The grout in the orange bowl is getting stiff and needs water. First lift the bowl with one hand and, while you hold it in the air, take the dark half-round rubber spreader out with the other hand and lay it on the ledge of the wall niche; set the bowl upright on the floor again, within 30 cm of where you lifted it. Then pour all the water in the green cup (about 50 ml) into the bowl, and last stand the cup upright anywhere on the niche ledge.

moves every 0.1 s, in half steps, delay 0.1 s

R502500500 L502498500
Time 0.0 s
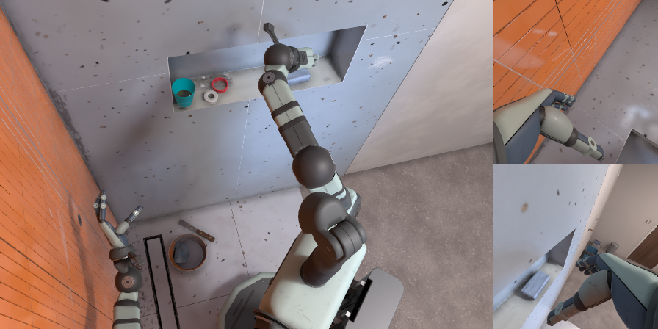C565 R553770455485587547597504523080t513490603i518589604m503590605r489590602e554733357 L442799361535484593590532472080t513510603i518411604m503411605r489410602e458783257

R504502500 L502500500
R504508500e498508502 L504506500e500510502
R504516500e498518502 L504516500e500518502
R502522500e496528502 L502524500e500526502
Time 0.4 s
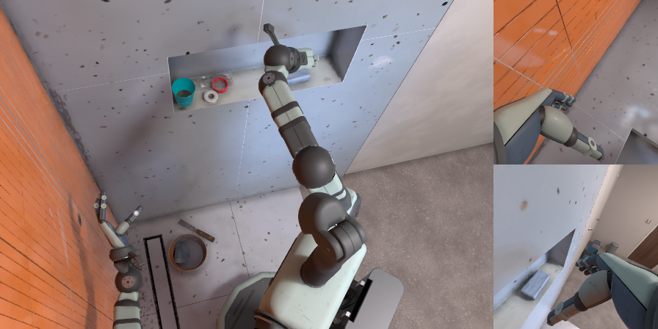C565 R553772455485587547597504523080t513490603i518589604m503590605r489590602e554733357 L442800361535484593590532472080t513510603i518411604m503411605r489410602e458784257

R502530500e496534502 L502530500e500532502
R502538500e498540502 L502536500e500540502
R502544500e498544502 L504544500e498546502
R504550500e498544502 L504550500e498550504
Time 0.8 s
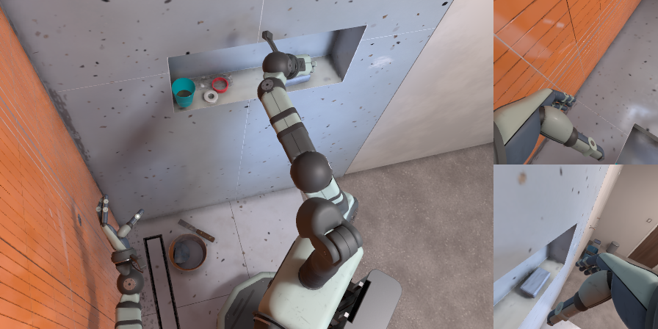C565 R553780456485587547597504523080t513490603i518589604m503590605r489590602e554742357 L442809361535484593590532472080t513510603i518411604m503411605r489410602e458793257

R504552498e498542502 L502550500e499550506
R502546498e498542502 L502544500e498544504
R502540500e498542504 L502540498e500542502
R504540500e498542504 L504538498e500542502
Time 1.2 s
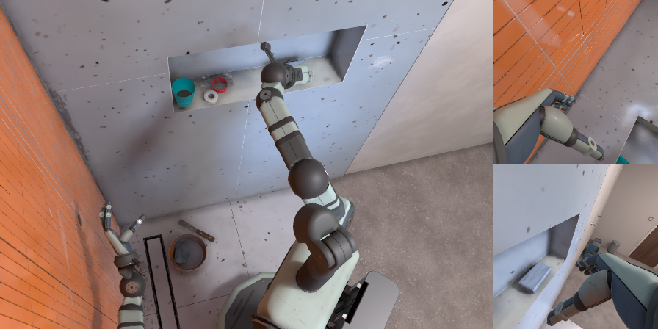C565 R553789455486587547597503523080t513490603i518589604m503590605r489590602e554749357 L442818361535484593590532472080t513510603i518411604m503411605r489410602e458801257

R504542500e498542502 L504540500e500542502
R502540500e496542502 L502538500e500542502
R502538500e496544502 L502538500e500542502
R502540500e496544502 L502538500e500542502
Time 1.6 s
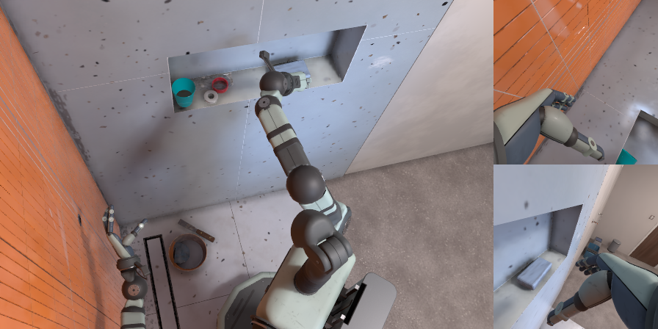C565 R553798455485587547597504523080t513490603i518589604m503590605r489590602e554758357 L442827361535484593590532472080t513510603i518411604m503411605r489410602e458809257

R504544500e498544502 L502542500e498544502
R504542500e498544502 L502542500e498544502
R502538500e498544502 L504540500e500542502
R502542500e498544502 L504542500e500544502
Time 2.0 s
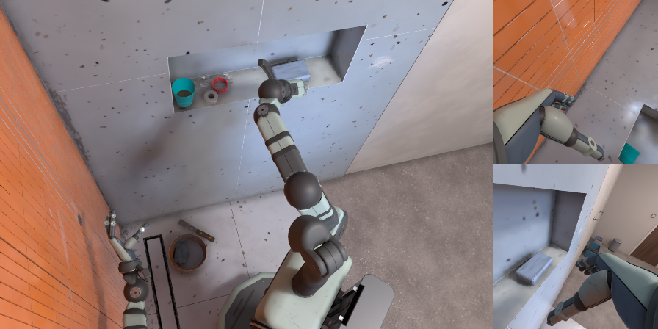C565 R553807455485587547597504523080t513490603i518589604m503590605r489590602e554767357 L442836361535484593590532472080t513510603i518411604m503411605r489410602e458818257

R502544500e498544502 L502542500e500544502
R502540500e498544502 L502538500e500542502
R502542500e498544502 L502540500e500544502
R504546498e498544502 L502544498e498546502
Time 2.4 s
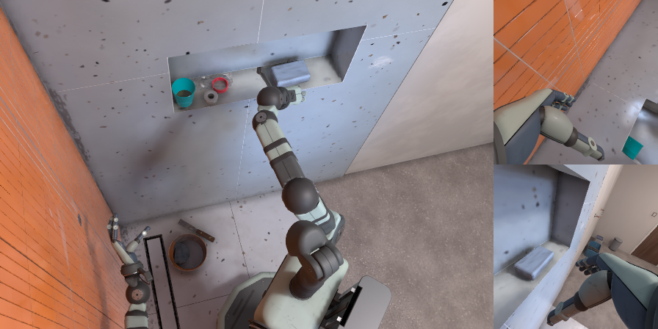C565 R553816455486587547597503523080t513490603i518589604m503590605r489590602e554776357 L442845361535484593590532472080t513510603i518411604m503411605r489410602e458827257

R502544498e498544502 L502542498e500544502
R502540500e496544502 L502542500e500544502
R502540500e496544502 L502540500e500544502
R502540500e496544502 L502540500e500544502
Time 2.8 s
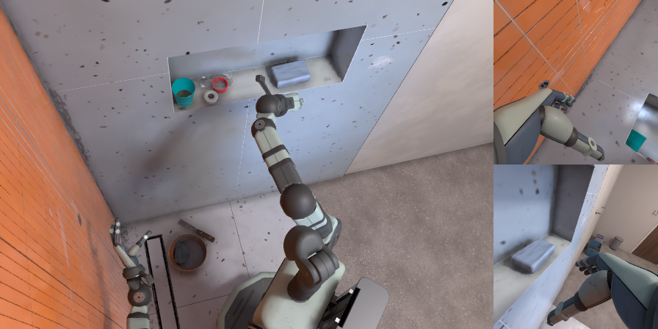C565 R553825455486587547597504523080t513490603i518589604m503590605r489590602e554785357 L442854361535484593590532472080t513510603i518411604m503411605r489410602e458836257

R502540500e498544502 L502538500e500542500
R504544500e498544502 L504542500e500544502
R504544500e498544502 L504542500e498546502
R502542500e498544502 L502544500e498546502
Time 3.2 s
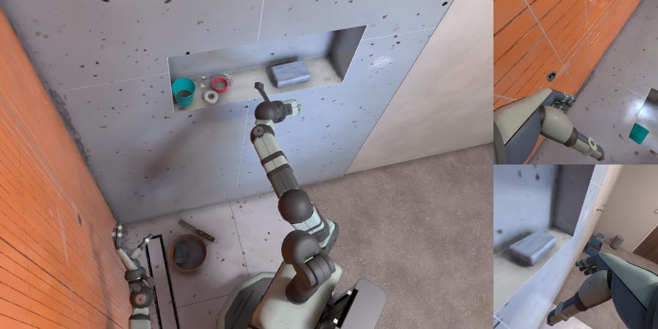C565 R553835455486587547597504523080t513490603i518589604m503590605r489590602e554794357 L442863361535484593590532472080t513510603i518411604m503411605r489410602e458845257

R502540500e498544502 L502540500e500542502
R502542500e498544502 L502540500e500542502
R502542500e498544502 L502540500e500544502
R502540500e496544502 L502538500e500542500
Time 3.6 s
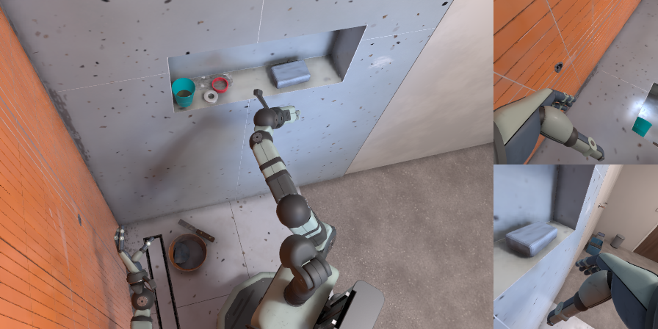C565 R553843455485587547597504523080t513490603i518589604m503590605r489590602e554803357 L442872361535484593590532472080t513510603i518411604m503411605r489410602e458855257

R502534500e496544500 L502534498e502538500
R502526498e496540500 L502526498e502532498
R502518498e498528502 L502518500e502524500
R504512500e498514502 L502510500
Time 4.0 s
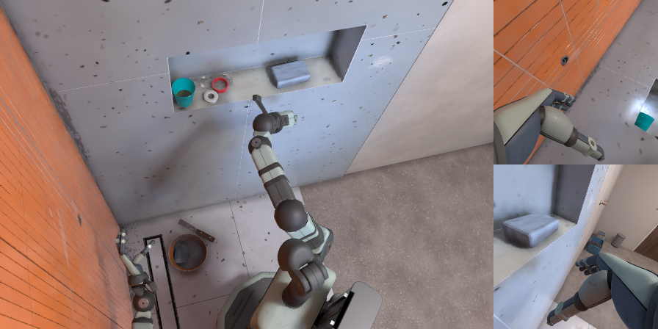C565 R553850455485587547597504523080t513490603i518589604m503590605r489590602e554812357 L442879361535484593590532472080t513510603i518411604m503411605r489410602e458862257

hold
hold
L502500500
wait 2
L502500500
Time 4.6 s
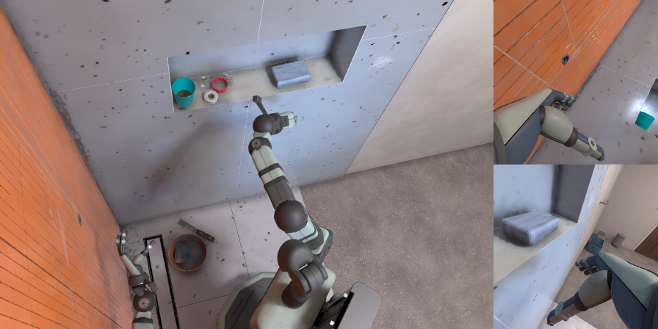C565 R553851455485587547597504523080t513490603i518589604m503590605r489590602e554814357 L442880361535484593590532472080t513510603i518411604m503411605r489410602e458864257

R502506500e498508502 L502506500e500508502
R502514500e498516502 L502514500e500516502
R502522500e498524502 L502522500e500524502
R502528500e498530502 L502528500e500530502
R502536500e498538502 L502534500e500538502
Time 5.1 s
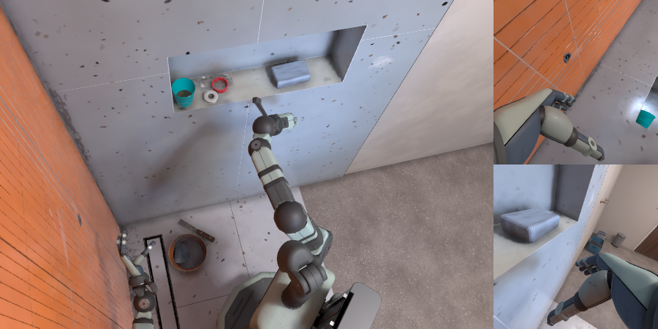C565 R553855455485587547597504523080t513490603i518589604m503590605r489590602e554818357 L442883361535484593590532472080t513510603i518411604m503411605r489410602e458868257

R502542500e498542502 L502542500e498544502
R502550500e498544502 L502548500e498550504
R502554500e498544502 L502552500e496552504
R502548498e498544502 L502546500e498548502
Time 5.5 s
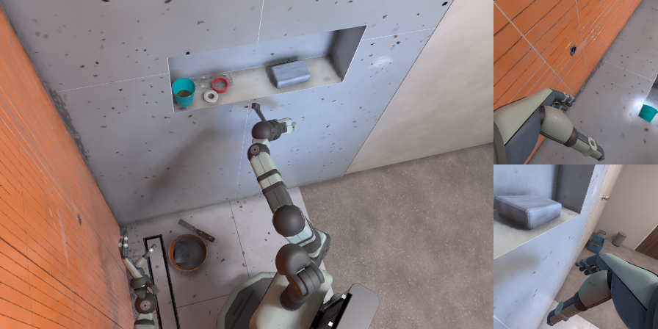C565 R553865455486587547597503523080t513490603i518589604m503590605r489590602e554827357 L442893361535484593590532472080t513510603i518411604m503411605r489410602e458878257

R502544498e498544502 L502542500e498544502
R502542500e498544502 L502540498e500542502
R502542500e498544502 L502542500e500544502
R502542500e498544502 L502542500e500546502
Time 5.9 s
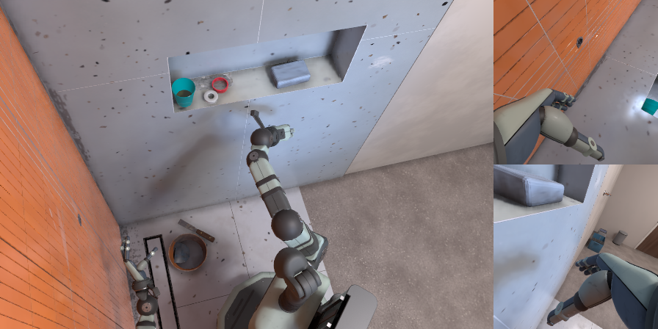C565 R553873455486587547597504523080t513490603i518589604m503590605r489590602e554834357 L442902361535484593590532472080t513510603i518411604m503411605r489410602e458885257

R502540500e498544502 L502540500e500544500
R502542500e498544502 L502542498e500544502
R502544500e498544502 L502544500e498546502
R502544500e498544502 L502542500e500544502
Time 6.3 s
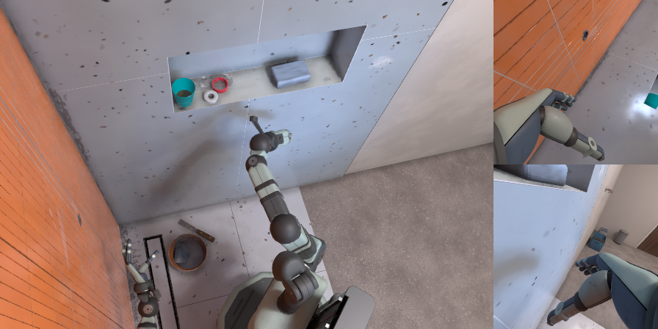C565 R553882455486587547597504523080t513490603i518589604m503590605r489590602e554843357 L442911361535484593590532472080t513510603i518411604m503411605r489410602e458894257

R502544500e498544502 L502542500e500544502
R502542500e498544502 L502540500e500544502
R502540500e498544502 L502540500e500544500
R502542500e498544502 L500542500e500544502
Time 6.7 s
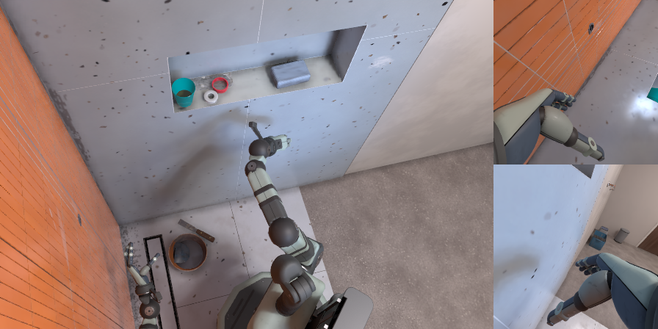C565 R553892455486587547597504523080t513490603i518589604m503590605r489590602e554852357 L442920361535484593590532472080t513510603i518411604m503411605r489410602e458904257

R502542500e496544500 L502542500e500544502
R502540500e496544500 L502540500e500542500
R502542498e498542502 L502540500e500542500
R502540498e498542502 L502538500e500542500
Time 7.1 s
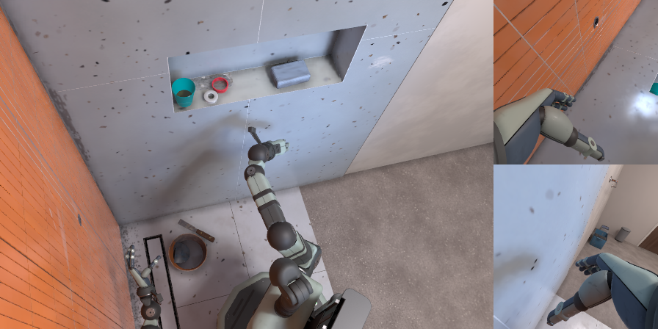C565 R553900455485587547597504523080t513490603i518589604m503590605r489590602e554861357 L442929361535484593590532472080t513510603i518411604m503411605r489410602e458913257

R502540500e498542502 L502540500e500542502
R502542500e498542502 L500540498e500544502
R502544500e498542502 L500542500e500544502
R502540500e498542502 L502540500e500542502
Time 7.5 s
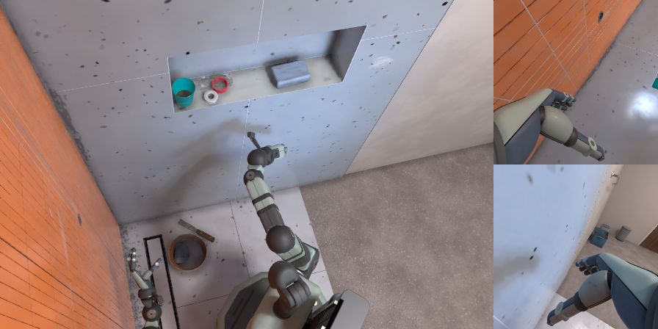C565 R553909455486587547597503523080t513490603i518589604m503590605r489590602e554870357 L442938361535484593590532472080t513510603i518411604m503411605r489410602e458922257

R502538500e498544502 L502538500e500542502
R500542500e498546502 L502542500e500544502
R500546500e498546502 L502544500e500546502
R502546500e498544502 L502544500e500546502
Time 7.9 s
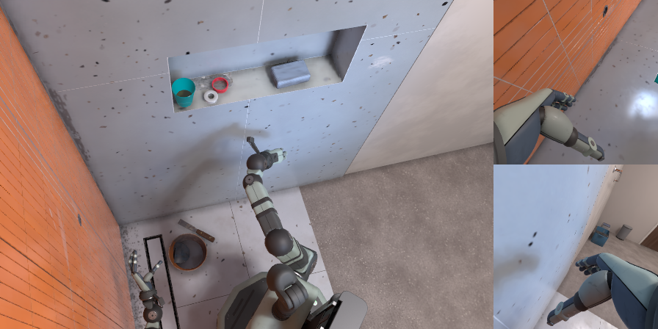C565 R553918455486587547597504523080t513490603i518589604m503590605r489590602e554879357 L442947361535484593590532472080t513510603i518411604m503411605r489410602e458931257

R502542500e498544502 L500542500e500544500
R502538500e498544500 L500538500e500542500
R502534500e496544500 L502534500e502540498
R502528500e496542500 L502526500e502532496
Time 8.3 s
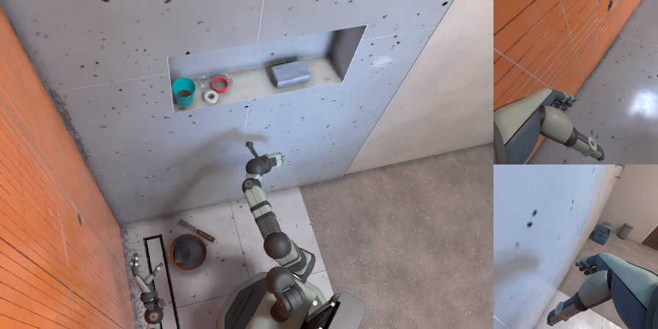C565 R553928455485587547597504523080t513490603i518589604m503590605r489590602e554891357 L442957361535484593590532472080t513510603i518411604m503411605r489410602e458942257

R502520500e498528502 L502518500e502522498
R502512500e498514502 L502510500
hold
hold
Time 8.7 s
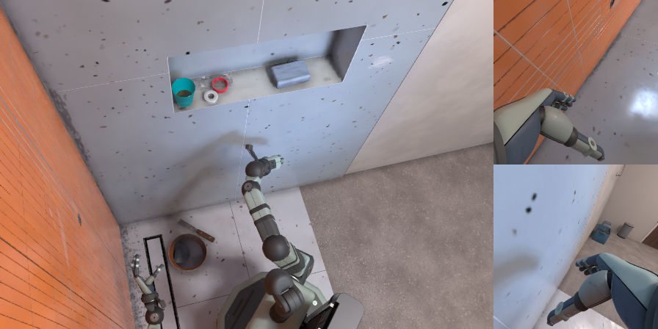C565 R553932455485587547597504523080t513490603i518589604m503590605r489590602e554895357 L442960361535484593590532472080t513510603i518411604m503411605r489410602e458945257

R500500500
hold
L500500500
R498504500500496498500t500502501i500498501m500497500r500497500 L502502500500500502500t500498501i500502501m500503500r500503500
R491512507497488494500t500507502i500496501m500498500 L504510502496500504500t500494501i500506501m500506500r500506500
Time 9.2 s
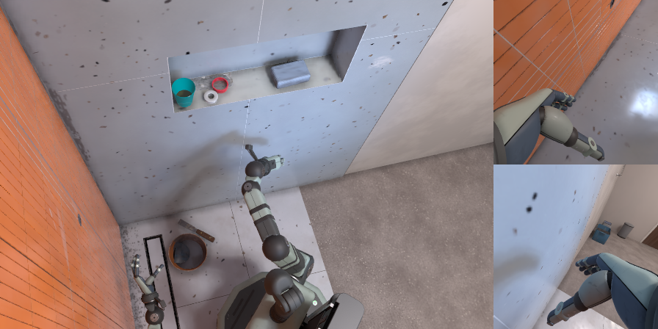C565 R553932455485587547597504523080t513490603i518589604m503590605r489590602e554895357 L442960361535484593590532472080t513510603i518411604m503411605r489410602e458945257

R481522512493478489500t500501500i500499500m500499500r500499500 L508520503495500508500t500491501i500509501m500509500r500509500
R473532516490468483500t500501500i500499500m500499500r500499500 L510528505493500513500t500489500i500510500m500511500r500510500
R467538517490462481500t500498500i500501500 L512536505491500515500t500489500i500510500m500511500r500511500
R465540513490460479500 L515542507490500519500t500496500i500501500m500501500r500506500
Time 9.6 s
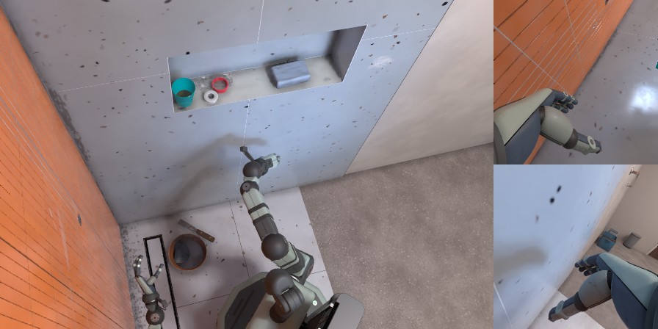C565 R549936457486590541593497538080t513493604i518587605m503588605r490588602e553895358 L443965362535489593589536471069t513501605i518420605m503420605r490419602e458946258

R464542507488460479500 L517548507490500521500t500484500i500509500m500505500r500506500
R464544499488460479500 L517550509490500521500t500497500i500502500m500502500r500501500
R463546493488460481500 L517548509488500519500t500498500i500504500m500505500r500503500
R461548487490458481500 L517548509488500519500i500501500m500503500
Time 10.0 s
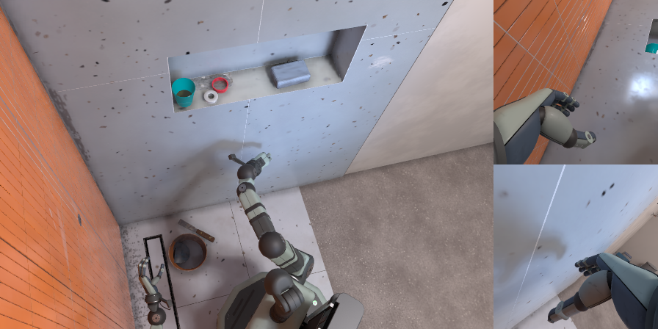C565 R541947459491596528574487566080t513492604i518587605m503587605r490587602e550896359 L447976364536503593582547467049t513490605i518428606m503426605r490427602e456950263

R461550485490458483500 L517548507488500521500
R460554483488458483500 L517550507488500521500
R462554481488458483500 L519548508488500521500m500501500
R462556479488458483500 L519550508488500521500
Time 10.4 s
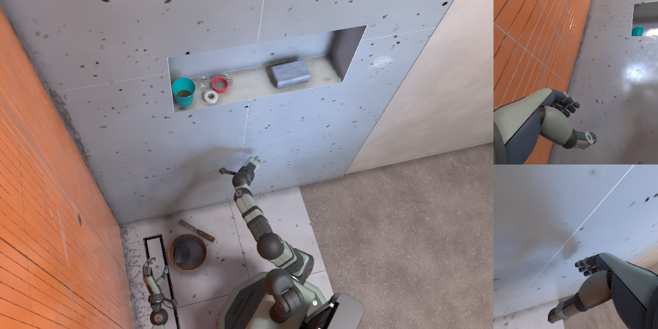C565 R533956456496598520552485584080t513492604i518587605m503587605r490587602e549897359 L450986365535515593575555463050t513492605i518429606m503429605r490428602e456953265

R460558479491458485500e499500514 L517548509490500521500
R458560482491458485500 L517548509490500519500
R460560483491458487500 L519548508488500519500
R458560484491456487500 L519550508488500521500
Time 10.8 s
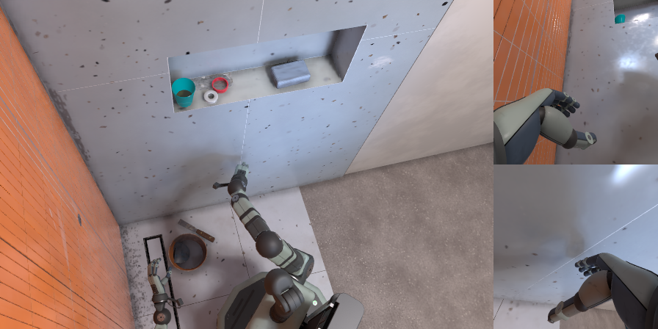C565 R525969451503599512521487597080t513492604i518587605m503587605r490587602e548897361 L453997367531527591566562459050t513492605i518429606m503429605r490428602e455957270

R459562486491456489500 L517548509488500521500
R457564486491456489500 L517550509488500521500
R457566486489456491500 L517548509488500521500
R456564484491454493500 L519550508488500519500
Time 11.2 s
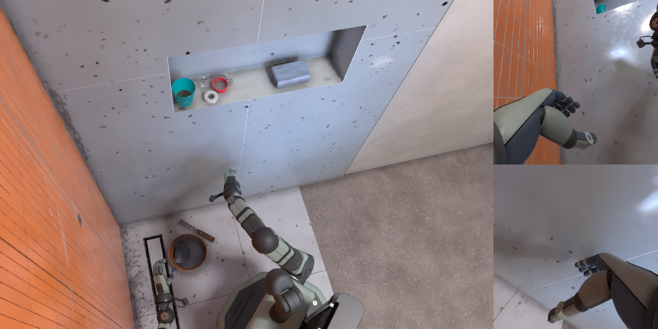C565 R516982448510599507488494599080t513492604i518587605m503587605r490587602e545900365 L457999368526539588556568453050t513492605i518429606m503429605r490428602e455960274

R456566484492454495500 L519548508488500521500
R456566482493454495500 L519550508488500521500
R454566484494454497500 L517548509488500521500
R454566484494454499500 L519550508488500519500
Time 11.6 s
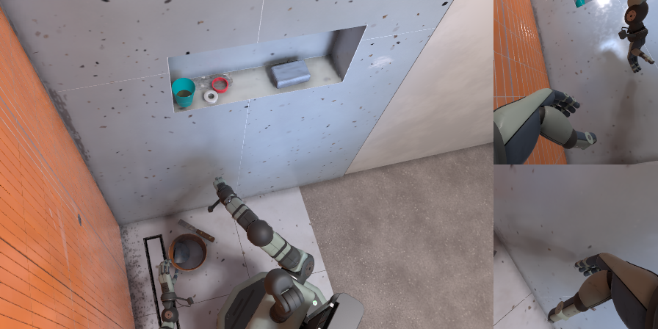C565 R507996445513599505456502590080t513492604i518587605m503587605r490587602e541904373 L460999370520550584546571447050t513492605i518429606m503429605r490428602e456965279

R456566484492454501500 L517548509490500519500
R455566486494456503500 L519550508490500521500
R457564486494456505500 L519548510488500521500
R456564482495454508500 L517550509488500521500
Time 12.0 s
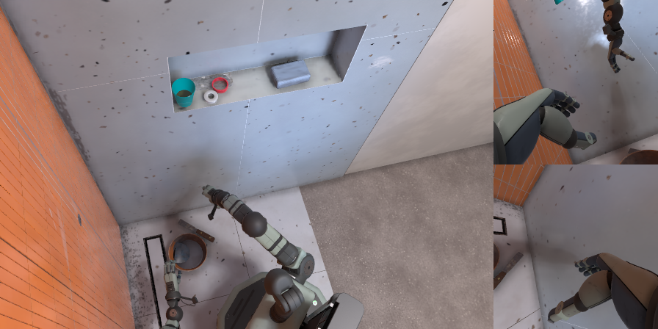C565 R496999441512599504426506567080t513492604i518587605m503587605r490587602e536912386 L464999372510560579533573440050t513492605i518429606m503429605r490428602e458971285

R460560473495454510500 L519550508488500521500
R462560457497456514500 L519550508488498521500
R465558443497458516500 L519550508488498519500
R468554435498458520500 L519556508490500519500
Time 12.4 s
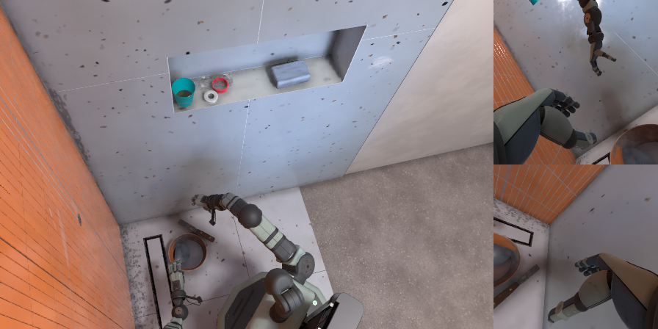C565 R488999435504600503409502542080t513492604i518587605m503587605r490587602e534919393 L467999374501567574524572435050t513492605i518429606m503429605r490428602e459975289

R470550430500460524500 L519560508490500519500
R474548428503464530500 L519564506491500515500
R474548428503470532500 L519564506493500511500
R472560432503476532500 L516564505495500508500
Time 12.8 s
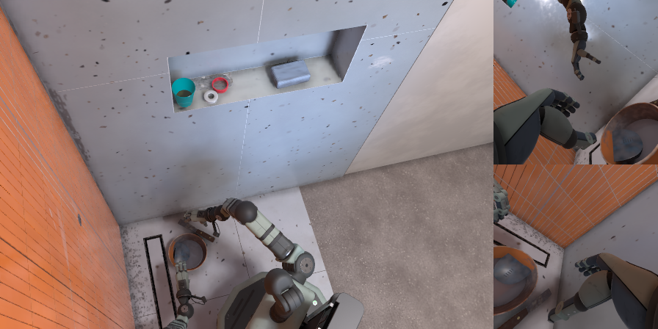C565 R480999421486599502402486514080t513492604i518587605m503587605r490587602e531929400 L471999375492572569515570430050t513492605i518429606m503429605r490428602e463983294

R469576441504482528500 L514558503497500506500
R464602457 L512554501
R461608471501498506500 L510544501
R468590483 L508530499
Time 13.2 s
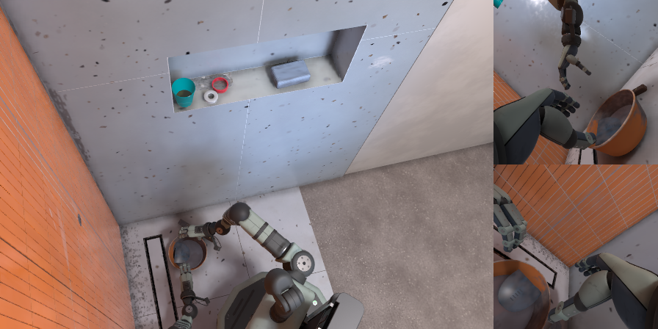C565 R473999408468595501405468501080t513492604i518587605m503587605r490587602e526950404 L474999376489573567512568428050t513492605i518429606m503429605r490428602e468994296

R479560488 L506518499
R489526493 L502508500
R498506498
hold
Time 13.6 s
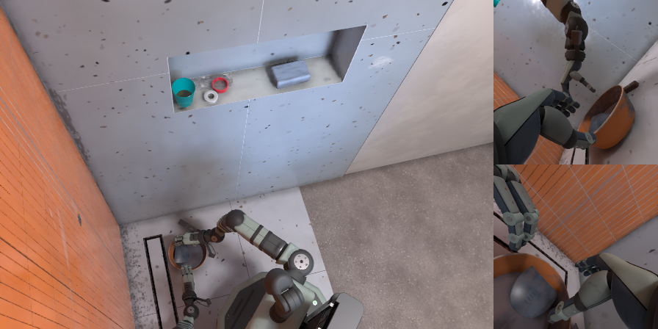C565 R468999405467595500405467502080t513492604i518587605m503587605r490587602e524964403 L475999376489573567512568428050t513492605i518429606m503429605r490428602e471999296

hold
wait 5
R502496500
hold
hold
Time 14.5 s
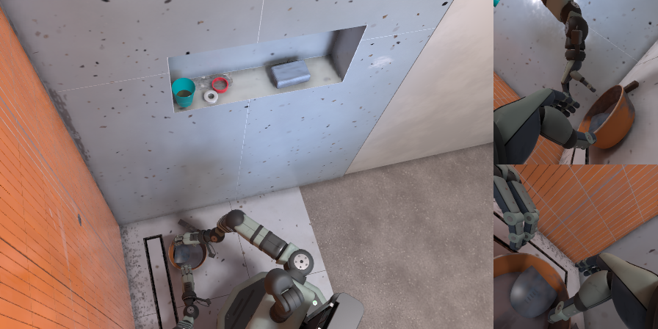C565 R468999405467595500405467502080t513492604i518587605m503587605r490587602e524964403 L475999376489573567512568428050t513492605i518429606m503429605r490428602e471999296

hold
R495520490
R490544481500502498500
R488566473500504496500 L502498500
R488570473
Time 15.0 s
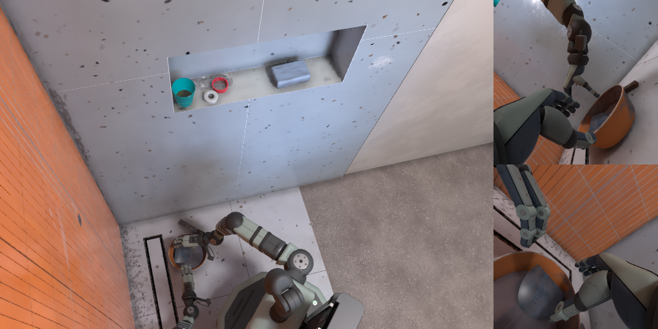C565 R467999403468595500405468502080t513492604i518587605m503587605r490587602e524968402 L475999376489573567512568428050t513492605i518429606m503429605r490428602e471999296

R492566481 L500498500
R497554490502502500500
R498542496
R500532498
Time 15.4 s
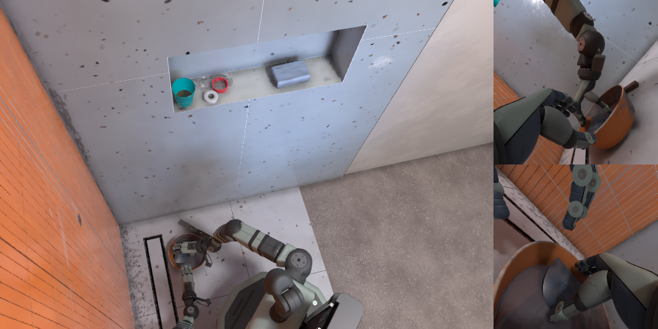C565 R465999399469595501405469504080t513492604i518587605m503587605r490587602e524983398 L475999376489573567512568428050t513492605i518429606m503429605r490428602e471999296

R502518500
hold
R502504500
Rt500501500
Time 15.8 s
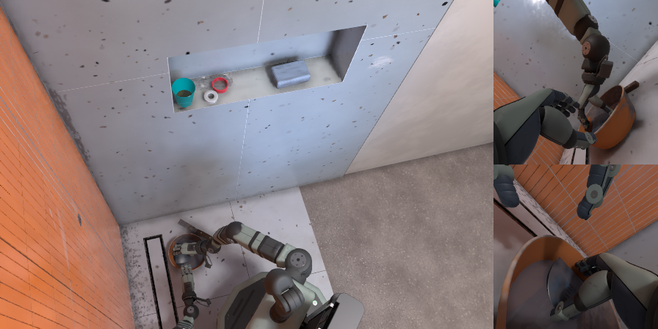C565 R465999399470595502405469504080t513491604i518587605m503587605r490587602e525985398 L475999376489573567512568428050t513492605i518429606m503429605r490428602e471999296

R502504500500500500500t500503501i500499500m500498500r500499500 L500502500t500499500i500501500m500502500r500502500
R502506500500500496500t500505501m500499500r500497500 L502514504500502502500t500495500i500505500m500505500r500505500
R500508500499498490500t500511502i500496501m500497500r500495500 L503528510t500492500i500508500m500509500r500508500
R498508500499498486500t500502500i500499500m500499500r500499500 L503538512498504500500t500490500i500510500m500511500r500510500
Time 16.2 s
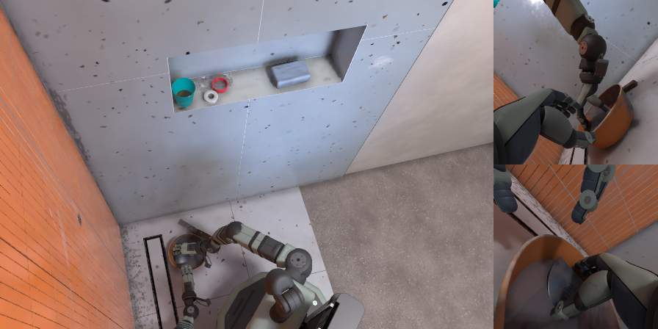C565 R465999399472596501404472504080t513492604i518585605m503586605r490585602e525985398 L476999377489573568511568428045t513490605i518432606m503432605r490432602e472999296

R498508500499500486500t499502500m500499500r500501500 L503542512t500496500i500502500m500501500r500506500
R498508498501500488500 L503542512500504500500t501483496i500510498m500505498r500506500
R500508500501500486500t499502501 L503542510500504500500t500499500i500503500m500503500r500501500
R500506500499500486500 L503538510500504500500t500498500i500503500r500503500
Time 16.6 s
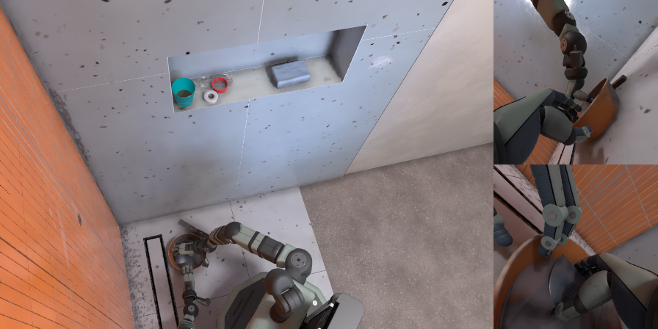C565 R465999399483599501402483504078t513493604i517584605m503585605r490585602e523982396 L476999380491573568509568427024t513477604i518442605m504440605r490440602e478999297

R500506500499500488500t499502501 L501532508t500493499i500505499m500502500
L501518506t502476492i500514496m500506498
L500506502t500499500i500501500m500501500
Rt500499500i500502500 Lt499509502i500495501m500499501
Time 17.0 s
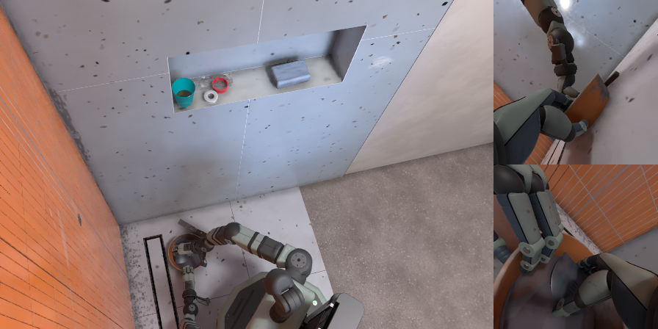C565 R465999399490599500401490504075t512496605i517583606m503583605r490585602e522981396 L476999381492573568508568427006t514465601i518448604m504445604r490442602e487999296

Rm500502500 Li500493502
Li500496501
Rt500498499 Li500499500
Rt500497499i500504499m500497500r500497500 Lt500496500i500504500m500504500r500504500
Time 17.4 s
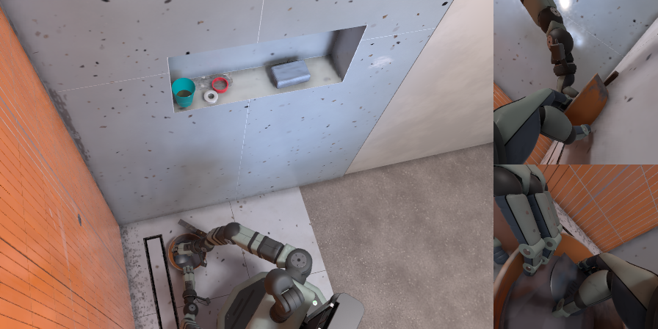C565 R465999399490599500401490504075t512496605i517583606m503584605r490585602e522981396 L477999381492573568508568427024t512478604i518441606m504443605r490442602e487999296

Rm500496500r500495500 Lt500495500i500506500m500505500r500505500
Rm500495500 Li500506500m500505500r500505500
Rm500495500r500495500 Lt500496500i500506500m500506500r500499500
Rm500495500r500495500 Lt500496500i500506499m500500499r500499499
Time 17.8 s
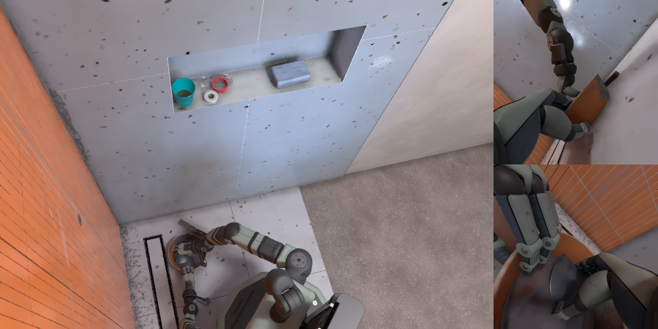C565 R465999399490599500401490504075t512494604i517583606m503579605r490580602e522982396 L476999381492573568508568427015t512474604i518447606m503447606r490445603e487999296

Rm500495500r500501500 Lt500496500i500501499
Rm500495500r500501500 Lt500496500m500499499
Rm500495500 Lt500496500
Rt500506502i500502500m500499500 Lt500496500
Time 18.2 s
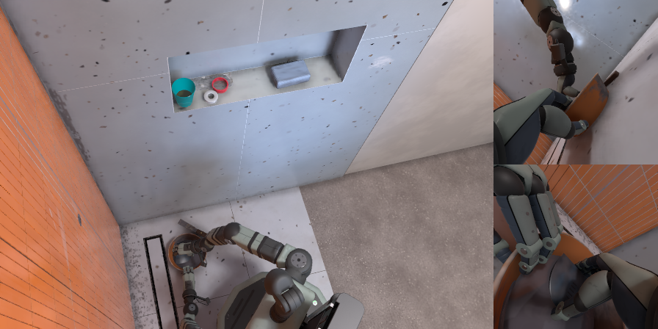C565 R465999399490599500401490504073t513493604i517583606m503574605r490580602e522982396 L476999381492573568508568427010t513469604i518447605m503446605r490443602e487999296

Rt500514502i500497500m500498499r500499500 Lt500496500i499500500
Rt501521502i500493501m500496499r500498500 Lt500496500i499500500
Rt501522502i500492502r500497500 Lt500499500i500501500r500499500
R498502500500500500500t501521501m500495500r500497500 Lt501491496i500506498m500503499r500501500
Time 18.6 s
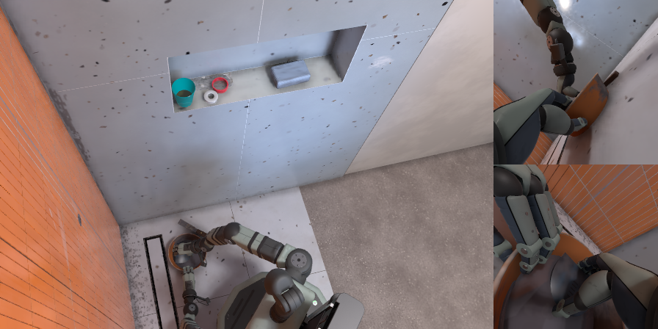C565 R465999400490600500401490504066t513498605i517581606m503573605r490578602e522981395 L477999381492573568508568427006t513465604i517446605m503446605r490443602e487999296

Ri500493501r500497500 Lt503478488i500514495m500508497r500503499
Rr500497500 Lt505468478i499522490m500512495r500505499
Rr500497500 Lt505471479i499522490m501512495r500505499
Rt500519500i500493501 Lt505473481
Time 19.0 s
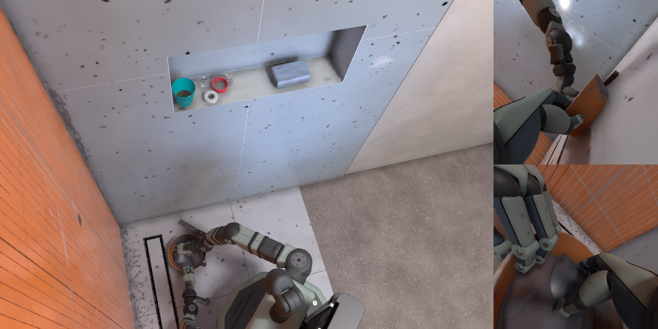C565 R465999400491600500400491504064t513499605i517580607m503571605r490576602e522981395 L476999381492573567508568427000t514458601i519449605m503448605r489445601e487999296

Li497522489r501505499
hold
hold
hold
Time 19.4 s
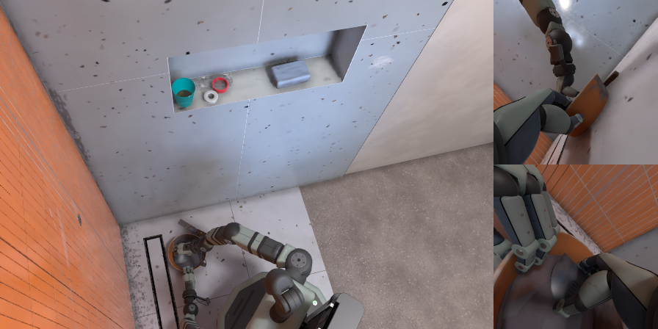C565 R465999400491600500400491504063t513499605i517580606m503571605r490576602e522981395 L477999381492573568508568427000t514458601i517449605m504448605r490446602e487999296

R502482498t500519500m500496500r500497500 L500478500
R502462498 L500456500
R498444500 L498438500
R500438502 L500432500e446438503
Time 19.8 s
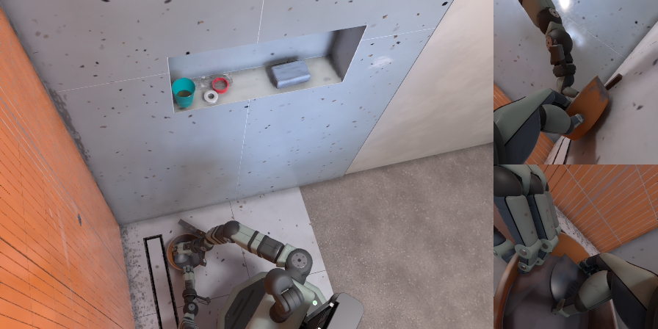C565 R465999399491600500401491504062t513500605i517580606m503571605r490576602e521977396 L477999381492574567508567427000t514458601i517449604m504449605r490447601e482999297

R500436502 L500428502
R500436500 L500430502
R500436498t500519500i500492501 L500430502
R500438498 L502434500
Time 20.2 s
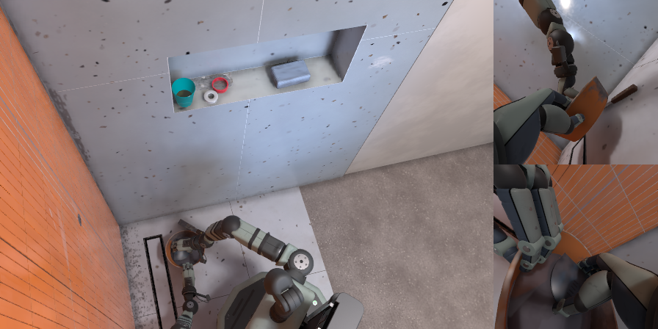C565 R465999400490600500401490504062t513500605i517580606m503571605r489575602e520964397 L476999381492574567508567426000t514458601i516449604m504450604r490448601e471997298

R500446500 L502442500
R500456500 L500450500
R500474500 L500470500
L500488500504502502500
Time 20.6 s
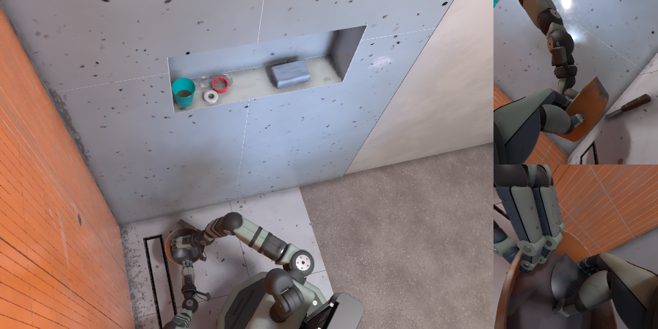C565 R465999400490600500401490504062t513501605i517580606m503571605r489575602e521953396 L476999381492574566508567426000t514458601i516449604m504450604r490448601e466986299

hold
hold
L500494500506500499500
hold
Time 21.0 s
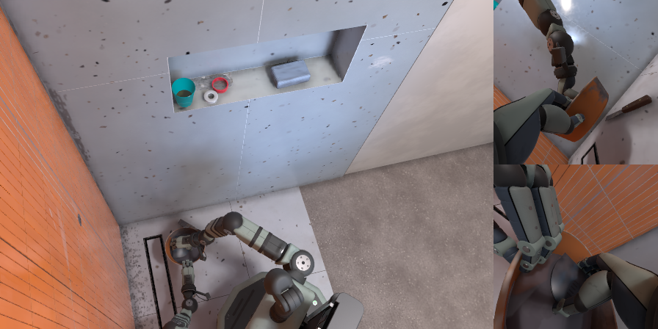C565 R465999400491600500401491504062t513501605i517580606m503571605r489575602e521952396 L476999381493574567507567426000t514458601i516449604m504450604r490448601e466985299

L500496500t505473481r500503499
hold
L502496500502500502500
hold
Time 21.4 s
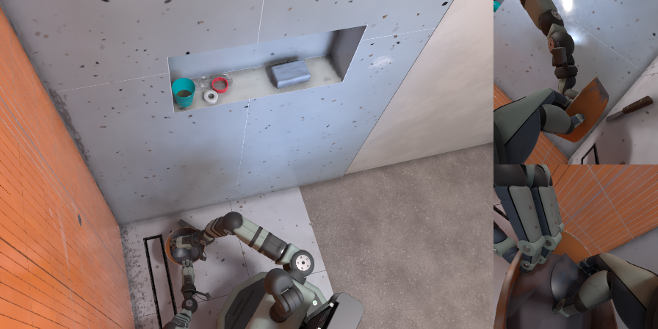C565 R465999400491600500400491504062t513501605i517580606m503571605r489575602e521952396 L476999381493573567508568427000t514459602i516449604m504450604r490448601e466986299

hold
hold
hold
hold
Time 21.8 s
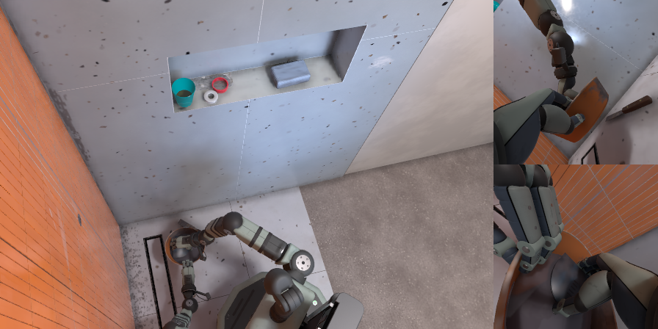C565 R465999400491600500400491504062t513501605i517580606m503571605r489575602e521952396 L477999381492574567507568427000t514459602i516449604m504450604r490449601e466986299

hold
hold
R500476500
R500450500
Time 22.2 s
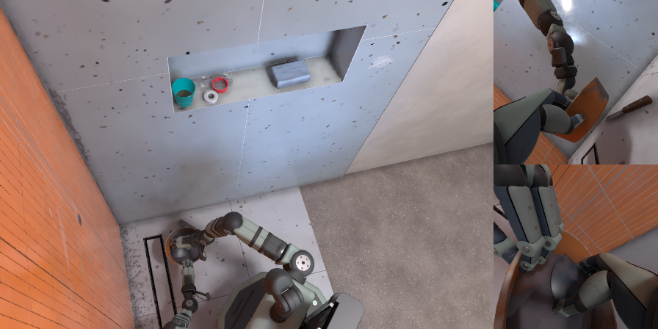C565 R465999400491600500400491504062t513501605i517580606m503571605r489575602e521952396 L477999381492574567508568427000t514459602i516449604m504450604r490449601e466986299

R498424500
R500410498
R500396498
R500392500
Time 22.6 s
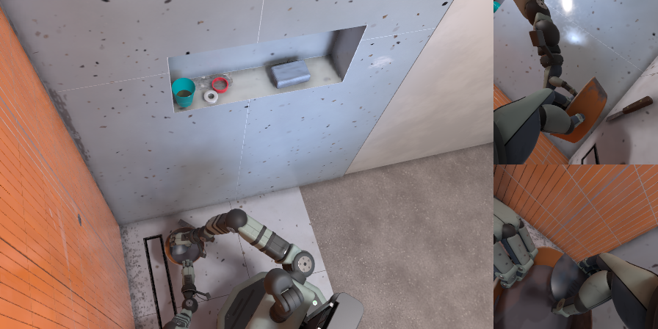C565 R465999400490600501401490504062t513501605i517580606m503571605r489575602e523939395 L477999381493573568508568427000t515458601i516449604m504450604r490449601e466986299

R500390502498502500500
R502390504498504500500
R507392511500510500500
R512398523500518500500
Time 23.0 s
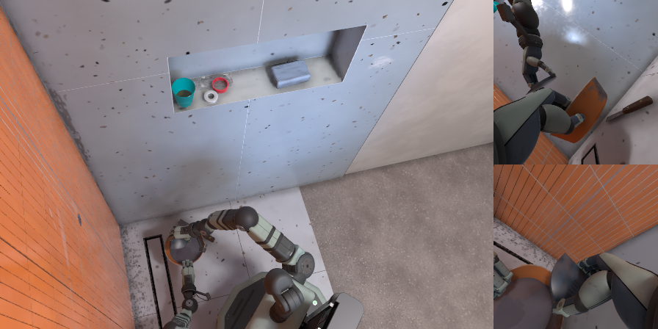C565 R465999400490600500401490506062t513501605i517580606m503571605r489575602e531921391 L477999381493573568507568427000t515458601i516449604m504450604r490449601e466986299

R517410535500526500500
R522426544500532500500
R522442548500536500500
R522454548500536500500
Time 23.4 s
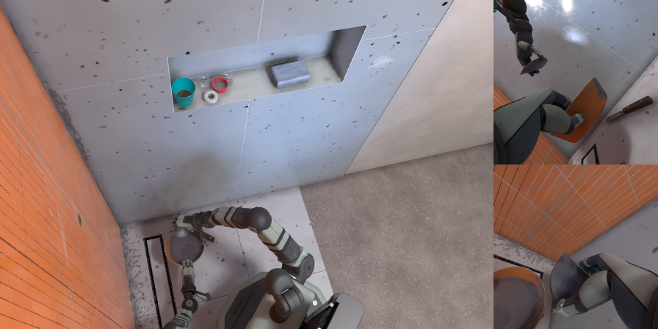C565 R469999408491600502404490526062t513501605i517580606m503571605r489575602e541908386 L477999381493573568508568427000t515458601i516449604m504450604r490449601e466986299

R522458548500536500500
R525458550500538500500
R525458550500538500500
R525460550500536500500
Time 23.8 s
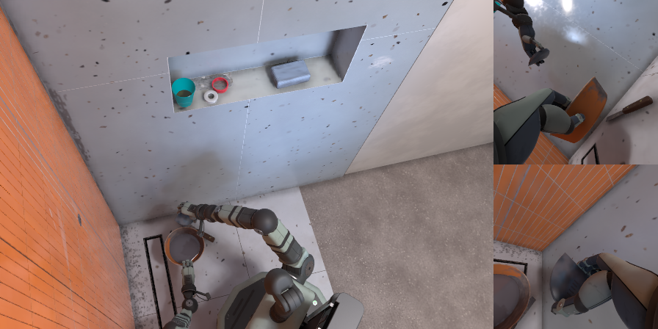C565 R474997419492600504415491551062t513501605i517580606m503571605r489575602e546903382 L477999381493573567508568427000t515458601i516449604m504450604r490449601e466986299

R522460548500536500500
R522460548500536500500
R522460546500534500500
R522462544500532500500
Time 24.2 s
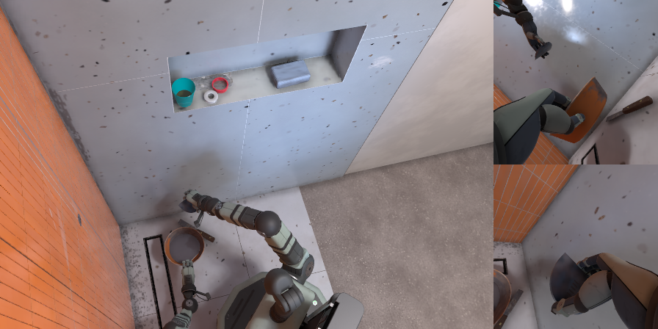C565 R479988430493600506431491572062t513501605i517580606m503571605r489575602e548901379 L477999381493573568508568427000t515458601i516449604m504450604r490449601e466986299

R517470535500526500500
R512478525500520500500
hold
R502494504
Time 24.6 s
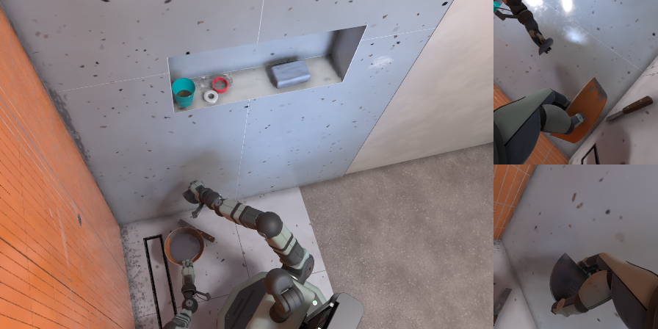C565 R482983437494600507445491583062t513501605i517580606m503571605r489575602e549900378 L477999381493573567508568427000t515458601i516449604m504450604r490449601e466986299

R502498500502500498500
hold
hold
R500498498
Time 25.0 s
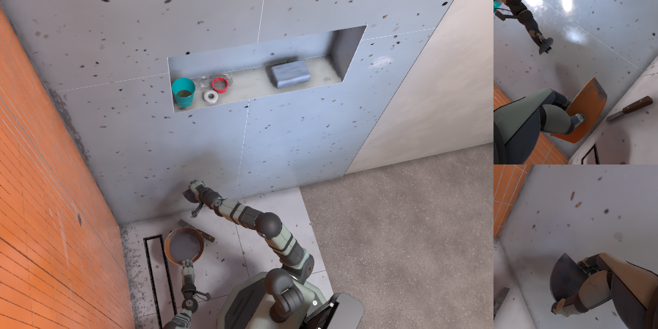C565 R482983437495600508445491583062t513501605i517580606m503571605r489575602e549900378 L477999381493573567508568427000t515458601i516449604m504450604r490449601e466986299

hold
R500498498
R500500498
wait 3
R502494498 L500494500
R502490498e500494502 L500488500e500494496
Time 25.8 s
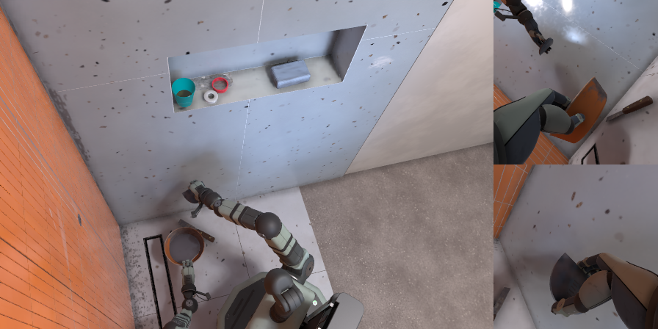C565 R482983436495600508445491583062t513501605i517580606m503571605r489575602e548900378 L477999381493573567508568427000t515458601i516449604m504450604r490449601e466986299

R500482498e498484504 L500480498e500486496
R500474500e496476504 L500472498e500478498
R502466500e496468502 L500466500e502470500
R502458500e498462500 L500456500e500462500
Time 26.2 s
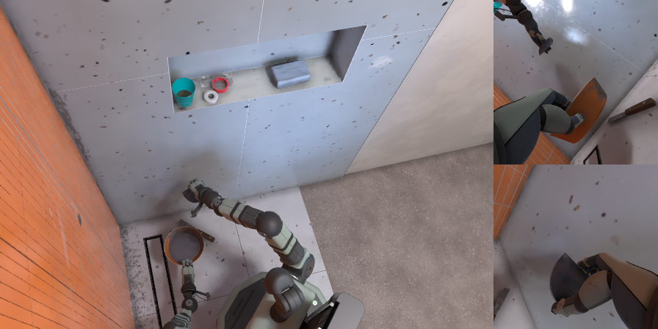C565 R482980436495600508445491583062t513501605i517580606m503571605r489575602e549897378 L477999381493574567508568427000t515458601i516449604m504450604r490449601e466983299

R502448500e500458500 L500448500e498454498
R500442500e502456498 L500442498e496450498
R500448498e500458500 L502448500e498454498
R500456498e498460502 L502456500e500462498
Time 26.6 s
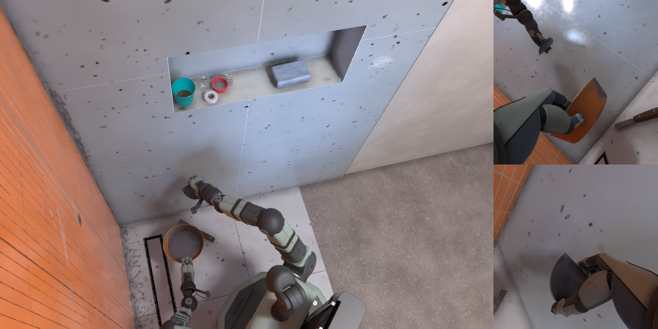C565 R482970436495600508445491583062t513501605i517580606m503571605r489575602e549888377 L476999381493573567508568427000t515458601i516449604m504450604r490449601e465973299

R502460500e496460502 L500460500e502464498
R502454500e498458500 L500452500e500458500
R502454498e498460500 L500454498e500458500
R500458498e496462502 L502458498t505473481e500462498
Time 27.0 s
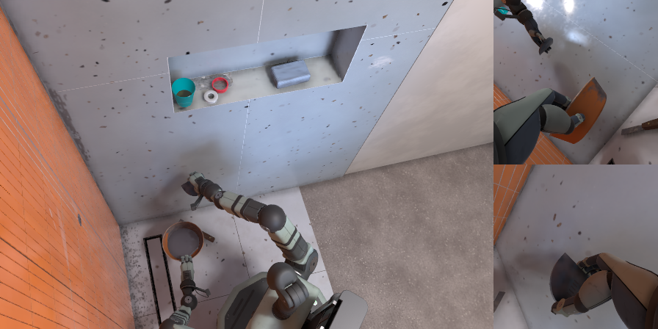C565 R482961436495600508445491583062t513501605i517580606m503571605r489575602e549879377 L476999381493574567508568427000t515458601i516449604m504450604r490450601e465964299

R500458500e496460502 L502456500e500462498
R500458500e496460502 L500454500t504473481e500460498
R502458500e496460502 L500456500e500462500
R502456498e498460502 L500456498e500460498
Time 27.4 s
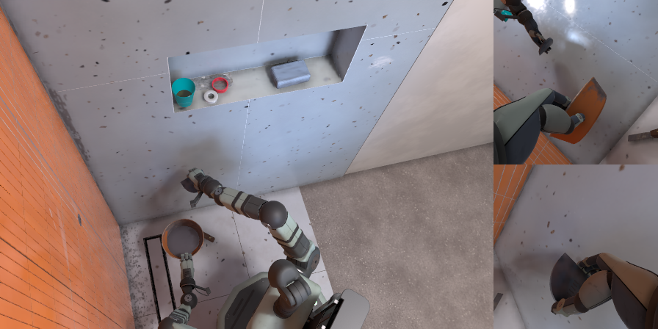C565 R482952437495600508445491583062t513501605i517580606m503571605r489575602e549870377 L477999381493573567508568427000t515458601i516449604m504450604r490450601e465955299

R502454498e498460502 L502454500e500460498
R502456498e498460502 L500456500e500460498
R502460500e496460502 L500458500e502462500
R502456500e496460502 L502456498e500460500
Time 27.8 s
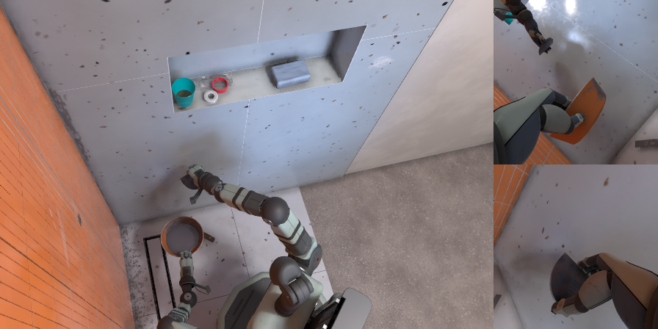C565 R482943436495600508445491583062t513501605i517580606m503571605r489575602e550861377 L476999381493574567508568427000t515458601i516449604m504450604r490450601e465946299

R500456498e496460500 L502454498e500460498
R500454498e496460500 L500454500e500460498
R500456498e496460502 L500454500e500458498
R502454500e498458502 L500454500e500458498
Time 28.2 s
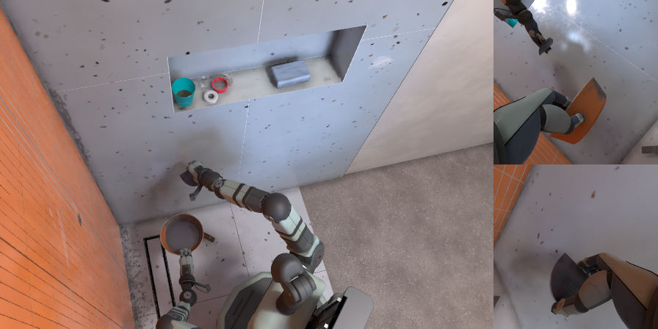C565 R482933436495600508445491583062t513501605i517580606m503571605r489575602e549850377 L476999381493574567508568427000t515458601i516449604m504450604r490450601e465935299

R502456500e498460502 L502454498e500460498
R502458498e496460502 L500456498e500462498
R502458498e496460502 L500456498e500460500
R502456498e496460502 L500456500e500460500
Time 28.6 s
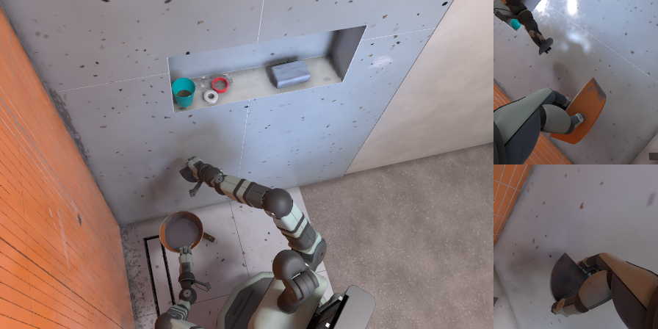C565 R482925436495600508445491583062t513501605i517580606m503571605r489575602e549843377 L476999381493573567508568427000t515458601i516449604m504450604r490450601e465928299

R502456500e496460502 L502454500e500460500
R502454500e496460502 L502454500e500460498
R502456498e496460502 L502456498e500460498
R502460498e494462503 L500460498e502464498
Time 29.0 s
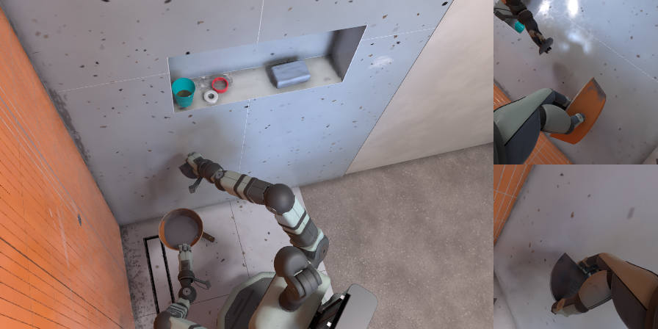C565 R482916437495600508445491583062t513501605i517580606m503571605r489575602e549834377 L476991381493574567508568427000t515458601i516449604m504450604r490450601e465919299

R500468498e492464505 L500466498e504470500
R500478498e492474505 L502476500e504480500
R502488498e494488503 L502486500e502492498
hold
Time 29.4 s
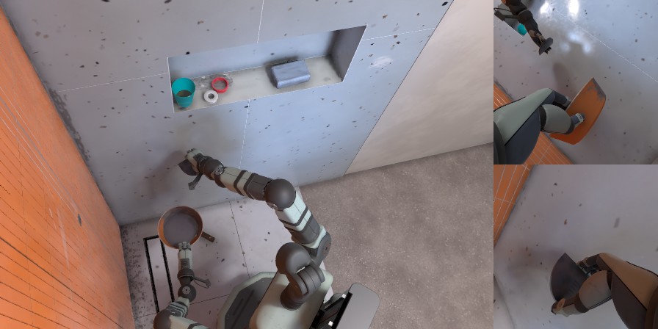C565 R482910436495600508445491583062t513501605i517580606m503571605r489575602e549827378 L477985381493573567508568427000t515458601i516449604m504450604r490450601e466913299

hold
hold
hold
R502494500 L500494498
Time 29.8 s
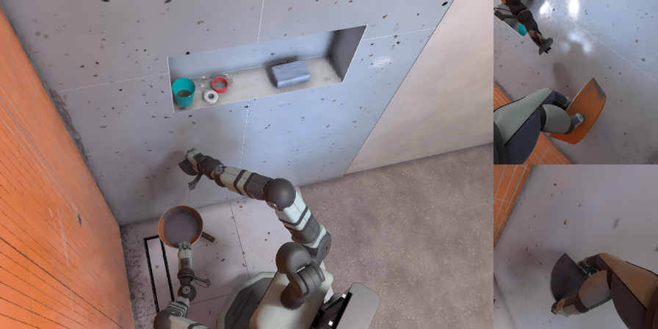C565 R482910436495600508445491583062t513501605i517580606m503571605r489575602e549826378 L477984381493573567508568427000t515458601i516449604m504450604r490450601e466912299

R502490500e498496502 L500488498e500494500
R502482498e496488502 L502480498e500486500
R502474498e496478502 L502472500e500478500
R502466498e496470502 L502466500e500472498
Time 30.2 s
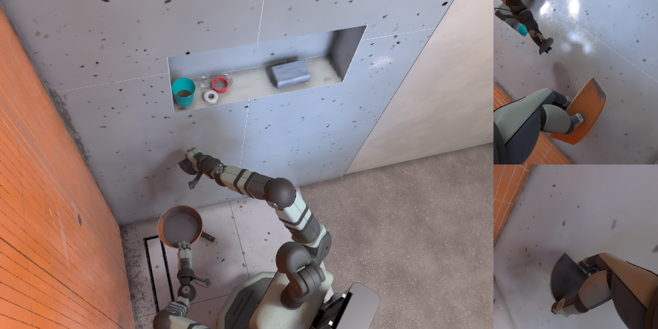C565 R482907436495600508445491583062t513501605i517580606m503571605r489575602e549823378 L476982381493573567508568427000t515458601i516449604m504450604r490450601e466909299

R502458498e496464502 L500458500e500462498
R502452498e498460502 L500450498e498456498
R502446498e500458500 L502444498e496450500
R500450500e498460500 L502448498e498454500
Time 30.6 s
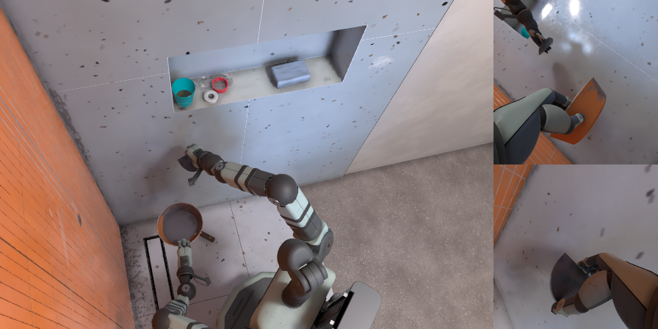C565 R482898436495600508445491583062t513501605i517580606m503571605r489575602e549814377 L476973381493574567508568427000t515458601i516449604m504450604r490450601e465900299

R500456500e496462502 L502456500e500460500
R502458498e496462502 L502458500e500462498
R502456498e498460502 L502456500e500462498
R502454498e496460502 L500454498e500460498
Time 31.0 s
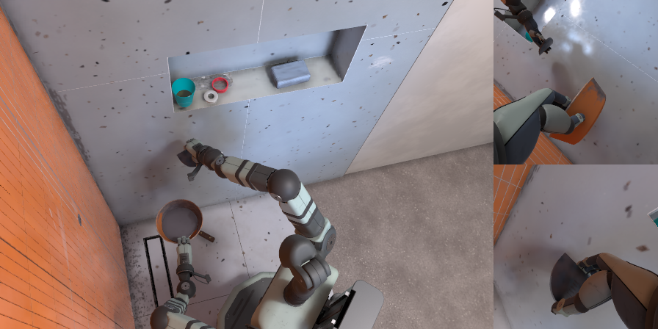C565 R482890437495600508445491583062t513501605i517580606m503571605r489575602e549808377 L477965381493574567508568427000t515458601i516449604m504450604r490450601e465893299

R502454498e496460502 L500452498e500458498
R502456498e496460502 L500454498e500460498
R502454498e496460502 L502454498e500458500
R502456500e496460502 L502456498e500460500
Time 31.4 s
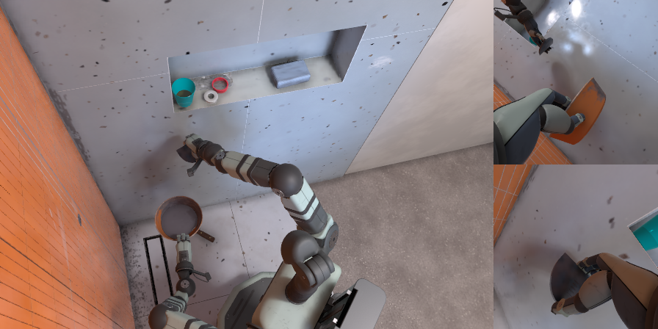C565 R482881436495600508445491583062t513501605i517580606m503571605r489575602e550799377 L476956381493573567508568427000t515458601i516449604m504450604r490450601e465884299

R502458500e494462503 L502456500e500462498
R502460498e494462503 L502458500e500464498
R502456498e496460502 L500454498e500460498
R502454498e496460502 L500454498e500458500
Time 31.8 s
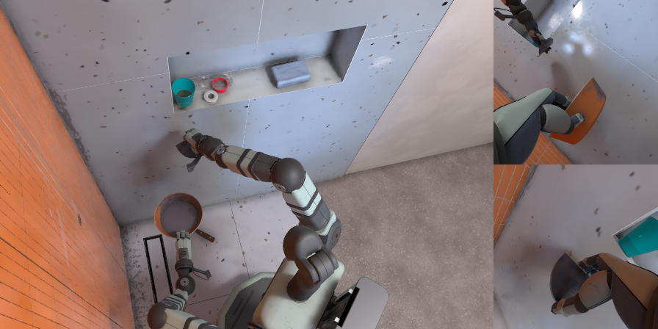C565 R482871436495600508445491583062t513501605i517580606m503571605r489575602e549788377 L476946381493574567508568427000t515458601i516449604m504450604r490450601e465873299

R502458498e496462502 L502456498e500462500
R502456498e496462502 L502456500e500460500
R502458498e496462502 L502456500e500460498
R502454498e496460502 L502454498e500460498
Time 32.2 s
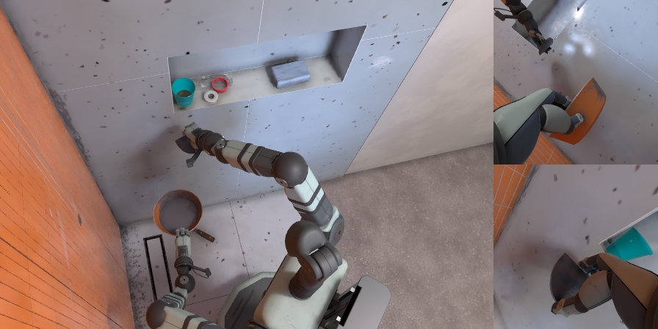C565 R482864436495600508445491583062t513501605i517580606m503571605r489575602e550781377 L476938381493574567508568427000t515458601i516449604m504450604r490450601e465866299

R502456498e496460502 L502454498e500460498
R502456498e496460502 L500454498e500460498
R502458498e496462502 L500456498e500460498
R502458498e496462502 L502458498e500462500
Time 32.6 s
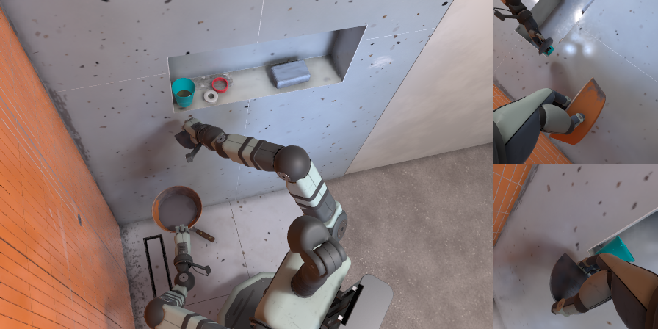C565 R482854436495600508445491583062t513501605i517580606m503571605r489575602e550772377 L476929381493573567508568427000t515458601i516449604m504451604r490450601e465857299

R502458498e496462502 L502456498e500462500
R502458500e496462502 L502456500e500462500
R502458498e496462502 L502456498e500462498
R502458498e496462502 L502458498e500462498
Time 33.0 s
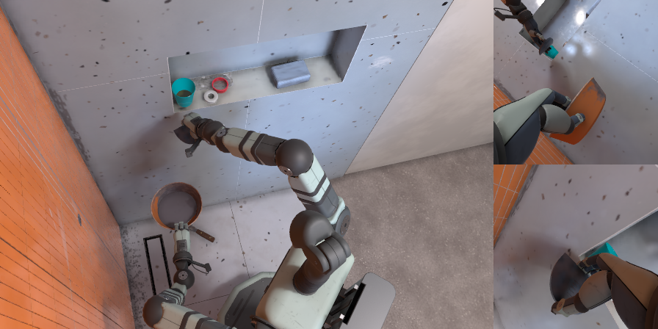C565 R482845437495600508445491583062t513501605i517580606m503571605r489575602e550762377 L476920381493573567508568427000t515458601i516449604m504451604r490450601e465847299

R502458498e494462503 L502458498e500462498
R502464498e492464505 L502462500e502468500
R502472498e490468505 L502470500e504474500
R502480498e492478505 L502480498e504484500
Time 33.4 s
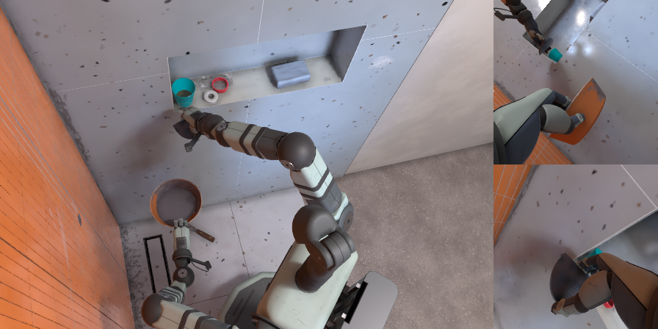C565 R482838436495600508445491583062t513501605i517580606m503571605r489575602e549755377 L476913381493573567508568427000t515458601i516449604m504451604r490450601e465841299

Re494492503 L502488498e502494498
hold
hold
hold
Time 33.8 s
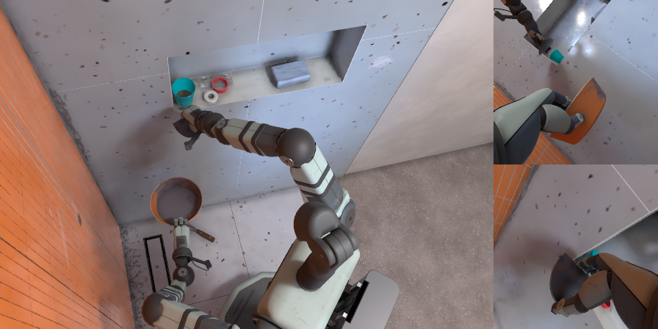C565 R482836436495600508445491583062t513501605i517580606m503571605r489575602e549752378 L477910381493573567508568427000t515458601i516449604m504451604r490450601e466839299

hold
R523496510500506502500
R544496522500514502500 L500496498
R565496536500520500500
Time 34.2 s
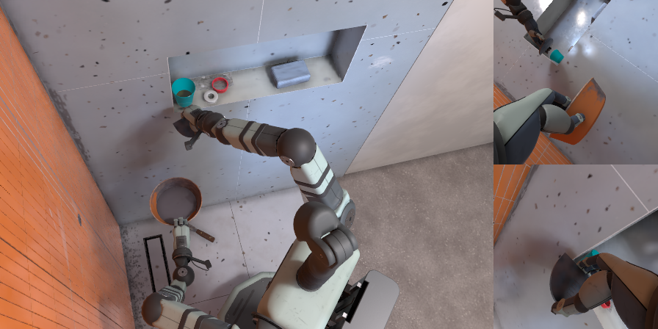C565 R483836437495600508446491584062t513501605i517580606m503571605r489575602e549752378 L476910381493573567508568427000t515458601i516449604m504451604r490450601e466839299

R580496543502526500500 L502496498
R591496548502528500500
R593496550502530502500
R595496552502530502500
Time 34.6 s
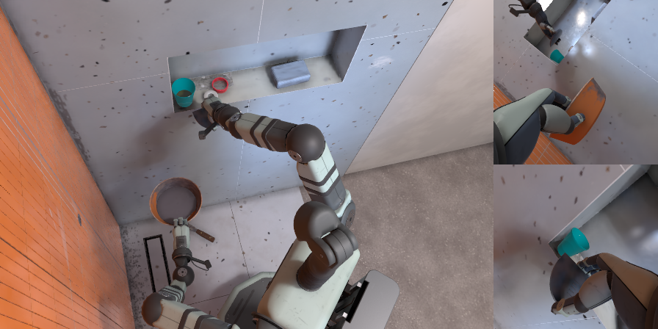C565 R501835448496599510464490593062t513501605i517580606m503571605r489575602e556749381 L476910381493573568508568427000t515458601i516449604m504451604r490450601e466839299

R593496554502530500500
R589498558502528500500
R584502563502526500500
R569508574502520500500
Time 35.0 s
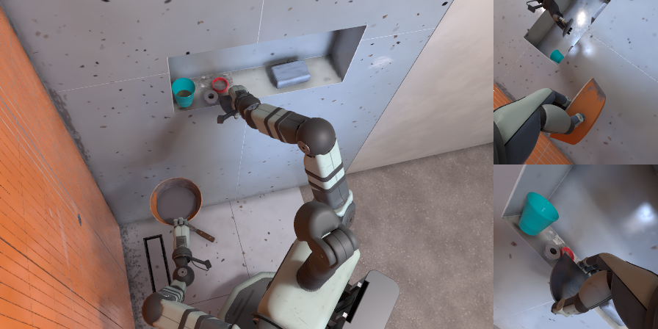C565 R518835459497599511482488598062t513501605i517580606m503571605r489575602e561749384 L476910381493573567508568427000t515458601i516449604m504451604r490450601e466839299

R554516586502514500500
R536520593
R524524592500502498500
R517532575496502498500
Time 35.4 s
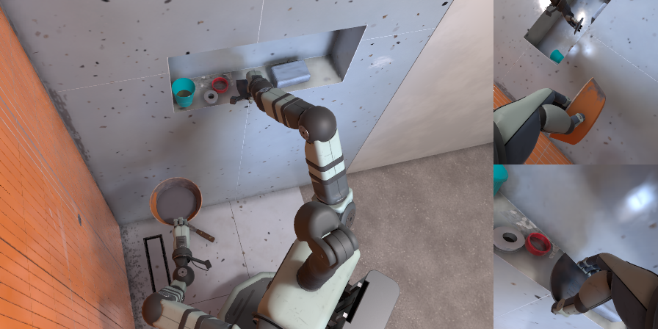C565 R529838477498599512493488599062t513501605i517580606m503571605r489575602e562754395 L476910381493573567508568427000t515458601i516449604m504451604r490450601e466839299

R511538551494500501500
R504536528492500501500
R501528510492500499500
R500514500
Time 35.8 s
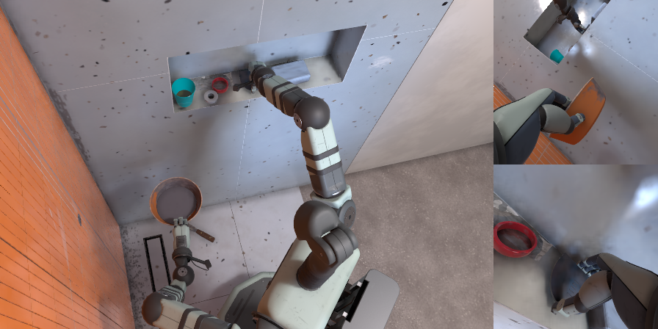C565 R531846489499600507493493599062t513501605i517580606m503571605r489575602e562762406 L476910382493573567508568427000t515458601i516449604m504451604r490450601e466839299

hold
hold
hold
Rt500509501i500496501m500498500r500498500
Rt500501500i500500501m500499500r500500501
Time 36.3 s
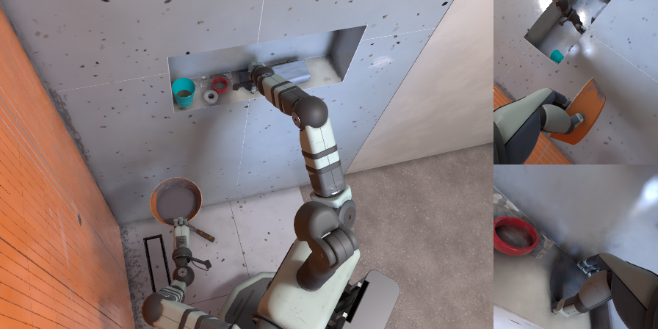C565 R531848490500600505493495600062t513501605i517580606m503571605r489575602e561764408 L476910381493573567508568427000t515458601i516449604m504451604r490450601e466839299

Rt500499500i500501500m500501500r500501500
Rr500501500
Rt500500501m500501500r500501500
Ri500501500m500502500r500502500
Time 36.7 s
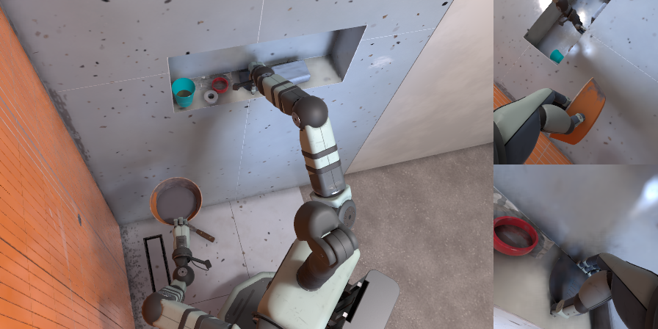C565 R531848490500600505493495600066t513498605i517582606m503572605r489577602e561764408 L476910382493573567508568427000t515458601i516449604m504451604r490450601e466839299

Rt500497500i500503500m500506500r500505500
Rt500493498i500505499m500514500r500509500
Rt500491497i500505498m500519499r500511500
Rt499491497m500514499
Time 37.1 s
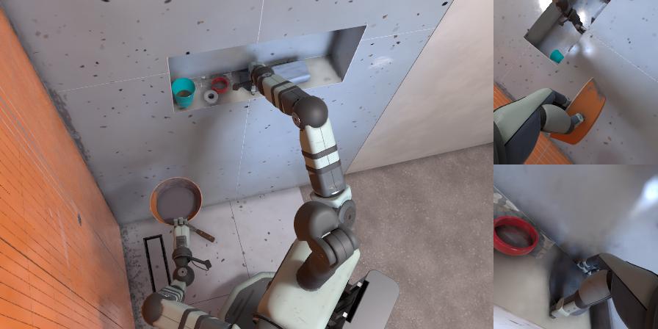C565 R531848490500600505493495600074t513495605i517585605m503579606r489582602e561764408 L476910381493573567508568427000t515458601i516449604m504451604r490450601e466839299

Rt499492497i500502499m500505499
Rm500499500
hold
Rt500502501
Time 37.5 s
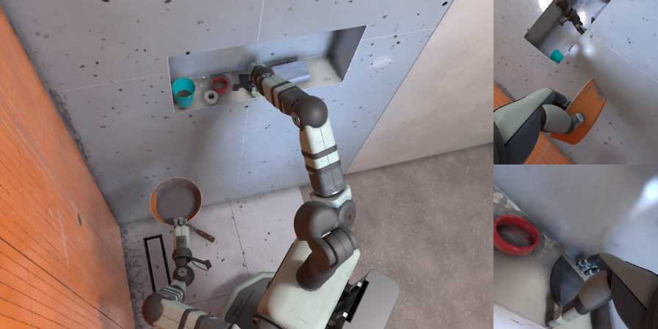C565 R531849490500600505493495600080t512486602i517589604m503591605r489590602e561764408 L476910381493573567508568427000t515458601i516449604m504451604r490450601e466839299

Rt500504501
hold
Rt501502501
hold
hold
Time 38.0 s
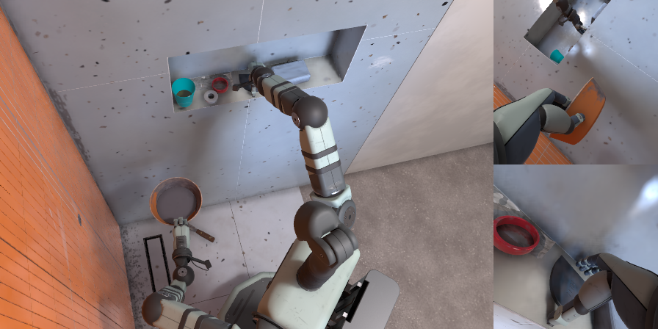C565 R531849490500600505493495600080t512489603i517589604m503590605r489590602e561764408 L476910381493573567508568427000t515458601i516449604m504451604r490450601e466839299

Rt500501500
hold
Rt500501500
hold
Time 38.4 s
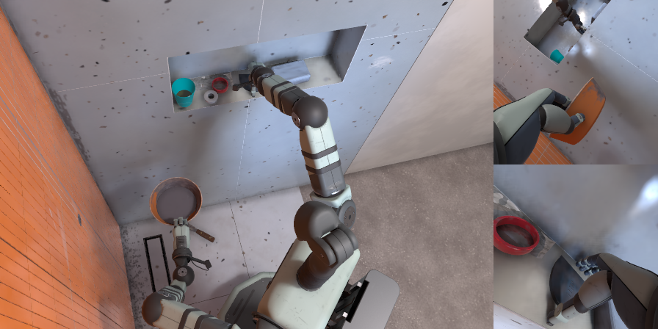C565 R531849490500600505493495600080t513489603i517589604m503590605r489590602e561764408 L476910381493573567508568427000t515458601i516449604m504451604r490450601e466839299

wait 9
Rt500500499
hold
Rt500501500
Rt500500501
hold
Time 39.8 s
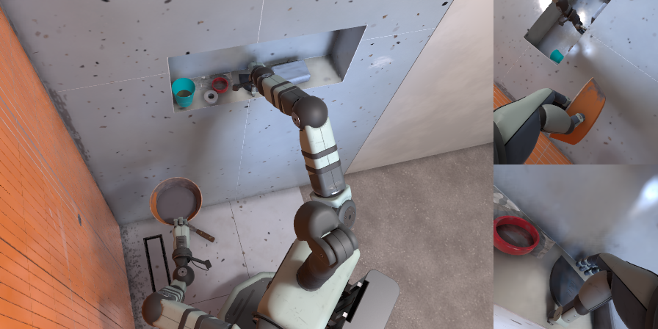C565 R531849490500600505493495600080t513490602i517589604m503590605r489590602e561764408 L476910381493573567508568427000t515458601i516449604m504451604r490450601e466839299

hold
hold
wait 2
Rt500499499
hold
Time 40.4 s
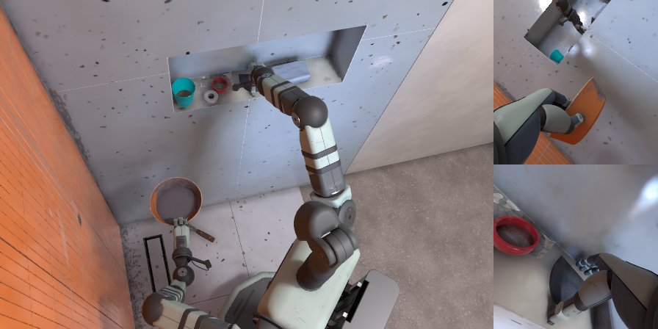C565 R531849490500600505493495600080t513490603i517589604m503590605r489590602e561764408 L476910381493573567508568427000t515458601i516449604m504451604r490450601e466839299

hold
R501486494504500502500t500499500
R501466492512500503500
R499448486517502507500
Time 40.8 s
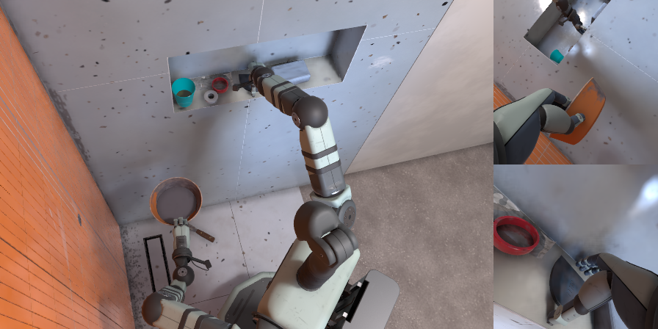C565 R531847489499600507493493599080t513489603i517589604m503590605r489590602e562762406 L476910382493573567508568427000t515458601i516449604m504451604r490450601e466839299

R492442479515502515500
R485450471510504525500t500501500
R479468470503504534500
R477480470497504536500
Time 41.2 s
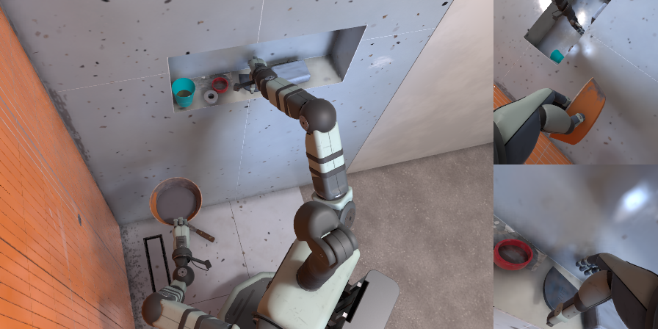C565 R529837486489598516496483598080t513489603i517589604m503590605r489590602e565757401 L476910381493573568508568427000t515458601i516449604m504451604r490450601e466839299

R475484470495504539500
R475482470497506538500
R475482468497506538500
R475482468497504536500
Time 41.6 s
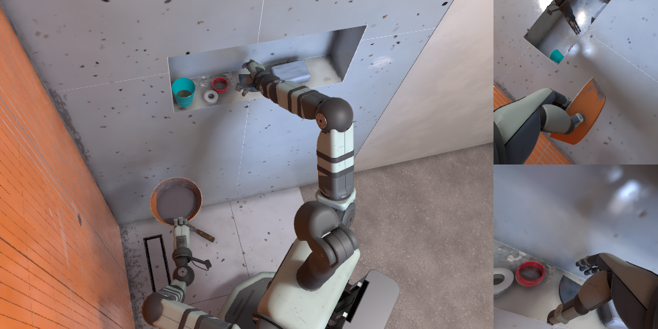C565 R523834481464592515504485599080t513490603i517589604m503590605r489590602e575754401 L477910382493573567508568427000t515458601i516449604m504451604r490450601e466839299

R477484468497504536500
R475488470497504536500
R472490474499506538500
R470494477499506538500
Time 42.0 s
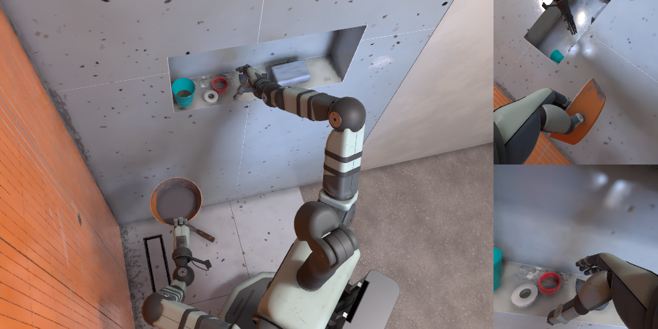C565 R517831474441579515511489599080t513490603i517589604m503590605r489590602e582754402 L477910381493573567508568427000t515458601i516449604m504451604r490450601e466839299

R468500479501506536500
R466504481503506536500
R462506483503506538500
R463508485503506538500
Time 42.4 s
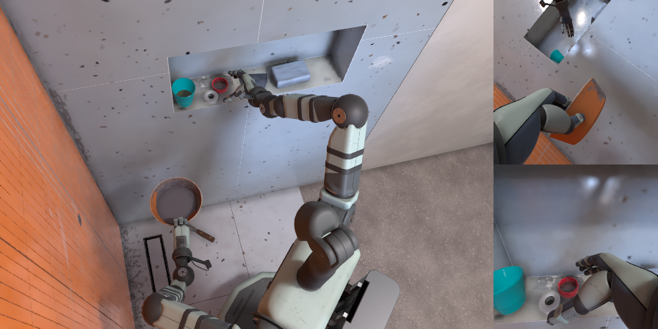C565 R509830471423561519518492598080t513490603i517589604m503590605r489590602e584757406 L476910381493573567508568427000t515458601i516449604m504451604r490450601e466839299

R463508485503508538500
R463508485503508536500
R465508485503506534500
R469506487503506530500
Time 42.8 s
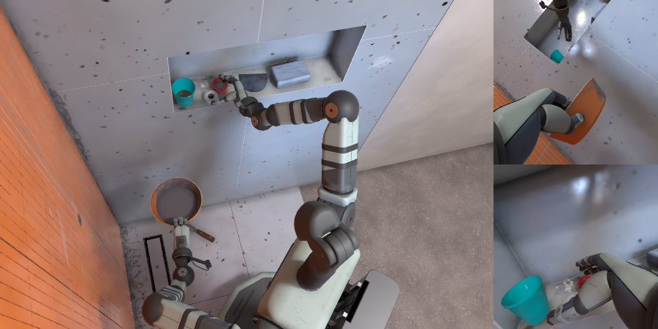C565 R500831468410537524524496597080t513490603i517589604m503590605r489590602e581764413 L476910382493573567508568427000t515458601i516449604m504451604r490450601e466839299

R477504490502504524500
R487500493501502516500
hold
hold
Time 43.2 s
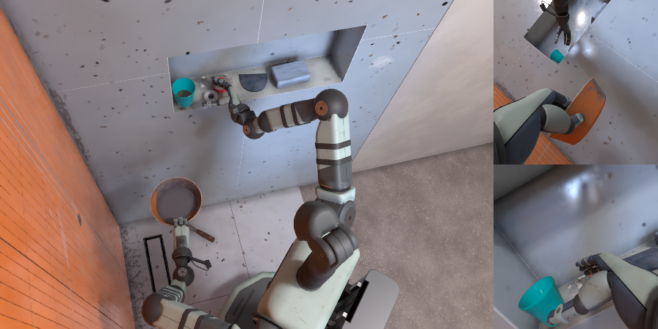C565 R495832467406521527528500596080t513490603i517589604m503590605r489590602e576770418 L476910382493573567508568427000t515458601i516449604m504451604r490450601e466839299

R502498496
hold
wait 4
R504496496
hold
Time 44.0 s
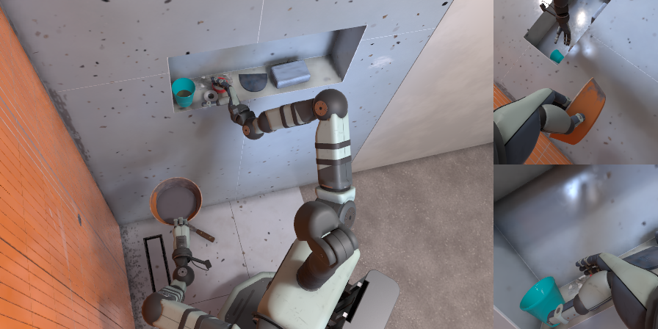C565 R494832467406520527528500596080t513490603i517589604m503590605r489590602e576770418 L476910381493573567508568427000t515458601i516449604m504451604r490450601e466839299

hold
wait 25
R478506498t500504501i500496501m500495500r500496500
R454514500
R434522504i500497501
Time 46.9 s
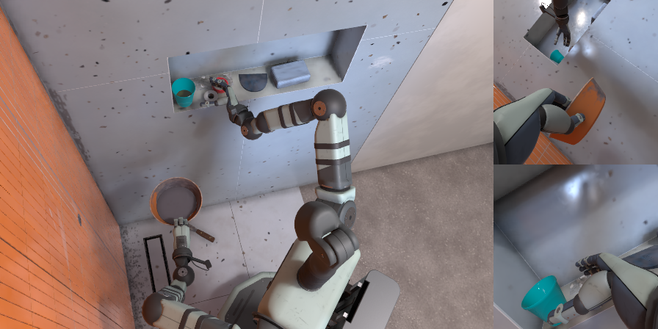C565 R492833467406520527527500596080t513491603i517587604m503588605r489587602e575770418 L477910381492573567507568427000t515458601i516449604m504451604r490450601e466839299

R428524506
R436518508e438534503
R451512508
R461506508502502500500
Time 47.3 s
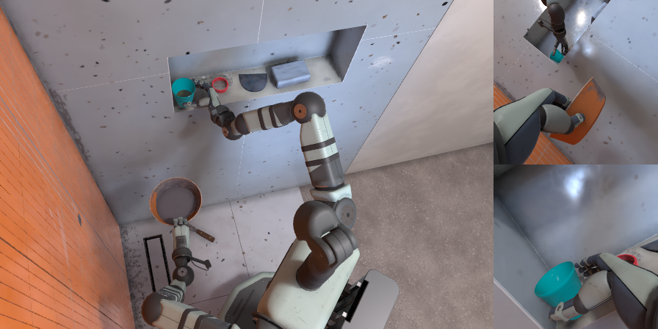C565 R477838469406520527528500596079t513493604i517585605m503585605r489586602e564778420 L476910382493574567508568427000t515458601i516449604m504451604r490450601e466839299

R468504507
R480500502
R494498499
hold
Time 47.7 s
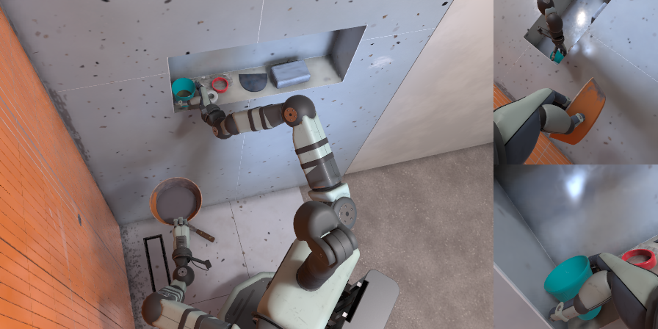C565 R471839470406520528528500596079t513493604i517585605m503585605r489586602e558781420 L476910382493573567508568427000t515458601i516449604m504451604r490450601e466838299

hold
Rt500504500i500497500m500497500r500499500
Rt500507500i500494500m500494500r500495500
Rt500507500
Rt500507500i500495500m500494500r500495500
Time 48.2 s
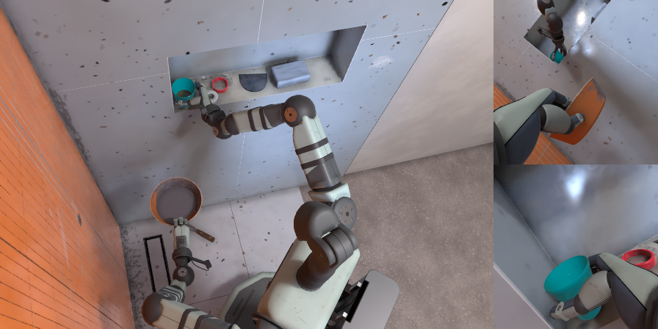C565 R472839470406520528528500596070t513498604i517581605m503581605r489583602e557781420 L476910381493573567508568427000t515458601i516449604m504451604r490450601e466839299

Rt500507500i500495500m500494500r500495500
Rt500507500i500494500m500495500r500495500
Rt500502500i500499500m500495500r500495500
Rm500495500r500495500
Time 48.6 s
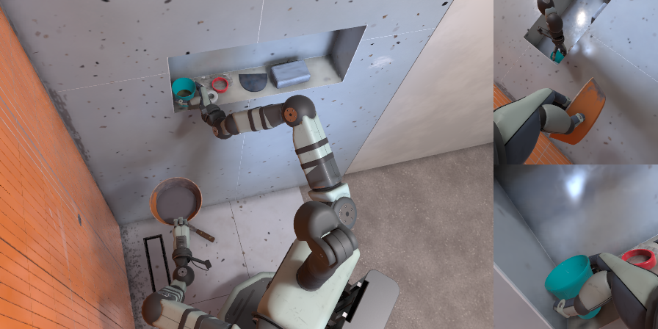C565 R472839470406520528528500596059t513504604i517576605m503575605r490577602e557781420 L476910381493573567508568427000t515458601i516449604m504451604r490450601e466839299

Rm500498500r500495500
Rt500509500i500494500r500495500
Rt500516500i500490500m500498500
Rt501522499i500488500m500496500r500498500
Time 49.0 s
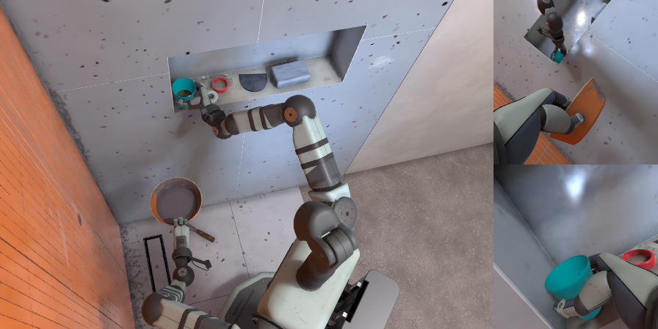C565 R472839470406520528528500596059t513503604i517576605m503573605r489572602e557781420 L476910381493573567508568427000t515458601i516449604m504451604r490450601e466839299

Rt501520499i500490501
Rr500497500
Ri500489500
Rm500495499
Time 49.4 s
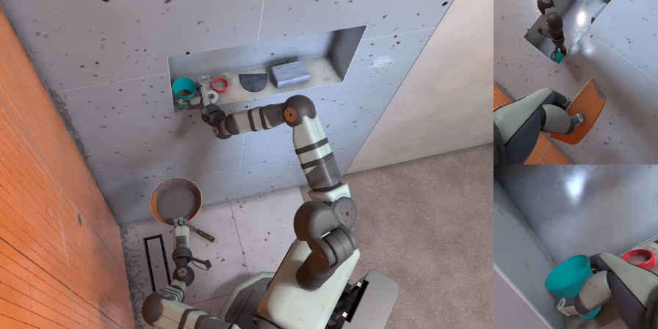C565 R472839470406520528528500596056t513506604i517575605m503574605r489573602e557781420 L476910381493573567508568427000t515458601i516449604m504451604r490450601e466839299

hold
hold
R511482489
R522470478
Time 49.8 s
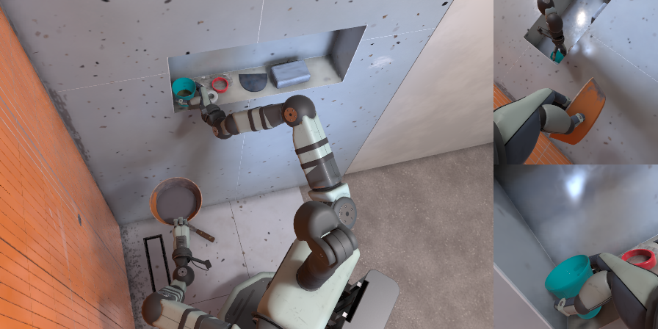C565 R472839470406521528528500596056t513505604i517575605m503573605r489572602e558781420 L476910382493573567508568427000t515458601i516449604m504451604r490450601e466839299

R532470451500500500500
R533480423
R524486408500496500500e514494501
R509490403500492500500e498502500
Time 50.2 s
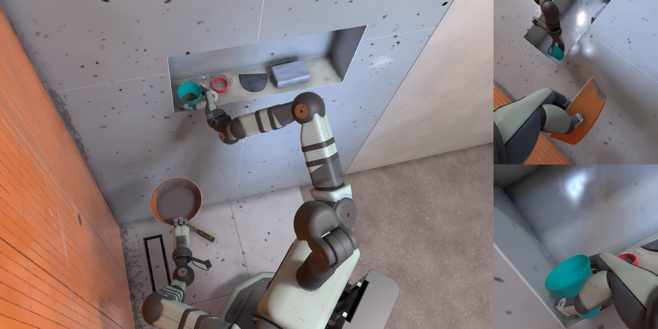C565 R477835461406521528528500596056t513505604i517575605m503573605r489572602e564777420 L477910382493573567507568427000t515458601i516449604m504451604r490450601e466839299

R476492414500484500500
R443492427500478500500
R424490436500474500500
R418492439500472500500
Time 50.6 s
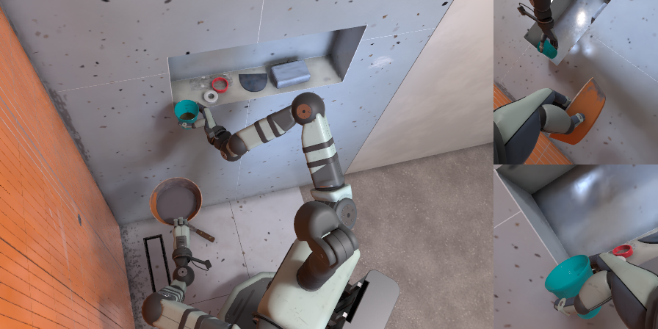C565 R471833442403521516516500599056t513505604i517575605m503573605r489572602e559775417 L476910381493573567508568427000t515458601i516449604m504451604r490450601e466839299

R423490445502472500500
R429492450502474500500
R444492459500478500500
R463494471500486500500
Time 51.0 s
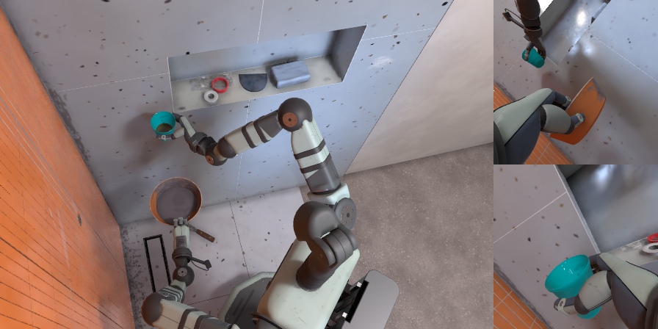C565 R455832430402521497497499600055t513505604i517575605m503573605r489572602e551773411 L476910381493573567508568427000t515458601i516449604m504451604r490450601e466839299

R482494483500492500500
R495496492
hold
hold
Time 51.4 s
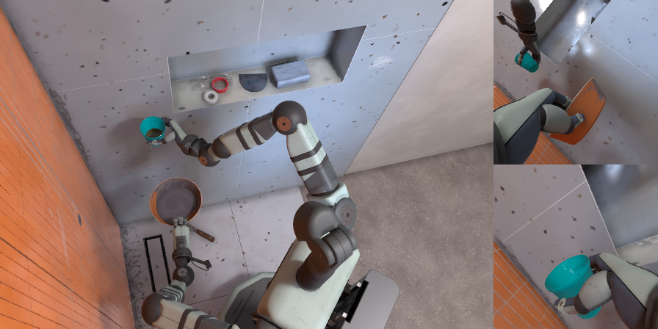C565 R451832428403521492492500600055t513505604i517575605m503573605r489572602e549773410 L476910381493573567508568427000t515458601i516449604m504451604r490450601e466839299

hold
hold
R502498500
hold
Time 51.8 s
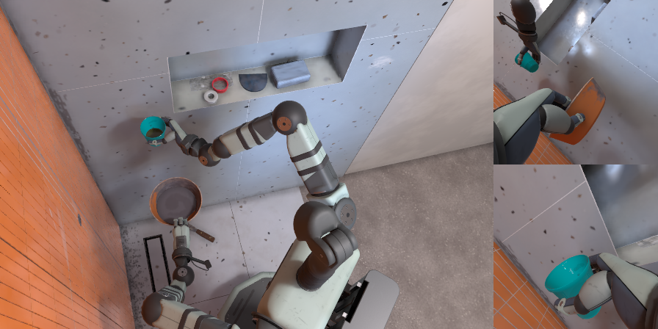C565 R451832428403521492492500600055t513505604i517575605m503573605r489572602e549773410 L476910381493573567508568427000t515458601i516449604m504451604r490450601e466839299

hold
hold
R502500498 L502498498
R502506498t500519499e496512500 L502504498e500508500
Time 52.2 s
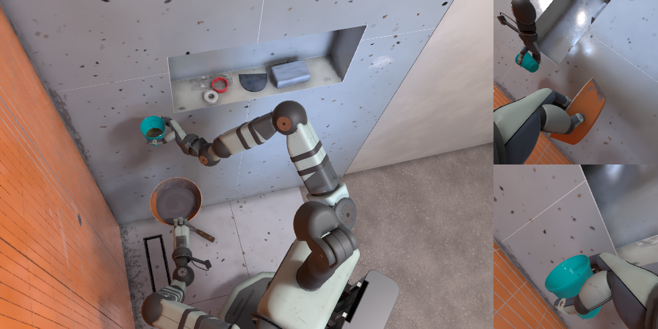C565 R451832428403521492492500600055t513505604i517575605m503573605r489572602e549773410 L476910381493573567508568427000t515458601i516449604m504451604r490450601e466839299

R502514496e496520498 L502512498e500516500
R502522496e496528498 L502522498e500526500
R502528498e496534500 L500528498e500534498
R502538498e496542500 L500536498e500542498
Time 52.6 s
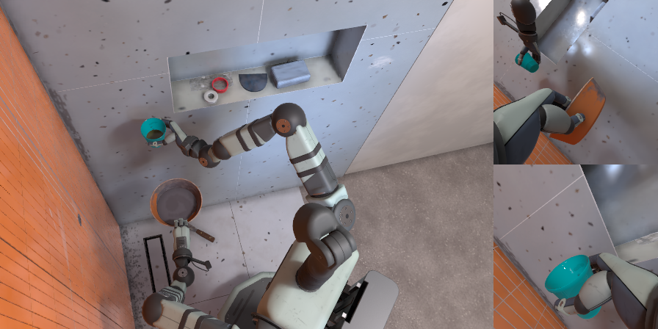C565 R451836428403521492492500600056t512505604i517575605m503573605r489573602e549778410 L477914381493573567508568427000t515458601i516449604m504451604r490450601e466844299

R502546498e494550501 L500544498e502548498
R502552498e492554501 L502552498e504556500
R502552498e492552501 L502550498e504556500
R502544498e494548501 L502544498e502548498
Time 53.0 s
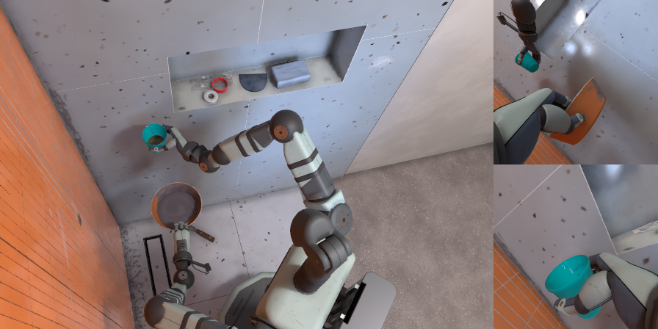C565 R451845428403521492492500600056t512505604i517575605m503573605r489573602e549786410 L476924381493573567508568427000t515458601i516449604m504451604r490450601e466852299

R502538498e496546500 L502538498e500544498
R504538498e498546500 L502538498e500544498
R504540498e496548500 L500538498e500544500
R502542498e496548500 L500540498e500544500
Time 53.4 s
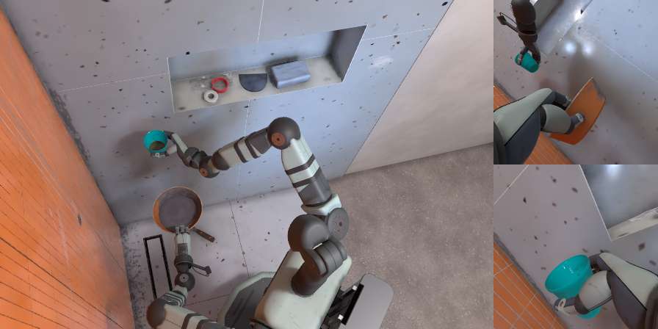C565 R451856428403521492492500600056t512505604i517575605m503573605r489573602e549797410 L477934381493573567508568427000t515458601i516449604m504451604r490450601e467864299

R502544498e494550501 L502542498e500548498
R502540496e496548500 L502540498e500546498
R502540496e496546500 L500540498e500544498
R502538498e496546500 L500538498e500544500
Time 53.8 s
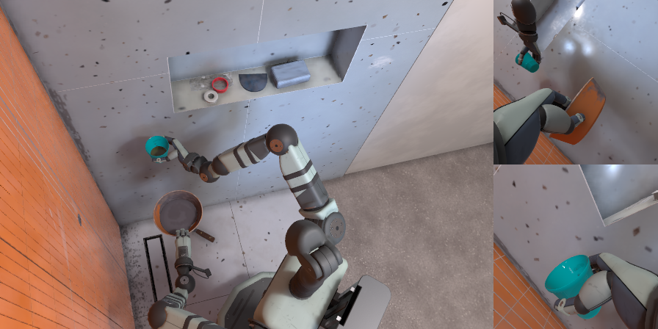C565 R451864428403521492492500600056t512505604i517575605m503573605r489573602e549805410 L477943381493574567508568427000t515458601i516449604m504451604r490450601e466871299

R502542498e496546500 L502540498e500546500
R502540498e496546500 L502538498e500544498
R502542498e496546500 L502540498e500546498
R502538498e496544500 L502538498e500542498
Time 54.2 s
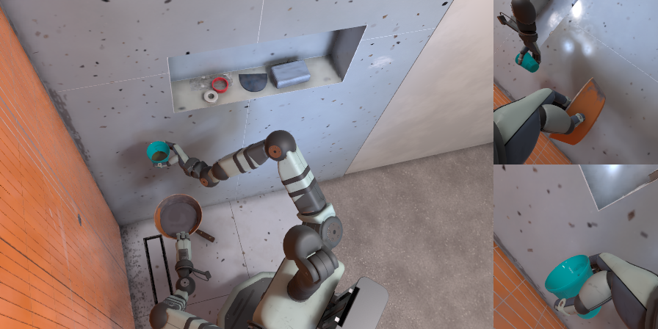C565 R451874428403521492492500600056t512505604i517575605m503573605r489573602e549814410 L476952381493574567508568427000t515458601i516449604m504451604r490450601e467880299

R502540498e496546500 L502540498e500544500
R502540498e496546500 L502540500e500546500
R502540498e496546500 L500540500e500544498
R502538498e496546500 L500538498e500544498
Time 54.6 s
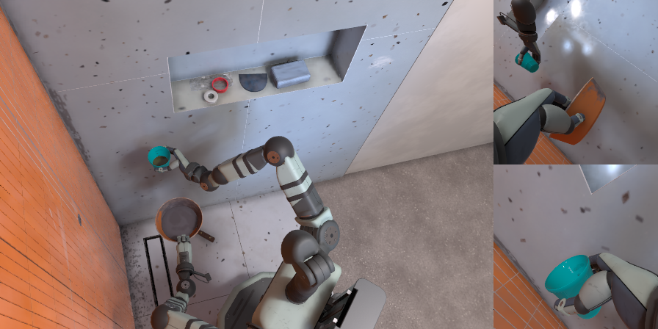C565 R451883428403521492492500600056t512505604i517575605m503573605r489573602e549823410 L477961381493574567508568427000t515458601i516449604m504451604r490450601e467889299

R502538498e496546500 L500538498e500542498
R502540498e496544500 L500538498e500542498
R502540498e496544500 L500538498e500542498
R500540498e496546500 L502538498e500544498
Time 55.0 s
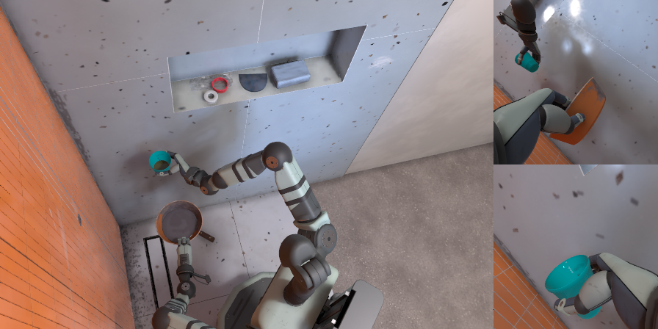C565 R451893428403521492492500600056t512505604i517575605m503573605r489573602e549834410 L476971381493574567508568427000t515458601i516449604m504451604r490450601e467900299

R500540498e496546500 L502538498e500544498
R502538498e498544500 L502536498e500542500
R502534498e500542498 L500534498e498540500
R502528498e502540498 L502528500e496534498
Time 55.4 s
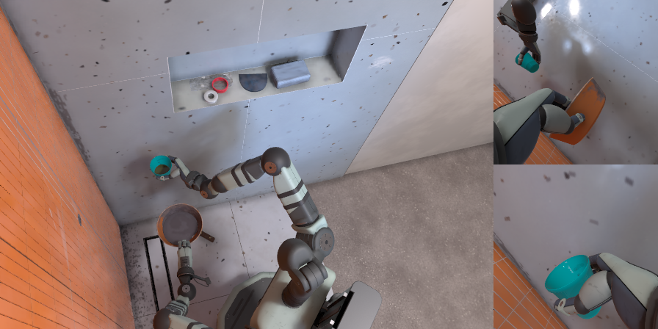C565 R451900428403521492492500600056t512505604i517575605m503573605r489573602e549841410 L476979381493573567508568427000t515458601i516449604m504451604r490450601e466907299

R502520498e502530500 L502520500e496526498
R502510498 L500510498e500518498
L500502498
hold
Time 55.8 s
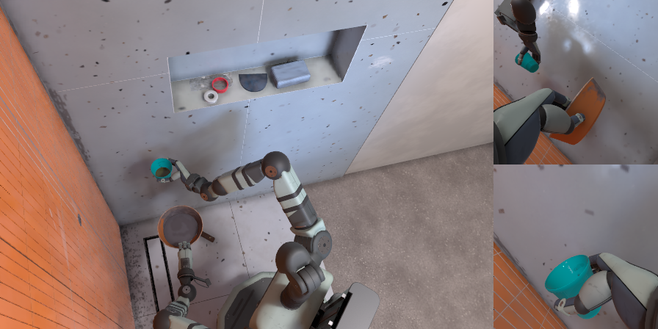C565 R451905428403521492492500600056t512505604i517575605m503573605r489573602e550847410 L476984381493573567508568427000t515458601i516449604m504451604r490450601e466912299

hold
hold
hold
R502500498
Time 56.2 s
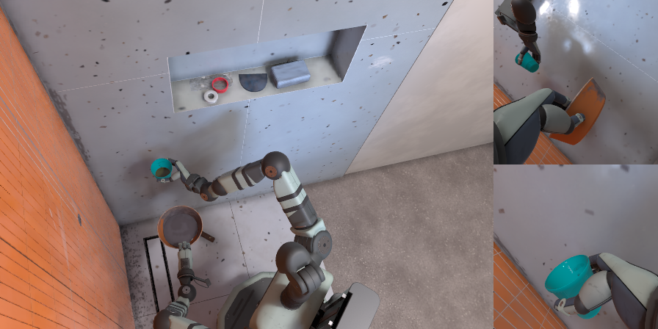C565 R451905428403521492492500600056t512505604i517575605m503573605r489573602e549847410 L476984381493573567508568427000t515458601i516449604m504451604r490450601e466912299

R502504498 L502502498
R502512498e496516500 L502510498e500514500
R502520500e498526500 L500518500e500524498
R502528500e498534500 L500526500e498532498
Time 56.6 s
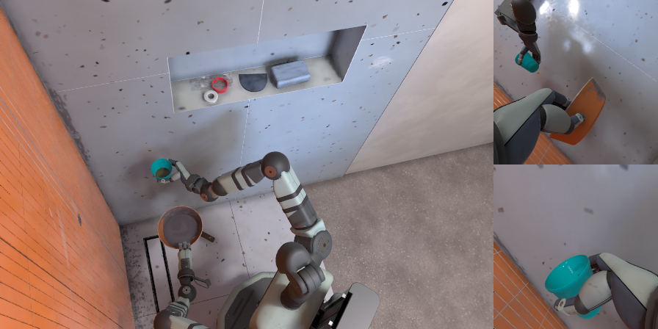C565 R451907428403521492492500600056t512505604i517575605m503573605r489573602e549848410 L477985381493573567508568427000t515458601i516449604m504451604r490450601e466913299

R502534498e498540500 L500534498e500538498
R500542498e496548500 L502542498e502546500
R500548498e492552501 L500548500e502552500
R502552498e492552501 L500552500e504556498
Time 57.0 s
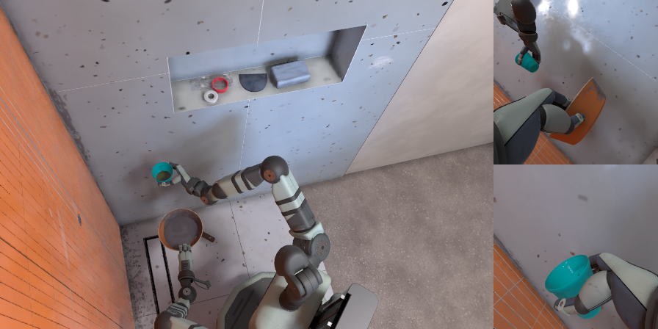C565 R451915428403521492492500600056t512505604i517575605m503573605r489573602e549856410 L477993381493574567508568427000t515458601i516449604m504451604r490450601e466921299

R502550498e492552501 L502550498e504554498
R502544498t502519498m500496500e494548501 L502542498e502548498
R502540498e496546500 L500538498e500544498
R502540498e496546500 L500538498e500544498
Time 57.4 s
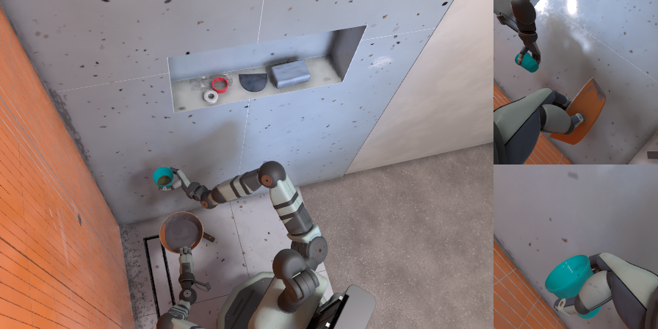C565 R451925428403521492492500600056t513505604i517575605m503573605r489573602e548866410 L477999381493574567508568427000t515458601i516449604m504451604r490450601e467932299

R502538500e498544500 L500538498e500542500
R502540500e496546500 L500540500e500544500
R500538498e498546500 L500538500e500544498
R500542498e496546500 L502540498e500546498
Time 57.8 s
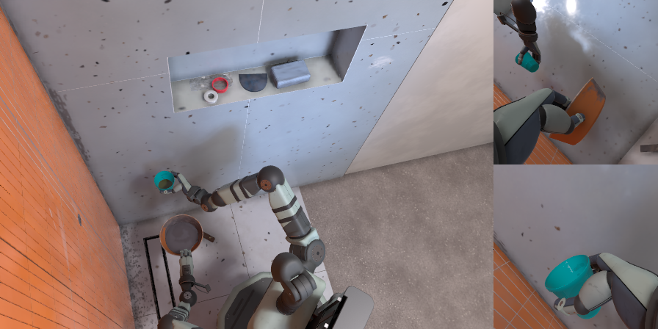C565 R451936428403521492492500600055t513506604i517575605m503573605r489572602e549877410 L477999381493574567508568427000t515458601i516449604m504451604r490450601e467943299

R502540498e498546500 L500538498e500544498
R502542498e496546500 L500540500e500546498
R502538498e498546500 L500538500t504473481e500544498
R500540500e496546500 L502540498e500546500
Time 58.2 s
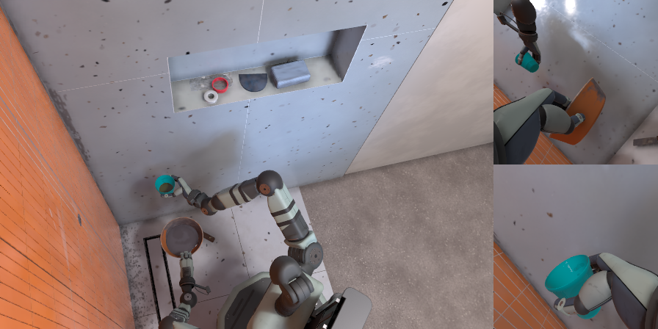C565 R451945428403521492492500600055t513506604i517575605m503573605r489572602e549886410 L476999381493573567508568427000t515458601i516449604m504451604r490450601e466952299

R502542500e496548500 L502542498e502548500
R502546498e496548500 L502544500e502548498
R502540498t500518499r501497500e498546500 L500540500t503473481e500544498
R500542498e496546500 L500540498e500546498
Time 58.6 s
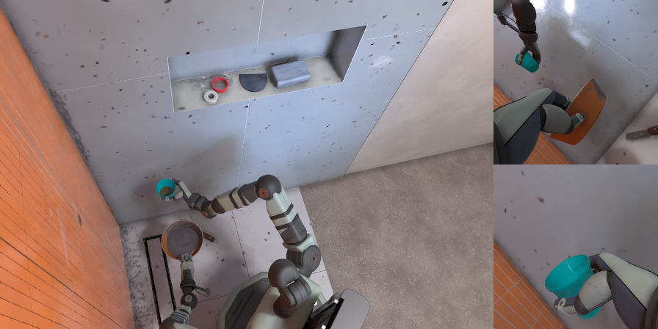C565 R451954428403521492492500600055t513506604i517575605m503573605r489572602e549896410 L477999381493574567508568427000t515458601i516449604m504451604r490450601e467962299

R500540498e496546500 L500540498e500546498
R502540500e498546500 L500540498e500546498
R502538500e498546500 L500538500e500544500
R502540498e498546500 L500538500e500544500
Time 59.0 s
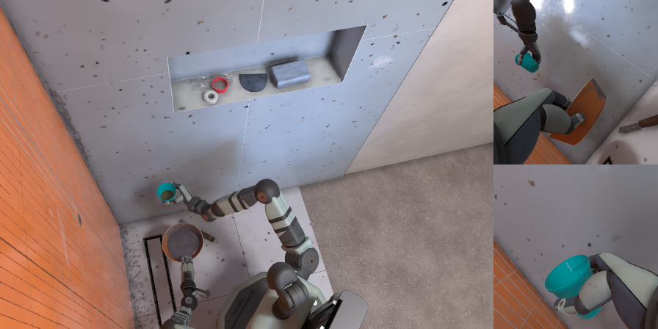C565 R451962428403521492492500600056t513505604i517575605m503573605r490573602e549903410 L477999381493574567508568427000t515458601i516449604m504451604r490450601e466969299

R500544498e496548500 L500542500e500548498
R500544498e496548500 L500542500e500548498
R502542500e498546500 L500542498e500546498
R502536500e500544500 L502536498e498540500
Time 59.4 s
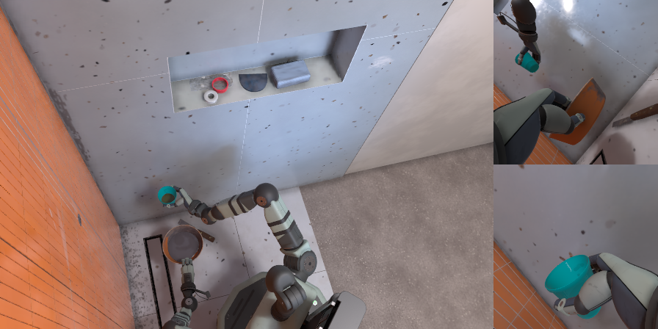C565 R451973428403521492492500600056t513505604i517575605m503573605r490573602e549915410 L476999381493574567508568427000t515458601i516449604m504451604r490450601e466980299

R502528498e502540500 L502528500e496534498
R500520498e500530500 L500518500e498526498
R500510498e498518500 L500510500e500518498
L500502500
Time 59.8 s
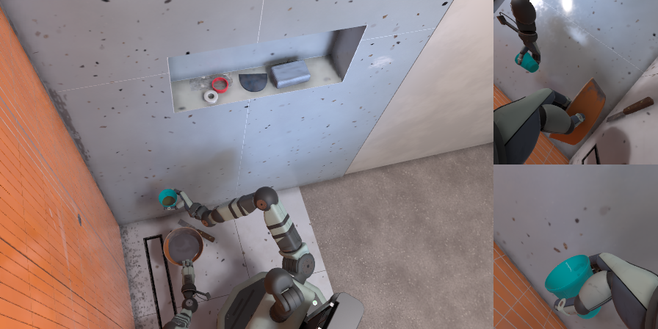C565 R451979428403521492492500600056t513505604i517575605m503573605r490573602e549920410 L477999381493574567508568427000t515458601i516449604m504451604r490450601e466985299

hold
Lt504473481
hold
Lt503473481
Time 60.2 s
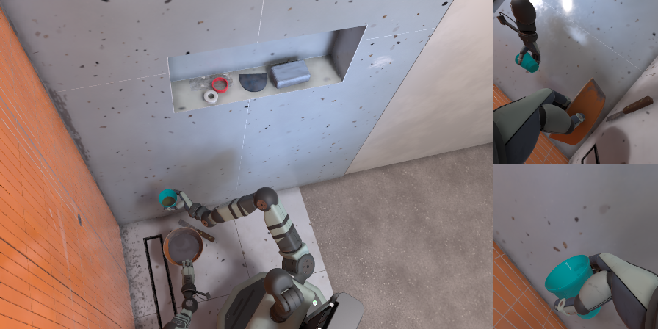C565 R451979428403521492492500600056t513505604i517575605m503573605r490573602e549921410 L477999381493573567508568427000t515458601i516449604m504451604r490450601e466986299

R504504498 L500502500
R516520495502496498500 L502516500
R527540490503492494500 L506532499502500504500
R541560482505488488500 L508546499
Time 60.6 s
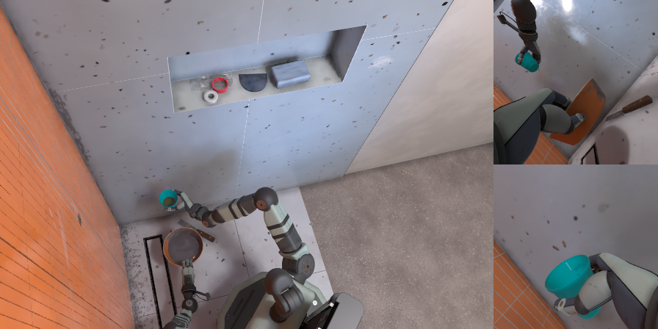C565 R453981427403522491491499600056t513505604i517575605m503573605r490573602e549921410 L477999381493573568508568427000t515458601i516449604m504451604r490450601e466987299

R548576476507484485500 L508550501502500504500
R554586475509482485500 L508552501502500504500
R556588477509482483500 L506552501
R558586475509482483500 L506550501504498504500
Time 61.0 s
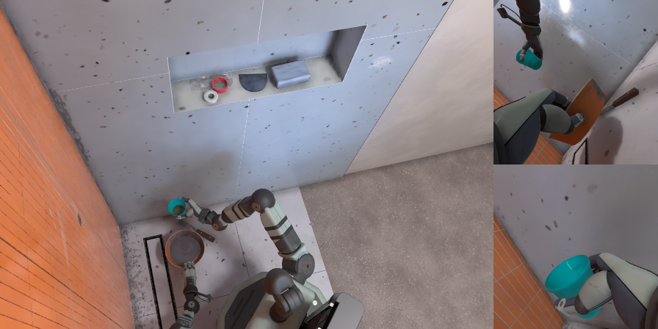C565 R462997423407532482480496598056t513505604i517575605m503573605r490573602e545923408 L478999382491573568506568427000t515458601i516449604m504451604r490450601e472998299

R556584473507482485500 L506546501
R556584475507482485500 L504542500502500502500
R554584475507482485500 L502536500
R552584475507484485500e480588522 L502530500502500502500
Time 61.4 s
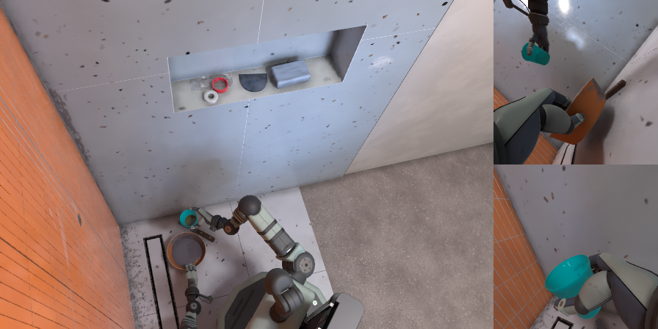C565 R476999417416546472465494594056t513505604i517575605m503573605r490573602e532938406 L479999382490572568506569428000t515458601i516449604m504451604r490450601e482999298

R550578477507484485500e510582539 L502526500
R543562482507488489500e528562548 L500522498
R529540487505492493500e529544538 L500516500502500502500
R513518493502494496500e518520519 L500508498
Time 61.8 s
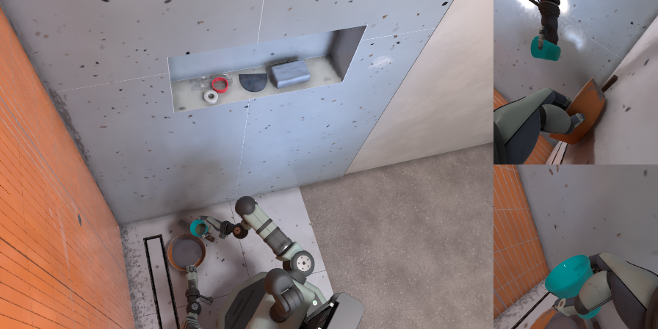C565 R485999413423554466457494590056t513505604i517575605m503573605r490573602e534950413 L480999383490572569505569428000t515458601i516449604m504451604r490450601e487999297

hold
hold
hold
Rt501519499m501496500r499497500
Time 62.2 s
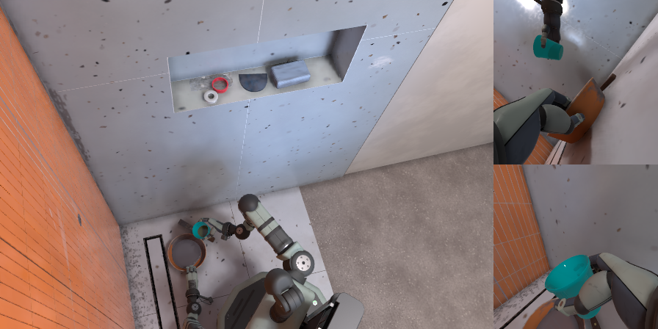C565 R487999412424555465454494589056t513505604i517575605m503573605r490573602e537952415 L480999383489572569505570428000t515458601i516449605m504450604r490450601e489999297

hold
R498498500
hold
hold
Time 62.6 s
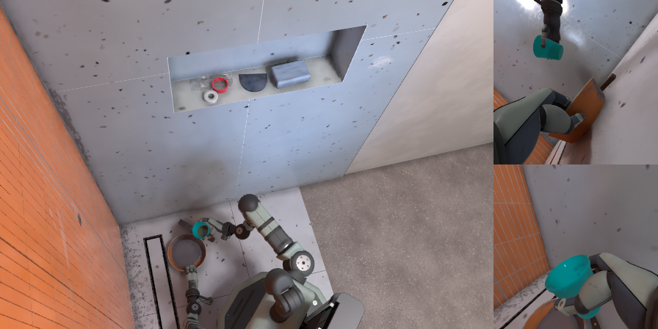C565 R487999412424555465454494589056t513505604i517575605m504573605r489573602e537952415 L480999383489572569505570428000t515458601i516449605m504450604r490450601e489999297

Lt504475483i500521490
L502502500498500500500t502487493i500511496m500504498r500501500
Re509502507 Lt499500500i499500500m500501500r500499500
Lt499501500i499500500m500499500
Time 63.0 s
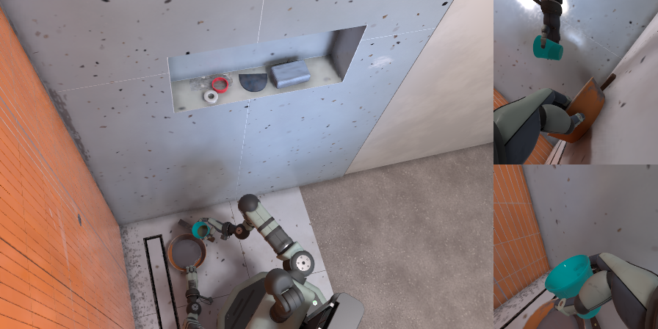C565 R486999412424555465454494589056t513505604i517575605m504573605r489573602e537952416 L480999383489572568505569428000t515458601i517448605m504449604r490449601e488999297

Li499500500r500499500
L500500500t500501500i500500499m500500499r500499500
Lt500502500i500500499m500499500r500498500
Lt500507501i500496500m500495500r500495500
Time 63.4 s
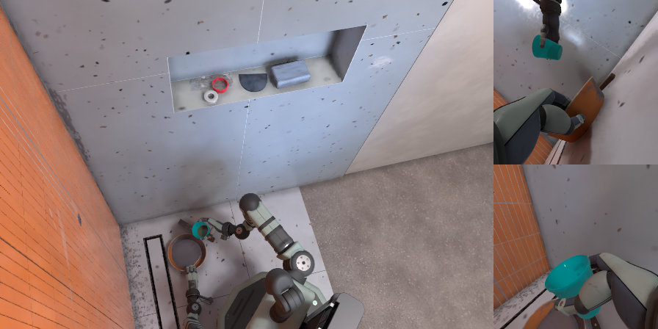C565 R486999412424555465454494589056t513505604i517575605m504573605r489573602e538952416 L480999382489572568505569428000t515459601i516446605m504448605r490448601e489999297

Lt499519502i501490500m500490500r500490501
Lt498520502i501488500m499490500r500490501
Lt498515502i501493500m499495500
Li501499500r499498500
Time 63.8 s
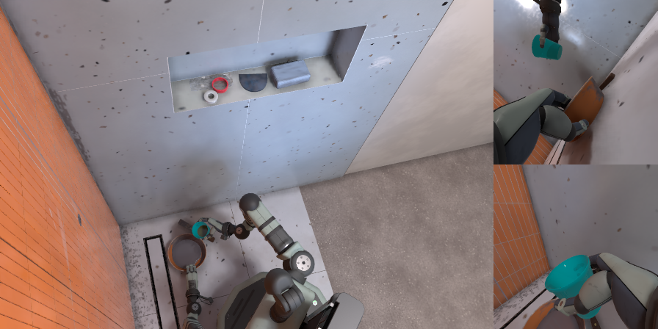C565 R486999412424555465454494589056t513505604i517575605m504573605r489573602e538952416 L480999382489572568505569428027t513477603i517436605m504438605r490438602e489999297

Li501502501m500502501r499501500
Re507500505 Lt500501500i500503500r500502500
Lt500501500i500503500m500501500r500502500
Re511500509 Li500503500
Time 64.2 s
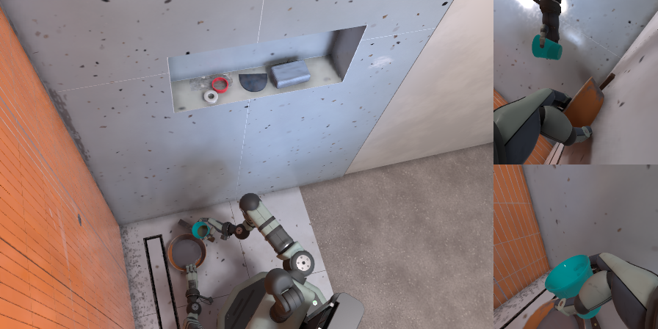C565 R486999412424555465454494589056t513505604i517575605m504573605r489573602e538952416 L480999383489572568505569428031t513481604i518437605m504439606r489438602e489999297

hold
R500508500504500498500 L502488498
R498526502507496493500 L503470492
R498538502511494489500 L503450486
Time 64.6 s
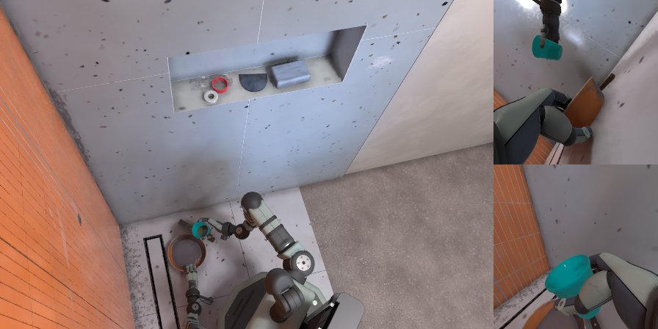C565 R486999412425556465454493589056t513505604i517575605m504573605r489573602e539952417 L480999382489572568505569428030t513482604i518440605m504439605r489439602e488999297

R498546502513492485500 L503440484500498498500
R496550502513492485500 L496432478498496496500
R496550504513492485500 L490426473494492497500
R496548504513490485500 L479422466490486495500e436410484
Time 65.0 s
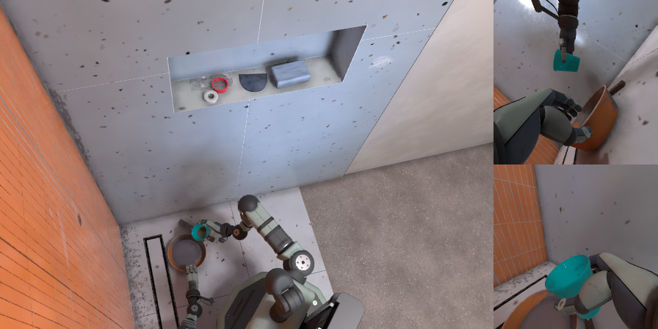C565 R486999413432565466449491585056t513505604i517575605m504573605r489573602e536956415 L480999379489573567507568427029t513482604i518440605m504439605r489439602e475999298

R496544502515490485500 L472420460485482491500
R496538502515490485500 L468422459483482491500
R494532503515490485500 L468424461485482491500
R492526503513490487500 L473438468487486493500
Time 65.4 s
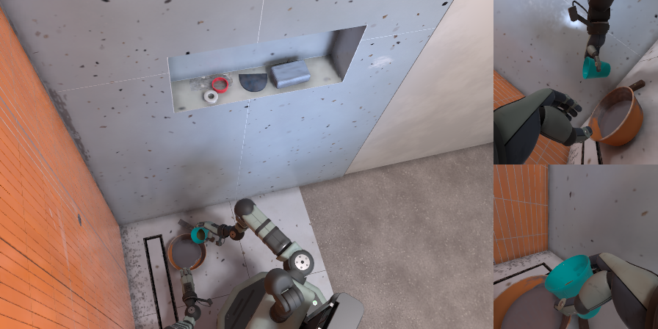C565 R485999414442575469441488580056t513505604i517575605m504573605r489573602e533959413 L473999370485580558519560422029t513482604i518440605m504439605r489439602e463983294

R492520501513490489500 L482454476490490495500
R492520501515488487500 L489472485494494497500
R492518501515488487500t502519498m499495499r501497500
R492516501513490489500
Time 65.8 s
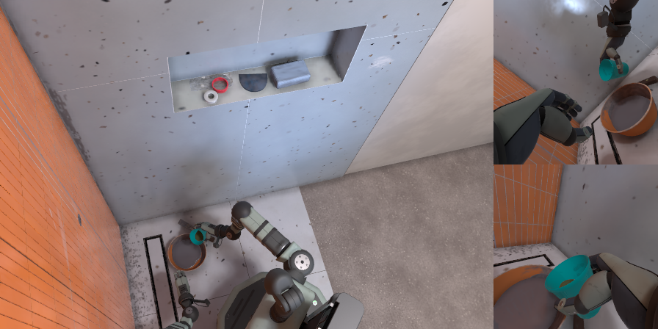C565 R484999414452583472434487574056t513505604i517575605m504573605r489573602e530960410 L469999365483585550527553419030t513482604i518440605m504439605r489439602e459969290

R494514501511490491500 L502500500500500500500
R496510502507494493500
hold
hold
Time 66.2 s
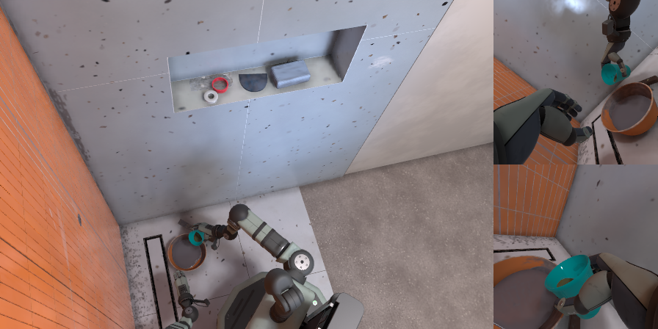C565 R483999415460589476428486568055t514506604i517575605m503573605r490572602e528960408 L469999364483585550528552420030t513482604i518440605m504439605r489439602e458968290

hold
hold
Rt500519499
hold
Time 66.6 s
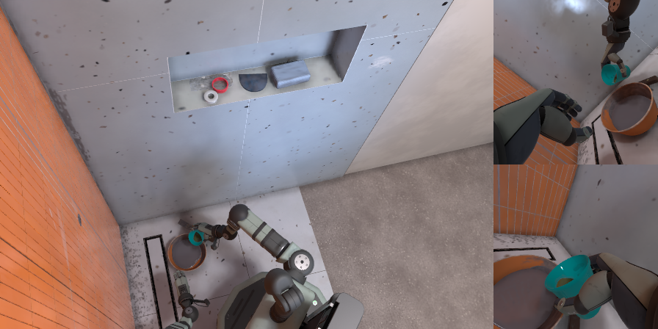C565 R483999415460589476428486568055t514506604i517575605m503573605r490572602e528960408 L469999364483585550528552420030t513482604i518440605m504439605r489439602e458969290

hold
hold
R500498498502498500500
R498498498506494497500
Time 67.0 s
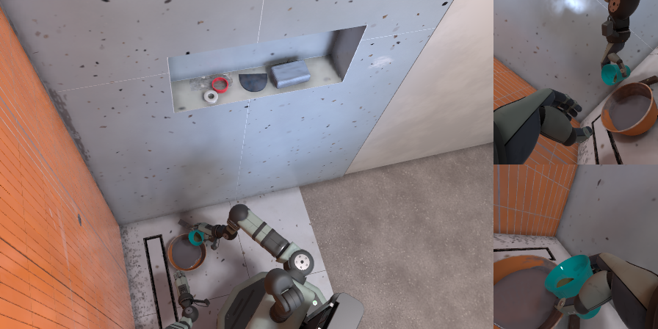C565 R483999415460589476428486568056t514505604i517575605m503573605r490572602e528960408 L469999365483585550528552419030t513482604i518440605m504439605r489439602e458969290

R494498499509490493500t499519498
R488498499515486491500
R488500497519482488500
R486500497521480488500
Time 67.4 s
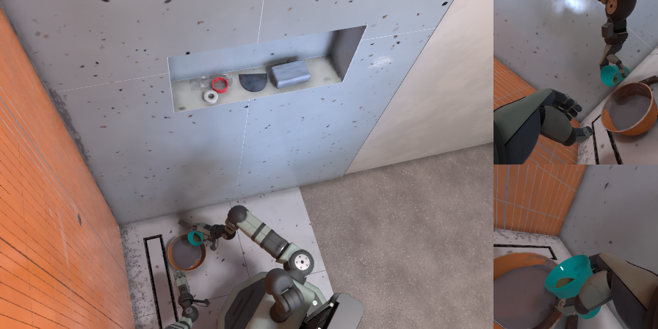C565 R481999415467592481422484560055t513505604i517575605m503573605r490572602e525959404 L469999365483585550528552420030t513482604i518440605m504439605r489439602e458969290

R486500497521480488500
R486500497521480488500
R488498495521480488500
R488498495521480492500
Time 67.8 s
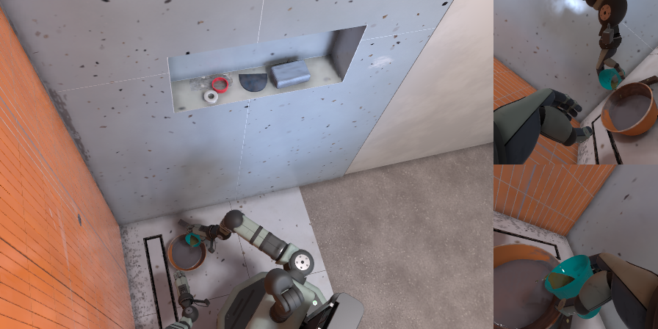C565 R479999415476596490414483548055t513505604i517575605m503573605r490572602e522958400 L469999365483585550528552420030t513482604i518440605m504439605r489439602e458969290

R487498493522480494500
R489498491522480494500
R489496491522480494500
R489496491522480494500
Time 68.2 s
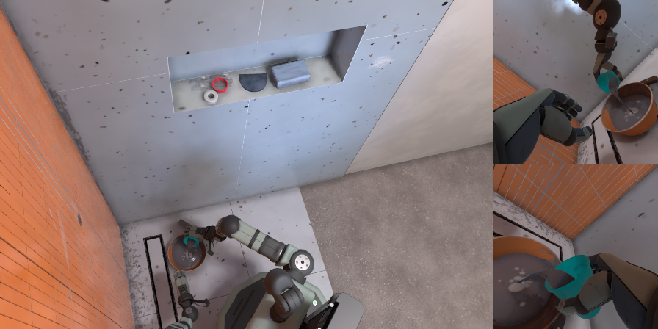C565 R477999414482598502407482531055t513505604i517575605m503573605r490572602e519957394 L469999365483585550528552420030t513482604i518440605m504439605r489439602e458969290

R489496493522480496500
R489498493522480496500
R489498491524480496500
R491496489524480496500e495500488
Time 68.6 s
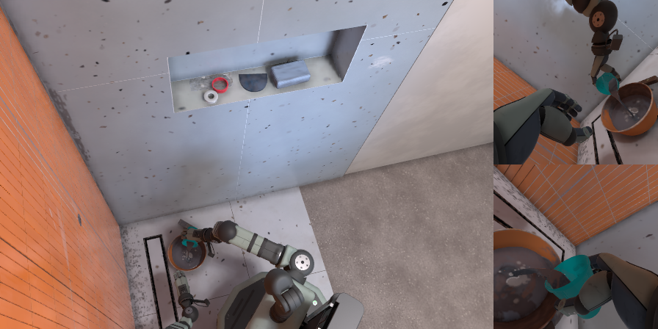C565 R474999412484597517402482512055t513505604i517575605m503573605r490572602e515957387 L469999364483585550528552420030t513482604i518440605m504439605r489439602e458969290

R495496486524482498500e500498500
R497496486524482500500e503498506
R497494484524482502500e500500500
R497494486524482502500e500502500
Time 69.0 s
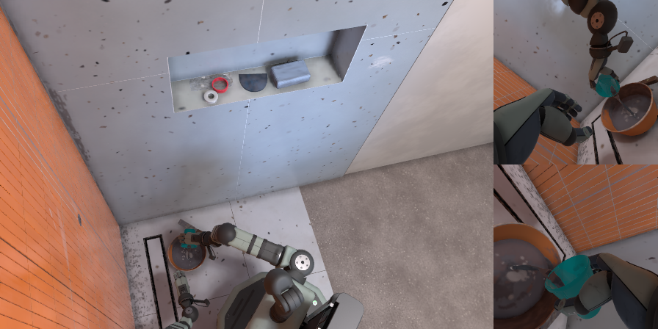C565 R473999410482594530402482497055t513505604i517575605m503573605r490572602e515957387 L469999364483585550528552420030t513482604i518440605m504439605r489439602e458968290

R497494484524482502500e495508492
R497494486524482504500e497504492
R499496484524484502500e497506494
R499496488520486502500e500504500
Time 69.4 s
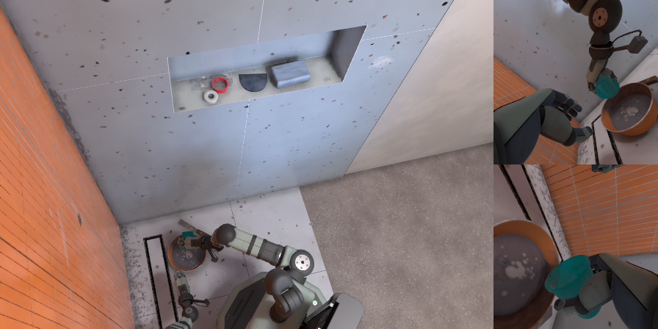C565 R472999407475586545404483479055t513506604i517575605m503573605r490572602e515957386 L469999364483585550528552420030t513482604i518440605m504439605r489439602e458969290

R497496492514490503500e500506502
R500498496e503504508
R502500498502498500500e505500512
R502498500
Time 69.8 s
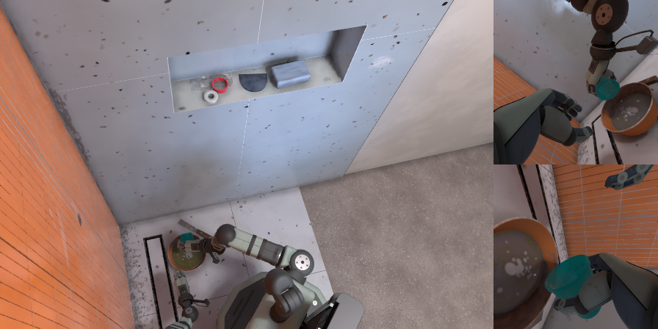C565 R472999406471582550405484472055t513506604i517575605m503573605r490572602e515957387 L469999364483585550528552420030t513482604i518440605m504439605r489439602e458969290

hold
hold
R502492502494506501500
R504484504486510503500
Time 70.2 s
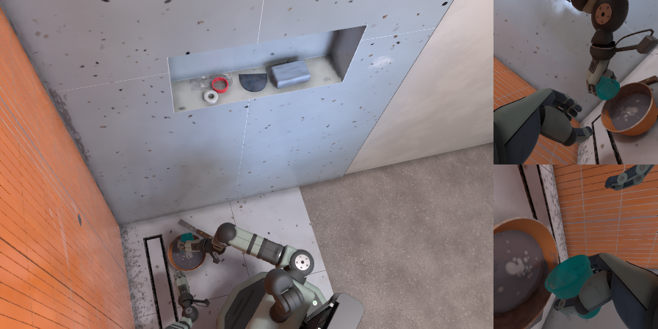C565 R472999406471582550405484472055t513506604i517575605m503573605r490572602e516957388 L469999364483585550528552420030t513482604i518440605m504439605r489439602e459969290

R507476507478516506500
R511472511472520506500
R511470511470522507500
R511468511468524507500
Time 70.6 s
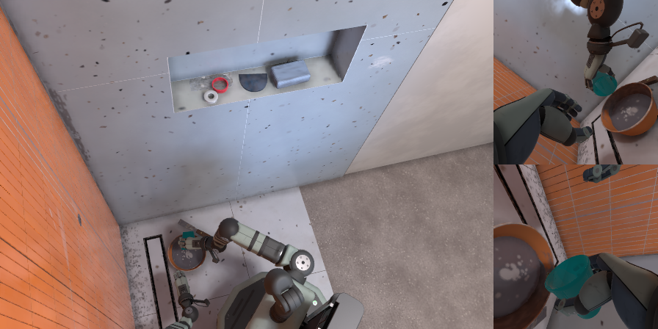C565 R473999407473587541404478484055t513506604i517575605m503573605r490572602e518953392 L469999364483585550528552420030t513482604i518440605m504439605r489439602e459969290

R511468511468524507500t501518499m501496500r499497500
R511470511468522507500
R511470511468522507500
R513468513468524507500
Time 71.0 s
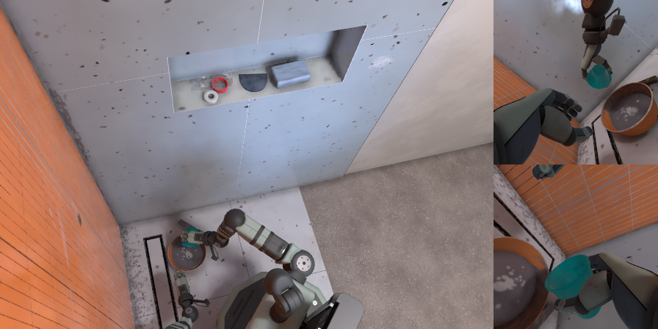C565 R476999409475594522404472509056t513505604i517575605m504573605r489572602e525945401 L469999364483585550528552420030t513482604i518440605m504439605r489439602e459969290

R513470511470524507500
R513470511471522509500
R513470511471522509500
R513470511468524507500
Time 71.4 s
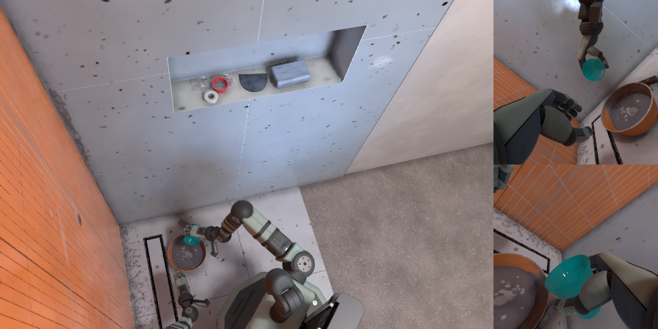C565 R478999411473596508409472529056t513505604i517575605m504573605r489572602e530941405 L469999364483585550528552420030t513482604i518440605m504439605r489439602e459969290

R511470511468524507500
R511470511468522507500
R507466511471522511500
R503460514471522513500
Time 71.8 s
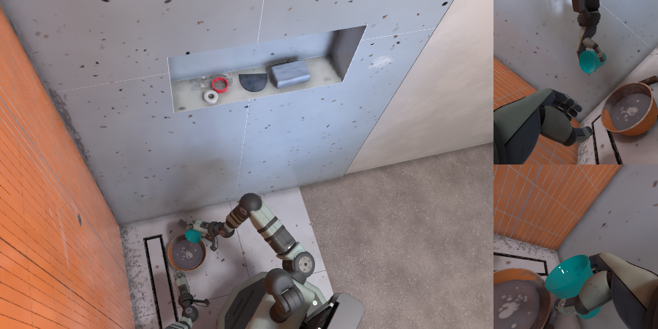C565 R480999413467594489418477552056t513505604i517575605m504573605r489572602e540936412 L469999365483585550528552420030t513482604i518440605m504439605r489439602e459969290

R499456514471522515500
R493452515473522516500
R489448513476522518500
R485444515476522520500
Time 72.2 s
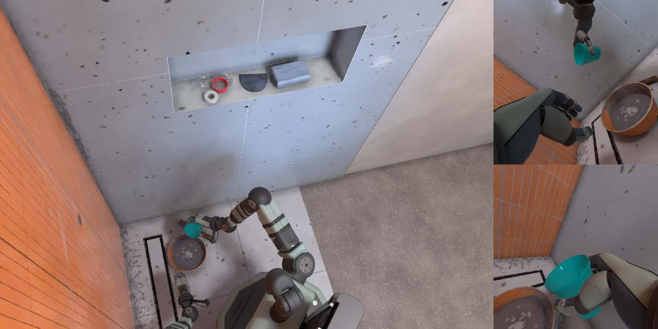C565 R479999415456587478429481567056t513505604i517575605m504573605r489572602e546933416 L469999365483585550528552420030t513482604i518440605m504439605r489439602e459969290

R479440516478522524500
R473438516480522526500
R471436517480522526500
R469432517482522528500
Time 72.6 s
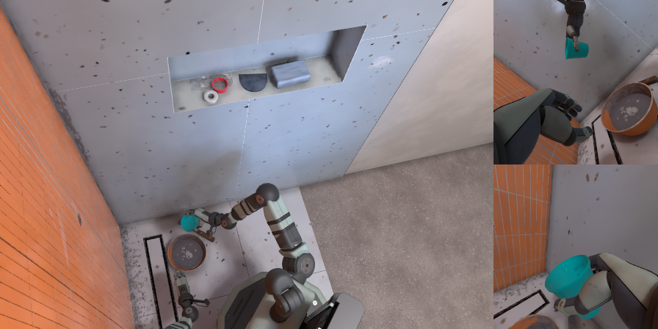C565 R473999419437572473446483582056t513505604i517575605m504573605r489572602e554929419 L469999365483585550528552420030t513482604i518440605m504439605r489439602e459969290

R469432517482522528500
R467432517482522528500
R467432515482522528500
R467434515482522528500
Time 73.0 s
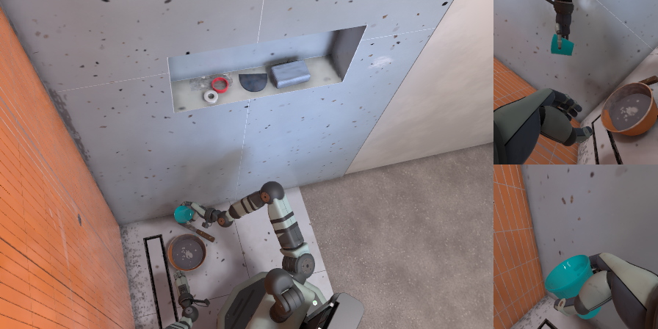C565 R467999422422557475461486591056t513505604i517575605m504573605r489572602e557928419 L469999365483585550528552419030t513482604i518440605m504439605r489439602e459969290

R467432515482522528500
R467434515482522528500
R467434515484522525500
R469440513484520524500
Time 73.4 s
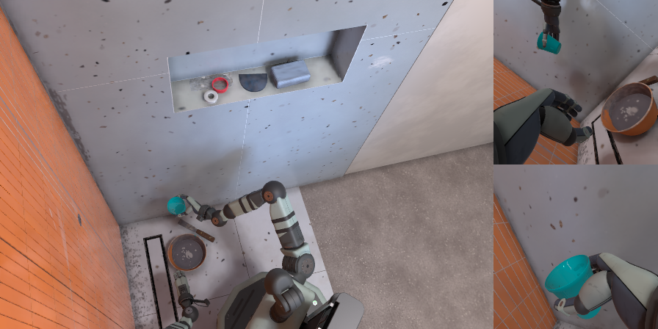C565 R459991425409537483478492597056t513505604i517575605m504573605r489572602e558927419 L469999365483585550528552419030t513482604i518440605m504439605r489439602e459969290

R475450510488516521500
R483466508491512515500
R492482503495506507500
R498492500r501497500
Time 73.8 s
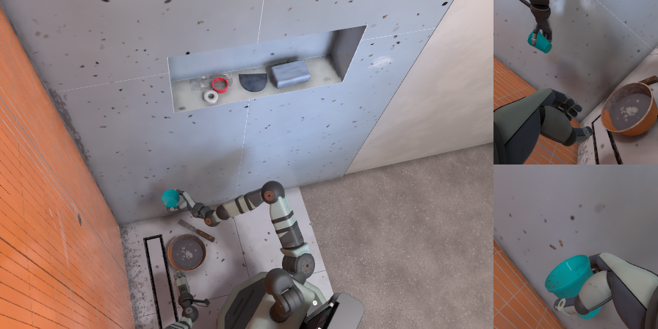C565 R454980428403522491491499600056t513505604i517575605m504573605r489572602e557929420 L469999365483585550528552419030t513482604i518440605m504439605r489439602e459969290

hold
hold
R500496498 L500496500
R500490498e498494498 L500490500e500496498
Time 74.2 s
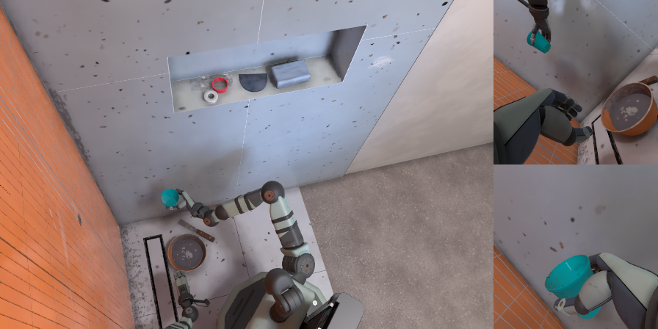C565 R453979428403521492492501600056t513505604i517575605m504573605r490572602e557929420 L469999365483585550528552419030t513482604i518440605m504439605r489439602e459969290

R502482498e498484498 L500482500e500488496
R502474500e496474498 L502474498e500478498
R500466500e496468500 L502468498e500470502
R500456500e498462500 L500460500e500460502
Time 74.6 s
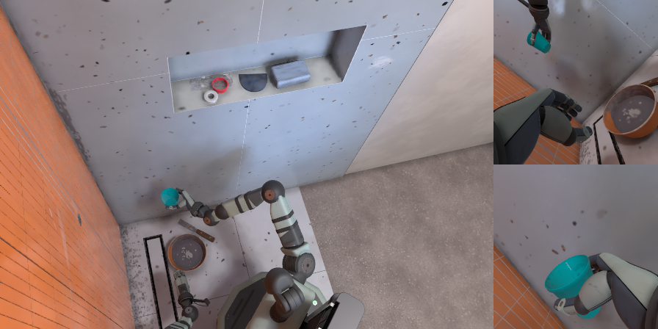C565 R453976428403521492491500600056t513505604i517575605m504573605r490572602e557925419 L469999364483585550528552420030t513482604i518440605m504439605r489439602e458965289

R502450498e500458500 L500452500e500454500
R502444498e502454500 L500444500e498448498
R500448498e500456500 L500446500e500450498
R500454500e498458500 L500452500e500456500
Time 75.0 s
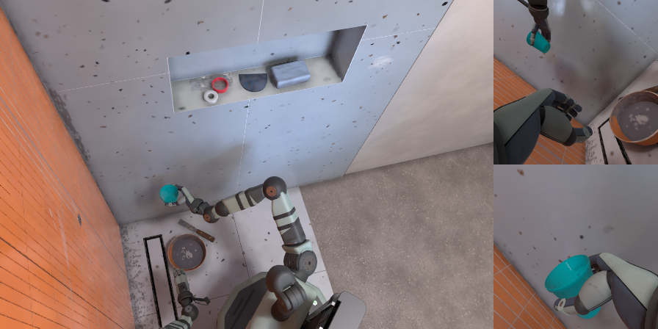C565 R453966428403521492492500600056t513505604i517575605m504573605r490572602e558916419 L469999364483585550528552419030t513482604i518440605m504439605r489439602e458956289

R500456500e498458500 L500454500e500456502
R502454500e498456500 L500454498e500456502
R502454498e498456500 L502456498e500458502
R502454498e498456500 L502456500e500458500
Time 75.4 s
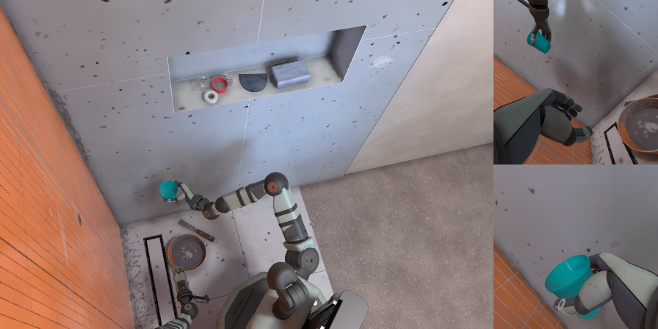C565 R453955428403521492491500600056t513505604i517575605m504573605r490572602e558904420 L468999364483585550528552420030t513482604i518440605m504439605r489439602e458943289

R500454498e498456498 L500454500e500456500
R500454500e498458498 L500454500e500458500
R500458498e498462500 L500458498e500460500
R502460498e498462500 L500460500e500462500
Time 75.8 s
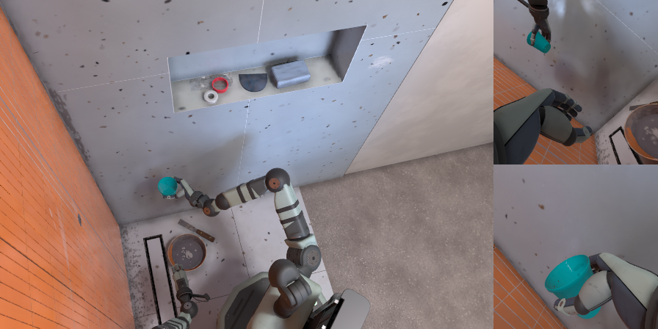C565 R453946428403521492491500600056t513505604i517575605m504573605r490572602e558895419 L469999365483585550528552420030t513482604i518440605m504439605r489439602e458934289

R502460498e498462500 L500460500e500462502
R500458500e498462500 L502460500e500462502
R500458500e496462500 L502460498e500462500
R502456498e498460500 L502456498e500460500
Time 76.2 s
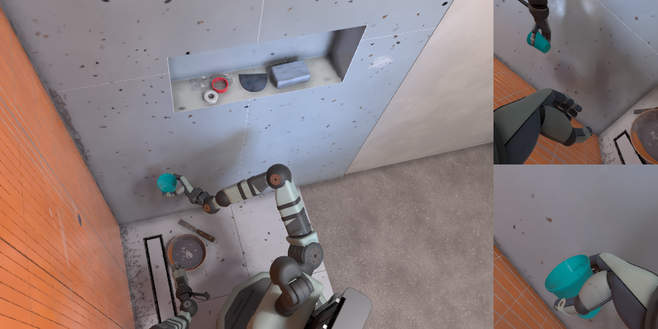C565 R453939428403521492491500600056t513505604i517575605m504573605r490572602e558889419 L468999365483585550528552420030t513482604i518440605m504439605r489439602e458928289

R502456498e496460500 L500456500e500460500
R502456498e496458500 L500456500e500458502
R500454500e496456498 L500454498e500456502
R500452500e498456498 L500454498e500456500
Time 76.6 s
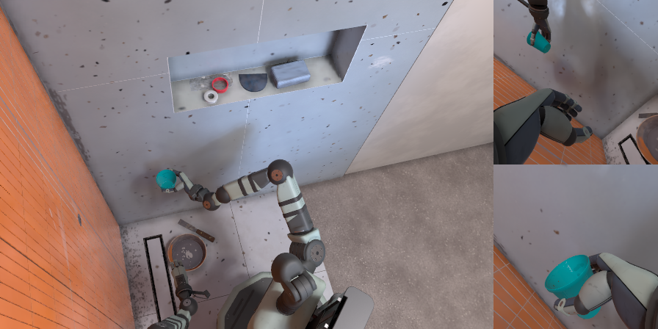C565 R453930428403521492492500600056t513505604i517575605m504573605r490572602e558880420 L469999365483585550528552420030t513482604i518440605m504439605r489439602e458919289

R502454498e498460500 L502456500e500458500
R502458498e496460500 L502460500e500462500
R502456498e496458500 L502456500e500458502
R500454500e496458500 L500454498e500456500
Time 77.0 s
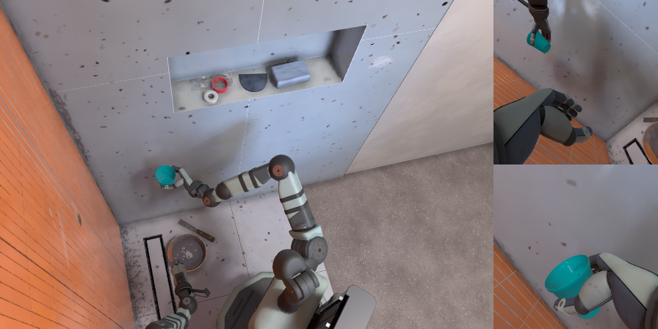C565 R453921428403521492491500600056t513505604i517575605m504573605r490572602e558871420 L469991365483585550528552419030t513482604i518440605m504439605r489439602e458910289

R502452500e496458500 L500452498e500454500
R502456498e496458498 L500456498e500458500
R502458498e496460498 L502460500e500462502
R500466498e494466501 L502468500e502468502
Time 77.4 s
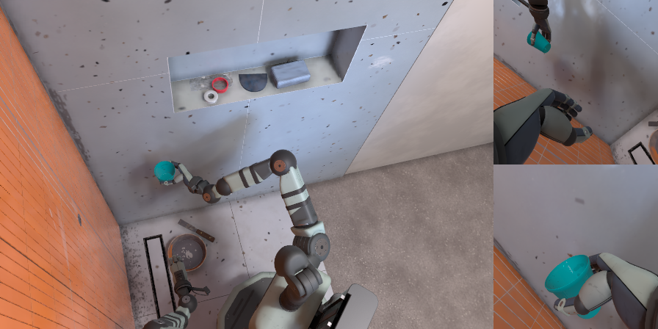C565 R453911428403521492492500600056t513505604i517575605m504573605r490572602e558861420 L468982364483585550528552420030t513482604i518440605m504439605r489439602e458901289

R500474500e492472501 L500474500e502476502
R502484500e494482501 L500482498e500484502
L502492498
R502496498
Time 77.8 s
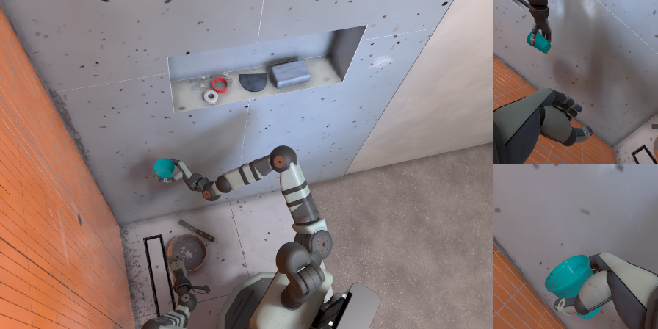C565 R453906428403521492491500600056t513505604i517575605m504573605r490572602e557855420 L468976365483585550528553420030t513482604i518440605m504439605r489439602e458895289

hold
hold
Rt502519499i500489501m499495499
hold
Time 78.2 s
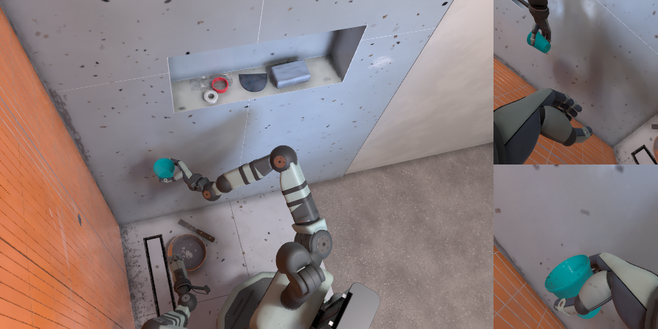C565 R453906428403521492491500600056t513505604i517575605m504573605r490572602e557855420 L469976365483585550528552419030t513482604i518440605m504439605r489439602e458895289

R500492500 L500494500
R500486500e496490498 L500486500e500490500
R502476498e496480498 L502478498e500480500
R502468498e496470500 L502470498e500472500
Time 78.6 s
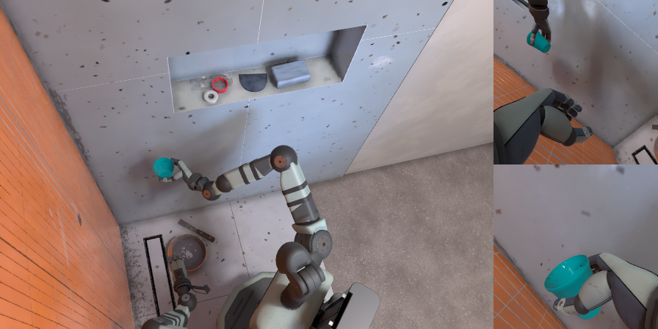C565 R453904428403521492491500600056t514505604i517575605m503573605r490572602e557853419 L468975365483585550528552420030t513482604i518440605m504439605r489439602e458893289

R502462498e496464500 L502462498e500464502
R502454498e496458500 L500454500e500456500
R502448498e498456500 L502448500e500450500
R500440498t500519498m500496499e502452500 L502442498e498444498
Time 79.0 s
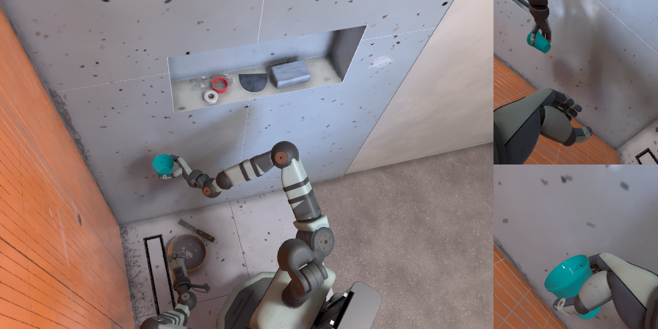C565 R453897428403521492491500600056t514505604i517575605m503573605r490572602e557846420 L469968365483585550528552419030t513482604i518440605m504439605r489439602e458886289

R500442498e500454498 L500444498e500446500
R502454498e498458498 L500454498e500456500
R502460498e496462500 L502458500e500460500
R502458498e496460500 L502458500e500460500
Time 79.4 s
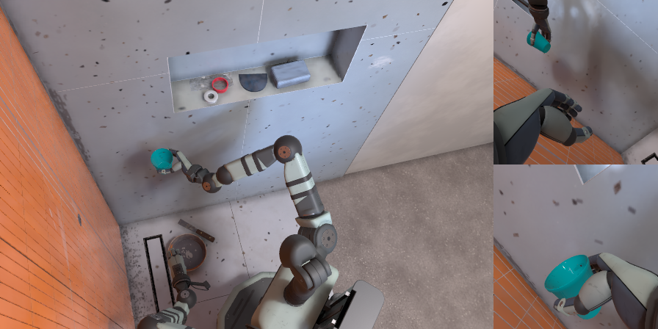C565 R453885428403521492492500600056t513505604i517575605m503573605r490572602e558834419 L469956364483585550528552419030t513482604i518440605m504439605r489439602e458873289

R502452500e496458500 L500454498e500456500
R502452498e496456498 L500454498e500456500
R500454498e496458498 L500456498e500458502
R500460498e496462498 L502458500e500460502
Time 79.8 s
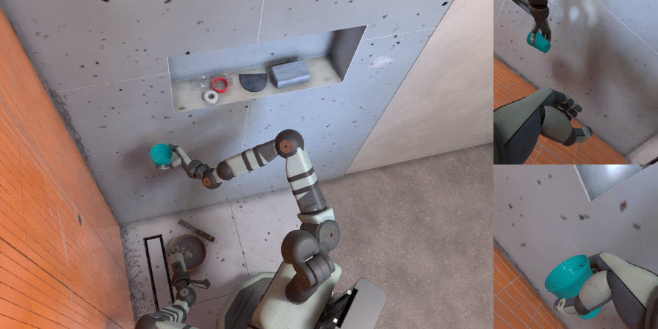C565 R453877428403521492492500600056t513505604i517575605m503573605r490572602e558827420 L468947365483585550528552419030t513482604i518440605m504439605r489439602e458866289

R502460498e496464500 L502458500e500460500
R502458498e496462500 L502460498e500462500
R502454498e496460500 L502456498e500458500
R502456498e496460500 L502456498e500458502
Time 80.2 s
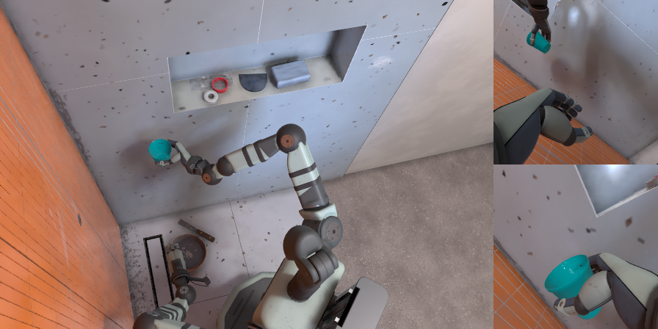C565 R453868428403521492492500600056t513505604i517575605m503573605r490572602e558818420 L469939365483585550528552420030t513482604i518440605m504439605r489439602e458858289

R502456500e496458500 L500454498e500456502
R502454500e496456498 L500454498e500456502
R502452498e496458498 L502454500e500456500
R502456498e496460500 L502458500e500460500
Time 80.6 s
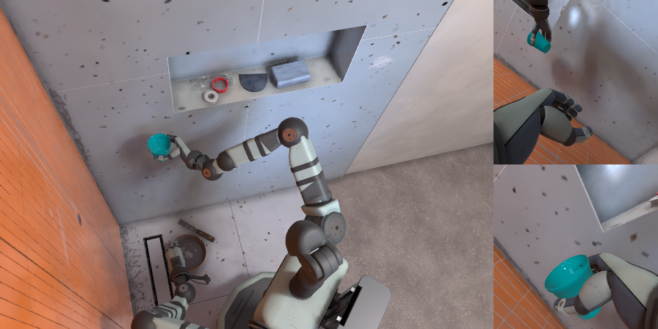C565 R453859428403521492491500600056t513505604i517575605m503573605r490572602e558809420 L468929365483585550528552420030t513482604i518440605m504439605r489439602e458848289

R502454498e496458500 L500456498e500458500
R502454498e496458498 L500454498e500454500
R502456498e496460498 L502456498e500458502
R500458498e496462500 L502458498e500460502
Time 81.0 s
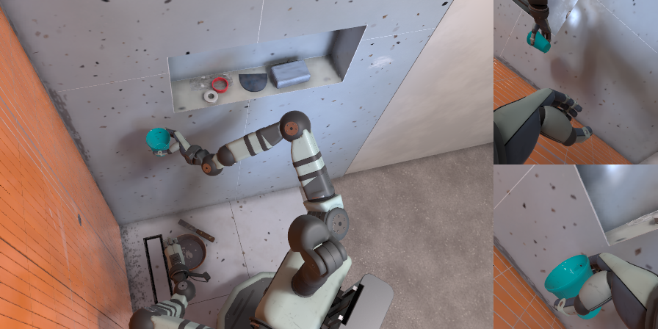C565 R453848428403521492492500600056t513505604i517575605m503573605r490572602e558798419 L468919365483585550528552420030t513482604i518440605m504439605r489439602e458837289

R500456498e496460500 L502456498e500458500
R502456498e496460500 L502456498e500458500
R502454498e496458498 L502456498e500458500
R502456498e496460498 L502458498e500460502
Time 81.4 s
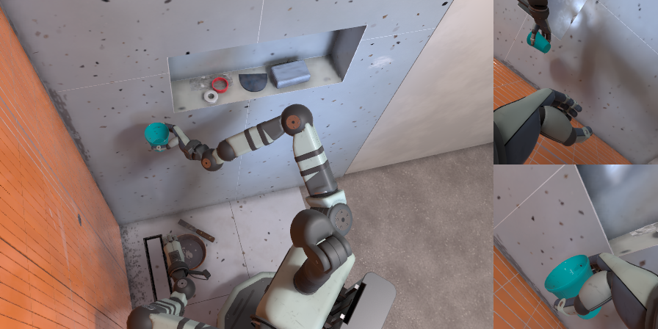C565 R453841428403521492491500600056t513505604i517575605m503573605r490572602e558791420 L468911365483585550528552419030t513482604i518440605m504439605r489439602e458830289

R502462498e494462499 L502462500e500464502
R502470498t499519499i500489500m501496500e492466501 L502470500e502472502
R502480498e492478501 L500480498e502482502
R502490500e496490500 L500490498
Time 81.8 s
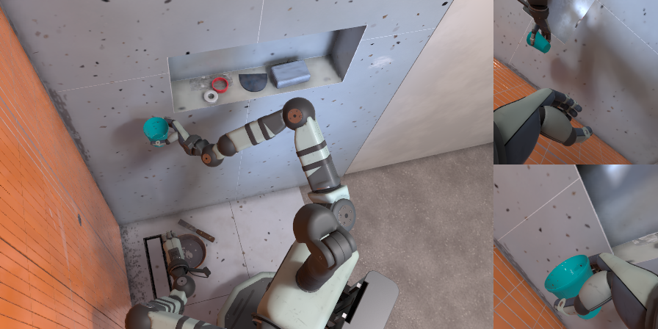C565 R453833428403521491491500600056t513505604i517575605m503573605r490572602e557783420 L469904365483585550528552419030t513482604i518440605m504439605r489439602e458823289

hold
hold
R502494498
hold
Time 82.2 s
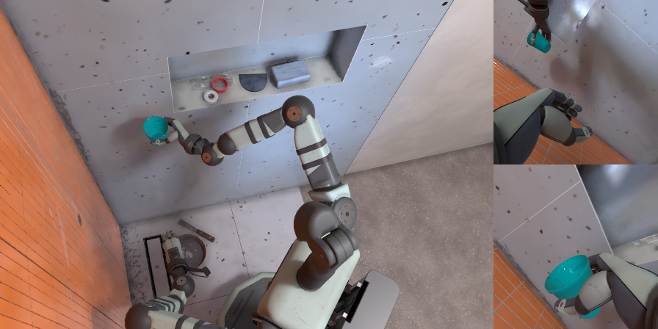C565 R453832428403521492491500600056t512505604i517574605m504573605r490572602e557781420 L468903365483585550528552419030t513482604i518440605m504439605r489439602e458821289

Rt502519498
R512498505500504502500 L502498498
R532500517500510502500
R557502533500518500500
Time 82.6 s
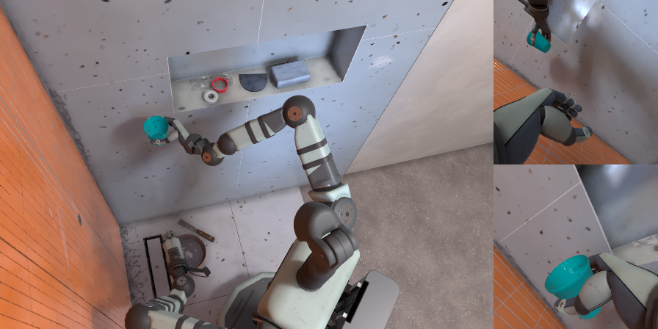C565 R454832429402521493493500600056t512505604i517574605m504573605r490572602e558781420 L468903365483585550528552420030t513482604i518440605m504439605r489439602e458821289

R578502547500526500500
R589502552500530500500
R591502554502530500500
R580504563502528500500
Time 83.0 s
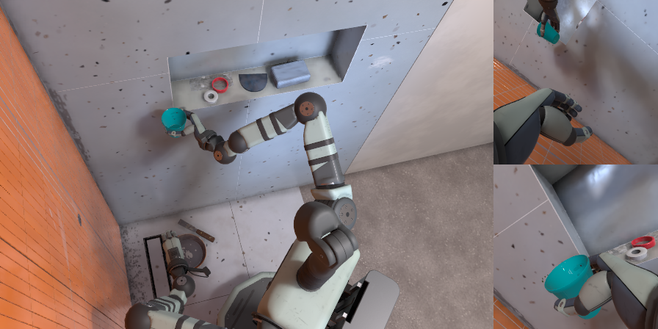C565 R468833439403521509509500600056t513505604i517574605m504573605r490572602e567784424 L469903365483585550528552419030t513482604i518440605m504439605r489439602e458821289

R563504577500526502500
R532504590500518500500
R497502599500508500500
R472502591
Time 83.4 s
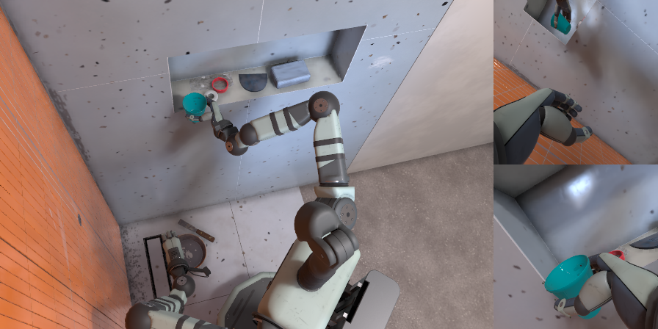C565 R481834458406520527527500596056t513505604i517574605m504573605r490572602e575786427 L469903365483585550528552419030t513482604i518440605m504439605r489439602e458821289

R464510571
R470518543
R481522518
R492518503
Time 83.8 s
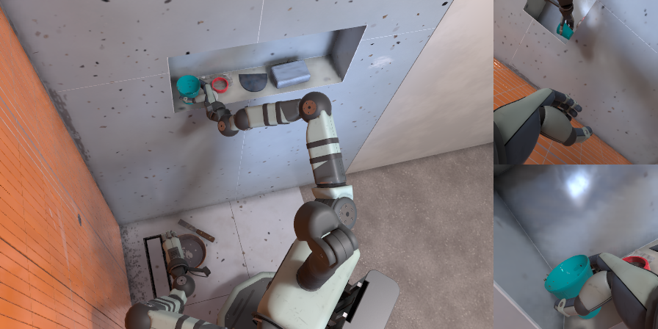C565 R475837471406520527527500596056t513505604i517574605m504573605r490572602e569787426 L468903365483585550528552419030t513482604i518440605m504439605r489439602e458821289

hold
Rt502519499
hold
hold
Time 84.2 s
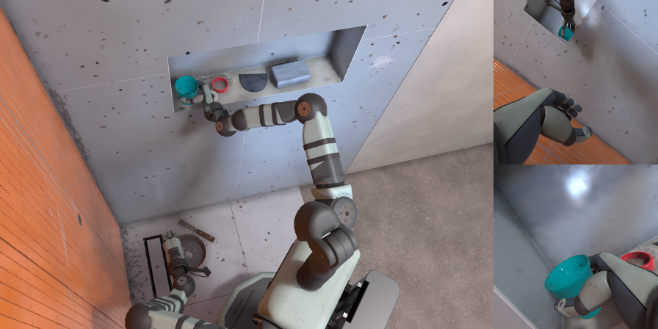C565 R474839472406520527527500596056t513505604i518574605m504573605r490572602e567788426 L469903365483585550528552419030t513482604i518440605m504439605r489439602e458821289

hold
Rt501513499i499493500m500497499r500498500
Rt500504500i500498500m500499500r500499500
Rt500499500i500501500m500501500r500501500
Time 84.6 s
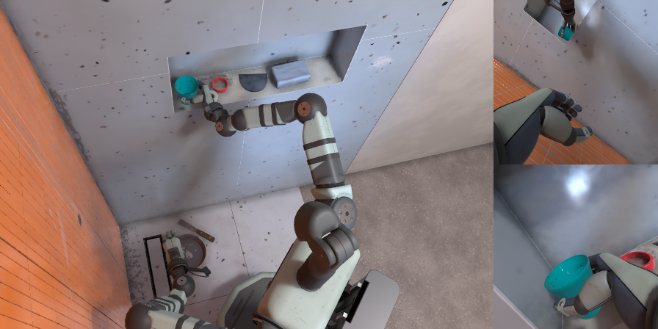C565 R473839472406520527527500596056t514505604i518575605m504573605r490572602e567788426 L469903365483585550528552419030t513482604i518440605m504439605r489439602e458821289

hold
Rt500499500i500501500m500501500r500501500
Rm500501500r500502500
Rt500497500i500503500m500504500r500504500
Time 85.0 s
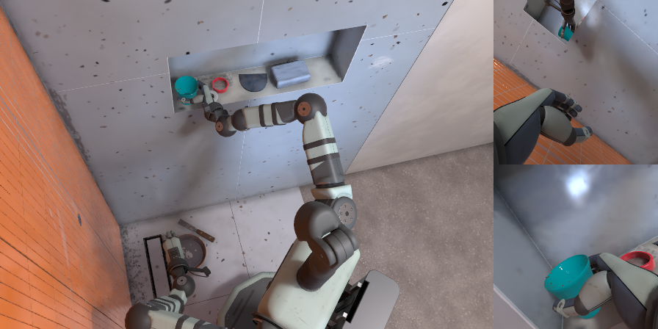C565 R473839472406520527527500596060t513503604i518577605m504574605r490573602e567788426 L469903365483585550528552419030t513482604i518440605m504439605r489439602e458821289

Rt500492500i500507500m500507500r500508500
Rt499490500i500511499m500510500r500510500
Rt499490499i500507499m500511500r500511500
Rt500493499i500505499m500509500r500509499
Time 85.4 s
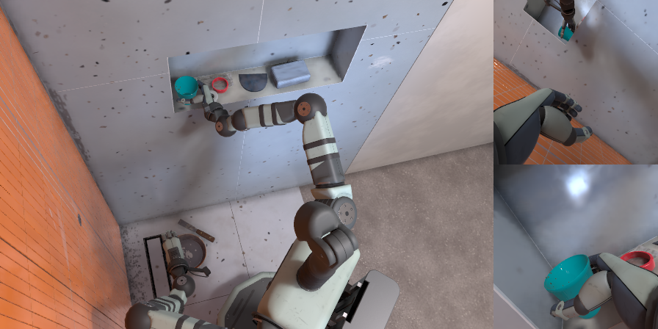C565 R473839472406520527527500596074t513496604i518584605m504581605r490581603e567788426 L469903365483585550528552419030t513482604i518440605m504439605r489439602e458821289

Rt500497499
Ri500502500
Rr500501500
hold
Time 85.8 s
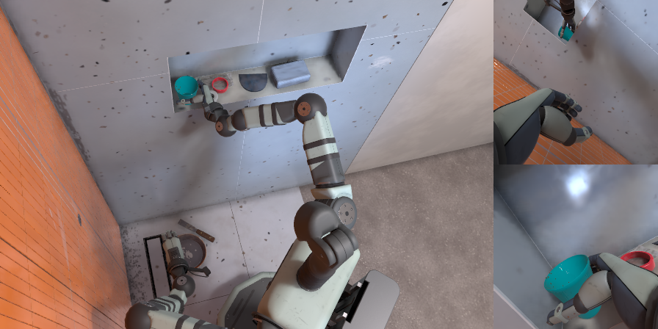C565 R473839472406520527527500596080t513490603i518589604m504589605r490589602e567788426 L469903365483585550528552419030t513482604i518440605m504439605r489439602e458821289

hold
hold
hold
hold
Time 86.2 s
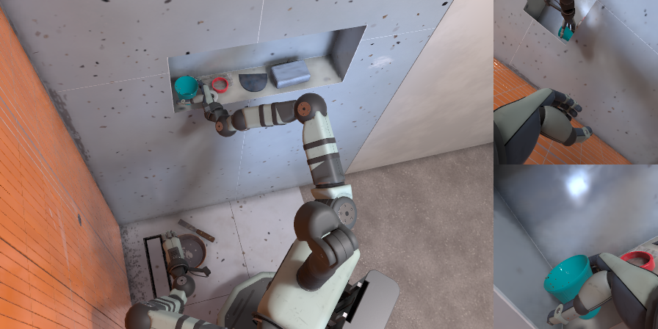C565 R473839472406520527527500596080t513490603i518589604m504590605r490590602e567788426 L469903365483585550528552419030t513482604i518440605m504439605r489439602e458821289

hold
hold
hold
R506496495
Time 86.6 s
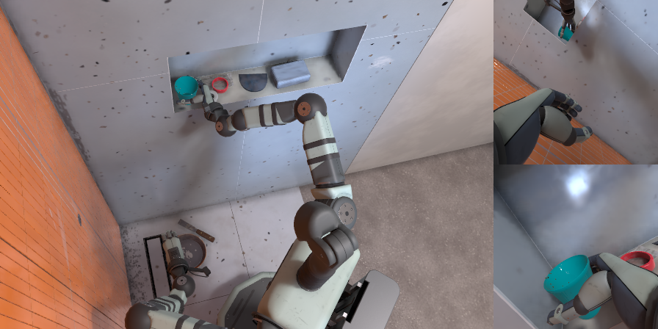C565 R473839472406520527527500596080t513490603i518589604m504590605r490590602e567788426 L469903365483585550528552419030t513482604i518440605m504439605r489439602e458821289

R521494490
R543490484
R564486478
R574484473
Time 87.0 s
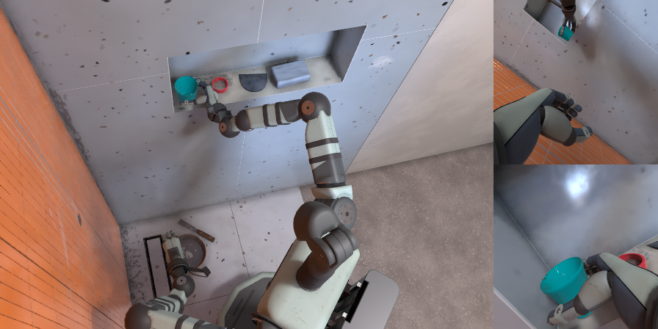C565 R478838471406520527527500596080t513490603i518589604m504590605r490590602e571787427 L468903365483585550528552419030t513482604i518440605m504439605r489439602e458821289

R565480462500498500500
R542474450500494500500
R498468436500490500500
R461464427502486500500
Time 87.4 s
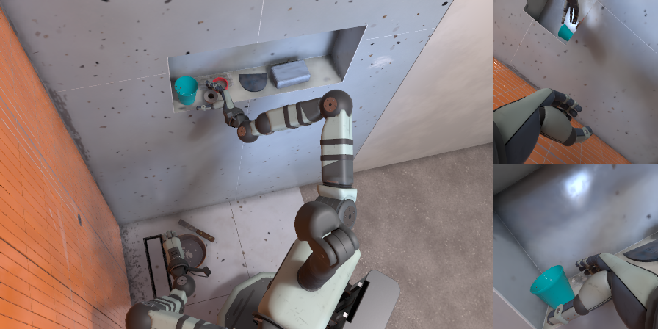C565 R491834462405520524525500597080t513490603i518589604m504590605r490590602e586782426 L469903365483585550528552419030t513482604i518440605m504439605r489439602e458821289

R443464421502484500500
R443464421500482500500
R445466425500484500500
R452466432500486500500e454478484
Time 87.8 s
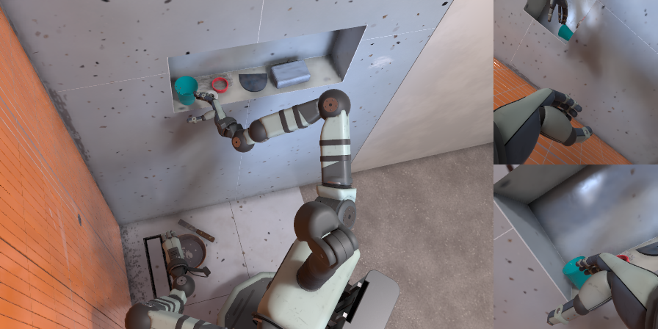C565 R481827448403520514515499599080t513490603i518589604m504590605r490590602e581780425 L468903365483585550528552419030t513482604i518440605m504439605r489439602e458821289

R461474445500488500500
R472480460500492500500
R488490479500496500500
hold
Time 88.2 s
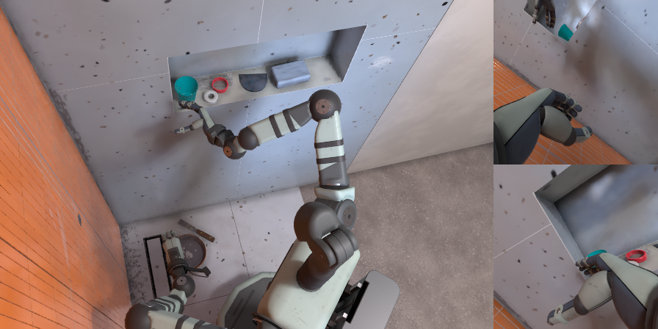C565 R472822436402521506506499600080t513490603i518589604m504590605r490590602e574776422 L468903365483585550528552420030t513482604i518440605m504439605r489439602e458821289

hold
hold
hold
hold
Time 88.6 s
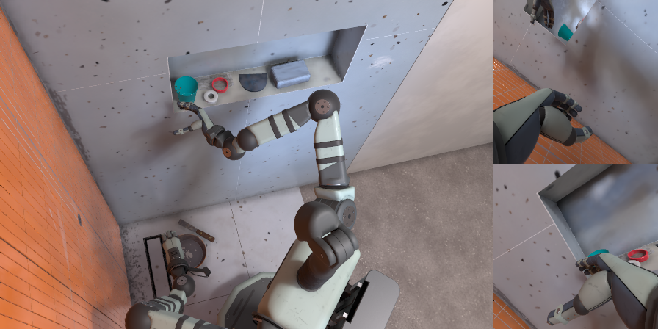C565 R472822435402521506506500600080t513490603i518589604m504590605r490590602e573776422 L469903365483585550528552419030t513482604i518440605m504439605r489439602e458821289

R502498496
hold
hold
hold
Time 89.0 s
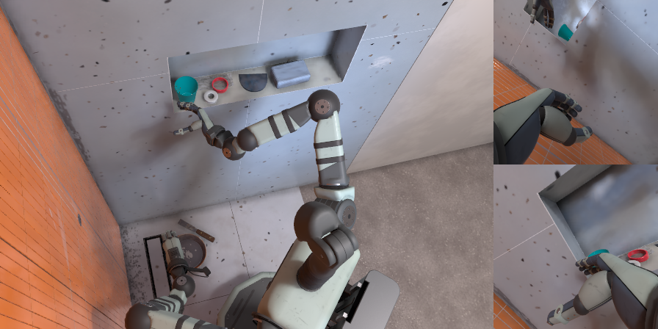C565 R472822435402521506506500600080t513490603i518589604m504590605r490590602e573776422 L468903365483585550528552419030t513482604i518440605m504439605r489439602e458821289

hold
hold
hold
hold
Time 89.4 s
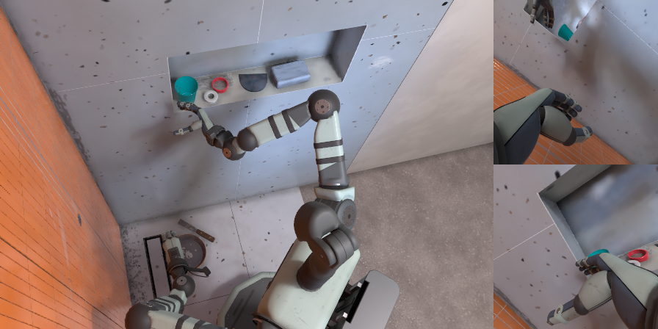C565 R472822435402521506506500600080t513490603i518589604m504590605r490590602e573776422 L468903365483585550528552419030t513482604i518440605m504439605r489439602e458821289

hold
hold
hold
hold
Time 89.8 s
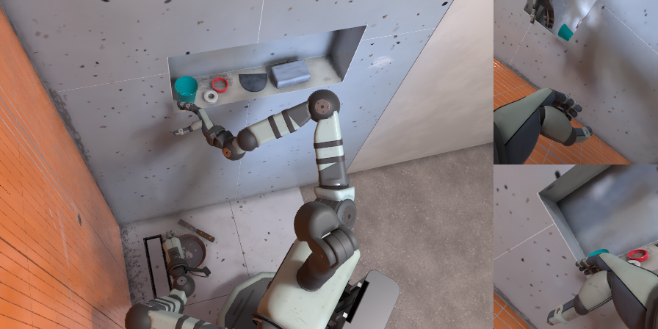C565 R472822435402521506506500600080t513490603i518589604m504590605r490590602e573776422 L468903365483585550528552419030t513482604i518440605m504439605r489439602e458821289

hold
hold
hold
hold
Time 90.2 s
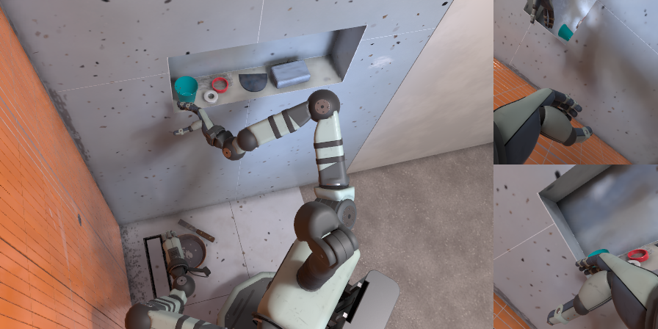C565 R472822435402521506506500600080t513490603i518589604m504590605r490590602e573776422 L468903365483585550528552419030t513482604i518440605m504439605r489439602e458821289

hold
hold
hold
hold
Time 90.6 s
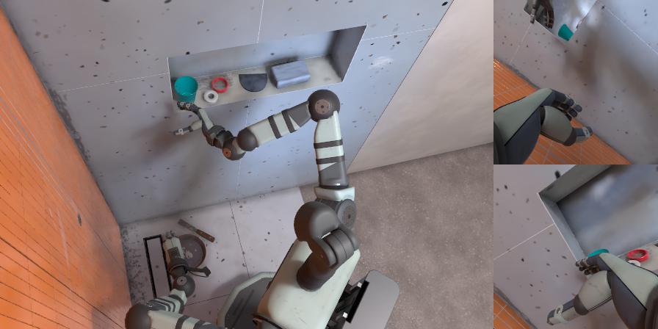C565 R472822435402521506506500600080t513490603i518589604m504590605r490590602e573776422 L468903365483585550528552419030t513482604i518440605m504439605r489439602e458821289

hold
hold
hold
hold
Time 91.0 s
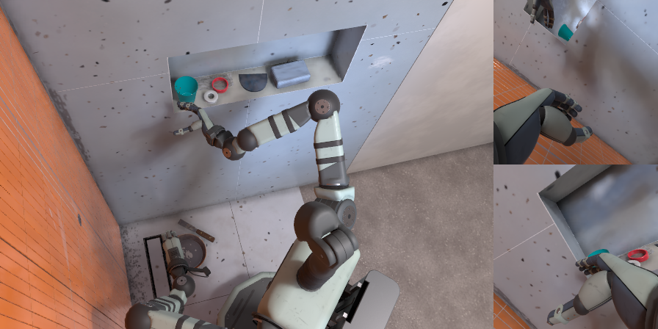C565 R472822435402521506506500600080t513490603i518589604m504590605r490590602e573776422 L468903365483585550528552419030t513482604i518440605m504439605r489439602e458821289

hold
hold
hold
hold
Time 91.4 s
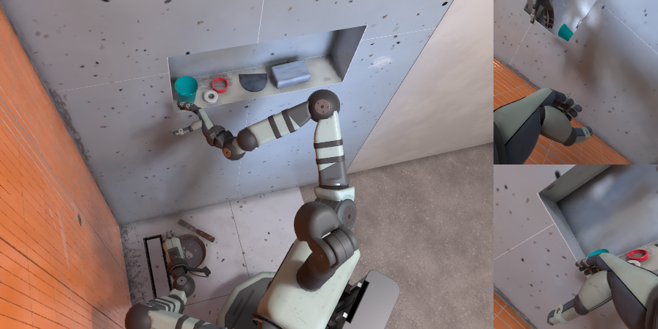C565 R472822435402521506506500600080t513490603i518589604m504590605r490590602e573776422 L468903365483585550528552419030t513482604i518440605m504439605r489439602e458821289

hold
hold
hold
hold
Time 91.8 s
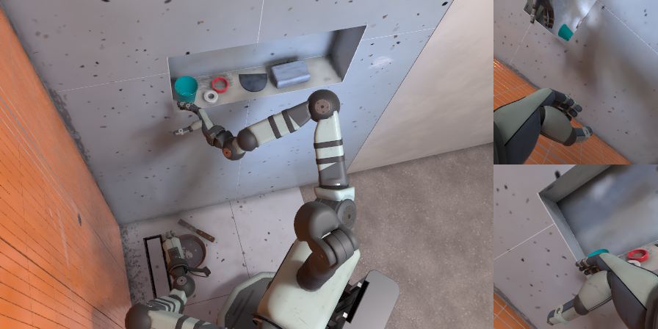C565 R472822435402521506506500600080t513490603i518589604m504590605r490590602e573776422 L468903365483585550528552419030t513482604i518440605m504439605r489439602e458821289

done
